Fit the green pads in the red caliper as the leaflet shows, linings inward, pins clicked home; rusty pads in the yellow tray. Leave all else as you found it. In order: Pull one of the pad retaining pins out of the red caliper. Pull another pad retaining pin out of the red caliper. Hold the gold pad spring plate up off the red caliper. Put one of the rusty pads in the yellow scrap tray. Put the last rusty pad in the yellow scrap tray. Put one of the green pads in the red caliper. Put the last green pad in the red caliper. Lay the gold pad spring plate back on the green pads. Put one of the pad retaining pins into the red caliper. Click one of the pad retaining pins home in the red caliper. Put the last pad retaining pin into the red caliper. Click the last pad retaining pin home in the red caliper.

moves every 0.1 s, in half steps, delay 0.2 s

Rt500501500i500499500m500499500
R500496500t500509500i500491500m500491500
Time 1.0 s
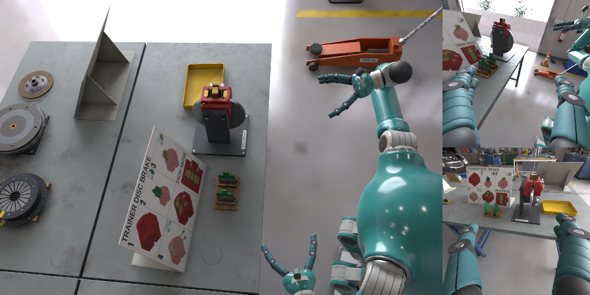C559 R575764450406533491489497599126t500425646i512574647m488574647e639806497 L533785329483517597598489519126t500575645i512426647m488426647e565840242

R500490500t500512500i500488500m500488500
R500490500t500511500i500489500m500489500
Rt500508499i500490499m500490499
Rt500506500i500489500m500489500
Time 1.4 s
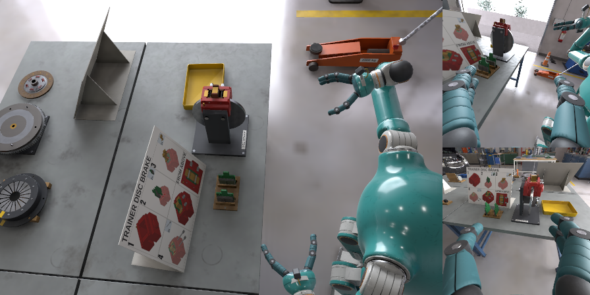C559 R575763450406533491489497599108t500437646i512562647m488562647e639805497 L533785329483517597598489519126t500575645i512426647m488426647e565840242

Rt500506500i500489500m500489500
Rt500506500i500488500m500488500
Rt500507500i500489500m500489500
Rt500508500i500489500m500489500
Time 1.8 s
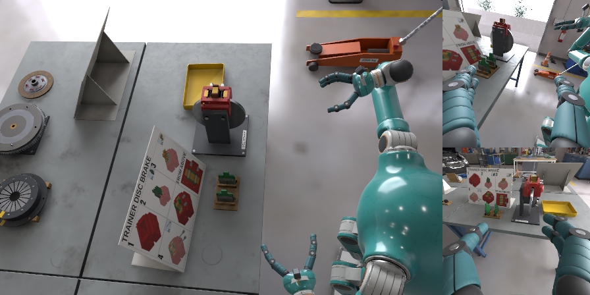C559 R575763450406533491489497599088t500444646i512549647m488549647e639805497 L533785329483517597598489519126t500575645i512426647m488426647e565840242

R500496500t500509500i500488500m500488500 L500496500
R502486499t500509500i500488500m500488500e508486498 L502486499e496490504
R502474499t500509500i500488500m500488500e513474498 L502474499e496480509
R502464499t500508500i500488500m500488500e514466497 L500464500e497470508
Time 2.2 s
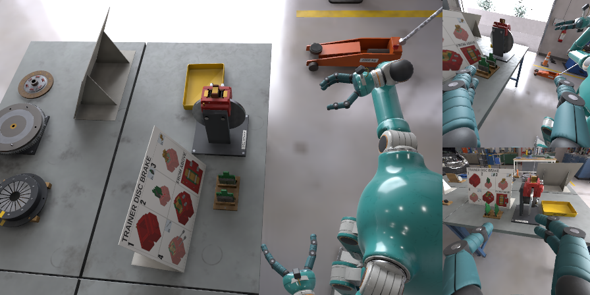C559 R575761450406533491489497599064t500454646i512535647m488535647e640803497 L534784329483517597598489519126t500575645i512426647m488426647e565839242

R502456499t500511500i500487500m500487500e514458497 L500456500501500502500e496460504
R502446499501500502500t500512500i500487500m500487500e515448499 L500446500e490452503
R500446500t500512500i500494500m500494500e513446498 L500446500e487450502
R500456500t500513500i500495500m500495500e510456497 L500456500e495458503
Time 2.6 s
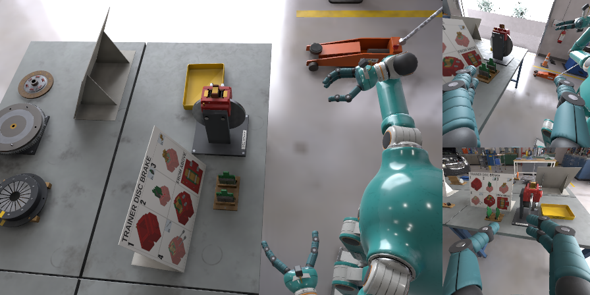C559 R576751449406532491489496599038t500466646i512521647m488521647e643793497 L534774329483516597598490519126t500575645i512426647m488426647e563831243

R500462500t500513500e508462498 L500462500e499462503
R500458500t500504499i500495499m500495499e508460498 L500458500e499460503
R502456499t500510496i500490497m500490497e510456497 L502456499e499458503
R502458499t500516492i500485494m500485494e510460497 L502458499e502460504
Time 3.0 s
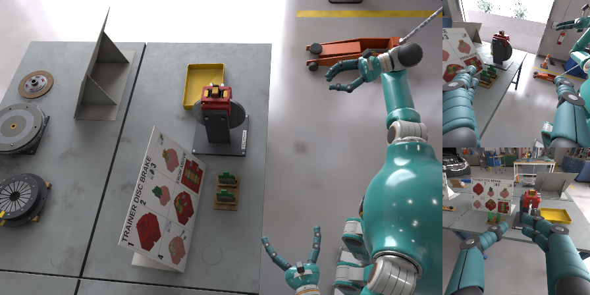C559 R576740449406532491489496599018t500480645i512515647m488515647e645784497 L534763329483516597598490519126t500575645i512426647m488426647e562821244

R502458499t500501500i500501500m500501500e510460497 L500460500e502460504
R502456499t500502500i500501500m500501500e512458496 L500456500501500502500e502458504
R500456500501500502500t500494504i500509503m500509503e513458496 L502456499e502458504
R501460502i500506502m500506502e513462496 L502458499e504460504
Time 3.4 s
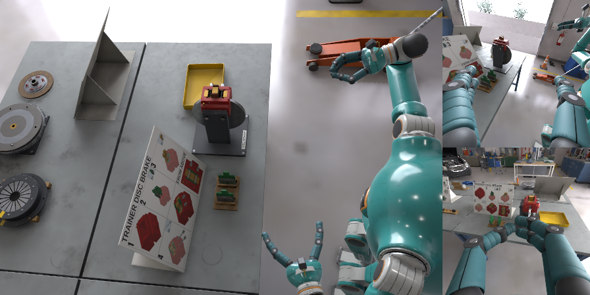C559 R576732449406532491489496599006t500487643i512509645m488509645e647774496 L534754329483516597598491519126t500575645i512426647m488426647e562812244

R503462501t500497502e513462496 L500460500e507460505
R502458499e515458495 L500458500e507458505
R502458499e517456494 L502458499e509458504
R500458500e520458495 L502460499e511458504
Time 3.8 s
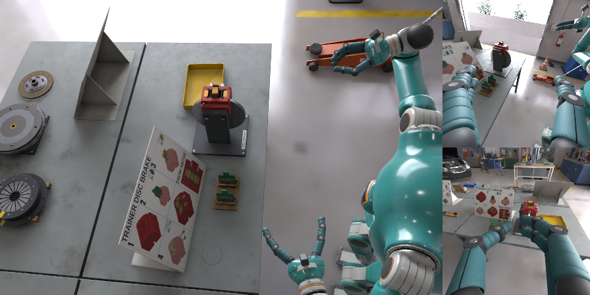C559 R577723449405531491489496599014t500484645i512515646m488515646e651765495 L534745329483516597598491519126t500575645i512426647m488426647e564803245

R500462500e521458494 L500462500e513458503
R498468501e525462492 L498466501e515460504
R496474502499500498500e527468491 L496476502e522466505
R495488503e522478491 L496488502499500498500e522476505
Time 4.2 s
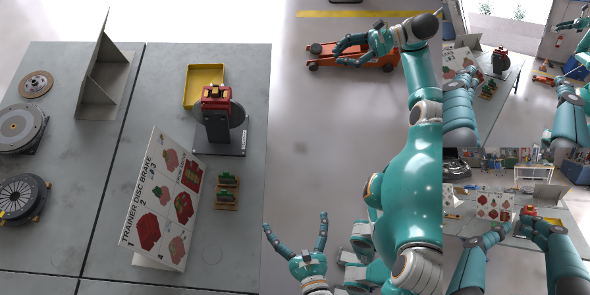C559 R576713449405531491489496599014t500484645i512515646m488515646e655756494 L534736329483516597598491519126t500575645i512426647m488426647e566794246

R492502502499500498500e513490496 L496502500498500496500e514490502
R494506501499500498500 L496506502
R500500500 L498500501
hold
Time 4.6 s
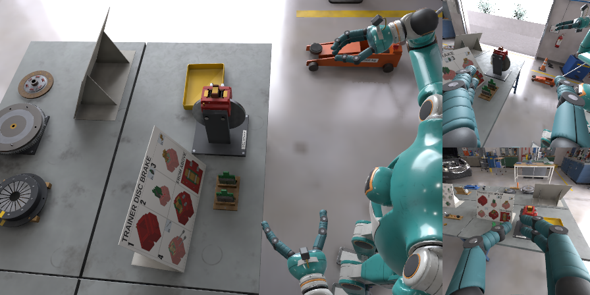C559 R575714450406533491489497599014t500484645i512515646m488515646e659753492 L533736329483517597598489519126t500575645i512426647m488426647e570792247

hold
hold
B505497503
B514490508
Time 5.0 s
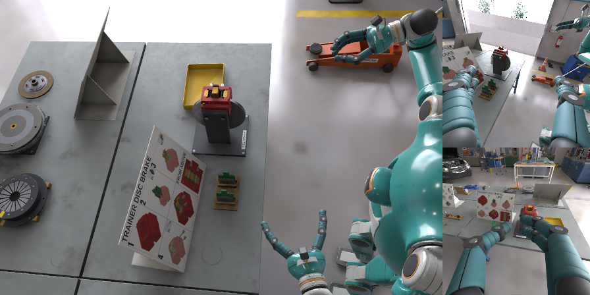C559 R575713450406533491489497599014t500484645i512515646m488515646e659753492 L533736329483517597598489519126t500575645i512426647m488426647e569792247

B525483514
B534477519
B541472522
B546469525
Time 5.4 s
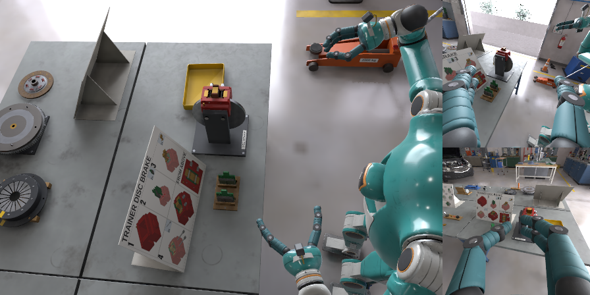C559 R562713458406532486484497599014t500484645i512515646m488515646e646753502 L526736335479517596597489523126t500575645i512426647m488426647e566792253

B547468526
B546469526
B543471524
B537476520
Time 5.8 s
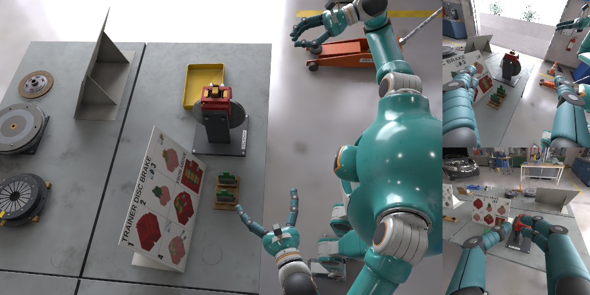C559 R541714470408533480478497597014t500484645i512515646m488515646e619753522 L514736345472517595595489530126t500575645i512426647m488426647e559792267

B529481516
B520487511
B509494505
hold
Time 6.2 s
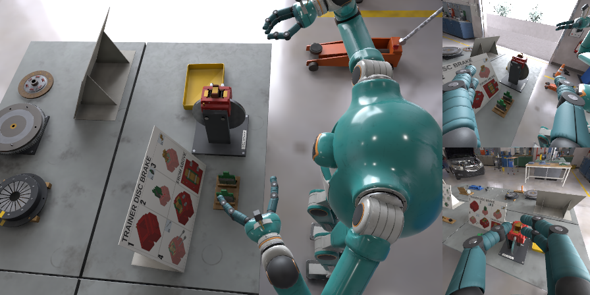C559 R525714477409533475473497596014t500484645i512515646m488515646e600753533 L504736351467517593593489535126t500575645i512426647m488426647e553791276

hold
hold
hold
hold
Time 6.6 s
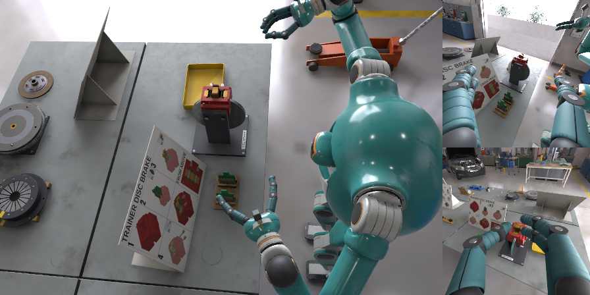C559 R525713477409532475473497596014t500484645i512515646m488515646e600753533 L504736351467517593593490535126t500575645i512426647m488426647e553791276

hold
hold
hold
hold
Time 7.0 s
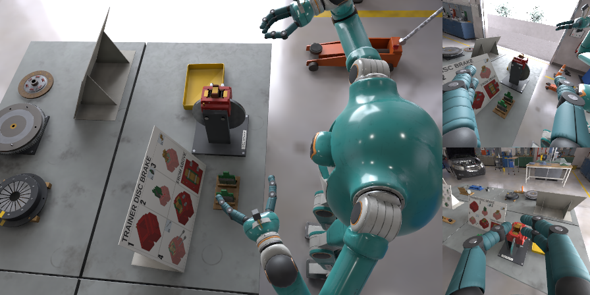C559 R525713477409532475473497596014t500484645i512515646m488515646e600753533 L504736351467517593593490535126t500575645i512426647m488426647e553791276

R473500500514496511500
R445500498531492522500
R420504497550488533500
R404508496567484545500
R406514495577484551500
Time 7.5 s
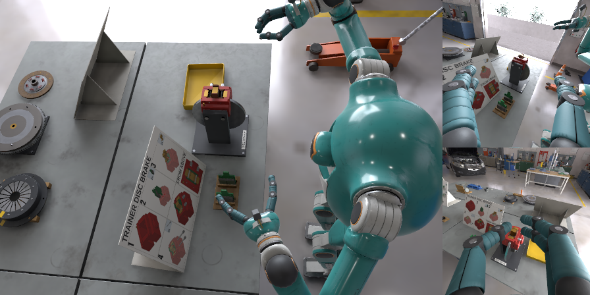C559 R514713477406524476470471591014t500484645i512515646m488515646e599754533 L504736351467517593593490535126t500575645i512426647m488426647e553791276

R419516494580486554500
R433514491580486554500
R445512487581488556500
R456508488580492558500e508514498
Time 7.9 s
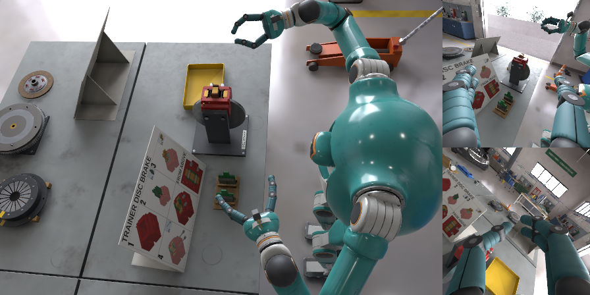C559 R498715475404505474480423560014t500484645i512515646m488515646e596760532 L504736351467517593593490535126t500575645i512426647m488426647e553791276

R466506490579492559500e512502501
R474504493577494560500e510498502
R481502494575496561500
R489496496574500564500
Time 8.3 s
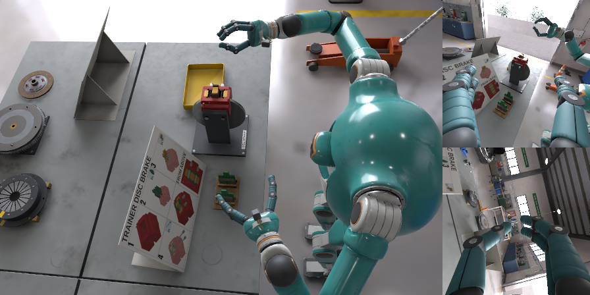C559 R489717473409482463518402504014t500484645i512515646m488515646e598761532 L504736351467517593593490535126t500575645i512426647m488426647e553792276

R493498499572500565500
R495500503572502565500
R497500508572504565500
R498504514571504565500
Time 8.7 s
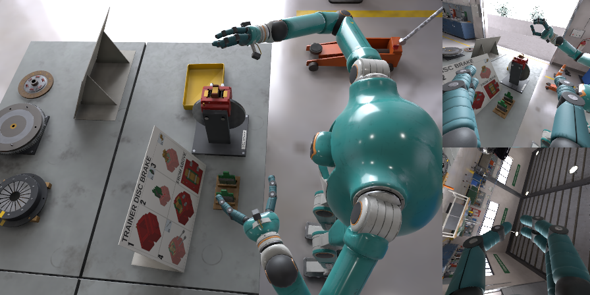C559 R487716472422466448559433456014t500484645i512515646m488515646e597760532 L504736351467517593593490535126t500575645i512426647m488426647e553791276

R496508520571504565500
R495512525571506565500
R492516533571506567500
R489522541572506565500
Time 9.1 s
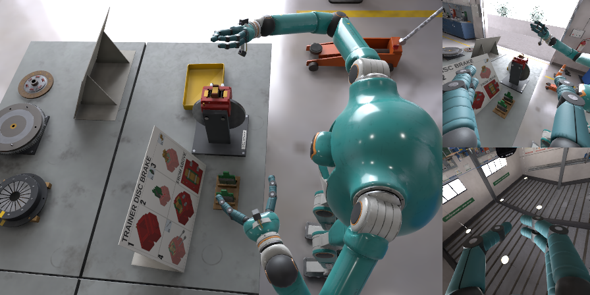C559 R487718475438464430575499434014t500484645i512515646m488515646e592762531 L504736351467517593593490535126t500575645i512426647m488426647e553791276

R486528547574506564500
R481536552574502564500 L500500500
R478544554576500563500
R474550542574494559500
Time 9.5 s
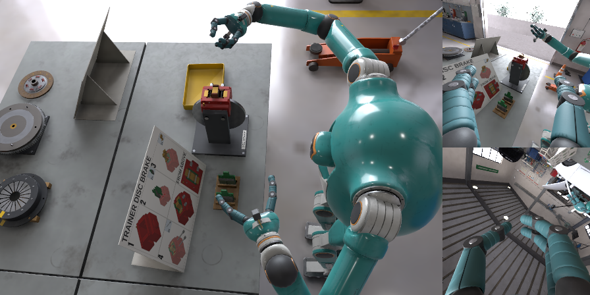C559 R484724484450479416555567450014t500484645i512515646m488515646e582762529 L504736351467517593593490535126t500575645i512426647m488426647e553791276

R474556529578486557500
R474558506578478553500
R478558487578470548500
R481556471576462545500
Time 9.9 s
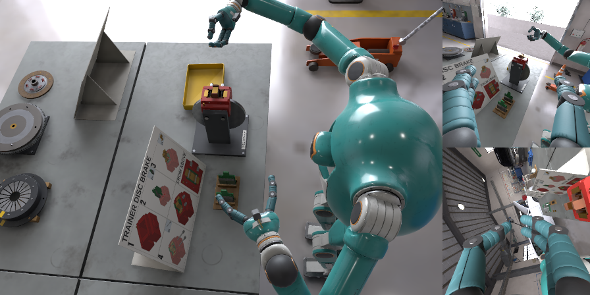C559 R479736493460509409518598502014t500484645i512515646m488515646e567756524 L504736351467517593593490535126t500575645i512426647m488426647e553791276

R484554463577456542500
R488552463577450538500
R491548469575448534500
R495546476574444532500
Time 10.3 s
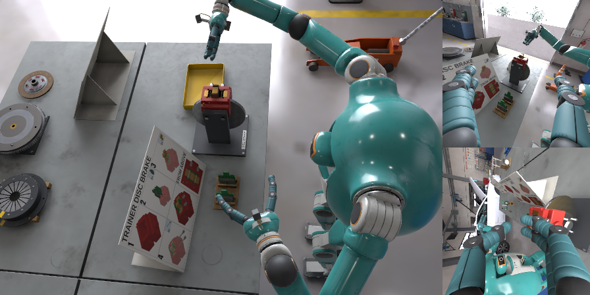C559 R475749487478550416478581554014t500484645i512515646m488515646e554748517 L504736351467517593593490535126t500575645i512426647m488426647e553791276

R499542485571442527500
R501534493562446521500e479462481
R500526500553454516500e488462488
R502518504538466510500e494474492
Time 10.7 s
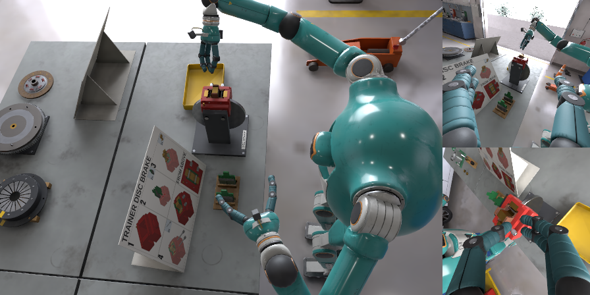C559 R475760483493584447437537568014t500484645i512515646m488515646e547740512 L504736351467517593593490535126t500575645i512426647m488426647e553791276

R502512504525476505500e496482496
R502504504513488503500
hold
R500498500
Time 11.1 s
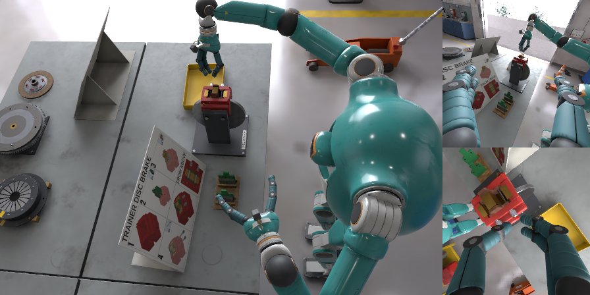C559 R475764484497595469420516557014t500484645i512515646m488515646e546736511 L504736351467517593593489535126t500575645i512426647m488426647e553792276

hold
hold
hold
R500516491
R502530481
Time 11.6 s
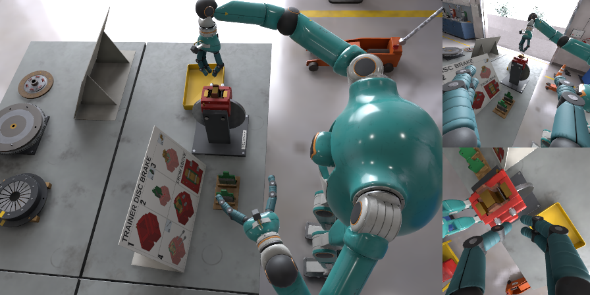C559 R475764484497595470420516557014t500484645i512515646m488515646e546736511 L504736351467517593593490535126t500575645i512426647m488426647e553791276

R503536479
R502532481
R501532484
R501526488
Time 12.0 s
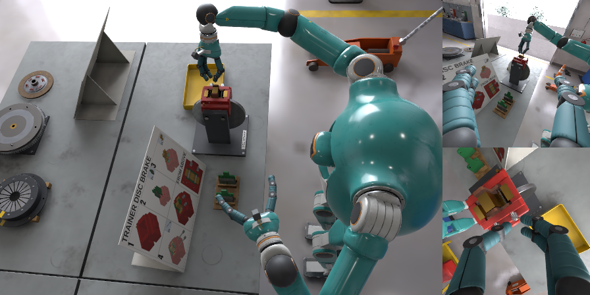C559 R475770481496595470420515558014t500484645i512515646m488515646e547739512 L504736351467517593593490535126t500575645i512426647m488426647e553791276

R499514494
Rt500498501
R500504496
Rt500497501
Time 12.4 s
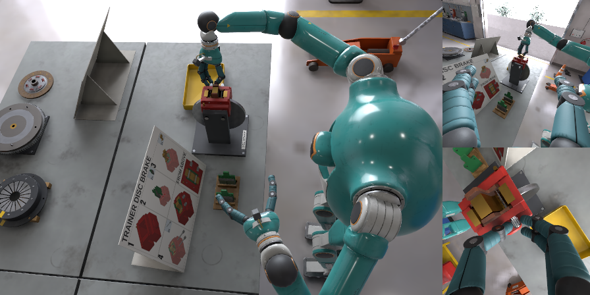C559 R476774479496595470420515558012t500485645i512514646m488515646e547741512 L504736351467517593593490535126t500575645i512426647m488426647e553791276

Rt500502501i500497501m500496500
Rt500503501i500496501m500495500
Rt500503501m500495500
R498504496499502498500t500498500i500501500m500495500
Rm500495500
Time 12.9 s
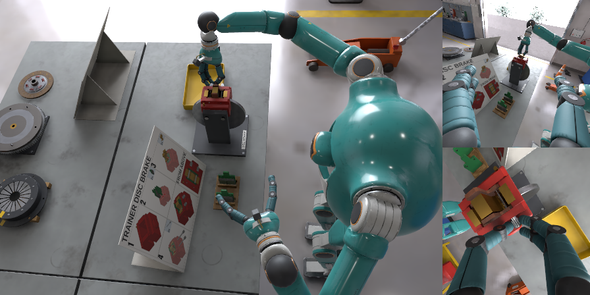C559 R476774479496595470420515558007t500487646i512512647m488511647e547741512 L504736351467517593593490535126t500575645i512426647m488426647e553791276

Rm500495500
Rt500504499i500498500m500497499
R500502496t500514494i500490497m500491495
Rt500523488i500483493m500485491
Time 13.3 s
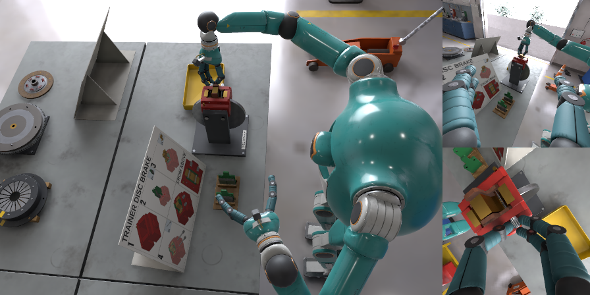C559 R475774479496595469420516558004t500487645i512511646m488505646e547741512 L504736351467517593593490535126t500575645i512426647m488426647e553792276

Rt500524487i500480491m500484491
Ri500479490m500489494
hold
R497500499
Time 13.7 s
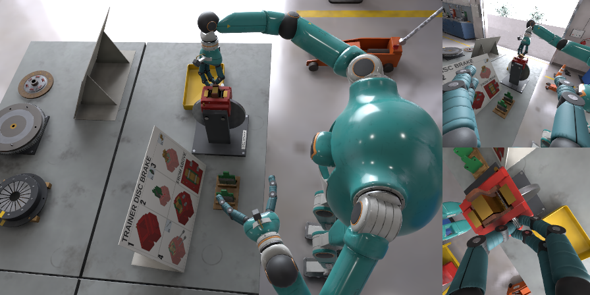C559 R476774479497595469420516558000t500491644i512511646m488497641e547741512 L504736351467517593593490535126t500575645i512426647m488426647e553791276

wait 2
R497500504
R498500510
R498500514
R499500521
R500500527
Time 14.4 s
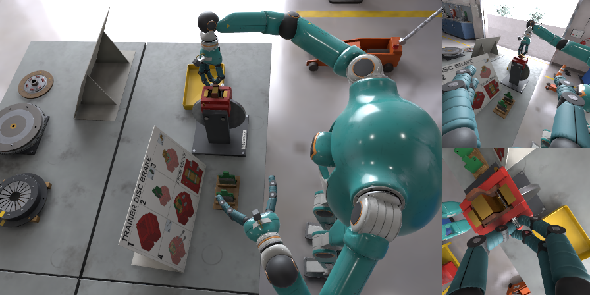C559 R476774479497595469420516558000t500491644i512511646m488497641e547741512 L504736351467517593593490535126t500575645i512426647m488426647e553791276

R502500530
R501500533
R502502535
R502500535
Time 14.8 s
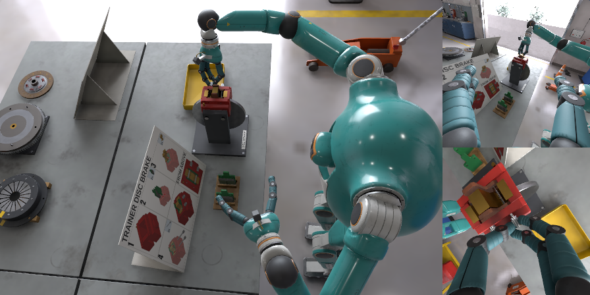C559 R476774482497595469420516557000t500490644i512511646m488496641e548741513 L504736351467517593593490535126t500575645i512426647m488426647e553791276

R503500532
R503500532
R502500535
R503500538t500522488i500478489
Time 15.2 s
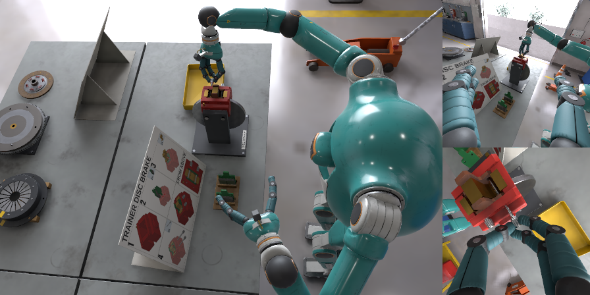C559 R476774486497595469420516557000t500490644i512511646m488496641e549741514 L504736351467517593593490535126t500575645i512426647m488426647e553791276

R504502545
R505500547
R505500542t500516492i500481491m500496498
R503498543t500510496i500485493m500500501
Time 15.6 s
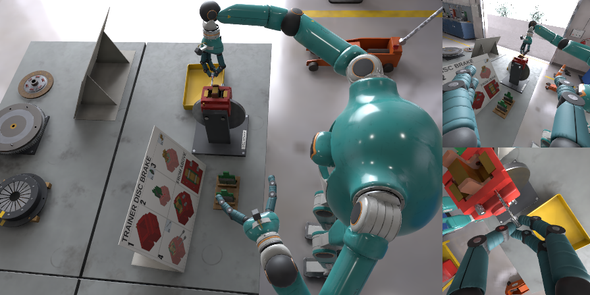C559 R477774496497595469420516558000t500491644i512512646m488497641e550740515 L504736351467517593593490535126t500575645i512426647m488426647e553791276

R505500542t500507498i500487495m500502502
R509508545501502502500t500507497m500501500
R517520543503508501500
R533550526502520499500t500509496i500486494m500499499
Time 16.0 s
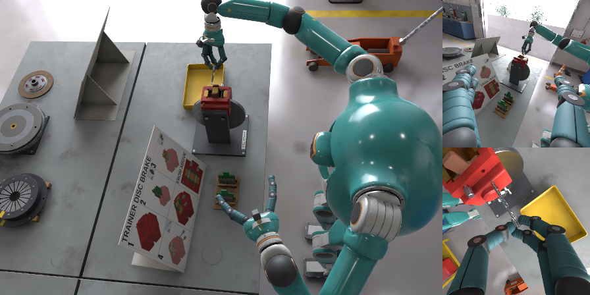C559 R479774504496595469421516559000t500490645i512512647m488499643e552739517 L504736351467517593593490535126t500575645i512426647m488426647e553791276

R547580504502532499500
R555598493503538496500
R557598489503540496500t500510496i500485494m500498500
R557600489504540498500t500509496i500486494
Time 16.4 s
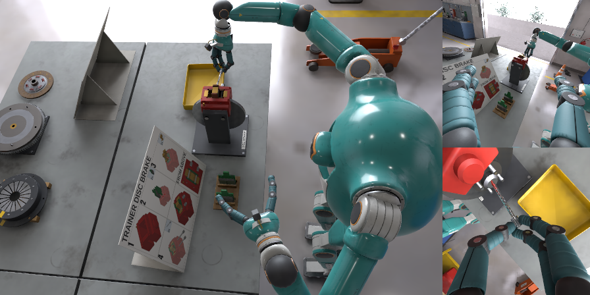C559 R487790506491596473435515574000t500490645i512512647m488499643e566745525 L504736351467517593593490535126t500575645i512426647m488426647e553792276

R557600489502540499500m500499500
R555596489502538499500
R550590488503534496500
R540574491503528496500
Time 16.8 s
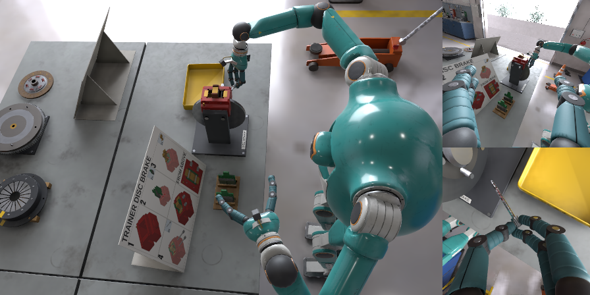C559 R499812504485597479460513591000t500490645i512512647m488499643e581748531 L504736351467517593593490535126t500575645i512426647m488426647e553791276

R530558494504522496500
R518546496508514494500
R509536496511506490500
R503530496515502486500
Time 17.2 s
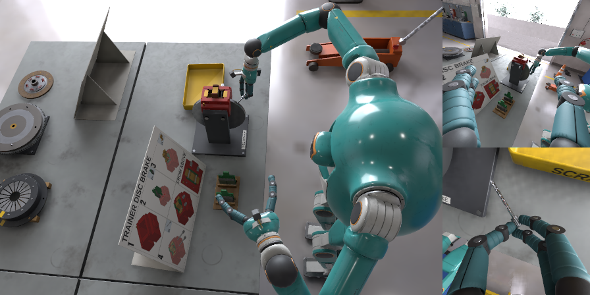C559 R507826503486598487477510597000t500490645i512512647m488499643e585751531 L504736351467517593593490535126t500575645i512426647m488426647e553791276

R499526498516500483500
R497516499510500488500
hold
hold
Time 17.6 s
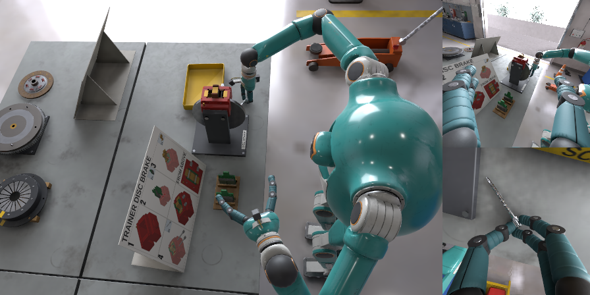C559 R507831502495600495478504597000t500490645i512512647m488499643e579756529 L504736351467517593593490535126t500575645i512426647m488426647e553791276

hold
R500500500t500506498i500489496
R500498500t500502499i500496499
Rt500499500i500501500m500501500
R500496500t500498500i500502500m500503500
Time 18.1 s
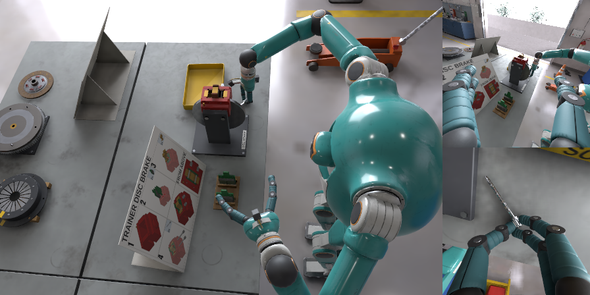C559 R507830502495600495478504597000t500490645i512512647m488499643e578756529 L504736351467517593593490535126t500575645i512426647m488426647e553791276

Rt500497499i500503499m500504500
R500492500t500496500i500504500m500505501
R500468500501500502500t500496500i500503500m500512502
R497442499503498505500t500497501i500501500m500512503
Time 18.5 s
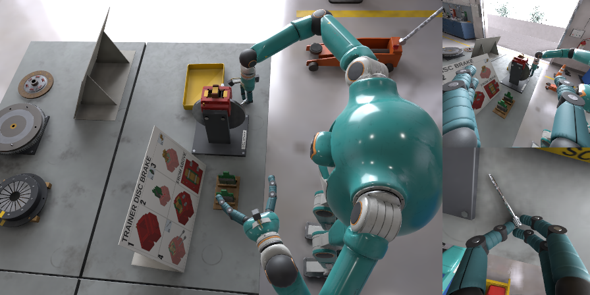C559 R507829502495600495478504597007t500486645i512516647m488503644e579755529 L504736351467517593593490535126t500575645i512426647m488426647e553791276

R494430496512494523500m500510503
R491430496520490541500
R488430495529486550500t500499500m500503501
R483430493535482552500m500502500
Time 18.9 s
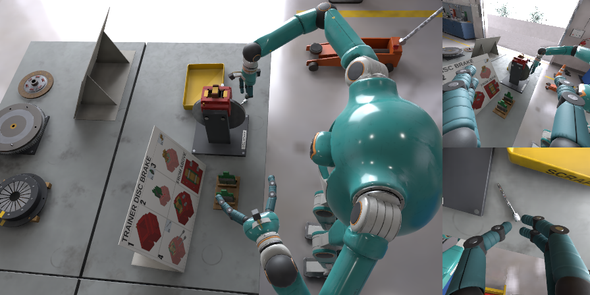C559 R505816502478598503474491596014t500484646i512516647m488514647e585746531 L504736351467517593593490535126t500575645i512426647m488426647e553791276

R477422489537480548500
R470408488537476539500
R462394492531472518500
R459386494520468495500
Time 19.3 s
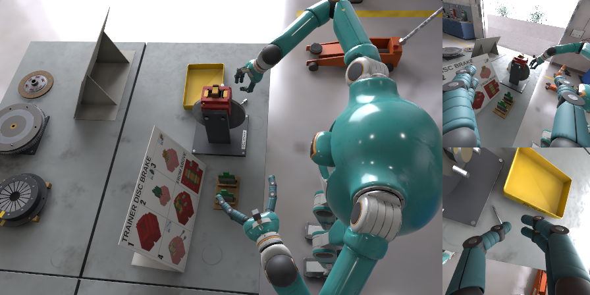C559 R499798500444580522469456584016t500483645i512516647m488516647e591738532 L504736351467517593593490535126t500575645i512426647m488426647e553792276

R459392494499466471500
R462408492483466457500
R467426483470466453500
R473448473463468453500
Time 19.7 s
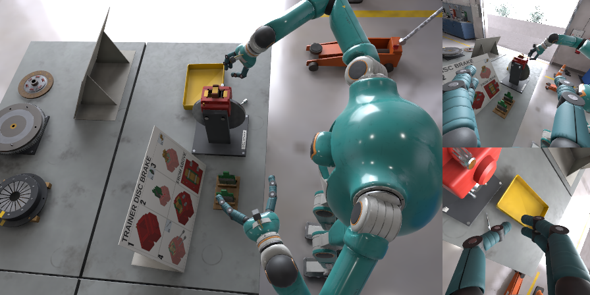C559 R491775499454588510443461573016t500483645i512516647m488516647e582734530 L504736351467517593593490535126t500575645i512426647m488426647e553791276

R480466454464472455500
R484482441468478462500
R487492442475484472500
R491498451480488478500
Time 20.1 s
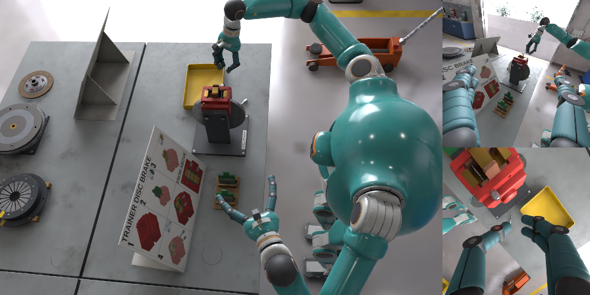C559 R487767489486597479422502563016t500483645i512516647m488516647e562737523 L504736351467517593593490535126t500575645i512426647m488426647e553791276

R496500470489494487500
hold
hold
hold
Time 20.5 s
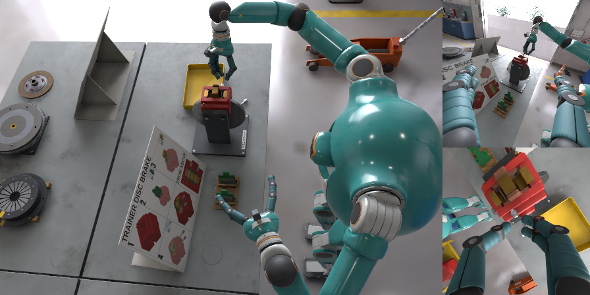C559 R486766482497595469420516558016t500483645i512516647m488516647e555738518 L504736351467517593593490535126t500575645i512426647m488426647e553791276

hold
R497518490
R497532481
R497536481
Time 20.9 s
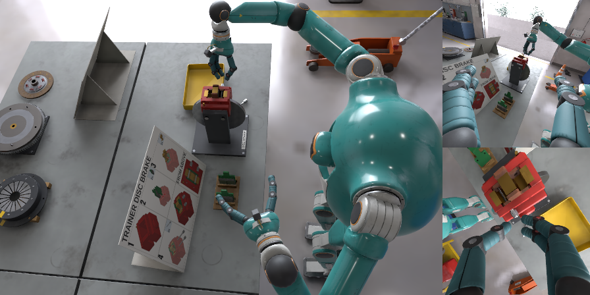C559 R486768481497595469420516558016t500483645i512516647m488516647e555739518 L504736351467517593593490535126t500575645i512426647m488426647e553791276

R497530486e504506503
R498518492e504502503
hold
hold
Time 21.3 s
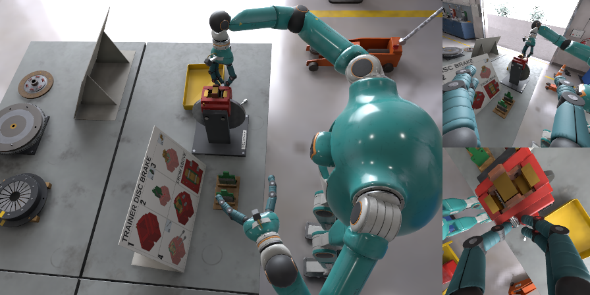C559 R486773479497595470420516558014t500484645i512515646m488516647e555740519 L504736351467517593593490535126t500575645i512426647m488426647e553792276

Rt500502501i500497501m500496500 Lt500496500i500504500m500504500
Rt500503501i500496501m500495500 Lt500488500i500512500m500512500
Rt500504500m500495500 Lt500488500i500512500m500512500
Rt500499500i500495500m500495500 Lt500490500i500511500m500511500
Ri500500501m500495500 Lt500493500i500511500m500511500
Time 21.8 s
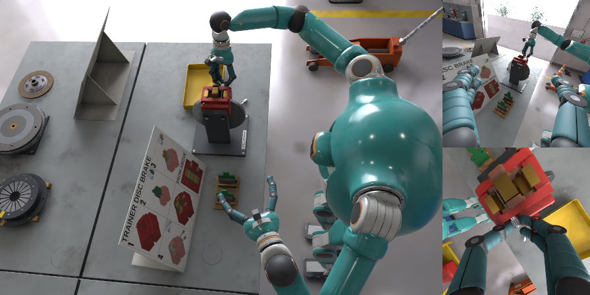C559 R486774478497595469420516558008t500487646i512512647m488512647e555741519 L504736351467517593593490535111t500565646i512436647m488436647e553792276

Ri500501500m500495500 Lt500494500i500511500m500511500
Rt500501500i500499500m500497500 Lt500495500i500511500m500511500
Rt500510496i500492497m500494497 Lt500494500i500511500m500511500
Rt500519491i500485494m500487493 Lt500493500i500511500m500511500
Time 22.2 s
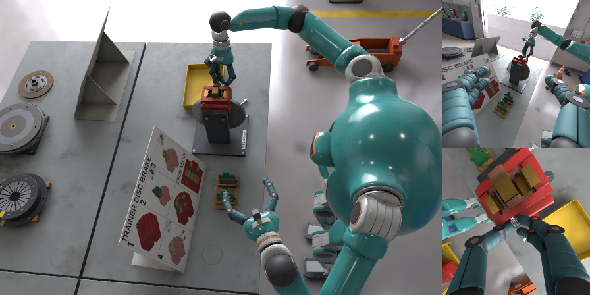C559 R486774478497595469420516558005t500486645i512511646m488506647e555741519 L504736351467517593593490535088t500556646i512451647m488451647e553792276

Rt500525486i500479490m500483490 Lt500492500i500511500m500511500
Ri500479490 Lt500491500i500512500m500512500
Ri500477489m500491495 Lt500491500i500512500m500512500
Rt500522488 Lt500491500i500512500m500512500
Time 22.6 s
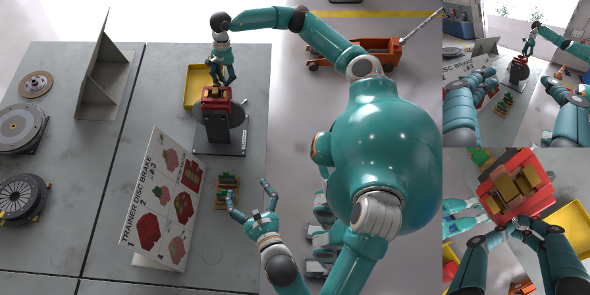C559 R486774478497595469420516558000t500490644i512511646m488496641e555741519 L504736351467517593593490535069t500548646i512462647m488462647e553792276

Lt500491500i500513500m500513500
Lt500489500i500506500m500506500
Lt500488500i500505500m500505500
Lt500487500
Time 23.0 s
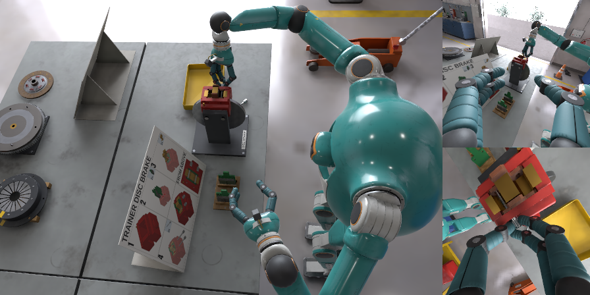C559 R486774478497595469420516558000t500490644i512510646m488496641e555741519 L504736351467517593593490535044t500537646i512476647m488476647e553791276

Lt500497499i500505499m500505499
Lt500490496i500510497m500510497
Lt500496499i500502499m500502499
L499500503t500489498i500505499m500505499
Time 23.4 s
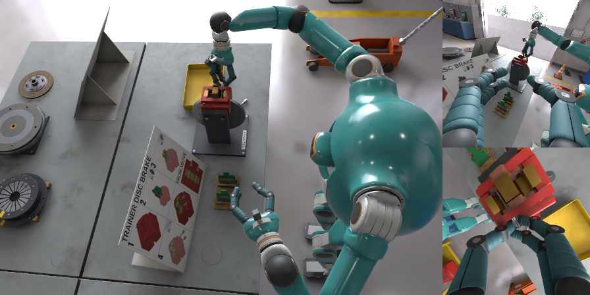C559 R486774478497595469420516558000t500490644i512510646m488496641e555741519 L504736351467517593593490535028t500526645i512481646m488481646e553791276

L495502513497500499500t500501502i500495502m500495502
R498500501 L490504525494502501500t500502501i500496501m500496501
R498500505 L486506538489504501500
R499500512 L483508551487504500500i500498500m500498500
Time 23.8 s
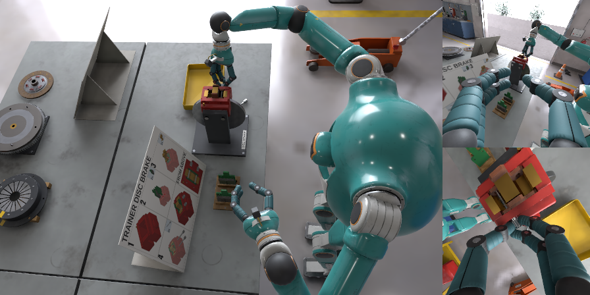C559 R486774478497595469420516558000t500490644i512511646m488496641e555741519 L503736354468519593593491534024t500521645i512481646m488481646e551790276

R501500515 L479508562483506502500
R502500521 L477510572480506501500
R502500526 L475510580478508500500
R502500530 L475510584476508501500
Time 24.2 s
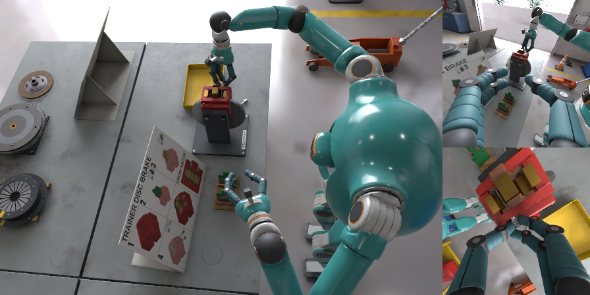C559 R486774479497595469420516557000t500490644i512510646m488496641e556741519 L499738366472530591595495531027t500523645i512479646m488479646e540781277

R502502530 L475510584476508501500
R503502532 L474510582476508501500
R503500532 L474510582477510498500e429454569
R503500532 L475510584477510498500
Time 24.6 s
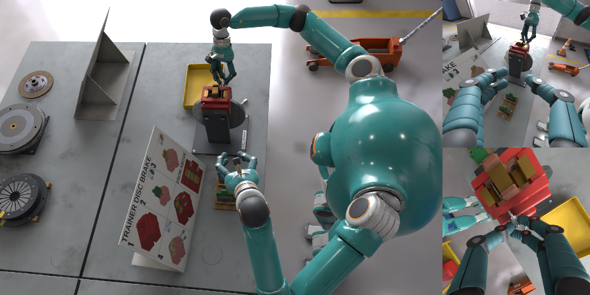C559 R486774483497595469420516557000t500490644i512510646m488496641e557740520 L493741386478548585597501524027t500523645i512479646m488479646e524768285

R503502532 L475510584475510499500
R503502534i500477488 L475512584475510499500
R503500538 L475510584478512500500
R505500542 L475510584478512500500
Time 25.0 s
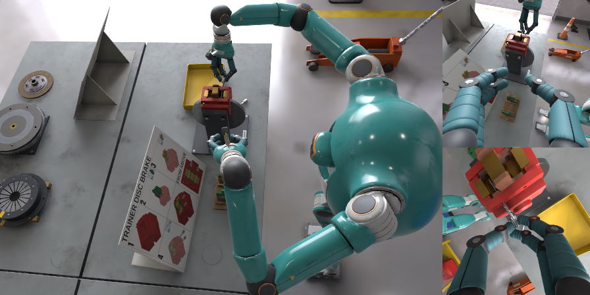C559 R487774487497595469420516557000t500490644i512510647m488496641e558740521 L488744402485561578599503517027t500523645i512479646m488479646e511758303

R504500540 L474510582477512498500
R504498540t500521489i500475487m500492496 L477510579479512497500
R505498542 L477512579479512499500
R506502544 L477512580480510501500
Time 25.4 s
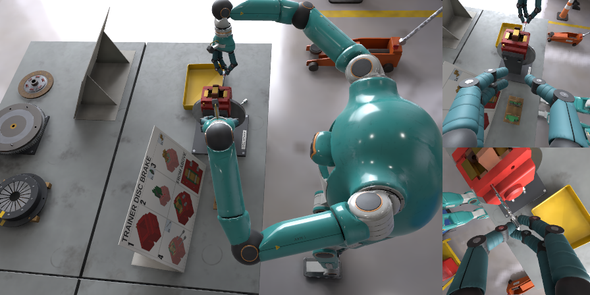C559 R488773497497595469420516558000t500491644i512511647m488496641e560739522 L482747422495575566600503505027t500523645i512479646m488479646e504748323

R509508549500504500500 L480512577482510500500
R512518550501512502500 L484514571486508498500
R520550541502528499500 L488514562488506499500
R528582529504544498500 L494514555491506500500
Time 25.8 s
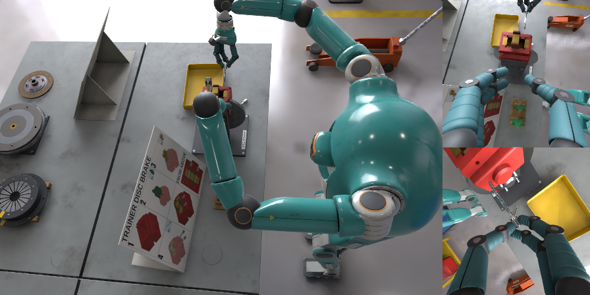C559 R490777507494595470424516563000t500491644i512511647m488496642e564739524 L478750438500583556600501497027t500523645i512479646m488479646e503739343

R533596522504552498500 L497516553493506499500
R534596519504552498500 L499518552494504501500
R532596520503552496500 L501518551494504501500
R531596518503552496500i500474486 L502520548496504500500
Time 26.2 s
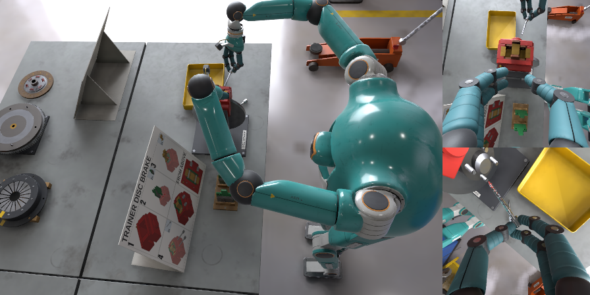C559 R497797512486596476453515587000t500491644i512511647m488496642e578743530 L477754449503586551600501493027t500523645i512479646m488479646e506735357

R531598518502552499500 L504522549496502500500
R531594518504550498500 L503520547496502500500
R525578514503542496500 L503514538
R519562511504532496500 L503512528498502501500
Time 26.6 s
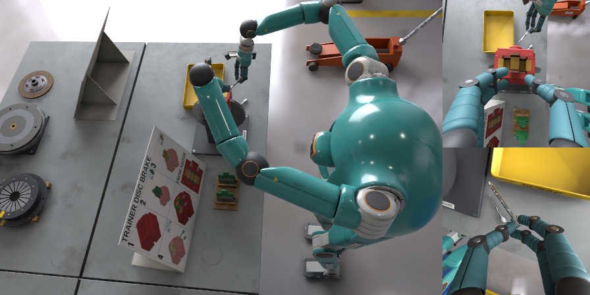C559 R502816516481597484485513598000t500491644i512511647m488496642e587746532 L478758458504588548600500491027t500523645i512479646m488479646e510732370

R510546506507520492500 L500506513
R505536502509510487500
R499532498511504481500 L500500500
R497528499511500481500
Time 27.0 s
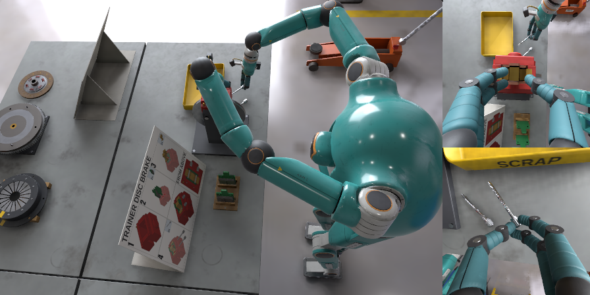C559 R505828518486599493503508600000t500491644i512511647m488496642e586750532 L478759462505588547599500490027t500523645i512479646m488479646e513731374

R497516499507500487500
hold
hold
Rt500516493i500479490m500494497 L499508503
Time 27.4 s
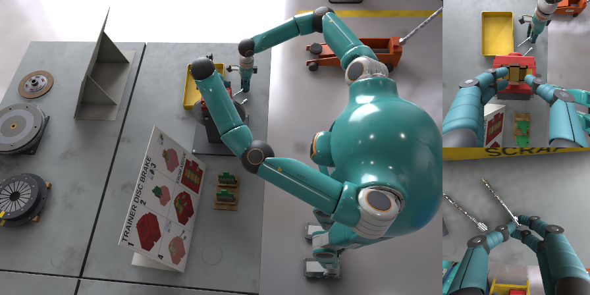C559 R505831518494600497504504600000t500491644i512510647m488496642e580753530 L478759462504588547599500490027t500523645i512479646m488479646e513731374

R502500499t500505498i500493497m500498499 L497516508
Rt500499500i500501500m500501500 L496520511
R501498502t500498500i500502500m500502500 L497518508
Rt500498499i500503500m500503500 L496518506500498500500
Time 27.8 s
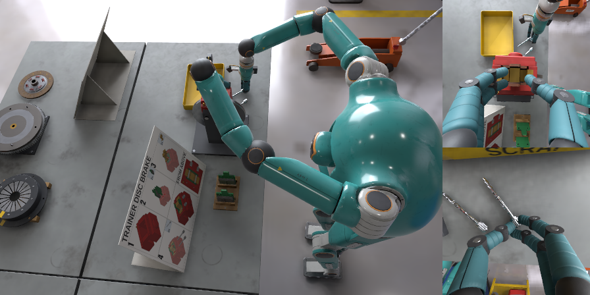C559 R505831517494600497504504600000t500489645i512511647m488497642e580753530 L478762463505588547599500490027t500523645i512479646m488479646e514732376

R498494501t500497499i500504500m500504500 L498518505
R498484501t500497500i500504499m500513502 L500516504
R500474500t500497501i500502500m500514504 L499514503
R499462498t500498501i500501500m500513504 L499512503
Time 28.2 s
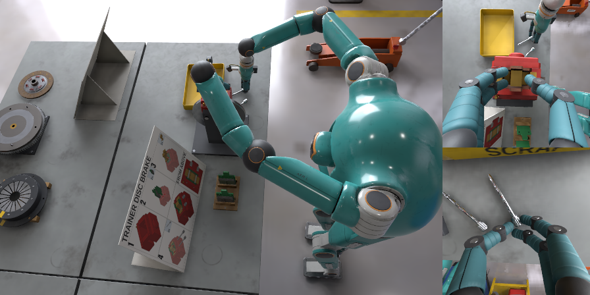C559 R505828518494600497504503600008t500485644i512516647m488505643e580752530 L478766464504588547600500491027t500523645i512479646m488479646e514734376

R499456498t500498501m500508503 L500512500
R500470500 L500508500
hold
Rm500502500 L500500500
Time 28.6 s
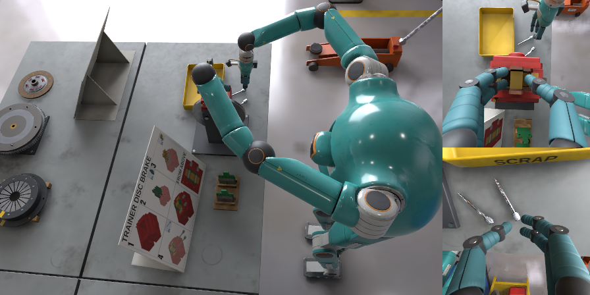C559 R505821518494600497504503600015t500484645i512516647m488514646e581749531 L478768465504588547600500491027t500523645i512479646m488479646e514736376

R500500500m500501500
R500498500i500499500m500499500 Lt500497500i500504500m500504500
R496488497501500502500t500504499i500496499m500497499 Lt500496500i500505500m500505500
R491478496501500506500t500500501i500499500m500501500 Lt500496500
R486466494502500508500t500503499i500497499m500498499 Lt500496500i500505500m500505500
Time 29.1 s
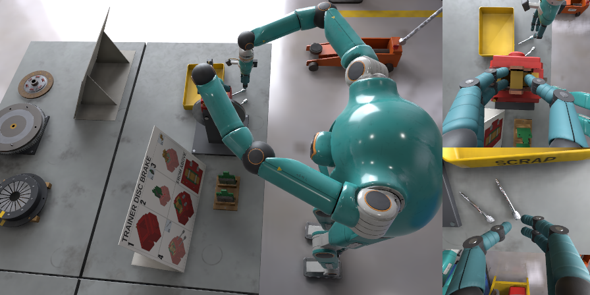C559 R505820517493600497504503600014t500484645i512515647m488515646e581748531 L478768465504588547600500491022t500521645i512481646m488481646e514736376

R483456493503502510500t500499500i500501500m500500501 Lt500496500i500505500m500505500
R481446489502502513500 Lt500501500i500501500m500502500
R478442487503502514500 Lt500496499i500503499m500503499
R476436487504502516500 Lt500491496i500506497m500506497
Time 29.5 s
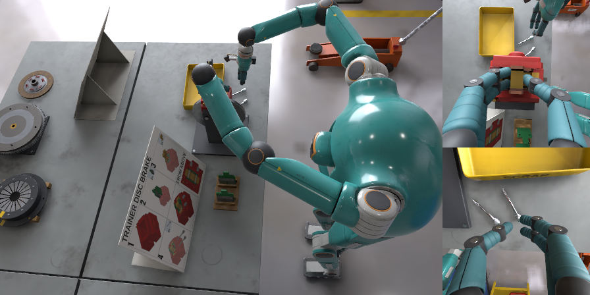C559 R501811516486599499505502600012t500485645i512514646m488514647e582744531 L477768465504588547600500491017t500519646i512484647m488484647e514736376

R476434487504504516500 Lt500487495i500508496m500508496
R475432486504504518500e502470499 Lt500489496i500508497m500508497
R475432486504502518500 L500496500t500489496i500509497
R475434486504502518500 L500474500
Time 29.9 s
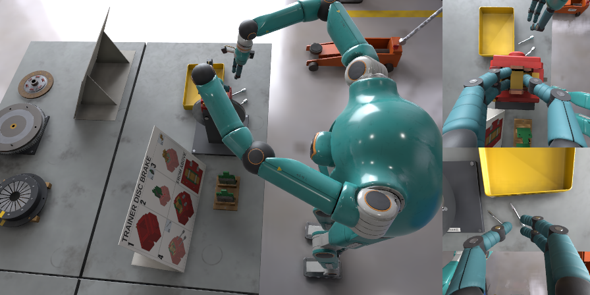C559 R496797513473596502507500600013t500484645i512515646m488514647e583739531 L478768465504588547600500491015t500517645i512485646m488485646e514736376

R476434483504502516500 L500450500m500509497
R479434479503502519500 L501436497
R481436476503502519500 L500438491502500499500
R485444474504502516500 L494458465506500499500
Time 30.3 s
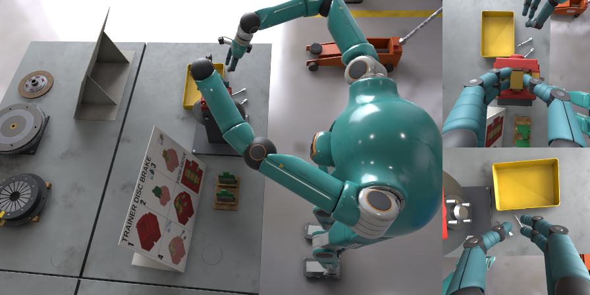C559 R490782509461592506509498600013t500484645i512515646m488514647e583735531 L478759464504588547600500491015t500517645i512485646m488485646e515729378

R487454473503502514500 L489484436511500499500e451540415
R488458468503502514500 L482502411517500498500
R491454464503502514500 L481508394521500496500
R496454460503502514500 L482514382521500496500
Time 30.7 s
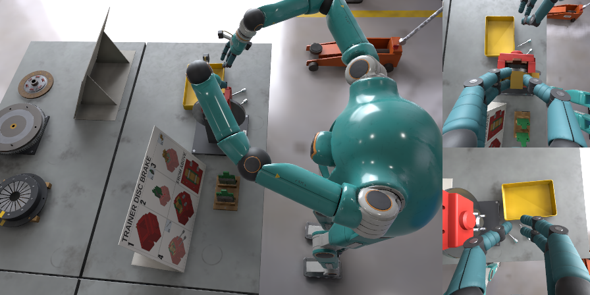C559 R487771503450586508511496599013t500484645i512515646m488514647e582733530 L475754452504584554600501491015t500517645i512485646m488485646e507735362

R497456454503502514500 L482516379523502497500
R498460452503502514500 L482518379525502496500
R500462451503502514500 L480518378524500495500
R499466449502502513500 L481516380523502497500e524566395
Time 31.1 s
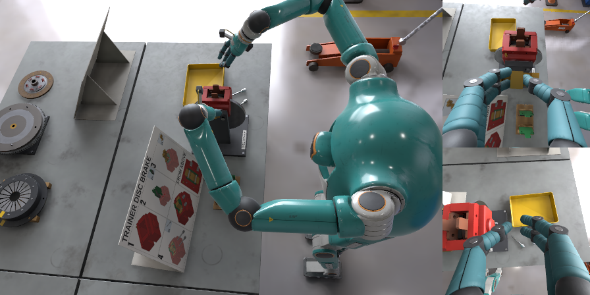C559 R486761494441580511513496599013t500484645i512515646m488514647e579732529 L471757426506573568600501491015t500517645i512485646m488485646e503751332

R498472447504502512500 L480518378523502497500
R497482450503502510500 L481520380524500495500
R497490453501502506500 L479516381525500496500
R495498453500500504500 L481516380523502497500
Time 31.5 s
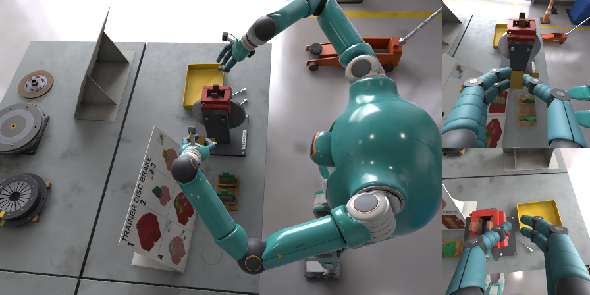C559 R485754483434574514515495599013t500484645i512515646m488514647e573732527 L467760400507560580600500491015t500517645i512485646m488485646e510764310

R492504453500500504500 L481516380523502497500
R492506453 L479518381523500497500
R493510454501500502500 L480518383523500497500
R494510456 L482516393521500496500
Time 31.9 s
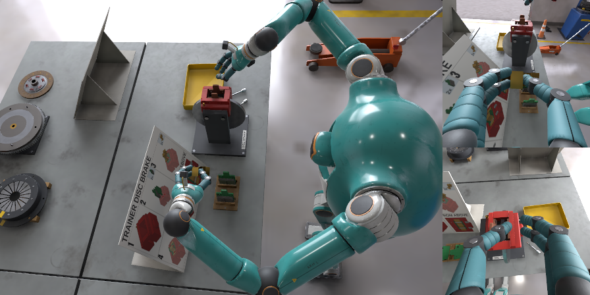C559 R484755472432572514516495599013t500484645i512515646m488514647e564735523 L463763374508545589600500491015t500517645i512485646m488485646e519772295

R492512457501500502500 L486514409517500498500
R493510463 L488510435511500499500
R495508471 L492506457506500499500
R498504483 L496502479
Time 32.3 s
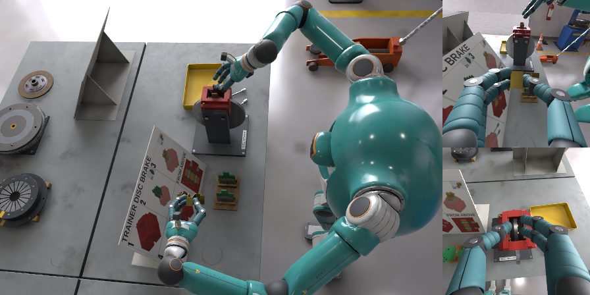C559 R482757463431571514516495599013t500484645i512515646m488514647e555737518 L460766354508532594600500491015t500517645i512485646m488485646e524774290

L499502494502500499500
R499500498
hold
hold
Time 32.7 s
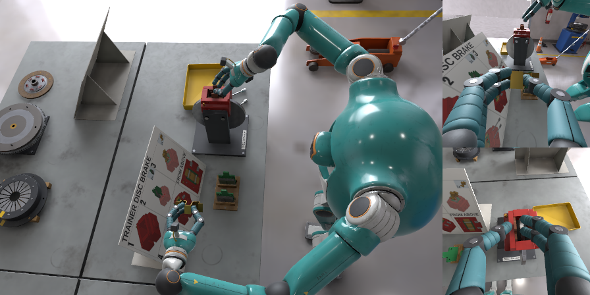C559 R482757461431571514516495599013t500484645i512515646m488514647e553737517 L459766351508530595600500491015t500517645i512485646m488485646e524774289

L500500500
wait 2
R496516500
R489530501
R487534500
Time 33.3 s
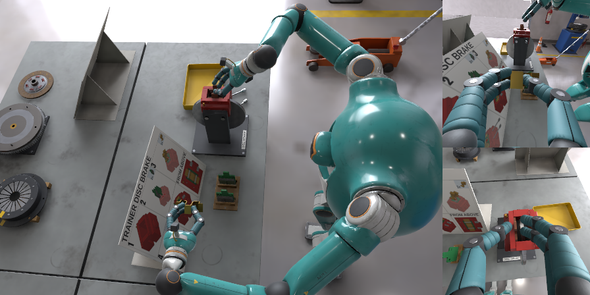C559 R481760461431571514515495599013t500484645i512515646m488514647e553738517 L459766351509530595600500491015t500517645i512485646m488485646e524774289

R489532501500502500500
R494530501
R500526500
R502516499
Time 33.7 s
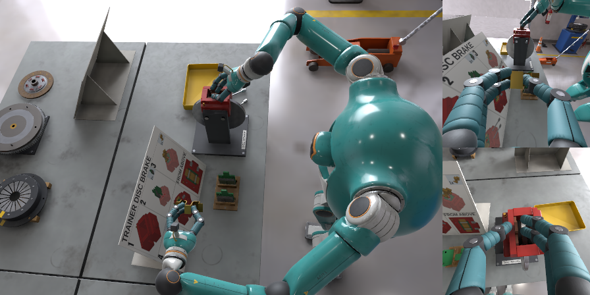C559 R479766461431571515516495599013t500484645i512515646m488514647e553742517 L459766351509531595600500491015t500517645i512485646m488485646e524774289

hold
hold
Rt500503500i500496500m500495499
Rt500504500m500494499
Rt500504500i500495500m500495500
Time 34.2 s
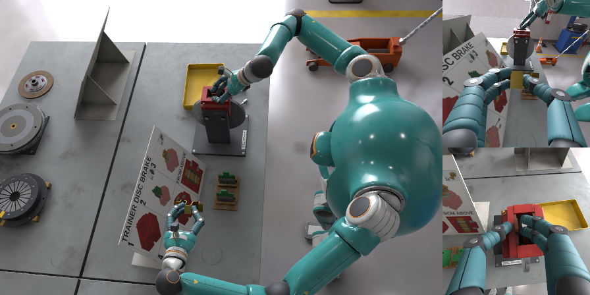C559 R479768461431571515516495599012t500485645i512514646m488513647e553743517 L459766351509531595600500491015t500517645i512485646m488485646e524774289

Rt500504500i500495500m500496500
Rt500504500i500495500m500495500
Rt500504500i500495500m500500499
Rt500501500i500499500m500499500
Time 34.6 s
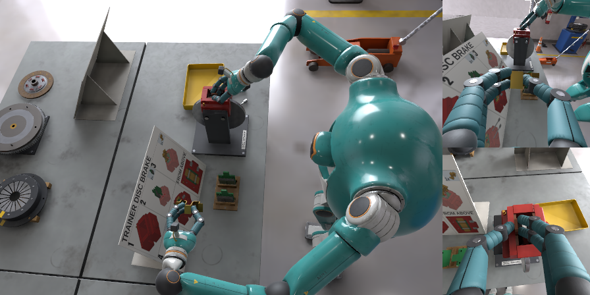C559 R479768461431571515516495599002t500489646i512508647m488509647e553743517 L459766351509531595600500491015t500517645i512485646m488485646e524774289

Rt500510495i500492496m500491496
Rt500519489i500485492m500483492
Rt500525485i500480489m500478489
hold
Ri500480490
R500494500
R500470500
R500442500
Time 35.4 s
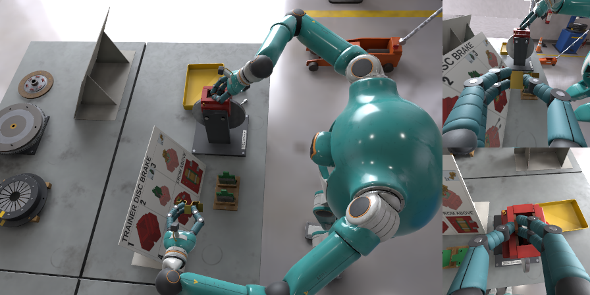C559 R479768461431571515516495599000t500491645i512507646m488507646e553743517 L459766351509531595600500491015t500517645i512485646m488485646e524774289

R499422498
R500412500
R500410504
R502416517499502503500
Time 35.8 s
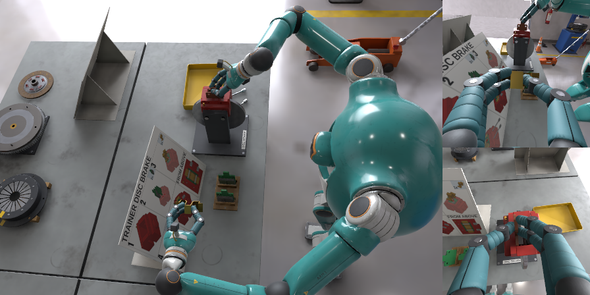C559 R479752461431571515516495599000t500491645i512507646m488507646e551735515 L459766351509531595600500491015t500517645i512485646m488485646e524774289

R507442555496506504500e539472525
R511468593493510504500e572484547
R513490616491512504500e591494553
R511506622489514505500e602500552
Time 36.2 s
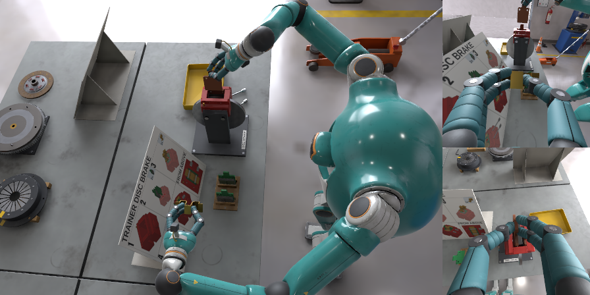C559 R480740469430570516519498598000t500491645i512507646m488507646e559729520 L459767351509530595600500491015t500517645i512485646m488485646e524774289

R501534614484520508500e594504540
R489554604481526512500e582508531
R480580586479528512500e557522521
R473594571478530513500e536528514
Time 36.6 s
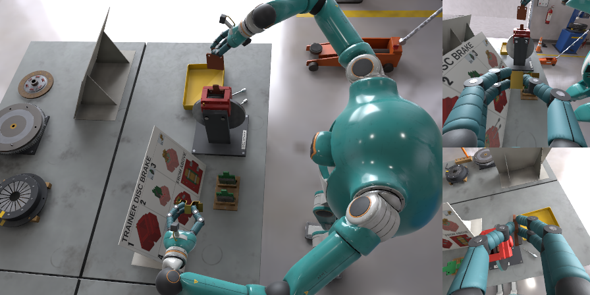C559 R481744494429568518532509594000t500491645i512507646m488507646e579730529 L459766351508531595600500491015t500517645i512485646m488485646e524774289

R469604563476530514500e518538509
R468604556474530515500e507546505
R468606556474530515500e502554504
R468602556475530517500e498558501
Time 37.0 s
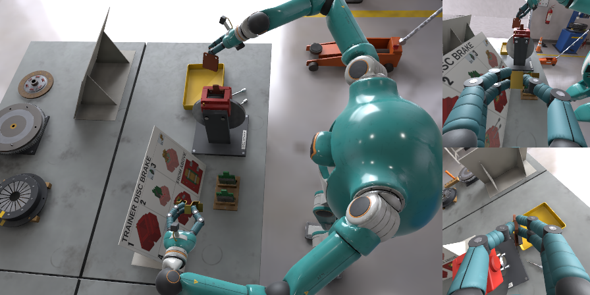C559 R474768512427564522552531580000t500491645i512507646m488507646e584738531 L459767351509531595600500491015t500517645i512485646m488485646e524774289

R468610556474528515500
R468604556475528517500
R471592550477526516500
R477582543479522512500
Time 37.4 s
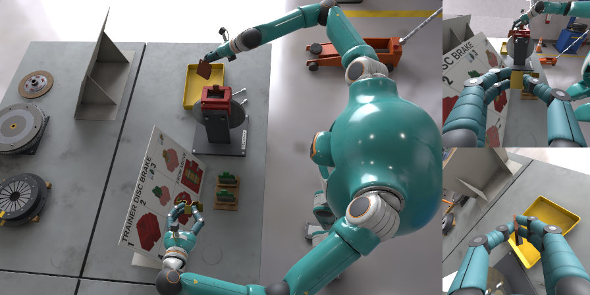C559 R467791525424560526562552560000t500491645i512507646m488507646e582752531 L459766351508531595600500491015t500517645i512485646m488485646e524774289

R481556529485516510500
R487536520490510507500
R493514508
R499506503
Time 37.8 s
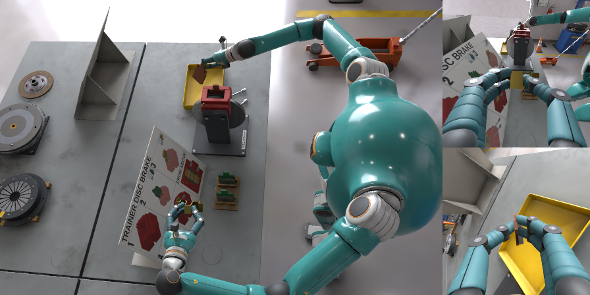C559 R463804531424558529564562546000t500491645i512507646m488507646e580763528 L459766351508531595600500491015t500517645i512485646m488485646e524774289

hold
hold
R501516497
R501532497
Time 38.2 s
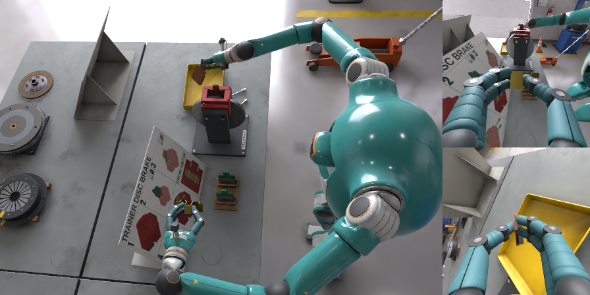C559 R462805532423557529564563544000t500491645i512507646m488507646e580764528 L459766351509531595600500491015t500517645i512485646m488485646e524774289

R500538500
R498532501
R502530499
R501526497
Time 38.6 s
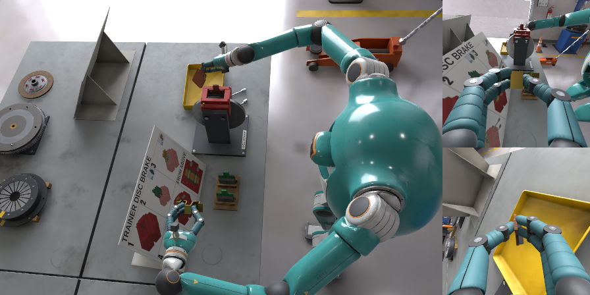C559 R462812532423557529564563545000t500491645i512507646m488507646e580768526 L459766351509531595600500491015t500517645i512485646m488485646e524774289

R500514500
hold
hold
hold
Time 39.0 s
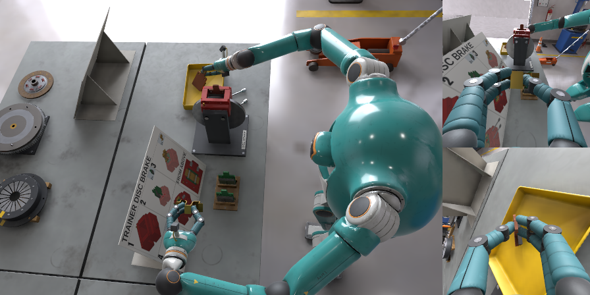C559 R462816532423557529564563545000t500491645i512507646m488507646e580770526 L459766351509531595600500491015t500517645i512485646m488485646e524774289

Rt500518490i500485492m500485492
R502502499t500506497i500494498m500495498
R502500499t500499500i500501500m500501500
R502498499t500498500i500502500m500502500
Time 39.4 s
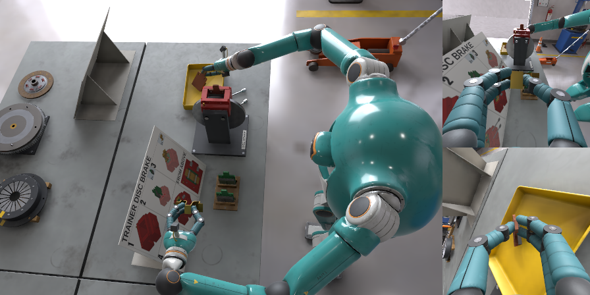C559 R462816532423557529564563544000t500491645i512508647m488507646e580770526 L459766351509531595600500491015t500517645i512485646m488485646e524774289

R502496499t500497500i500503500m500503500
R506494499t500496500i500503500m500504500
R519482493t500494500i500507499m500507500
R531468487t500496500e526470516
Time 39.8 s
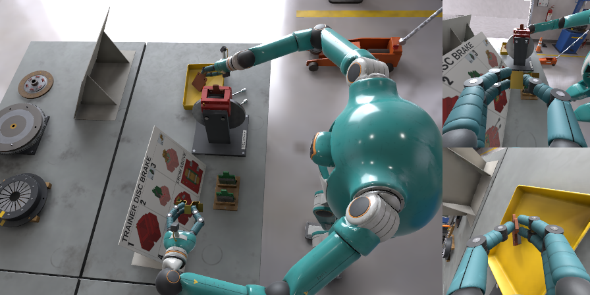C559 R463816532423557529564563544006t500488645i512511647m488510647e581770526 L459766351509531595600500491015t500517645i512485646m488485646e524774289

R533456481504496494500
R531448473509492487500i500501500
R526434458516484479500t500499501
R522416445522474471500
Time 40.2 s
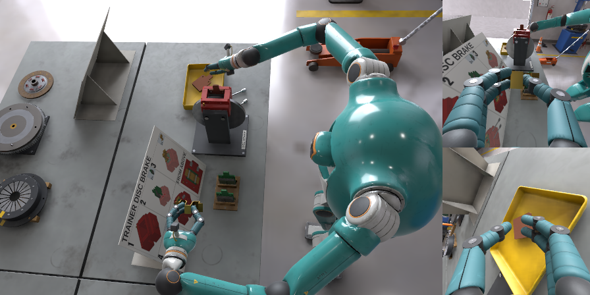C559 R469808528424559529565560547016t500483645i512517646m488516647e585761530 L459766351508530595600500491015t500517645i512485646m488485646e524774289

R523408437527470469500
R523404435529466472500
R523404435528464475500
R523402435528464475500
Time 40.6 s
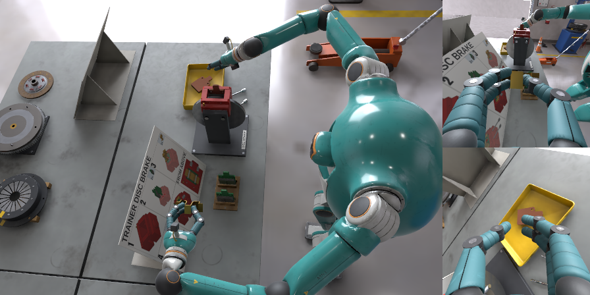C559 R475791516432568527564537568017t500482646i512517646m488516647e582747531 L459766351509530595600500491015t500517645i512485646m488485646e524774289

R523404433526462476500
R521404434524460477500
R520412432519460475500
R516422429513462473500
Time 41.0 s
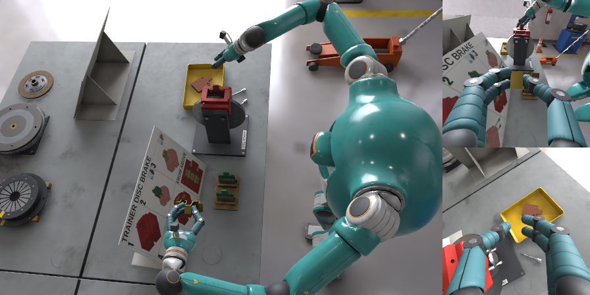C559 R480770502438575523546511588017t500482646i512517646m488516647e576737529 L459766351509530595600500491015t500517645i512485646m488485646e524774289

R509444428509468478500
R505470428505476482500
R497494428503484487500
R494508429501490493500
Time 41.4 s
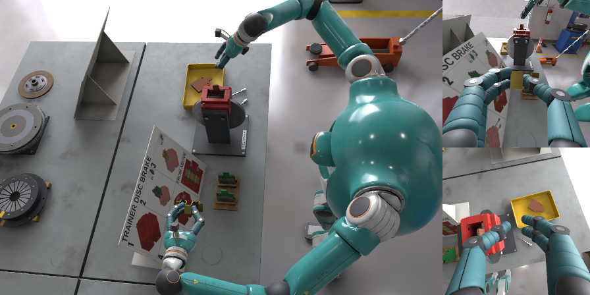C559 R484755484448584515521496598017t500482646i512517646m488516647e564733524 L459766351509531595600500491015t500517645i512485646m488485646e524774289

R492512439500494496500
R495510453500496496500
R497506472
hold
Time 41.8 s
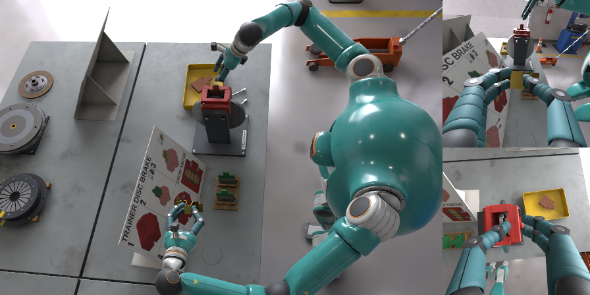C559 R482757472451586513515494599017t500482646i512517646m488516647e554735518 L459766351509531595600500491015t500517645i512485646m488485646e524774289

hold
hold
hold
R490520503
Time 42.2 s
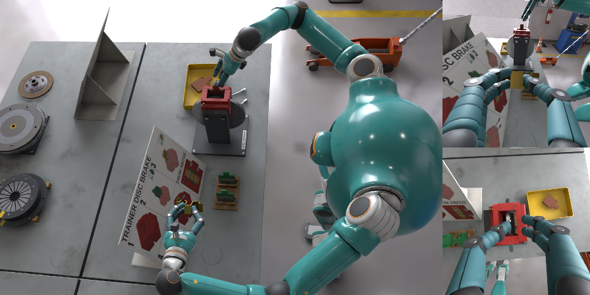C559 R482758470451586512514494599017t500482646i512517646m488516647e554735517 L459766351509531595600500491015t500517645i512485646m488485646e524774289

R484540504
R487546504
R495536503
R498520501
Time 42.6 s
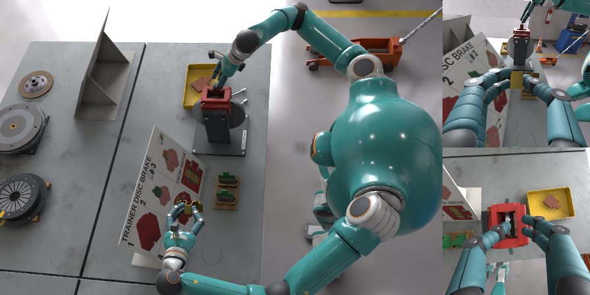C559 R480763471451587512515494599017t500482646i512517646m488516647e554738517 L459766351509531595600500491015t500517645i512485646m488485646e524774289

hold
hold
hold
Rt500506500i500496501m500495500
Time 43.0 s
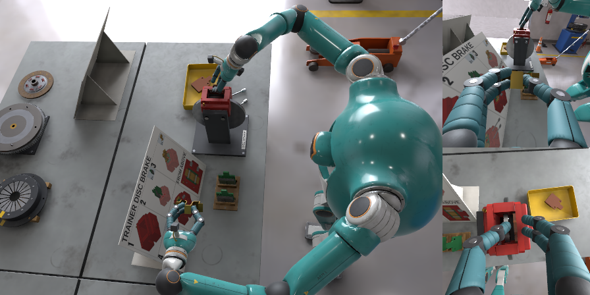C559 R480767471451586512514494599017t500482646i512517646m488516647e554739518 L459766351509531595600500491015t500517645i512485646m488485646e524774289

hold
Rt500506500i500495500m500495500
Rt500506500i500494500m500495500
Rt500506500i500494500m500495500
Rt500501500i500494500m500495500
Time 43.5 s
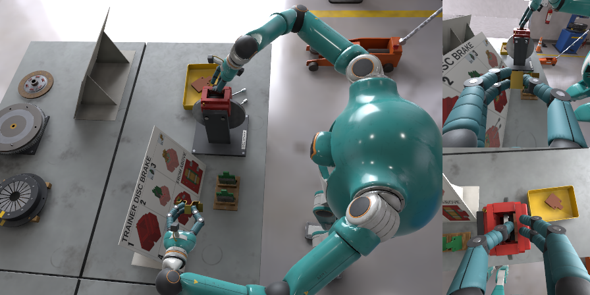C559 R480767471451586512514494599006t500489646i512512647m488511647e554739518 L459766351509531595600500491015t500517645i512485646m488485646e524774289

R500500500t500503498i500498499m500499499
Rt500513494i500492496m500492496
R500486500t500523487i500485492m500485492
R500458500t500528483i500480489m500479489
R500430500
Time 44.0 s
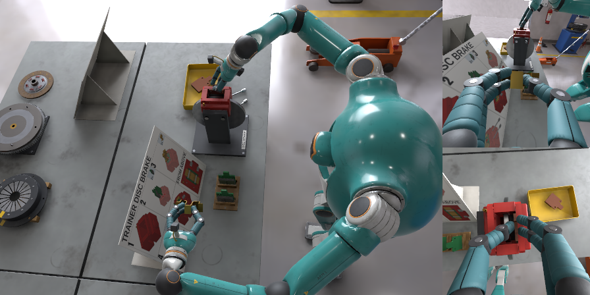C559 R480766471451587512514494599000t500491646i512508647m488508646e554739518 L459766351509531595600500491015t500517645i512485646m488485646e524774289

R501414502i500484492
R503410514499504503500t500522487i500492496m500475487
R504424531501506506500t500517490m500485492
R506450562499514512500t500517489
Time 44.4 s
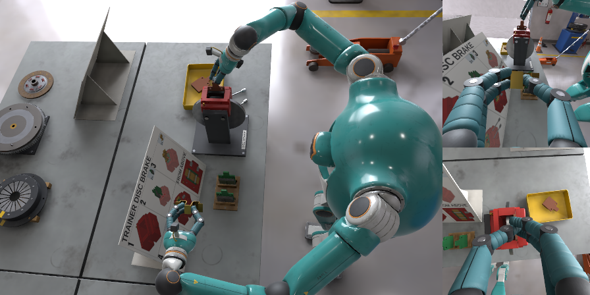C559 R480751471451586512515494599000t500501641i512498641m488503644e552731516 L459766351508530595600500491015t500517645i512485646m488485646e524774289

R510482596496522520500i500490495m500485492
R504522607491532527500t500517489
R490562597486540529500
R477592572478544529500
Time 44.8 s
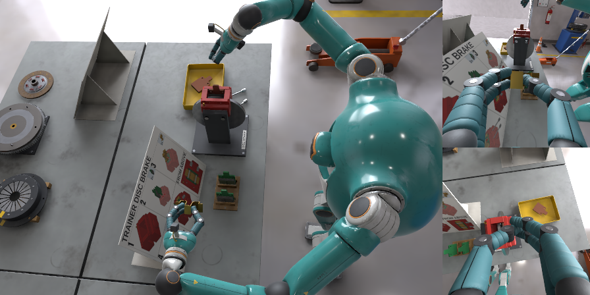C559 R481744490442579519531501595000t500501642i512498642m488503644e565730524 L459766351509530595600500491015t500517645i512485646m488485646e524774289

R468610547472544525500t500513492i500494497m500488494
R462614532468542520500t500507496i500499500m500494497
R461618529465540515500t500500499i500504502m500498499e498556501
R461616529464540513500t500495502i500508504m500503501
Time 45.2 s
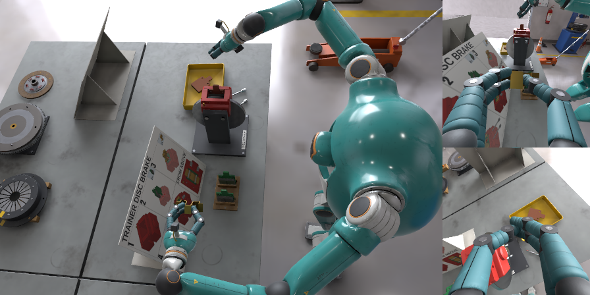C559 R474766502435572524557526577000t500500642i512498642m488503645e573741528 L459766351508531595600500491015t500517645i512485646m488485646e524774289

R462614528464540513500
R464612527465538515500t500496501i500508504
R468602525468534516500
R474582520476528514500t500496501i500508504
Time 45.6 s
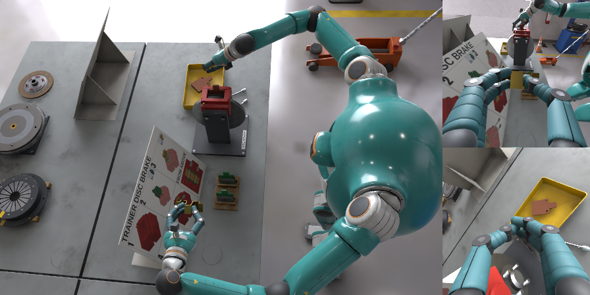C559 R467788507435572524571548552000t500498643i512500642m488506646e571755526 L459766351508531595600500491015t500517645i512485646m488485646e524774289

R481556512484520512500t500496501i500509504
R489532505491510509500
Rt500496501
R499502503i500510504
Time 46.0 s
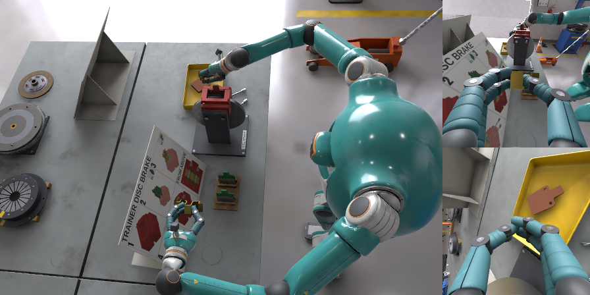C559 R462804511432569525573562529000t500496643i512500643m488506646e571765524 L459766351508531595600500491015t500517645i512485646m488485646e524774289

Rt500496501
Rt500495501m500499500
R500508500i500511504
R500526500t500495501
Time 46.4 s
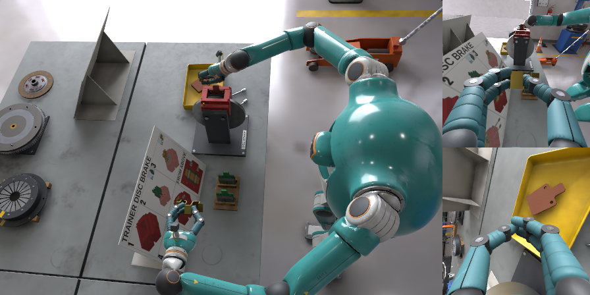C559 R461805511431569524573563528000t500496643i512500642m488506646e571765524 L459766351509531595600500491015t500517645i512485646m488485646e524774289

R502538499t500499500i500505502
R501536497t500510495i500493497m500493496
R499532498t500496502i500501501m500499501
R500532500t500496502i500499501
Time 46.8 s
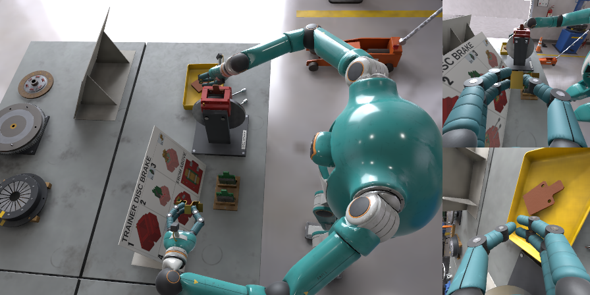C559 R461811511432569524573562529000t500492643i512509646m488505646e571769523 L459766351509531595600500491015t500517645i512485646m488485646e524774289

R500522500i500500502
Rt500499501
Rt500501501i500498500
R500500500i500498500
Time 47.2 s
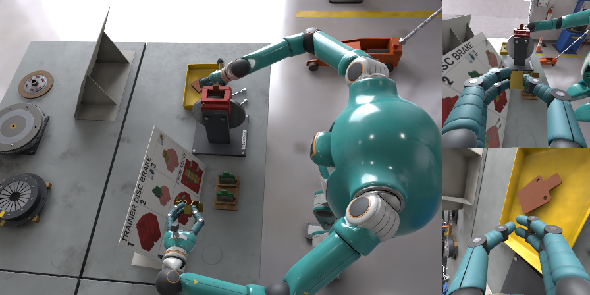C559 R461816511432569524573562529000t500490644i512507647m488504647e571771522 L459766351509531595600500491015t500517645i512485646m488485646e524774289

Rt500503501
Rt500492500i500510500m500511500
R502498499t500490500i500512500m500512500
Ri500510500
R503498501t500497500
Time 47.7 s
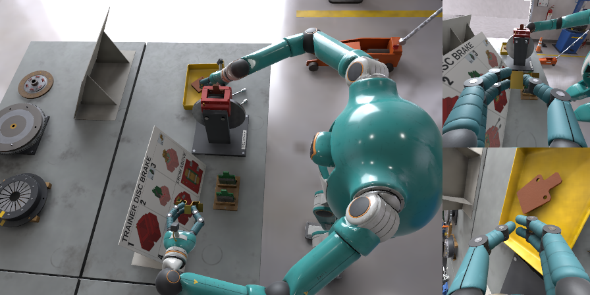C559 R461816511431569524573562529009t500485645i512512647m488511647e571771522 L459766351509531595600500491015t500517645i512485646m488485646e524774289

R503498501
R502496499
R511486495
R524470490
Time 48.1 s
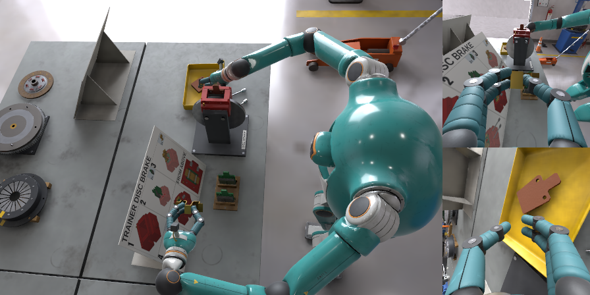C559 R462815511431569524573562529017t500482646i512517647m488516647e572771523 L459766351509531595600500491015t500517645i512485646m488485646e524774289

R535456489501500497500
R536446487504496496500
R537426484510488493500
R543404479516478488500
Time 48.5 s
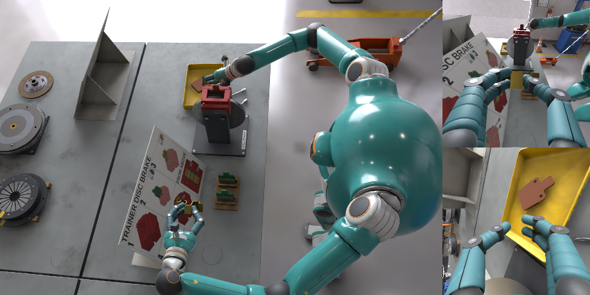C559 R468806509432569525573561530017t500482645i512517647m488516647e576765526 L459766351509530595600500491015t500517645i512485646m488485646e524774289

R547386474519474484500e517410521
R549380473521472483500
R549380464521470483500
R546386448520468481500
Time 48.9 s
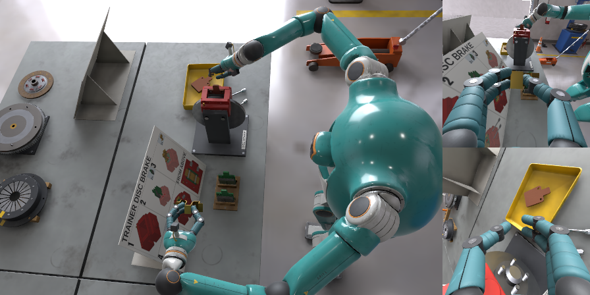C559 R478783503435573523571548551017t500482645i512517647m488516647e579748530 L459766351509530595600500491015t500517645i512485646m488485646e524774289

R540398427520466481500
R532416406521466483500
R522442386519470484500
R512466371515472486500
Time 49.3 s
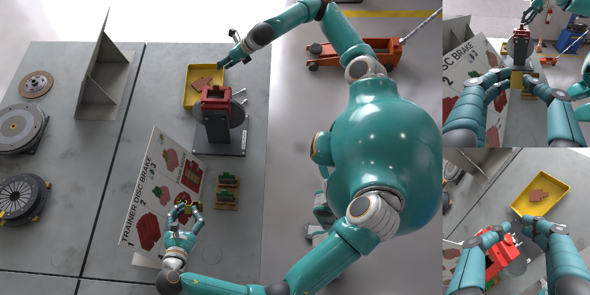C559 R488760485440578519560528575017t500482645i512517647m488516647e573738528 L459766351509531595600500491015t500517645i512485646m488485646e524774289

R504482364514476488500e393478437
R499492362513478489500e402454428
R498498365511478490500e414440422
R499506364511478490500e421442414
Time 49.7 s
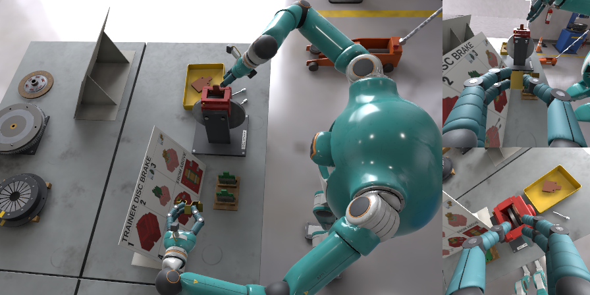C559 R489757460443581517549516586017t500482645i512517647m488516647e551732515 L459766351509531595600500491015t500517645i512485646m488485646e524774289

R499514367511478490500e426456405
R496526370509478491500e433476401
R496546379509478491500e444484405
R494564394509478491500e455500413
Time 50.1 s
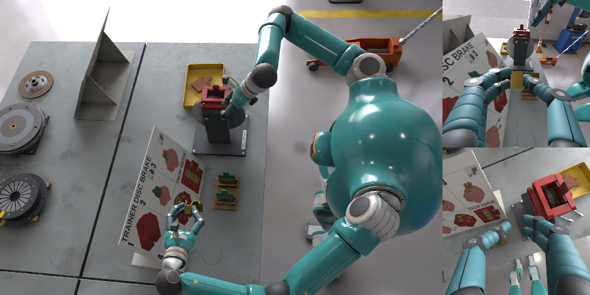C559 R488760430447583515535505594017t500482645i512517647m488516647e534723494 L459766351509531595600500491015t500517645i512485646m488485646e524774289

R493582410508480494500
R491600428506482495500
R491606446506484495500
R492600457504486496500
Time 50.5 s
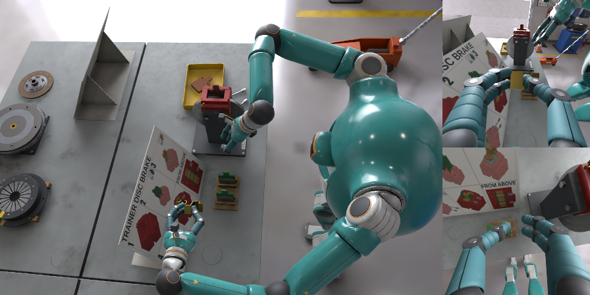C559 R487778410450585513521497598017t500482645i512517647m488516647e525727476 L459766351509531595600500491015t500517645i512485646m488485646e524774289

R496584470501490497500
R500570487
R501546497500498500500
R500520500
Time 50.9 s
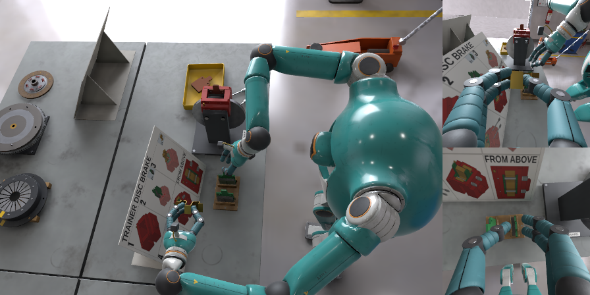C559 R486798404451586512514494599017t500482645i512517647m488516647e522738470 L459766351509531595600500491015t500517645i512485646m488485646e524774289

hold
hold
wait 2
R500474504
R500444509
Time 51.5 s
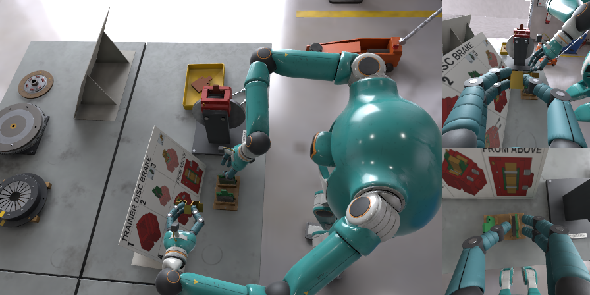C559 R486799403451586512513494599017t500482645i512517647m488516647e522740470 L459766351509531595600500491015t500517645i512485646m488485646e524774289

R502416513
R502398517
R500386522
R501384529500502500500
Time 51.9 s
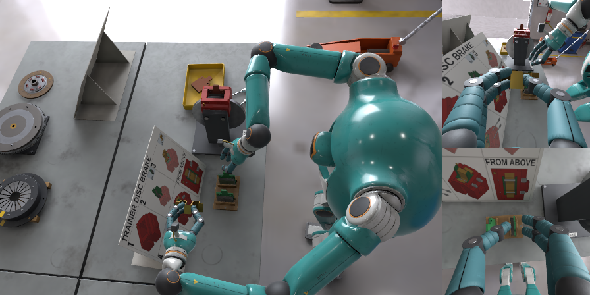C559 R486785406451586512513494599017t500482645i512517647m488516647e524730473 L459766351509530595600500491015t500517645i512485646m488485646e524774289

R499390547
R496406569
R493430593
R489452608
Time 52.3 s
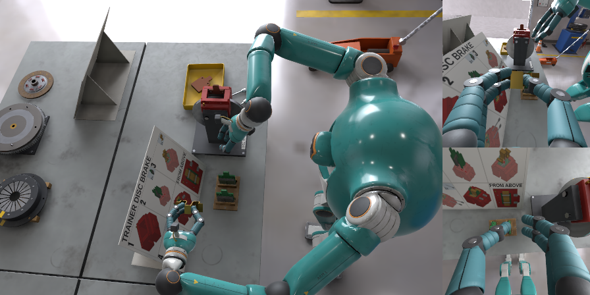C559 R486761414451586512514494599017t500482645i512517647m488516647e529718482 L459766351509530595600500491015t500517645i512485646m488485646e524774289

R489476617
R488490620
R487496623
R486498621500502500500e570504574
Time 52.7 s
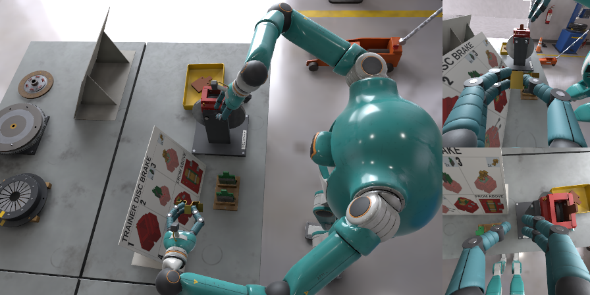C559 R484752441451586512514494599017t500482645i512517647m488516647e541718501 L459766351509530595600500491015t500517645i512485646m488485646e524774289

R491504607
R494512590
R497526566
R501532542
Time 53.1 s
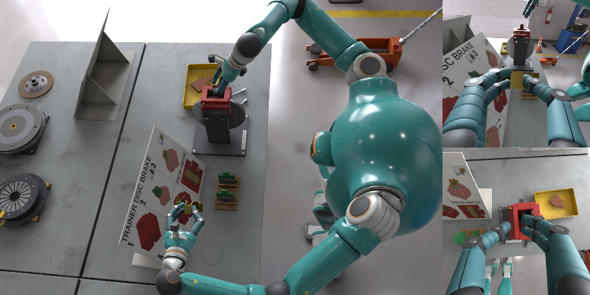C559 R482753463451586512514494599017t500482645i512517647m488516647e555719515 L459766351508530595600500491015t500517645i512485646m488485646e524774289

R501524520
R501508506
hold
hold
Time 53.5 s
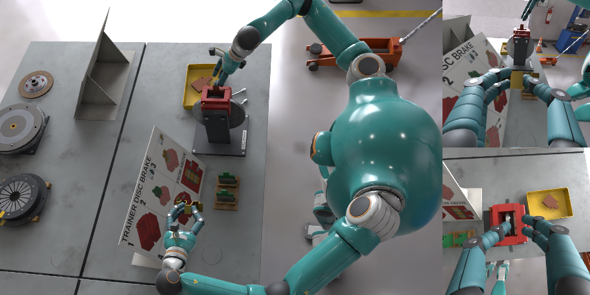C559 R482758471451586512514494599017t500482645i512517647m488516647e559722518 L459766351509530595600500491015t500517645i512485646m488485646e524774289

hold
R496514500
R490528498
R488534499
R491530500
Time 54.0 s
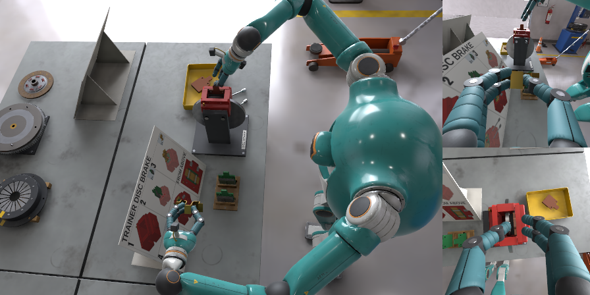C559 R481760471451586512515494599017t500482645i512517647m488516647e558723518 L459766351509531595600500491015t500517645i512485646m488485646e524774289

R496526500
R500522500
R500514500
hold
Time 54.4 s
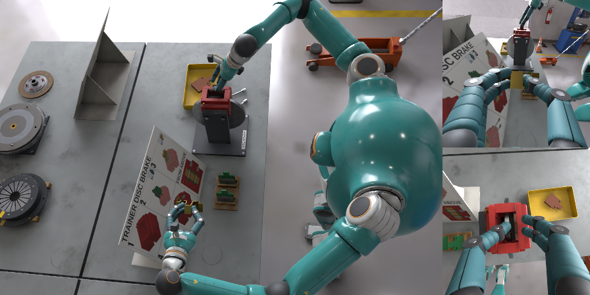C559 R480766470451586512514494599017t500482645i512517647m488516647e558725518 L459766351509531595600500491015t500517645i512485646m488485646e524774289

hold
hold
R503500501t500505500i500494500m500494500
R504502500
Rt500505500i500494500m500497500
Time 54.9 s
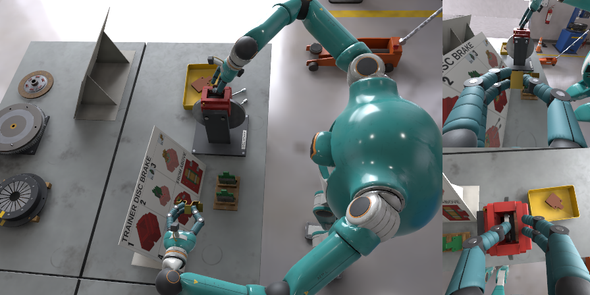C559 R480767471451586512514494599016t500483646i512516647m488516647e558726518 L459766351509531595600500491015t500517645i512485646m488485646e524774289

Rt500505500i500494499m500500499
Rt500505500i500494500m500500499
Rt500505500i500494500
Rt500505498i500496498m500493498
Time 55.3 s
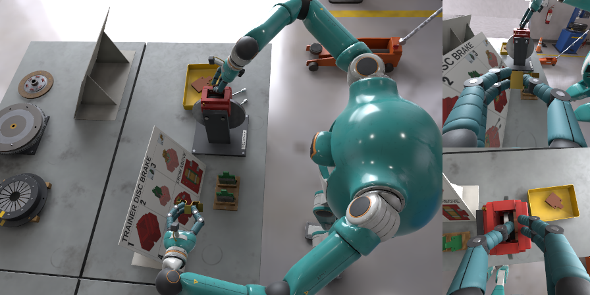C559 R480767470451586512514494599006t500489646i512509647m488515647e558726519 L459766351509531595600500491015t500517645i512485646m488485646e524774289

Rt500514492i500488493m500485494
Rt500523486i500481489m500477490
Rt500525485i500479489m500476489
Rm500475488
hold
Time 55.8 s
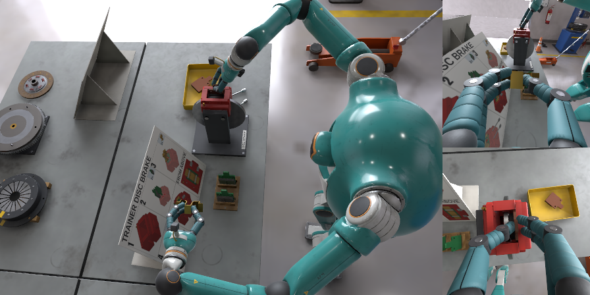C559 R480768471451586513515494599003t500492645i512508646m488515647e558726519 L459766351509531595600500491015t500517645i512485646m488485646e524774289

R500484500
R499456498
R499424498
R503410501i500478489m500484493
R503412510498502501500
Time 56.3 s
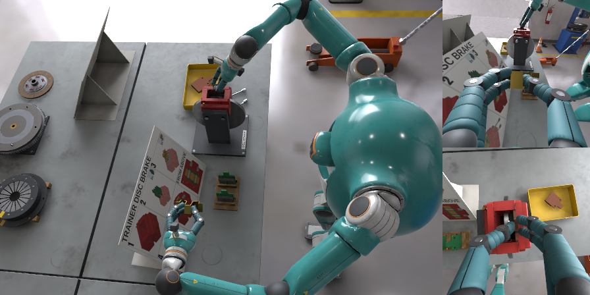C559 R480762470451587512514494599000t500492645i512508647m488508645e557723518 L459766351509531595600500491015t500517645i512485646m488485646e524774289

R503418528499504503500
R505442560496512504500
R510476596490520507500e561492532
R503518610486530512500
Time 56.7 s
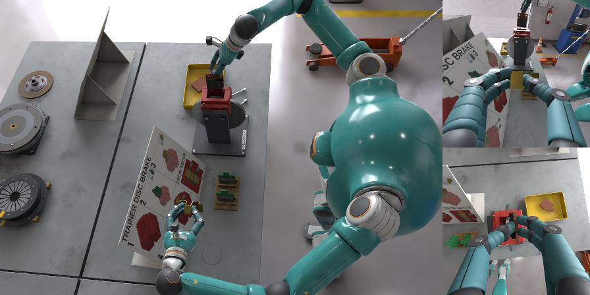C559 R480744475450586513517495598000t500492645i512507647m488509645e561717518 L459766351509530595600500491015t500517645i512485646m488485646e524774289

R492556600481540516500
R477586574478546520500
R467608550475548521500
R462616532473546522500
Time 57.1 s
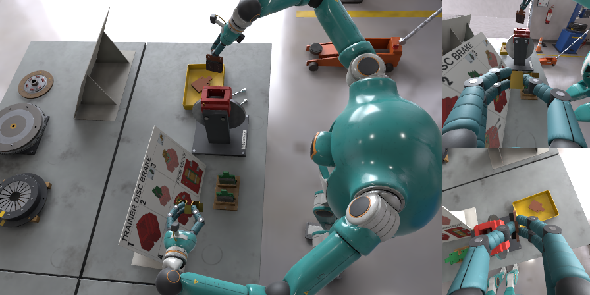C559 R480750496446583515541510591000t500492645i512507647m488509645e574721526 L459766351508531595600500491015t500517645i512485646m488485646e524774289

R462616528473546522500
R461618526471546523500
R461620526471544523500e482554500
R463612525471540523500
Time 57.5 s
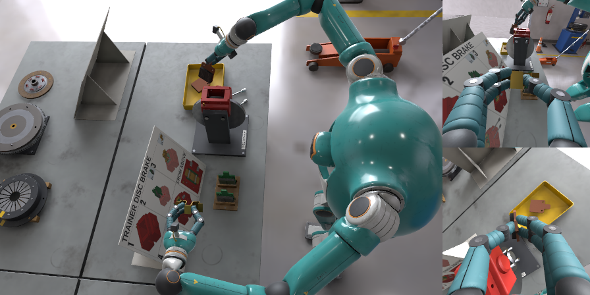C559 R471775504439577520566534567000t500492645i512507647m488509645e573732527 L459766351508531595600500491015t500517645i512485646m488485646e524774289

R466600521473536522500
R472582516478530520500
R481558512485522514500
R489532505491512509500
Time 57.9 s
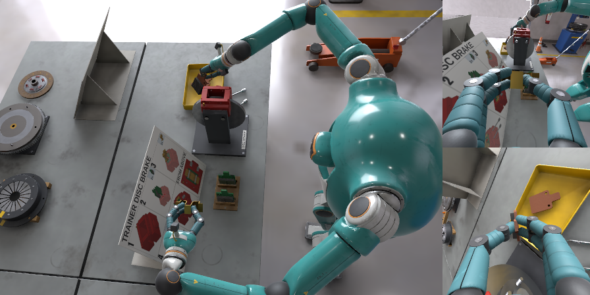C559 R464799510434571523574556537000t500492645i512507646m488509645e569745526 L459766351508531595600500491015t500517645i512485646m488485646e524774289

hold
R499500498
hold
hold
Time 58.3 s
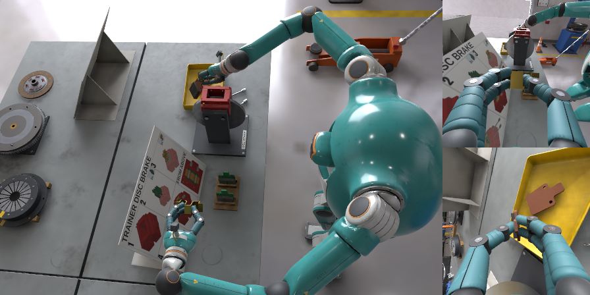C559 R462805511432569525573562528000t500492645i512507646m488509645e568748526 L459766351508531595600500491015t500517645i512485646m488485646e524774289

R500516500
R500534500
R500540500
R500532500
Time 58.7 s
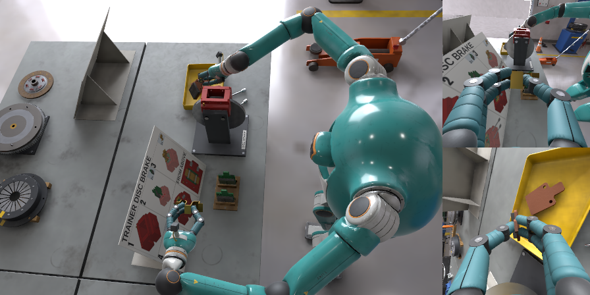C559 R462809511432569525573562529000t500492645i512507646m488509645e568750526 L459766351509531595600500491015t500517645i512485646m488485646e524774289

R502528499
R502526499
hold
R500506500
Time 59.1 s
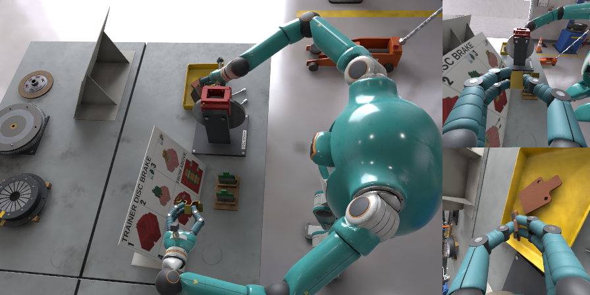C559 R461815511432569525573562529000t500492645i512507646m488509645e567754525 L459766351509531595600500491015t500517645i512485646m488485646e524774289

hold
hold
Rt500518490i500483491m500487494
R502500499t500506497i500494497m500496498
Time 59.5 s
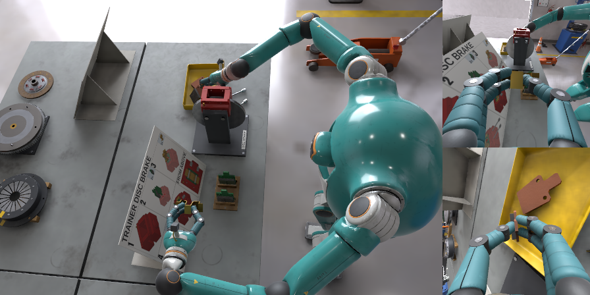C559 R461816511432569525573562529000t500492645i512507647m488508645e567755525 L459766351509531595600500491015t500517645i512485646m488485646e524774289

R502498499t500499500i500501500m500501500
R502498499t500498500i500502500m500502500
R502496499t500497500i500503500m500503500e498490501
R505492497t500497500i500503500m500504500
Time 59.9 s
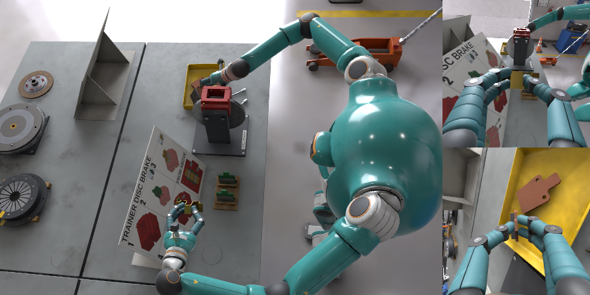C559 R462816511432569524573562529003t500490645i512510647m488510645e568755525 L459766351509531595600500491015t500517645i512485646m488485646e524774289

R517478494t500494500i500507500m500507501
R530462489
R536448487503496496500i500504499m500503501
R537436484506492495500
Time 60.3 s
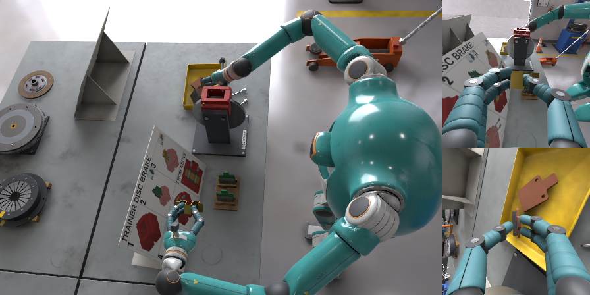C559 R465811510431569525573562529015t500484645i512516647m488516646e570750527 L459766351509530595600500491015t500517645i512485646m488485646e524774289

R539416480513484489500
R545396478517476485500t500499500
R547382474519472484500i500499500
R549380469521470483500
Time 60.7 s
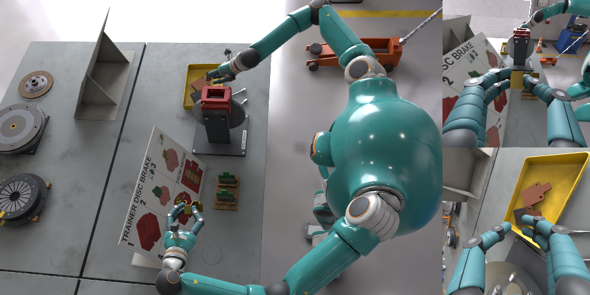C559 R476790505434572523572552545017t500483645i512517646m488517647e577738529 L459766351509530595600500491015t500517645i512485646m488485646e524774289

R548384456522470482500e521440498
R544388440522468482500e503448492
R536406415521466483500
R528432395518468482500
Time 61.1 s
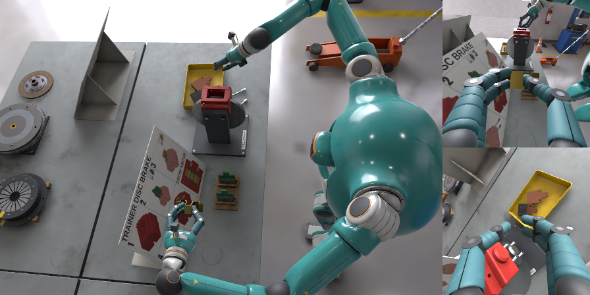C559 R485768496438575520566537565017t500482645i512516646m488517647e581725529 L459766351509530595600500491015t500517645i512485646m488485646e524774289

R517454378517472485500
R507476367516474488500
R501490363513476489500e387494435
R499496364513478489500e390490423
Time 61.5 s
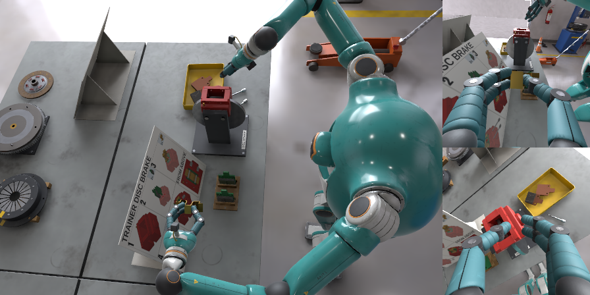C559 R489758471442580517553521582017t500482645i512516646m488517647e564723522 L459766351509531595600500491015t500517645i512485646m488485646e524774289

R499502367511480490500e398488412
R498510365511478490500e405492402
R498520369511478490500e416496399
R498536374511478490500
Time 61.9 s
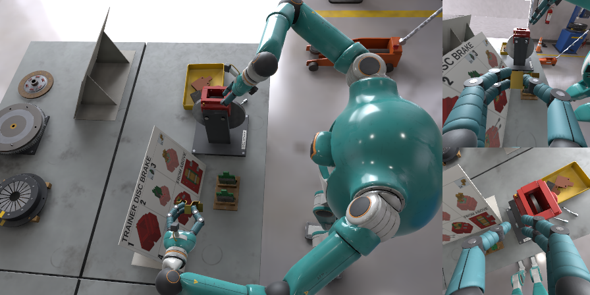C559 R489758437446583515538508592017t500482645i512516646m488517647e541721503 L459766351509531595600500491015t500517645i512485646m488485646e524774289

R495554386510478493500
R493572401508478494500
R493592419508480494500
R491602437506484495500
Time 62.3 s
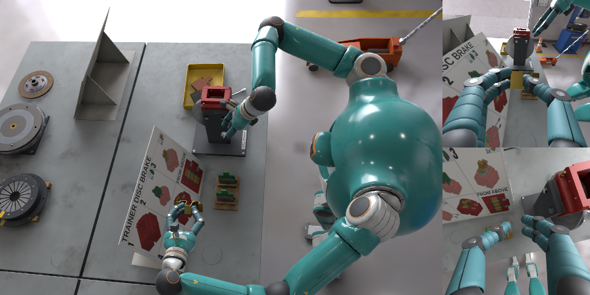C559 R488772413449585513523498597017t500482645i512516646m488517647e527725482 L459766351509531595600500491015t500517645i512485646m488485646e524774289

R494602452504486496500
R496592464503488496500
R496576479
R498560492500498500500
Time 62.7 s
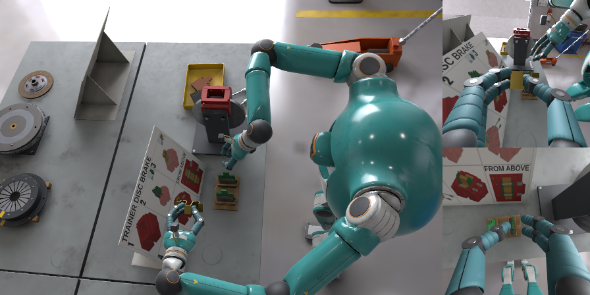C559 R486791404451586512514494599017t500482645i512516646m488517647e523736471 L459766351509531595600500491015t500517645i512485646m488485646e524774289

R499532498
hold
hold
hold
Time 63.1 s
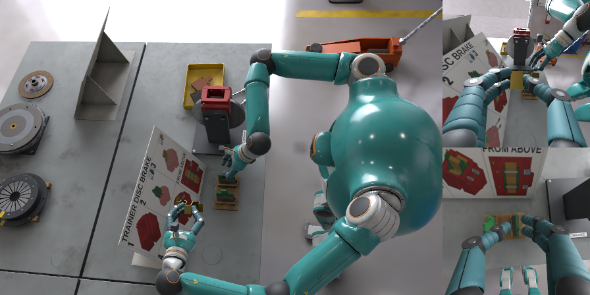C559 R486799403451586512514494599017t500482645i512516646m488517647e522741470 L459766351508531595600500491015t500517645i512485646m488485646e524774289

hold
R499516503
R500532504
R498536505
R497532504498502501500
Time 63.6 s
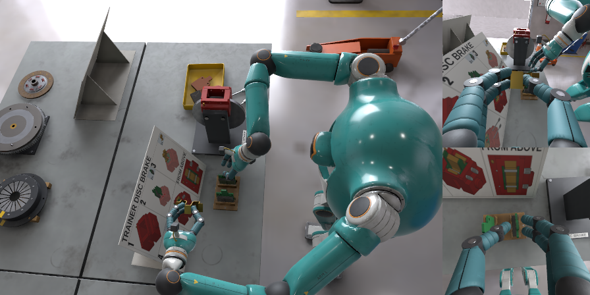C559 R486802404451586512514494599017t500482645i512516646m488517647e522743470 L459766351509531595600500491015t500517645i512485646m488485646e524774289

R499530503
R501526502
R500514500
hold
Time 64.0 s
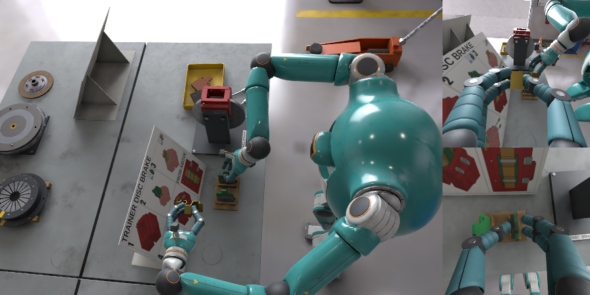C559 R486809404451586512515495599017t500482645i512516646m488517647e523747471 L459766351509531595600500491015t500517645i512485646m488485646e524774289

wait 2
Rt500504500i500496500m500495500
hold
Rt500504500i500496500m500495500
Rt500504500i500496500m500495500
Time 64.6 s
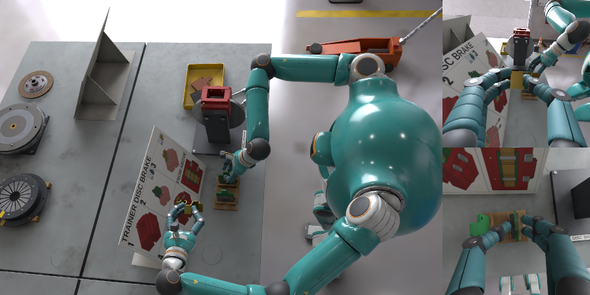C559 R486809404451586512514495599011t500485645i512513646m488513647e523747470 L459766351509531595600500491015t500517645i512485646m488485646e524774289

Rt500504500i500496500m500495500
Rt500504500i500496500m500495500
Rt500504500i500495500m500494500
Rt500499500i500495500m500500499
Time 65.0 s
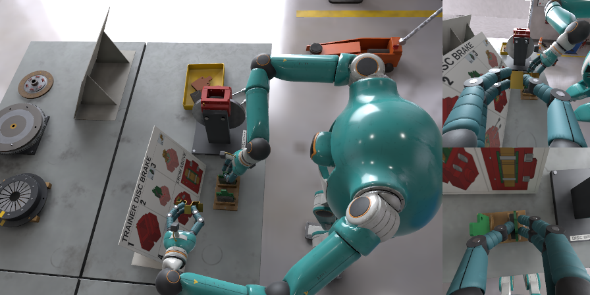C559 R486809404451586512514495599003t500489645i512509647m488509647e523747470 L459766351509531595600500491015t500517645i512485646m488485646e524774289

Rt500505498i500497499m500495498
Rt500515492i500490495m500488494
Rt500525486i500484491m500481491
Rt500526484i500481489m500479489
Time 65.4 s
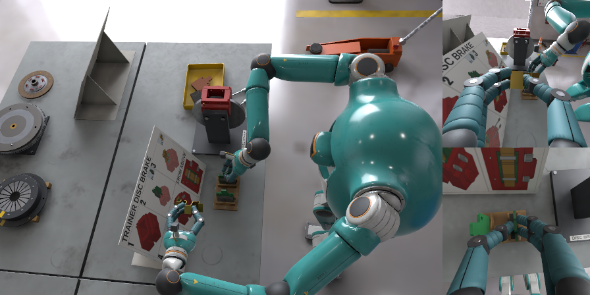C559 R486809404451586512514495599001t500490645i512507647m488508647e523747470 L459766351509531595600500491015t500517645i512485646m488485646e524774289

Rt500525485
hold
R500484500t500524486i500482490
R500458500
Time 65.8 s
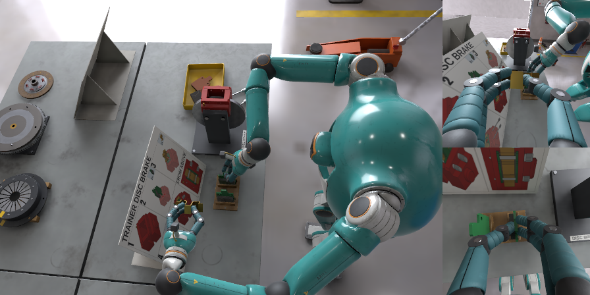C559 R486810404451586512514495599000t500491644i512507646m488507646e523747470 L459766351509530595600500491015t500517645i512485646m488485646e524774289

R498432501
R500416504497498504500
R502404508492494506500
R500390513489492510500
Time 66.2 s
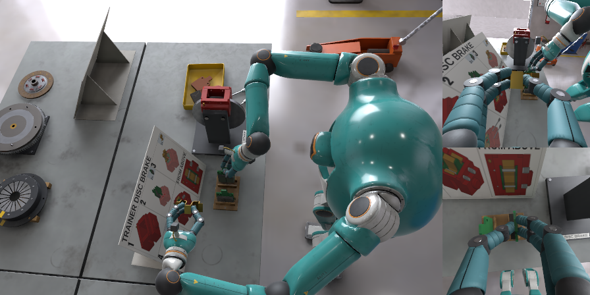C559 R486797405450586511514496599000t500491644i512507646m488507646e523740472 L459766351509530595600500491015t500517645i512485646m488485646e524774289

R498380519487492511500
R499376521489492510500
R499378525490494507500
R497382535492496506500e532440542
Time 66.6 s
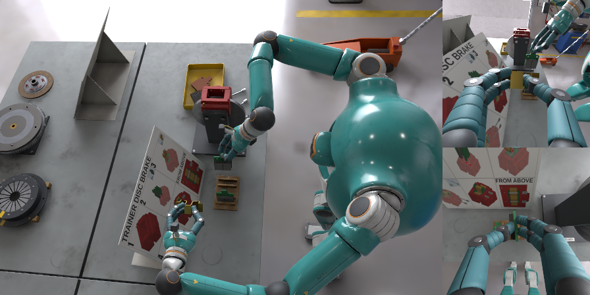C559 R485768409443582499507506600000t500491644i512507646m488507646e527728482 L459766351509530595600500491015t500517645i512485646m488485646e524774289

R495392552
R494408572
R492434591504502498500
R490462606508504494500
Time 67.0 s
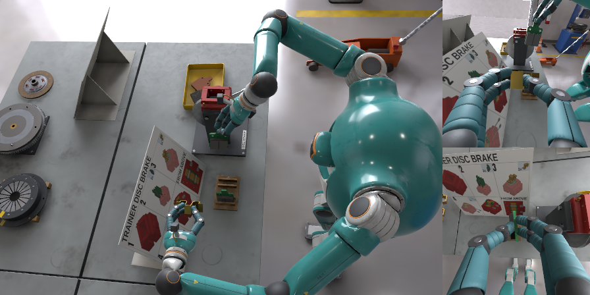C559 R484746422441581496506508599000t500491644i512507646m488507646e535717492 L459766351509530595600500491015t500517645i512485646m488485646e524774289

R491484612511508490500
R491496612514510488500
R490502601514510488500
R491504589511508490500
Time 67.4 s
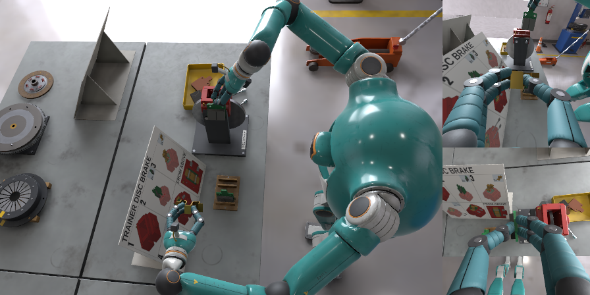C559 R483744443446584505511501599000t500491644i512507646m488507646e544716504 L459766351509530595600500491015t500517645i512485646m488485646e524774289

R494506577508504494500
R493510571
R492510564
R493510557
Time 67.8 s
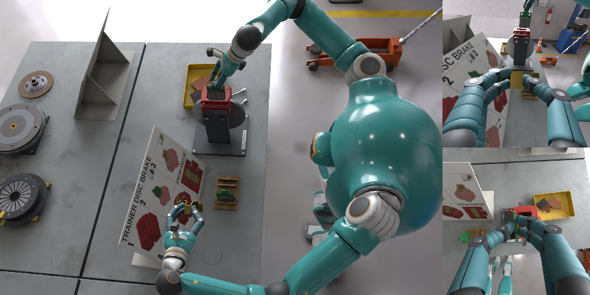C559 R481745461451586512514494599000t500491644i512507646m488507646e551717511 L459766351508530595600500491015t500517645i512485646m488485646e524774289

R495506540e525500519
hold
R501498502
hold
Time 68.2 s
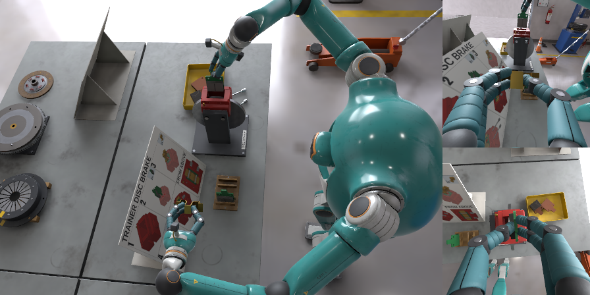C559 R480747470451586512514494599000t500491644i512507646m488507646e556718516 L459766351509531595600500491015t500517645i512485646m488485646e524774289

hold
Li500508497
hold
hold
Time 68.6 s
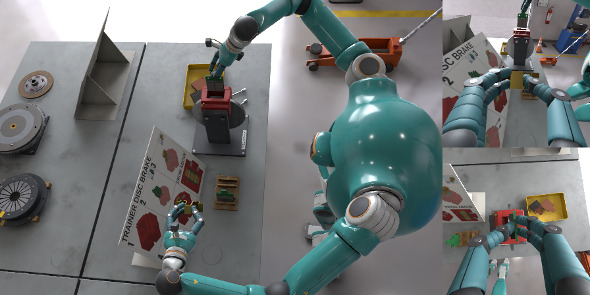C559 R480747470451586512514494599000t500491644i512507646m488507646e556718516 L459766351509531595600500491015t500517645i512485646m488485646e524774289

R500510500499506498500
R498520501501508497500
R499524503501506497500
R501524502
R502528504
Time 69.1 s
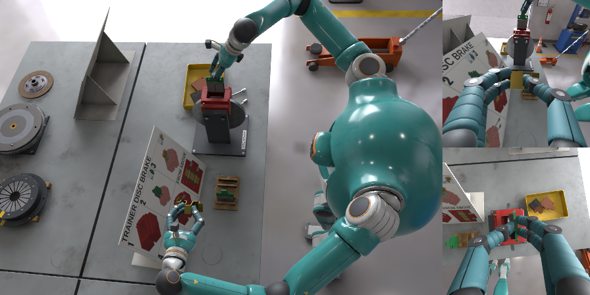C559 R480750470453587514518493598000t500491644i512507646m488507646e555719515 L459766351509531595600500491015t500517645i512485646m488485646e524774289

R501534506
R502540504
R500546500
R499546498
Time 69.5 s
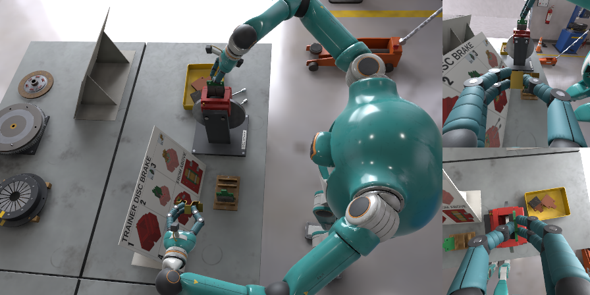C559 R480758471453587515518493598000t500491644i512507646m488507646e556722517 L459766351509531595600500491015t500517645i512485646m488485646e524774289

R501540497
R502522499
R500506500
hold
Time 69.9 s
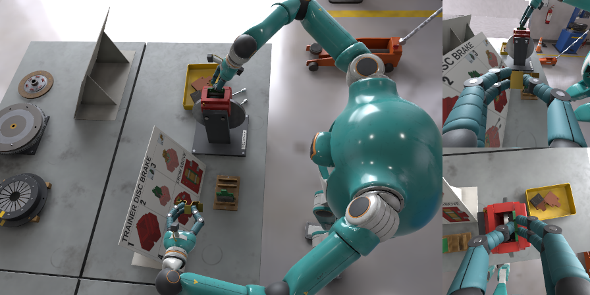C559 R480766471453587515518493598000t500491644i512507646m488507646e556726518 L459766351509531595600500491015t500517645i512485646m488485646e524774289

hold
R500502500t500518490i500486493m500484492
Rt500506497i500495498m500494498
Rt500499500i500501500m500501500
R500498500t500498500i500502500m500502500
R500496500t500497500i500503500m500503500
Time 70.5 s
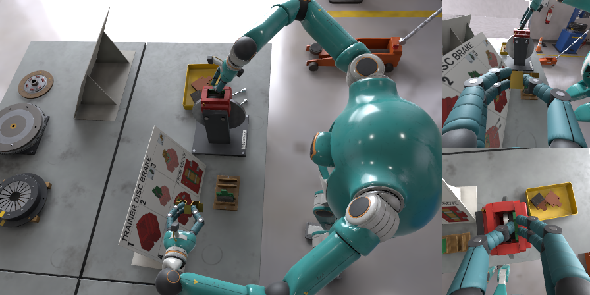C559 R480767471453587515518493598000t500490645i512507646m488508647e556726518 L459766351509531595600500491015t500517645i512485646m488485646e524774289

R500492500t500497500i500504500m500504500
R500470500t500497500
R501450493498504501500t500499500i500503500m500504500
R500452469488520499500t500499500i500503500
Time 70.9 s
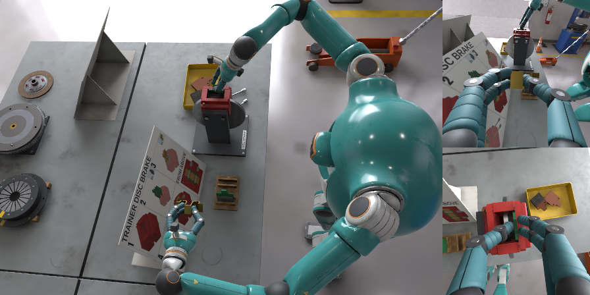C559 R480764471453587515518493598009t500486645i512512646m488512647e556725517 L459766351509531595600500491015t500517645i512485646m488485646e524774289

R500468442478538495500
R498482420471552492500t500499501e442484446
R499494409468560489500
R501500403470566488500
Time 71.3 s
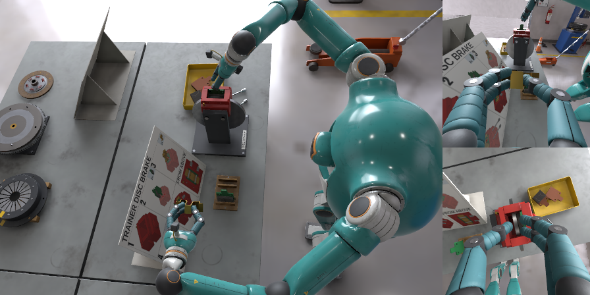C559 R480756462457590513537504593012t500485645i512514646m488514647e548721510 L459766351509531595600500491015t500517645i512485646m488485646e524774289

R501500403471568487500
R499500404471568487500
R499502404475568486500e458484425
R500504406477570485500e465474421
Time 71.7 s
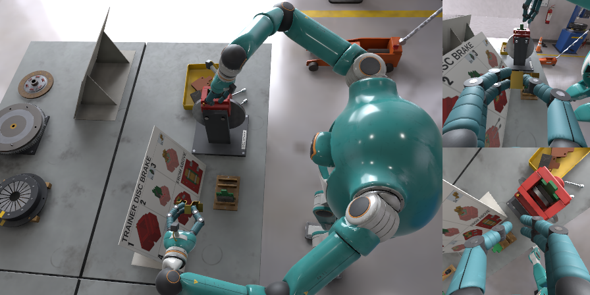C559 R480756441471595510577517561013t500485646i512514646m488515647e535720494 L459766351509531595600500491015t500517645i512485646m488485646e524774289

R501506412480570483500e471484423
R500512420482570482500
R498518425487570482500
R498526429488572481500
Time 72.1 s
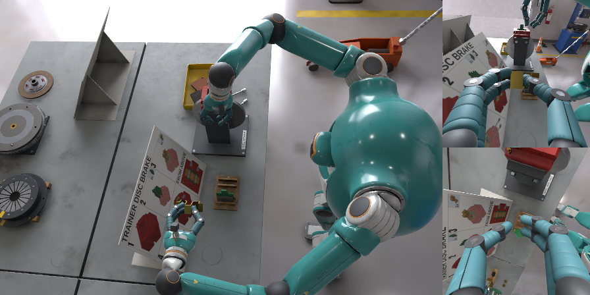C559 R481758419489599504599511505013t500485646i512514646m488515647e528717477 L459766351508530595600500491015t500517645i512485646m488485646e524774289

R500528433491572482500
R499534440495570480500
R500540446496570479500
R499548453500572478500
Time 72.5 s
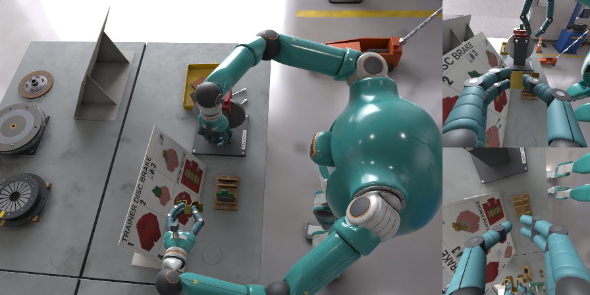C559 R481763405503600500591498458013t500485646i512514646m488515647e523721462 L459766351509531595600500491015t500517645i512485646m488485646e524774289

R498554461502572477500
R498560465506570477500
R500562469508570476500
R500562469511570477500
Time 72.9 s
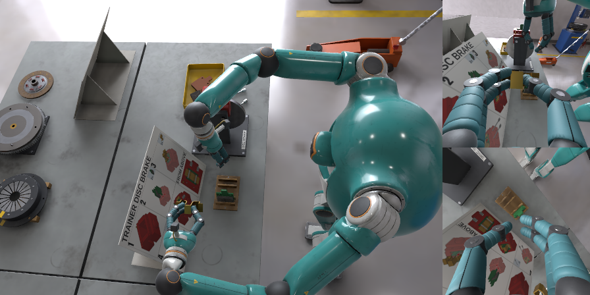C559 R481776395520598494549485414013t500485646i512514646m488515647e521728451 L459766351509531595600500491015t500517645i512485646m488485646e524774289

R499564471513566478500
R498564474514558479500
R498562479512548483500
R500558487508528489500
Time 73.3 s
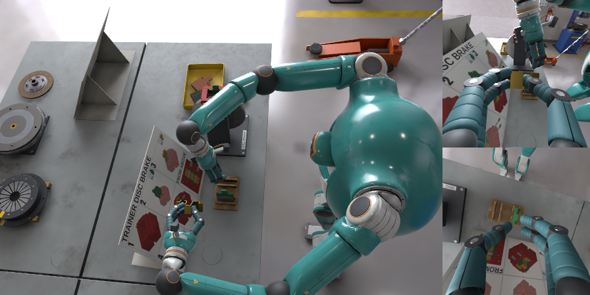C559 R481789388533594490500490401013t500485646i512514646m488515647e521736439 L459766351509531595600500491015t500517645i512485646m488485646e524774289

R500550496503510496500
R499530498
R500510500
R500500500501500502500
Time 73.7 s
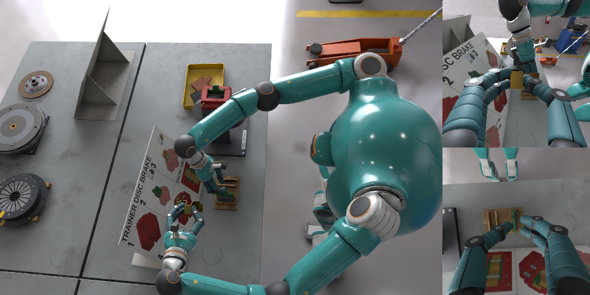C559 R482800387537592489486493401013t500485646i512514646m488515647e522742434 L459766351509531595600500491015t500517645i512485646m488485646e524774289

hold
hold
R501514502t500498500i500502501m500501500
R504528503
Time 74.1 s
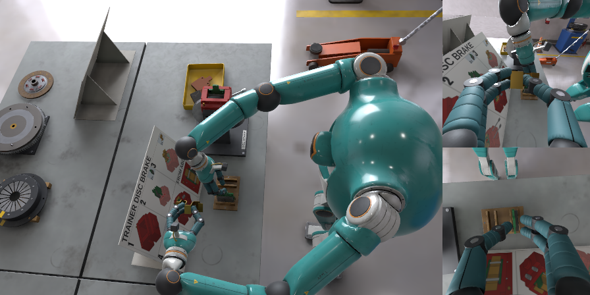C559 R481800386536593489486494401013t500485646i512514646m488515647e522742435 L459766351509531595600500491015t500517645i512485646m488485646e524774289

R504534504i500501500
R504530503m500501500
R503528501
R501524502
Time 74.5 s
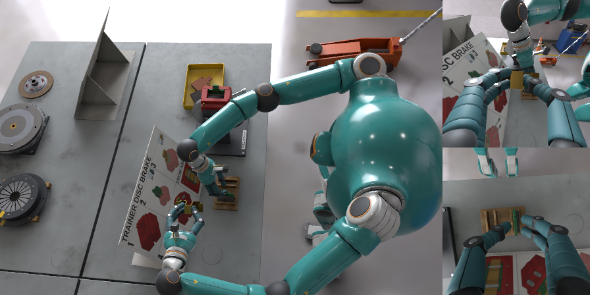C559 R482806387536593489486494401016t500483646i512516647m488515647e522746436 L459766351509531595600500491015t500517645i512485646m488485646e524774289

R500514500
R500504500
hold
hold
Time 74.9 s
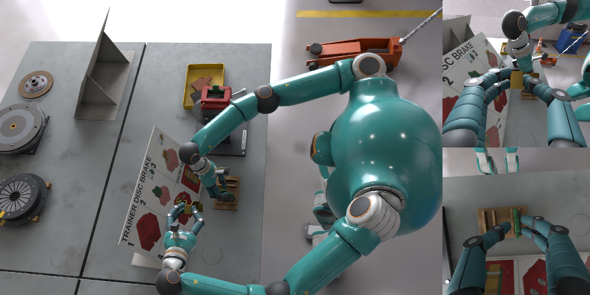C559 R482810387536593489486494401016t500483646i512516646m488516647e522748436 L459766351509531595600500491015t500517645i512485646m488485646e524774289

Rt500506500i500495500m500494500
hold
Rt500506500m500494500
Rt500506499i500495500m500494499
Rt500506499i500495500m500494499
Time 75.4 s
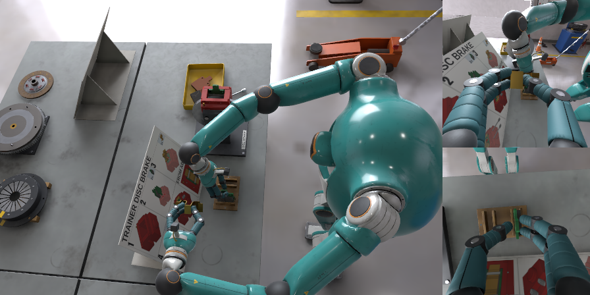C559 R482810387536593489486494401007t500488646i512512646m488512647e522748436 L459766351509531595600500491015t500517645i512485646m488485646e524774289

Rt500501500i500495500m500499500
Rt500505498i500497498m500495498
Rt500515492i500490495m500488494
Rt500525486i500483491m500481490
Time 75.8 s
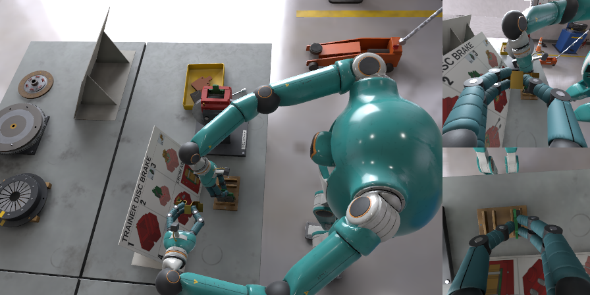C559 R482810387536593489486494401002t500490646i512509647m488509647e522747436 L459766351509531595600500491015t500517645i512485646m488485646e524774289

Rt500526484i500481490m500479489
Ri500480490
hold
R500484500
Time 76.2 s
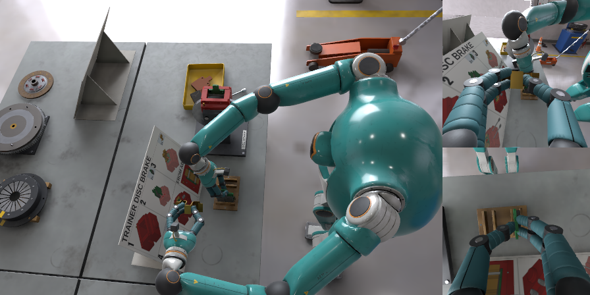C559 R482810387536593489486494401000t500492645i512508646m488508646e522748436 L459766351509530595600500491015t500517645i512485646m488485646e524774289

R500460500
R498436501498494505500
R501424502495486513500
R503422505490476525500
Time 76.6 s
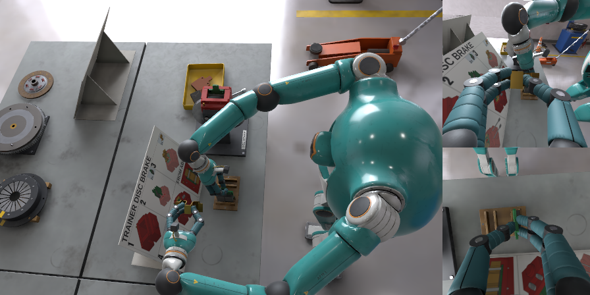C559 R482800387534594489490492401000t500492645i512508646m488508646e521743439 L459766351509530595600500491015t500517645i512485646m488485646e524774289

R504424509485462537500
R505426511486452543500
R505424511488446548500
R505422511493444548500
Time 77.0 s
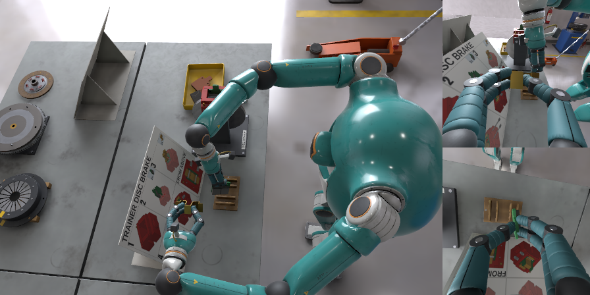C559 R482786389513598487517485403000t500492645i512508646m488508646e521732455 L459766351509530595600500491015t500517645i512485646m488485646e524774289

R505422511497442544500
R504422512503440541500
R501424515508438538500
R502428521513436536500
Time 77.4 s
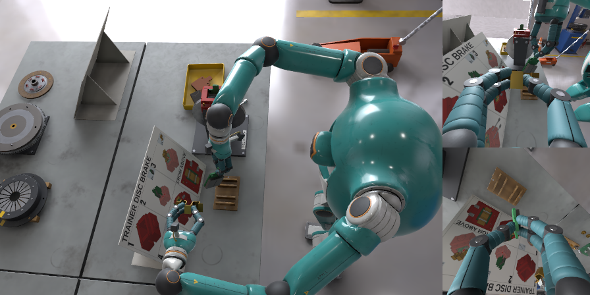C559 R483769391485598484561497421000t500492645i512508646m488508646e524721467 L459766351509530595600500491015t500517645i512485646m488485646e524774289

R502432526516436532500
R501438533519436529500
R498446541522434527500
R499454547527434522500
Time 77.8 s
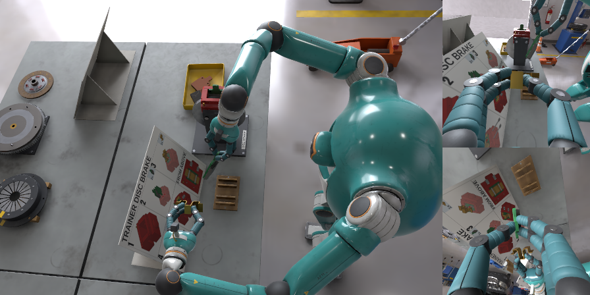C559 R482754397469594484588523459000t500492645i512508646m488508646e528714474 L459766351509530595600500491015t500517645i512485646m488485646e524774289

R497460553529436519500
R497468557532434515500
R496476564533434513500
R495484572534434510500
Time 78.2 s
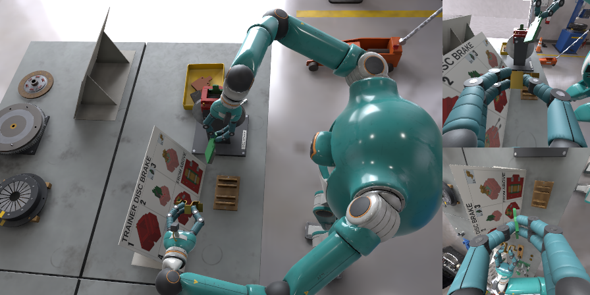C559 R482745410462592488590540519000t500492645i512508646m488508646e532710482 L459766351509530595600500491015t500517645i512485646m488485646e524774289

R495490576537436506500
R496496578538436504500
R495498580539436503500
R495500580539438503500
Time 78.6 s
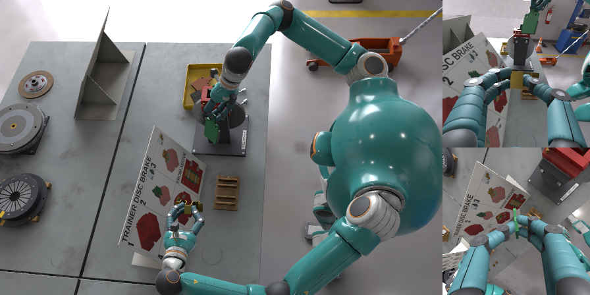C559 R481743427463593495566530568000t500492645i512508646m488508646e537710491 L459766351509530595600500491015t500517645i512485646m488485646e524774289

R496500578540438500500
R495500576540442496500
R495502572536450496500
R494506570528462497500
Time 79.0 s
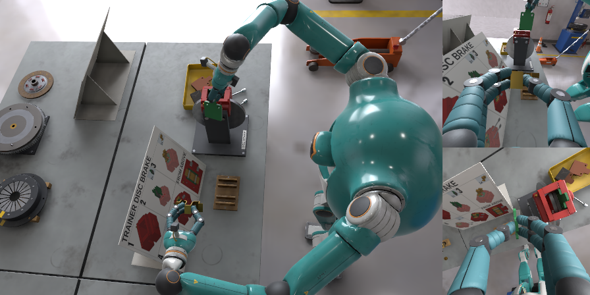C559 R480744442464593505534508594000t500492645i512508646m488508646e542711498 L459766351509531595600500491015t500517645i512485646m488485646e524774289

R495510567517476498500
R498510563508488498500
R498510555
R498508537
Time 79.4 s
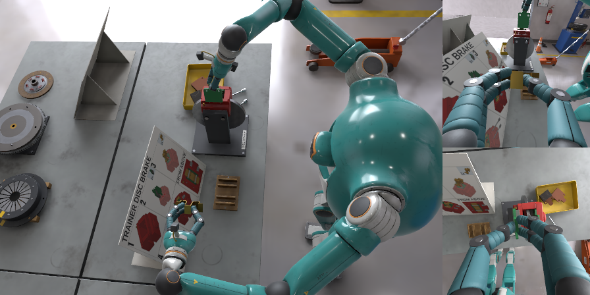C559 R479746457464593511514494599000t500492645i512508646m488508646e547713505 L459766351509531595600500491015t500517645i512485646m488485646e524774289

R499502516501500502500 Li500508498m500510496
hold
hold
Rt500524486m500478489
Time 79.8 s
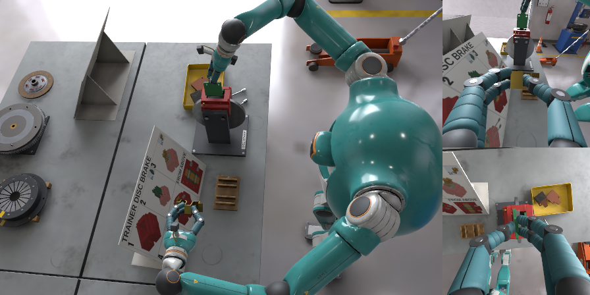C559 R479747462463592511514494599000t500492645i512508646m488508646e549714508 L459766351509531595600500491015t500517645i512485647m488485646e524774289

hold
hold
R502510495504504498500
R504520489505508497500
R502524490
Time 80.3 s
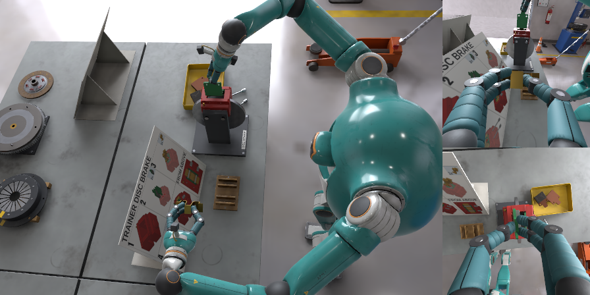C559 R479748462464593512515493599000t500492645i512508646m488508646e549714507 L459766351509531595600500491015t500517645i512485647m488485646e524774289

R500524496
R501530497
R502534495
R501542497
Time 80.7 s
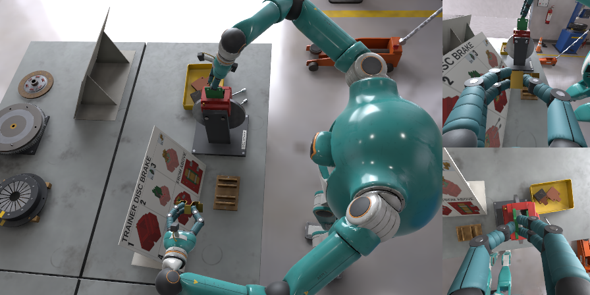C559 R479754461465593514517491598000t500492645i512508646m488508646e547716507 L459766351509531595600500491015t500517645i512485647m488485646e524774289

R499544498e501512506
R500546500
R500540500
R502524499
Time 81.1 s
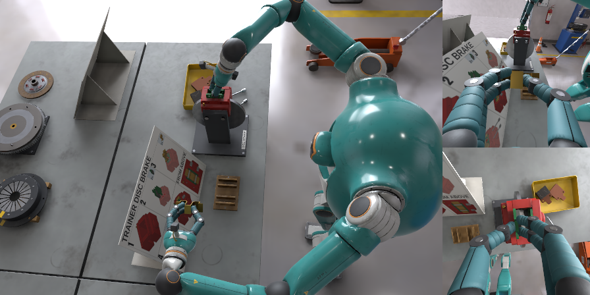C559 R479763461465593515517491598000t500492645i512508646m488508647e547719508 L459767351509531595600500491015t500517645i512485647m488485646e524774289

hold
R500500500
hold
R500500500t500518491i500485493m500483492
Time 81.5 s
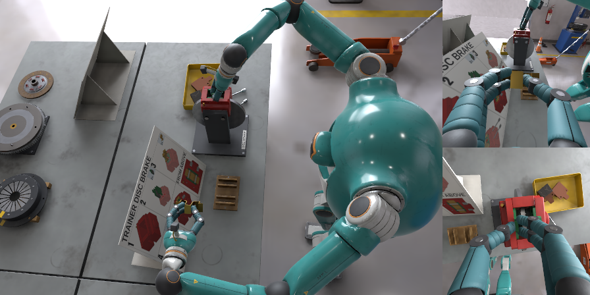C559 R479767461465593514517491598000t500492645i512508646m488508647e547721509 L459766351509531595600500491015t500517645i512485647m488485646e524774289

Rt500506497i500495498m500494498
R500502500t500499500i500501500m500501500
Rt500498500i500502500m500502500
R500500500t500497500i500503500m500503500
R500498500t500496500i500504500m500504500
R500490500t500495500i500504500
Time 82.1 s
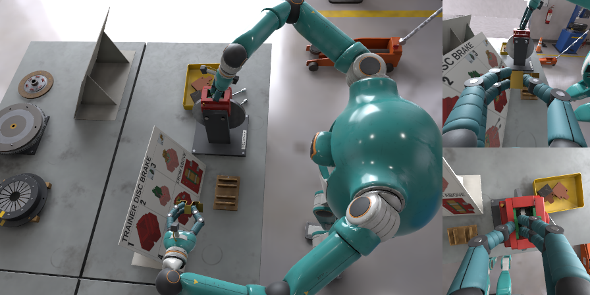C559 R479767461465593514517491598004t500489645i512510646m488511647e547721509 L459766351509531595600500491015t500517645i512485647m488485646e524774289

R500468500
R501448502
R503438519
R503438537
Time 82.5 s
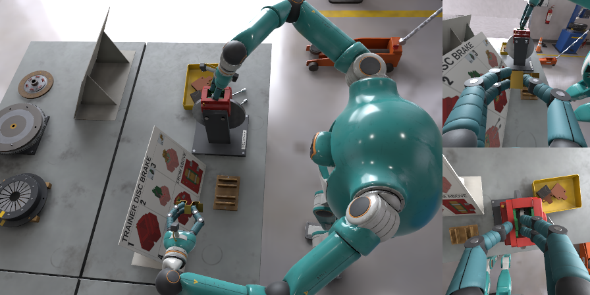C559 R479759461465592514517491598013t500485645i512514646m488514647e547718508 L459766351509530595600500491015t500517645i512485647m488485646e524774289

R504454545
R506470544
R503486528
R500496509
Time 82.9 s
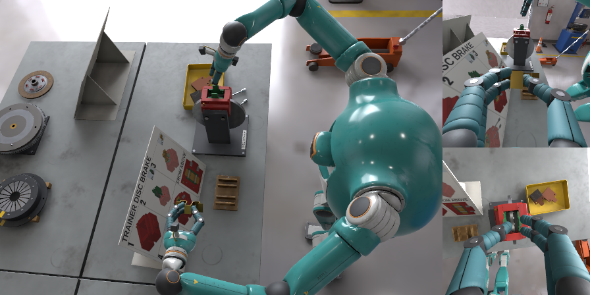C559 R480750469465593514517491598013t500484645i512514646m488514647e552715511 L459766351509531595600500491015t500517645i512485647m488485646e524774289

hold
hold
Li500509497m500509497
Rt500491503i500509503m500509502
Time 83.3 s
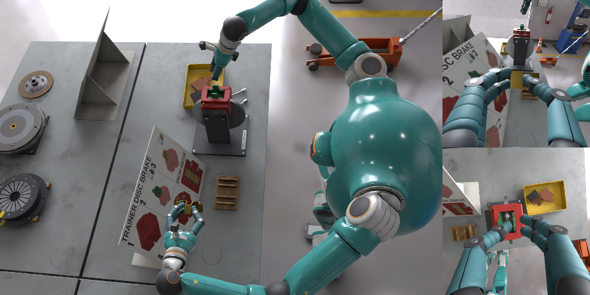C559 R480750470465593514517491598013t500485645i512514646m488514647e553715512 L459766351509530595600500491015t500517645i512485647m488485646e524774289

Rt500475506i500527506m500528505
Rt500457504i500545503m500545503
Rt500453498i500545498m500545498
Ri500535494m500535494
Rt500480495
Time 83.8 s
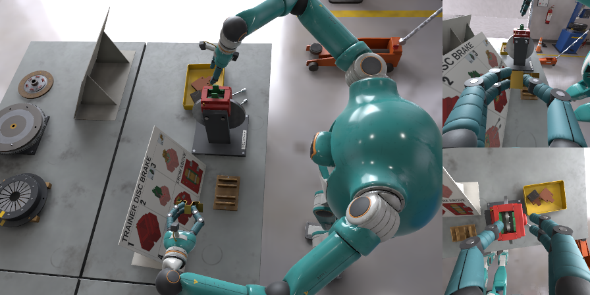C559 R480750470465593514517491598078t500453651i512547652m488547652e553715512 L459766351509531595600500491015t500517645i512485647m488485646e524774289

Rt500490496
Rt500494498
R501500502t500503500i500496500m500496500 L502500504
R500504513501496497500t500513500i500488500m500488500 L504496518496500500500
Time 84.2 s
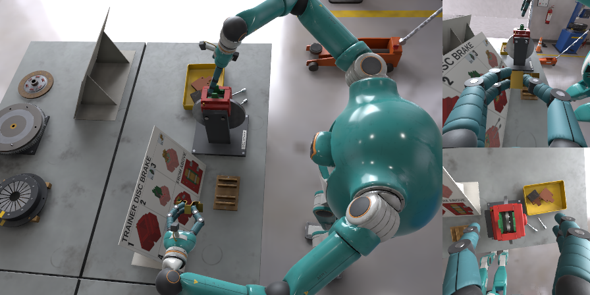C559 R480750470465593514517491598126t500426646i512573647m488573647e553715512 L459766351509531595600500491015t500517645i512485647m488485646e524774289

R501508529502490495500i500488500m500488500 L507492537491500500500
R502510544503484492500t500510499i500489499m500489499 L510488560485500501500
R503512555504478491500t500507500i500489500m500489500 L512484579481500503500
R505516564505474488500t500506500i500489500m500488500 L517480592477500503500
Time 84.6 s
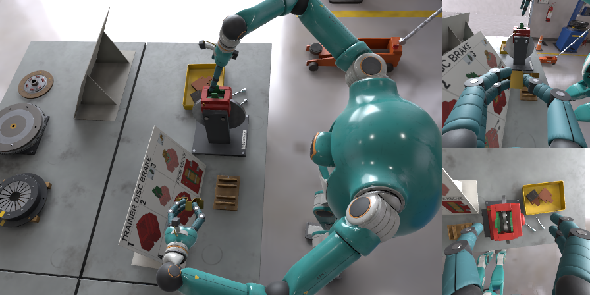C559 R480751475467593514512490599107t500437646i512561647m488561647e555716514 L460766356509535593600500491015t500517645i512485647m488485646e523773290

R506520571505472487500t500506500i500488500m500488500 L519480600474500502500e466476539
R505524573504470485500t500506500i500488496m500488496 L519478605474500502500
R509534572504468485500t500507500i500488492m500488491 L519478606474500502500
R513544563502468486500t500508500i500487485m500486485 L519478605472500503500
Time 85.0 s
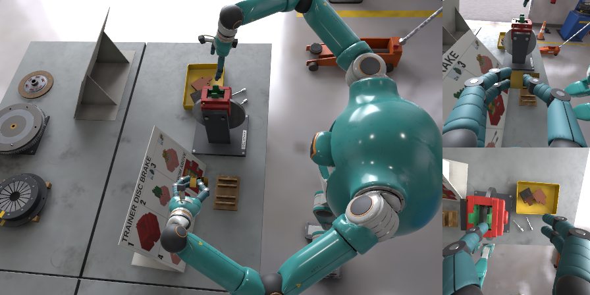C559 R482755489474596511491486599086t500445646i512547647m488547646e560719518 L464762377508551586600500491015t500517645i512485647m488485646e516767299

R517552552502470486500t500509498i500489488m500489488 L518480603473500504500
R521562539503470487500t500510494i500490492m500490493e521512514 L520480604473500504500
R524570526501472488500t500510490i500490497m500490497 L520480604474500502500
R526572512500476491500t500511487i500489499m500488499 L519478605474498502500
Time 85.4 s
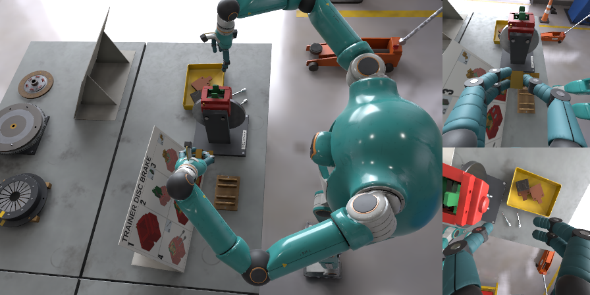C559 R485765501483598507467487593059t500454645i512531632m488531632e565722522 L468758400507568573600500491015t500517645i512485647m488485646e507756314

R526574503500478491500t500511489i500495500m500495500 L519480605472498503500
R526572498500480491500t500509493i500495500m500495500 L519480605475500504500
R527572496498482492500t500507498i500497500 L518482603478500504500
R526574494499482494500t500505500i500497500 L516488590483500502500
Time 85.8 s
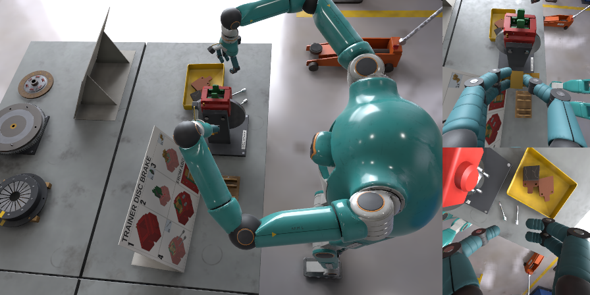C559 R491781504489599505449490585035t500469631i512521631m488521631e568727524 L472753423506581558600499491015t500517645i512485647m488485646e503742337

R526574494499482494500t500507500 L513494576487500502500
R528572493496482493500t500504499i500499499 L508500565492498502500
R526572494497482495500t500507497i500496498m500496498 L506502562496498502500
R524572495499482494500t500501500i500499500m500499500 L508506561498500501500
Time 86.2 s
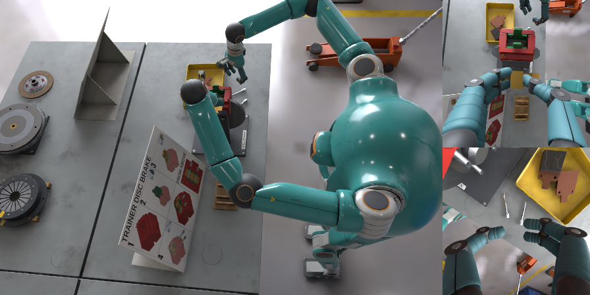C559 R497799502495600502436495576024t500477629i512518631m488518631e570732526 L475752443505588547600499491015t500517645i512485647m488485646e506732357

R524568495499482494500t500504499i500497499m500496499 L508508561
R520560495497486495500t500501502i500502501m500502501e498514501 L505510560
R513556496498490496500t500501501 L504510558t500490497i500510496
R506550499i500502501 L504508549
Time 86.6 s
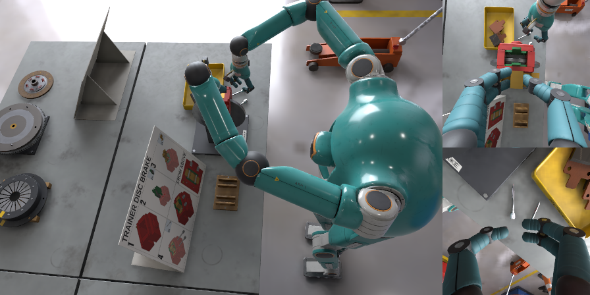C559 R502813501499600501427499568018t500481628i512516630m488516630e570737527 L477753455505589546600499491015t500517645i512485647m488485646e511728370

R504546500 L504506540
R502540499 L503504523
R500530500
R500516500
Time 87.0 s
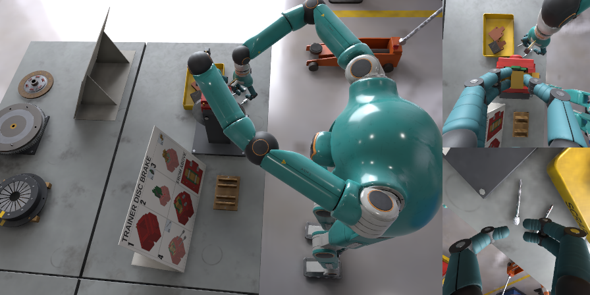C559 R504824501500600500425500566020t500481629i512518630m488518630e569741526 L478755464505589546600499491015t500518645i512486646m488486646e518725381

hold
hold
hold
hold
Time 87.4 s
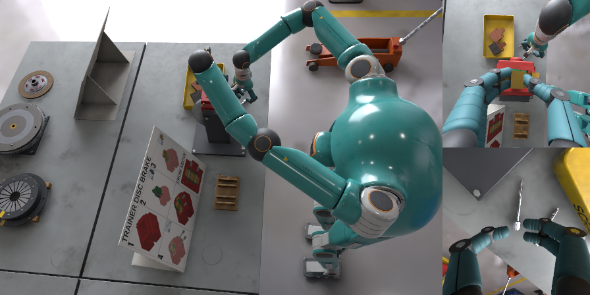C559 R504827501500600500425500566020t500481629i512518631m488518630e568742526 L478755465505589546600499491015t500518645i512486646m488486646e518726381

R500510500500502500500 L498506501502502499500
R498520501500506500500 L496514502502504499500
R499526503500508500500 L498526501
R499524503500508500500 L500532500
R500522500 L499536498t500489496i500509497m500507498
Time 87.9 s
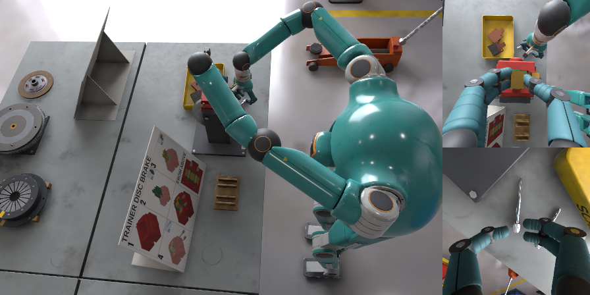C559 R503830501500600500428500569020t500481629i512518631m488518630e568744526 L477758465506588547599499489015t500518645i512486646m488486646e517727380

R499518498500504500500 L500536500
R500516500 L500534500
R500516500 L500530500
L500518500
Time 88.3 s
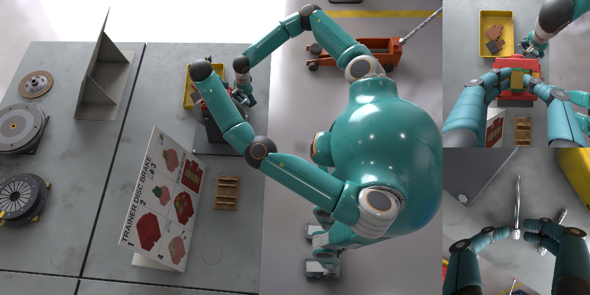C559 R503834501500600500430500571020t500481629i512518631m488518630e567746525 L477766465506588547599499490015t500518645i512485646m488485646e515733378

hold
hold
Rt500505500i500495500m500496500 Lt500495498i500505498m500504498
Lt500499500i500501500m500501500
Rm500496500 Lt500502500i500498500m500498500
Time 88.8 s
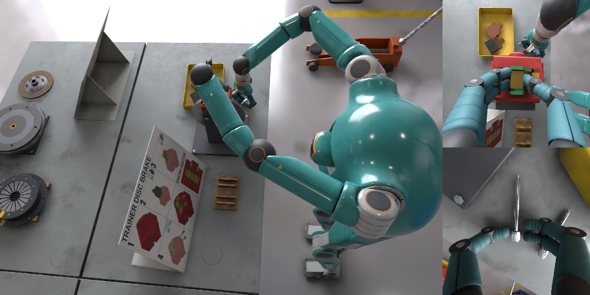C559 R503835501500600500430500571018t500482629i512517630m488517630e567746525 L477768465506588547599499490015t500518645i512485646m488485646e514735377

Rt500503501i500496501m500496501 Lt500503500i500497500m500497500
Ri500496501m500496501 Lt500504500i500496500m500496500
Rt500500501i500496501m500499501 Lm500496500
Rt500500499i500499499m500499499 Lt500501500i500496500m500496500
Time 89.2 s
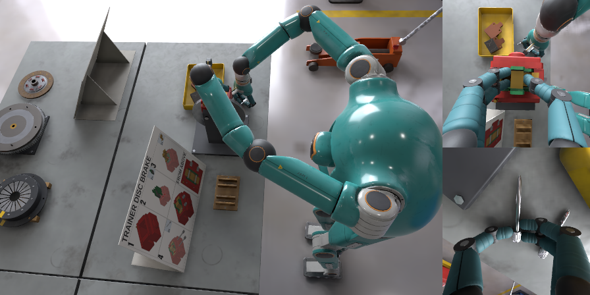C559 R503835501500600500430500571009t500486630i512512631m488513631e567746525 L477768465506588547599499490021t500521646i512482647m488482647e514735377

Rt500504497i500497498m500497498
Rt500507495i500495497m500494497
Rt500508495i500494497m500493497
R503488501t500508496i500493497m500493497 L499486498
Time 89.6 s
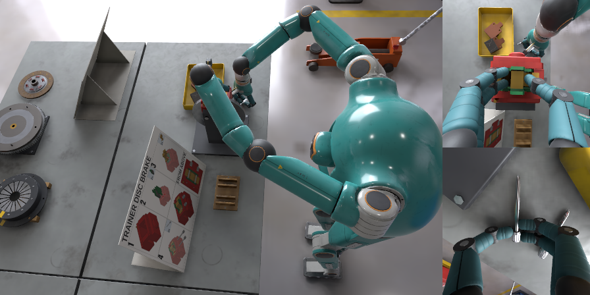C559 R503835501500600500430500571007t500487628i512510630m488512630e567746525 L477768465506588547599499490026t500522646i512479647m488479647e514735377

R503464501m500493497 L498464492
R498438501 L506450486503494501500
R497424499498498501500t500508496m500492497 L520452481504484504500e474504453
R494422501498492501500 L531470478505474506500e468522440
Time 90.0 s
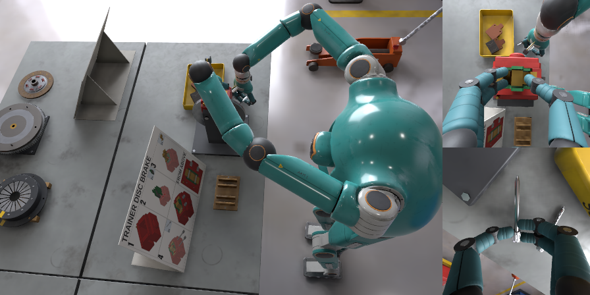C559 R503828501500600500430500571006t500488628i512510630m488512630e568743526 L478761464505588548600500491026t500522646i512479647m488478647e513732375

R488428504497482499500 L541490480506466508500
R485436505497476499500 L547504481509464509500
R477428507498470501500 L554506482512460510500
R470412511496458502500 L563508478517452512500
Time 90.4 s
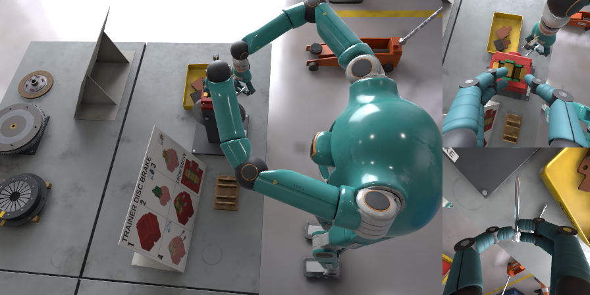C559 R501812502500600498422501562006t500488628i512510630m488511630e570737526 L485758459487585551599506515026t500522646i512479647m488478647e507737362

R465400511495448503500 L571510476522448513500e491524469
R462394510495446503500 L575512476528446515500e497526490
R462398510496448502500 L573516481529448514500e504528512
R467412505497454504500 L567526496531452513500e511530535
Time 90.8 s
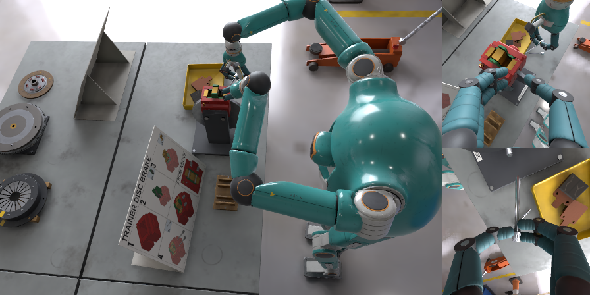C559 R494791504499600495405501531006t500488628i512510630m488511631e567731525 L499759454458573554585511552026t500522646i512478647m488478647e505742355

R474432493497462504500 L555534508530456512500e514514547
R481458476498476501500 L541536515527466509500e516498546
R487482464500488500500 L526528516519478506500e513492536
R490500458 L512516510e507496519
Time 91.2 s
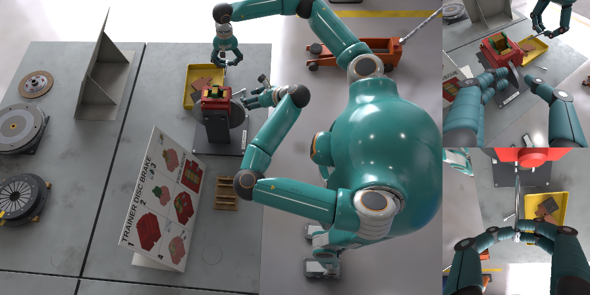C559 R488776502499600492400499504006t500488628i512510630m488511631e561727521 L511765455435556552564503577026t500522646i512478647m488478647e508745363

R495504462 L504504503502498499500e501498506
R499502480
R500502496498500501500t500508496m500492495
hold
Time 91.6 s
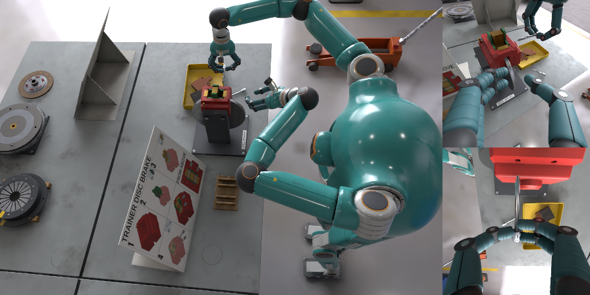C559 R487776495499600492400499502006t500488628i512510630m488511631e558728519 L512767456433554551560500580026t500522646i512478647m488478647e508745366

hold
R500500500
hold
hold
R501502493502500499500
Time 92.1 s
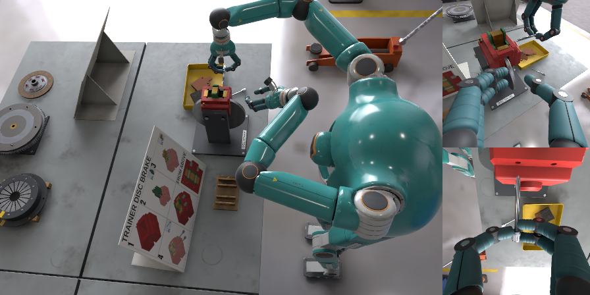C559 R487776495499600492400499502006t500488629i512510630m488511630e559728520 L512767456433554551561500580026t500522646i512478647m488478647e508745366

R500506487503500501500
Re499494498
hold
R500500500
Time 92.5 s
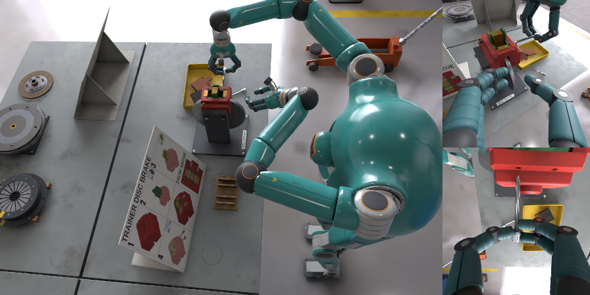C559 R487777493498600493400499502006t500488629i512510630m488511630e558727519 L512767456433554551561500580026t500522646i512478647m488478647e508745366

hold
hold
hold
R499500494
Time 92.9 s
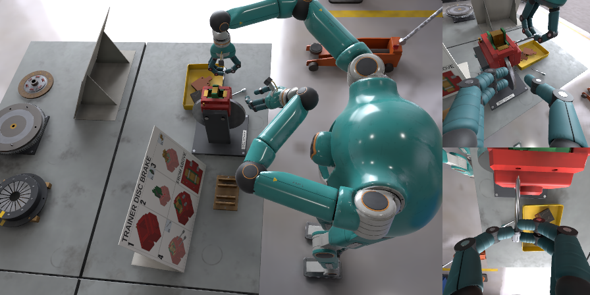C559 R487777493498600493400499502006t500488629i512510630m488511630e558727519 L512767456433554551561500580026t500522646i512478647m488478647e509745366

R499502489498500501500
R499502485
R498500483
R498500487
hold
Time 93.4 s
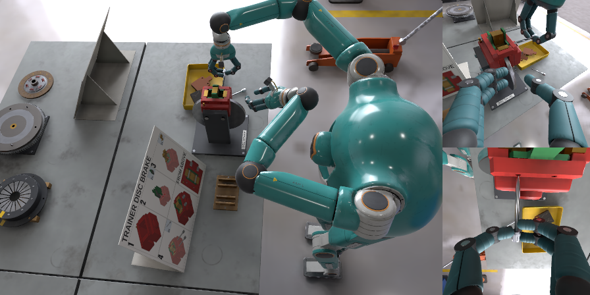C559 R486777490498600492400498502006t500488629i512510630m488511630e558727519 L512767456433554551561500580026t500522646i512478647m488478647e509745366

hold
hold
R499500489t500512493i500490494m500488492
R498500479t500514492i500488493m500487491
R497500472m500486491
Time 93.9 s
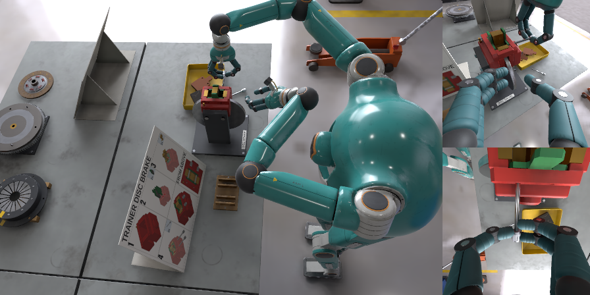C559 R486777490498600492400498502006t500488629i512510630m488511630e557728519 L512767456433554551561500580026t500522646i512478647m488478647e509745366

R497500472t500514492
R496500475
R498500479
R497500481
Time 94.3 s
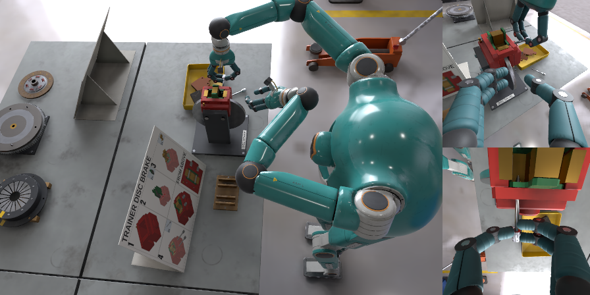C559 R486777484498600492400498502005t500489629i512509630m488511630e555728517 L512767456433554551561500580026t500522646i512478647m488478647e509745366

hold
hold
hold
Rt500511494i500491495m500489494
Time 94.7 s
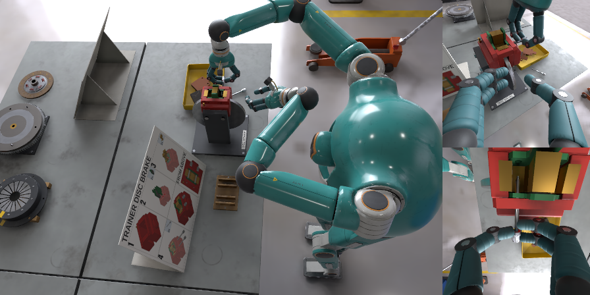C559 R486777483498600492400498502005t500488629i512509630m488511630e555728517 L512767456433554551561500580026t500522646i512478647m488478647e509745366

R500502496t500504498i500497498m500496498
R498502496t500499500i500501500m500501500
R499502498t500498500i500502500m500502500
R498502501t500497500i500503500m500503500
R497502508t500496500i500504500m500504500
R500502522499500498500t500493501i500508500m500506500
R503500534t500493501
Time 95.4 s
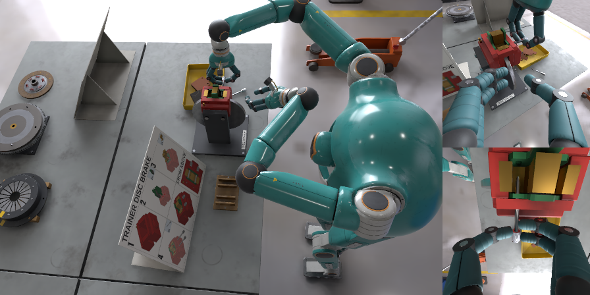C559 R485777483498600492400498502012t500484629i512512630m488514630e555728517 L512767456433554551561500580026t500522646i512478647m488478647e509745366

R505500538498502501500t500497500
R506502535498502501500i500502501
R511502526497502499500t500501500
R513502518497502499500
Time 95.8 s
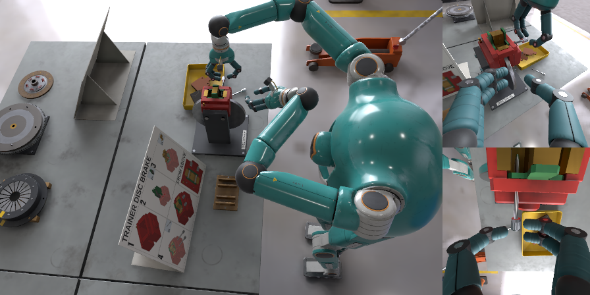C559 R486778490498600491400499503023t500479629i512519630m488519630e558728519 L512767456433554551561500580026t500522646i512478647m488478647e509745366

R517502512497502499500
R520502504497502499500
R516500496
R508500489498502501500
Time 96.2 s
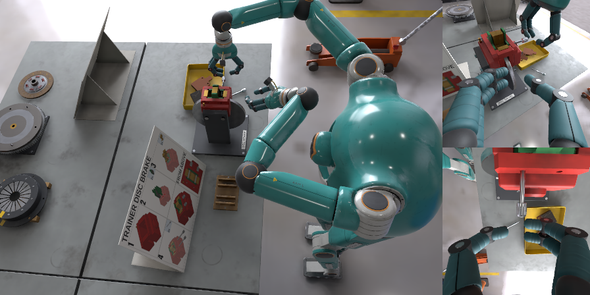C559 R489778493499599489400499504023t500480630i512519631m488519630e562728521 L512767456433554551561500580026t500522646i512478647m488478647e509745366

R502500486
R498500483
R497500477
R497498468
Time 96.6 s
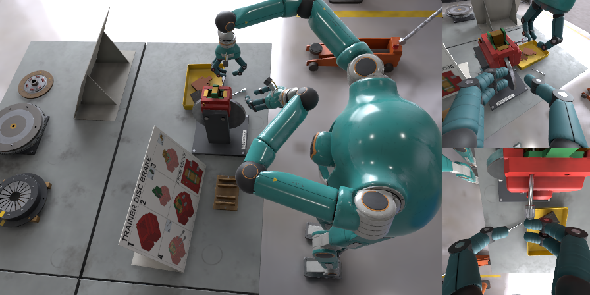C559 R491778491498599488400499506022t500480630i512519631m488519630e562728522 L512767456433554551561500580026t500522646i512478647m488478647e509745366

R496498460
R495498453
R495498458e483494488
R497498462
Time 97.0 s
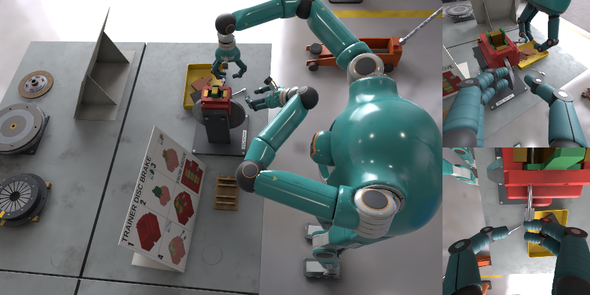C559 R491778487498599488400499507022t500480630i512519630m488519630e560728521 L512767457433554551561500580026t500522646i512478647m488478647e509745366

R497498468
R497500472
R498500479
hold
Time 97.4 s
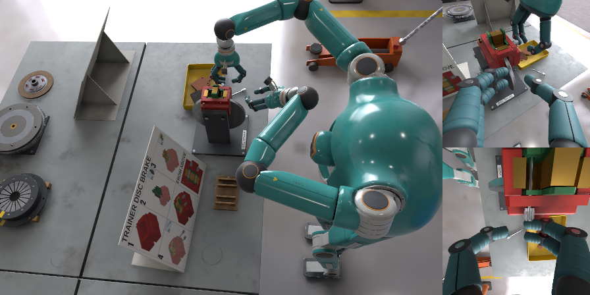C559 R490778482498599488400499507022t500480630i512519630m488519630e559728519 L512767456433554551561500580026t500522646i512478647m488478647e509744366

hold
R497498481499496498500
Ri500502501
hold
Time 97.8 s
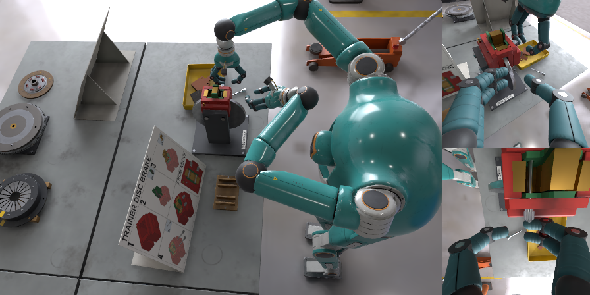C559 R490778482498599488400499507022t500480630i512518630m488519630e558728519 L512767457433554551561500580026t500522646i512478647m488478647e509744366

R500498487i500501501
R501496506t500503499i500499500m500499500
R501496533500498500500t500505498i500497499m500497499
R495496563504512498500t500505498i500496499m500496499
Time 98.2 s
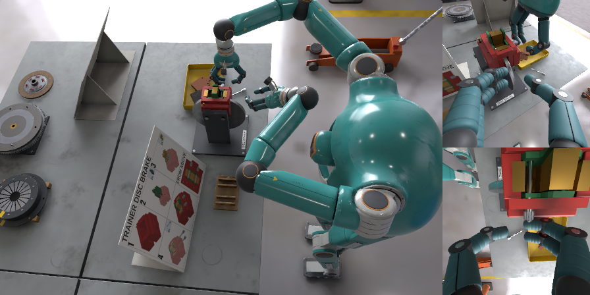C559 R490778482499599487400500507022t500480630i512519630m488519630e559728520 L512767456433554551561500580026t500522646i512478647m488478647e509744366

R490500583505528497500t500499501i500500501m500500501
R487514591506544495500m500501501
R491530589508554494500i500502501
R508558574508556494500
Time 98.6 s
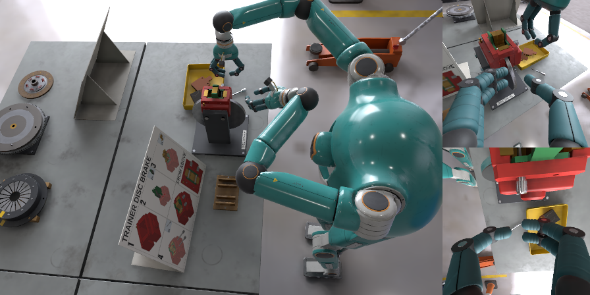C559 R488778499499600490403501526018t500482629i512517631m488517630e561728521 L512767456433554551561500580026t500522646i512478647m488478647e509744366

R525582555507554496500
R537598539505550497500e538518522
R541600529506546499500 L500500500
R543600523506542499500
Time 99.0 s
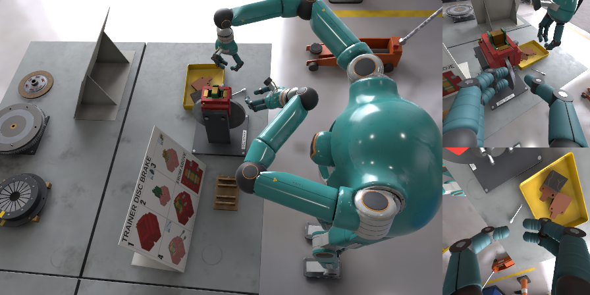C559 R493795512500600495421503562020t500481630i512518631m488518631e567732525 L512767456433554551561500580026t500522646i512478647m488478647e509744366

R539596521505538497500
R528586515504528498500
R518576509503516501500
R509562504501508502500
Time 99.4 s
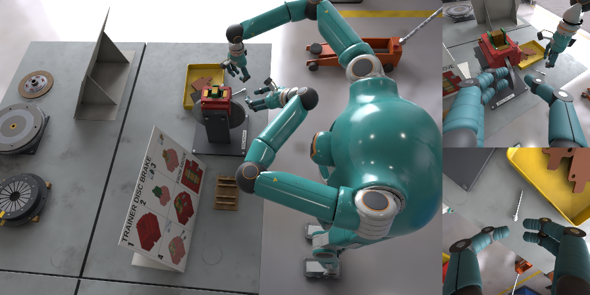C559 R500813516500600499440501580020t500481630i512518631m488518631e572737527 L512767456433554551561500580026t500522646i512478647m488478647e509744366

R503548501
R500526500
hold
R500500500
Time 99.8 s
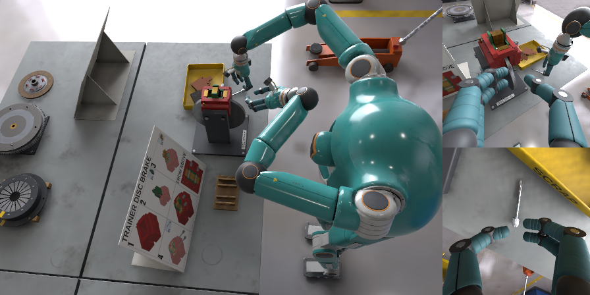C559 R502826517500600500445500583020t500481630i512518631m488518631e571741527 L512767456433554551561500580026t500522646i512478647m488478647e509744366

R500500500
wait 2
R499522498500508500500
R499542498500516500500
R500546500499514498500
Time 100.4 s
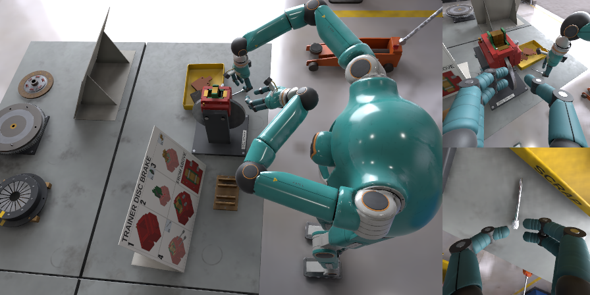C559 R502826517499600500445500584020t500481630i512518631m488518631e571742527 L512767456433554551561500580026t500522646i512478647m488478647e509744366

R498534501500508500500
R502522499
hold
hold
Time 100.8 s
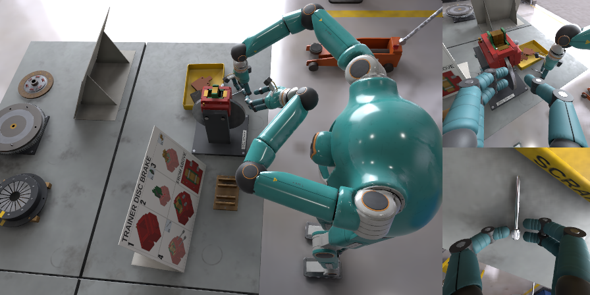C559 R502835517500600500453500588019t500481629i512518630m488518630e569746526 L512767456433554551561500580026t500522646i512478647m488478647e509744366

hold
Rt500506500i500495500m500495500
hold
hold
Rt500503501i500496501m500496501
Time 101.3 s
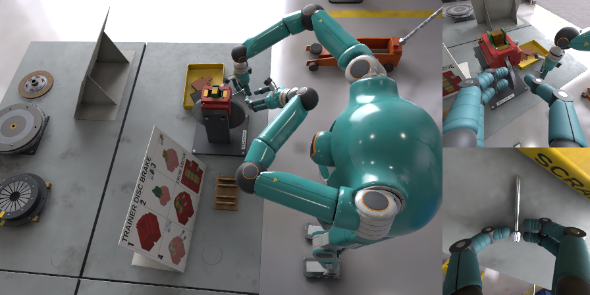C559 R502835517500600500453500588015t500484629i512516630m488516630e569746526 L512767456433554551561500580026t500522646i512478647m488478647e509745366

Rt500497501i500496501m500501501
R500504500i500495500
Rt500502498i500498499m500498499
Rt500507496i500498498m500495498
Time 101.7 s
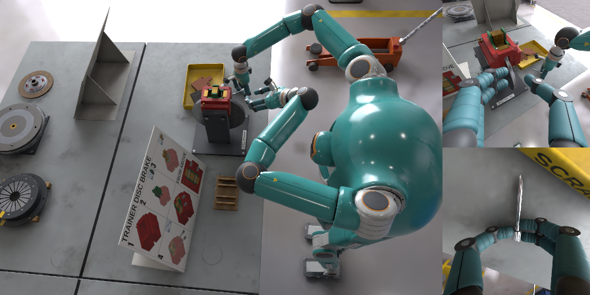C559 R502835517500600500453500588010t500485629i512511631m488513630e569746526 L512767456433554551561500580026t500522646i512478647m488478647e509744366

Rt500510495i500496497m500493497
hold
R502488499i500495497m500492497e498486501
R502464499
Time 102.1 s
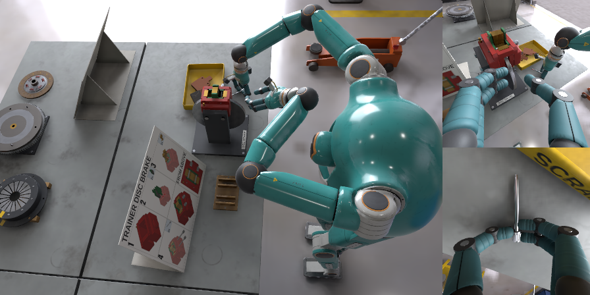C559 R502835517500600500453500588006t500488628i512510629m488512629e569746526 L512767456433554551561500580026t500522646i512478647m488478647e509744366

R498438501t500508496i500494498
R499426498500498500500
R491418496500488500500
R476416492497470499500
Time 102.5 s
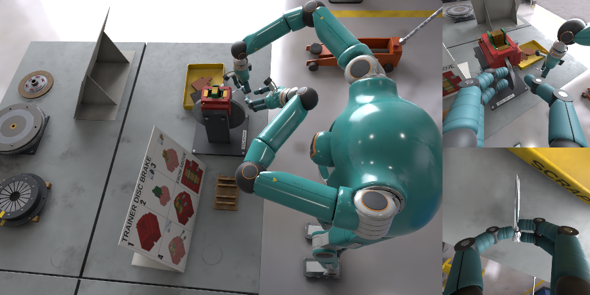C559 R502824517499600500452500588006t500488628i512510630m488512630e571740527 L512767456433554551561500580026t500522646i512478647m488478647e508745366

R463416485496454500500
R454416480496444502500
R452416479496440502500
R452416479496440502500
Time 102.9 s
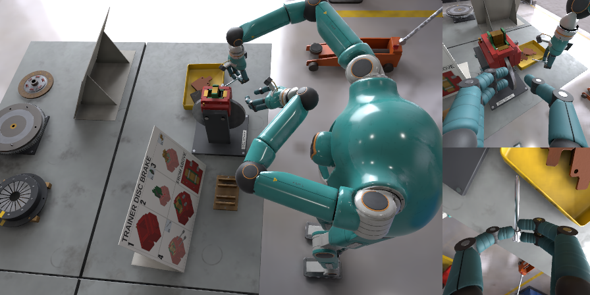C559 R496808514499600498431501573006t500488629i512510630m488512630e568735526 L512767456433554551561500580026t500522646i512478647m488478647e508745366

R452416479496440502500
R452416479496438504500
R454424478496444504500
R462438477497452504500
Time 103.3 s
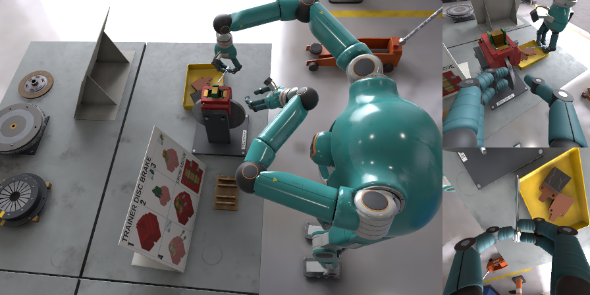C559 R485789510499600495406501535006t500488629i512510630m488512630e559732520 L512767456433554551561500580026t500522646i512478647m488478647e509745366

R471456470499464503500e469480473
R481476462501480502500
R488492459501490502500
R492504457
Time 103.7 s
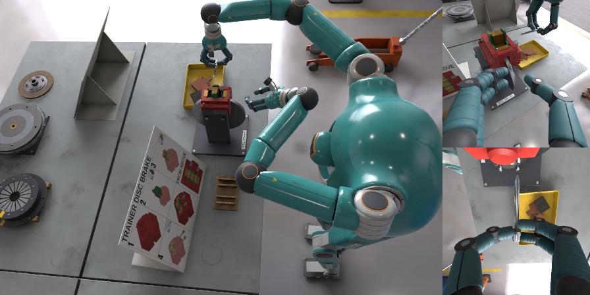C559 R478777504499600492400499504006t500488629i512510630m488512630e552728515 L512767456433554551561500580026t500522646i512478647m488478647e509744366

R496504469
R498502483
hold
hold
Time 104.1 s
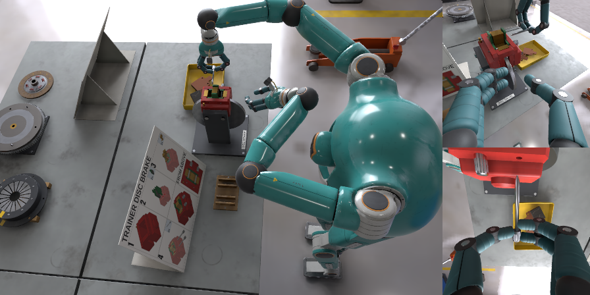C559 R476777496499600493400499501006t500488629i512510630m488512630e550728513 L512767456433554551561500580026t500522646i512478647m488478647e509744366

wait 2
R503498496498502501500
R502498490498504501500
R501498488
R498500487500502500500i500494496m500491496
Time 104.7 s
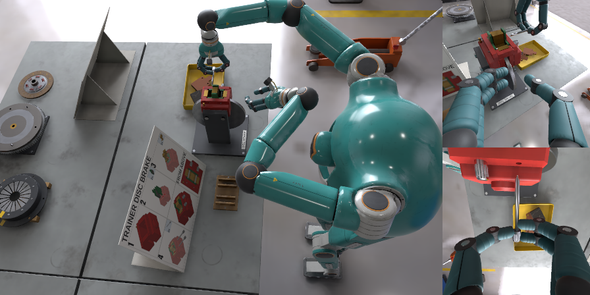C559 R477777495498600492400498503006t500488629i512510630m488512630e550728514 L512767456433554551561500580026t500522646i512478647m488478647e509744366

R499500485
R498500483
R498498487
hold
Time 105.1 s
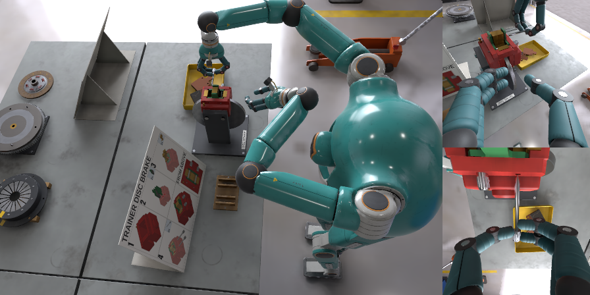C559 R477777492498600492400498504006t500488629i512510630m488512630e550728513 L512767456433554551561500580026t500522646i512478647m488478647e509744366

hold
hold
R500500491t500512493i500491495m500488493
R498500479t500514491i500489494m500487492
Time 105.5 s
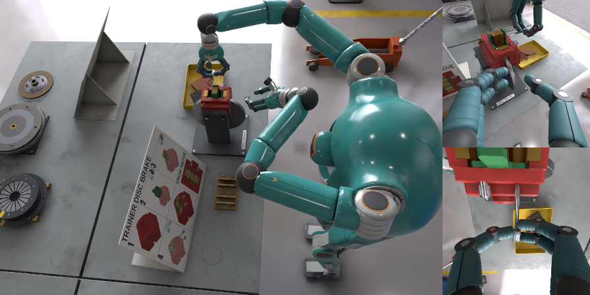C559 R476777491498600492400498503005t500488629i512509629m488512630e549728513 L512767456433554551561500580026t500522646i512478647m488478647e509744366

R497500472t500515491m500486492
R497500472m500486491
R498500474
R498500479
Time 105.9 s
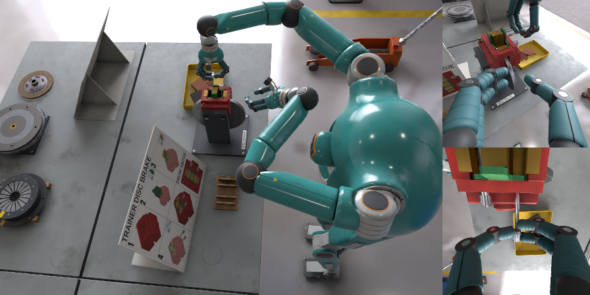C559 R476777487498600492400498504005t500489629i512509629m488511630e548728512 L512767456433554551561500580026t500522646i512478647m488478647e509744366

R498500483
hold
hold
hold
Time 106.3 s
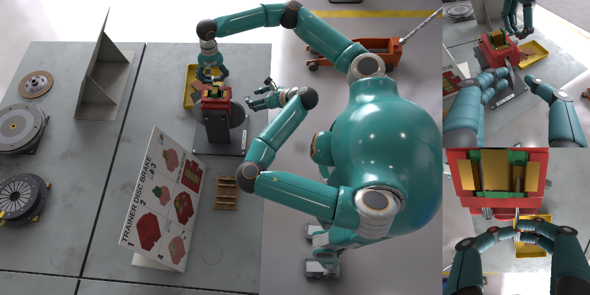C559 R476777484498600492400498504004t500489629i512509629m488511630e547728511 L512767456433554551561500580026t500522646i512478647m488478647e509744366

R500500496t500507496i500494497m500492496
Rt500500501i500499500m500499500
R499500498t500499500i500501500m500501500
Rt500498499i500503500m500503499
R499500503t500497499i500504500m500504499
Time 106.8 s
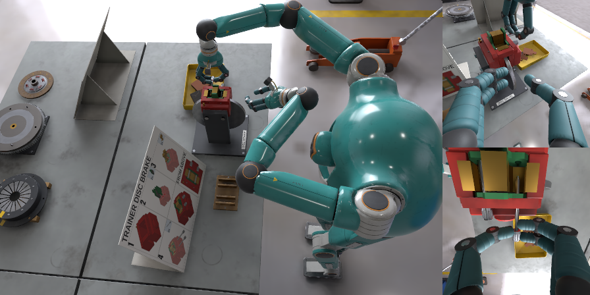C559 R475777483498600492400498504008t500487630i512510630m488513631e547728511 L512767456433554551561500580026t500522646i512478647m488478647e509744366

R498500510t500493500i500508500m500507499
R501500524m500505500
R503502534497502499500
R504502536i500502501
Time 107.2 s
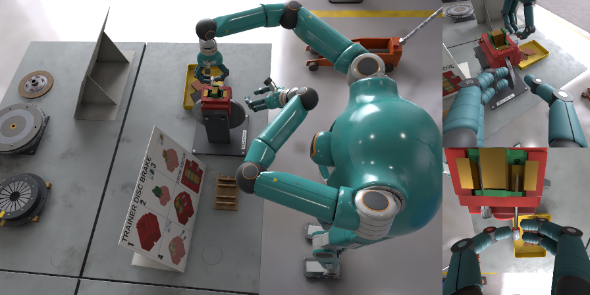C559 R475777486498600492400498503019t500481629i512517630m488518630e547728511 L512767456433554551561500580026t500522646i512478647m488478647e509744366

R505502533i500501501
R511502526498500501500
R514502520
R517502512497502499500
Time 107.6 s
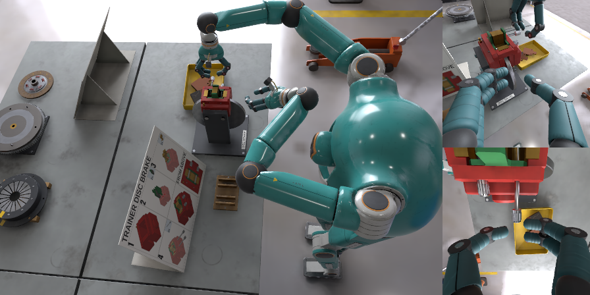C559 R477777493498599490400499504022t500480629i512519631m488519630e550729514 L512767456433554551561500580026t500522646i512478647m488478647e509744366

R518502505
R513502496
R508500489497500499500
R504500485
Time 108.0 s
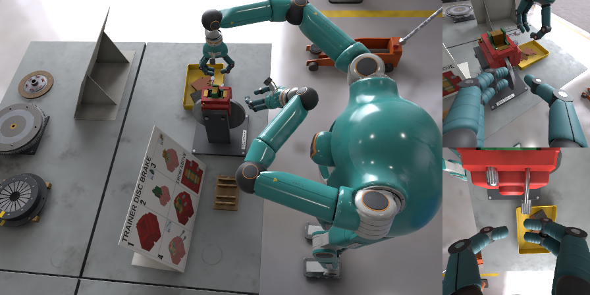C559 R480778494498599489400499505023t500479630i512519631m488519630e554729516 L512767456433554551561500580026t500522646i512478647m488478647e509744366

R500500482
R497500477
R497498468
R496498460500498500500
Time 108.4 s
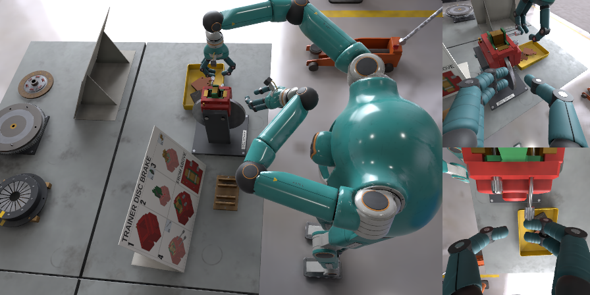C559 R481778491499599488400499506022t500479630i512518630m488519630e553729516 L512767456433554551561500580026t500522646i512478647m488478647e509744366

R495498453
R497500457i500501501
R497500462
R497498466
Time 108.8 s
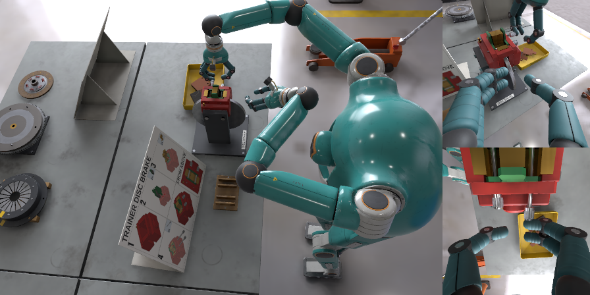C559 R480778486499599488400499507022t500479630i512518630m488519630e551729515 L512767456433554551561500580026t500522646i512478647m488478647e509744366

R496498470
R497500477i500502501
hold
hold
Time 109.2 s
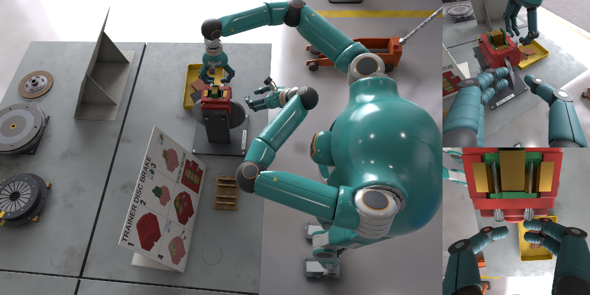C559 R480778483498599488400499507022t500479630i512518630m488519630e550729514 L512767456433554551561500580026t500522646i512478647m488478647e509744366

hold
R502494508t500492500i500512501m500509500 L503492474t500508500i500492500m500492500e492474484
R508486538t500487501i500520502m500514502e518488513 L506486450t500512500i500489500m500489500e486444467
R524472566t500488501i500519502e537480524 L509484437i500490500m500490500e486440458
R542460580i500507501e551478531 L512484438e489446456
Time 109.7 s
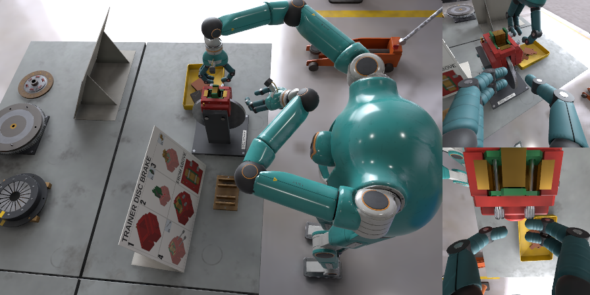C559 R480776486499599488400499506037t500473630i512528631m488526631e552728515 L513766451433554551561500580038t500528646i512473647m488473647e507739362

R553452583i500499500 L512486447e494452461
R554448578 L509488455e497466468
R545458558 L505494473
R529472541 L500496491
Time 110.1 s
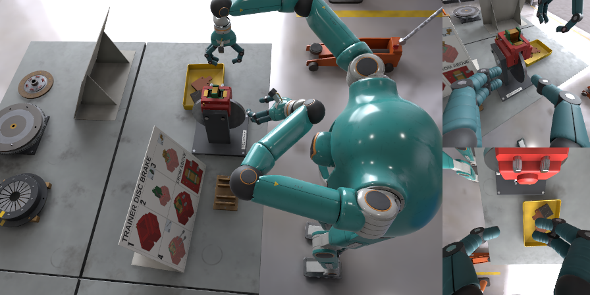C559 R491766503498599488400499505051t500466630i512535632m488533632e564723522 L515763439433554551561500579049t500534646i512467647m488467647e505729353

R515488522i500499500
R504494507 L498500501
R500498500
hold
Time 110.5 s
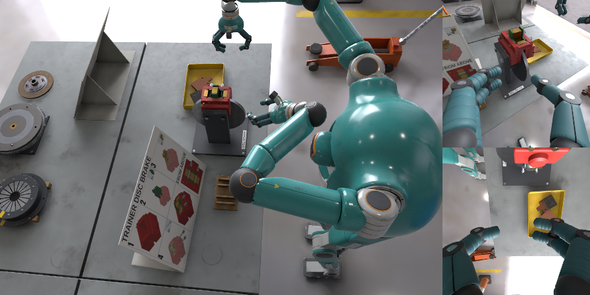C559 R495763509499599488400499505050t500466631i512533632m488533632e568722523 L515762438433554551561500579050t500534646i512467647m488467647e505729352

hold
hold
hold
hold
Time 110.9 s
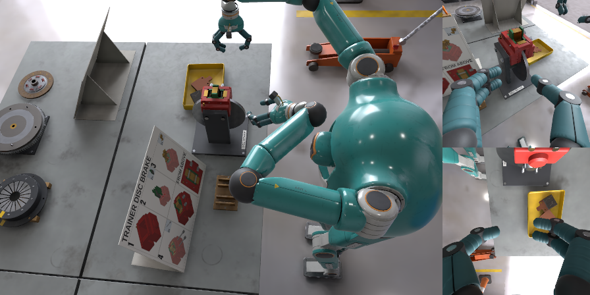C559 R495762509499599488400499505050t500466631i512533632m488533632e568722523 L515762438433554551561500579050t500534646i512467647m488467647e505729352

hold
hold
hold
hold
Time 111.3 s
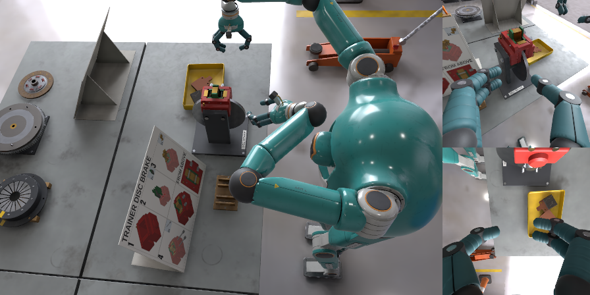C559 R495762509499599488400499505050t500466631i512533632m488533632e568722523 L515762438433554551561500579050t500534646i512467647m488467647e505729352

done
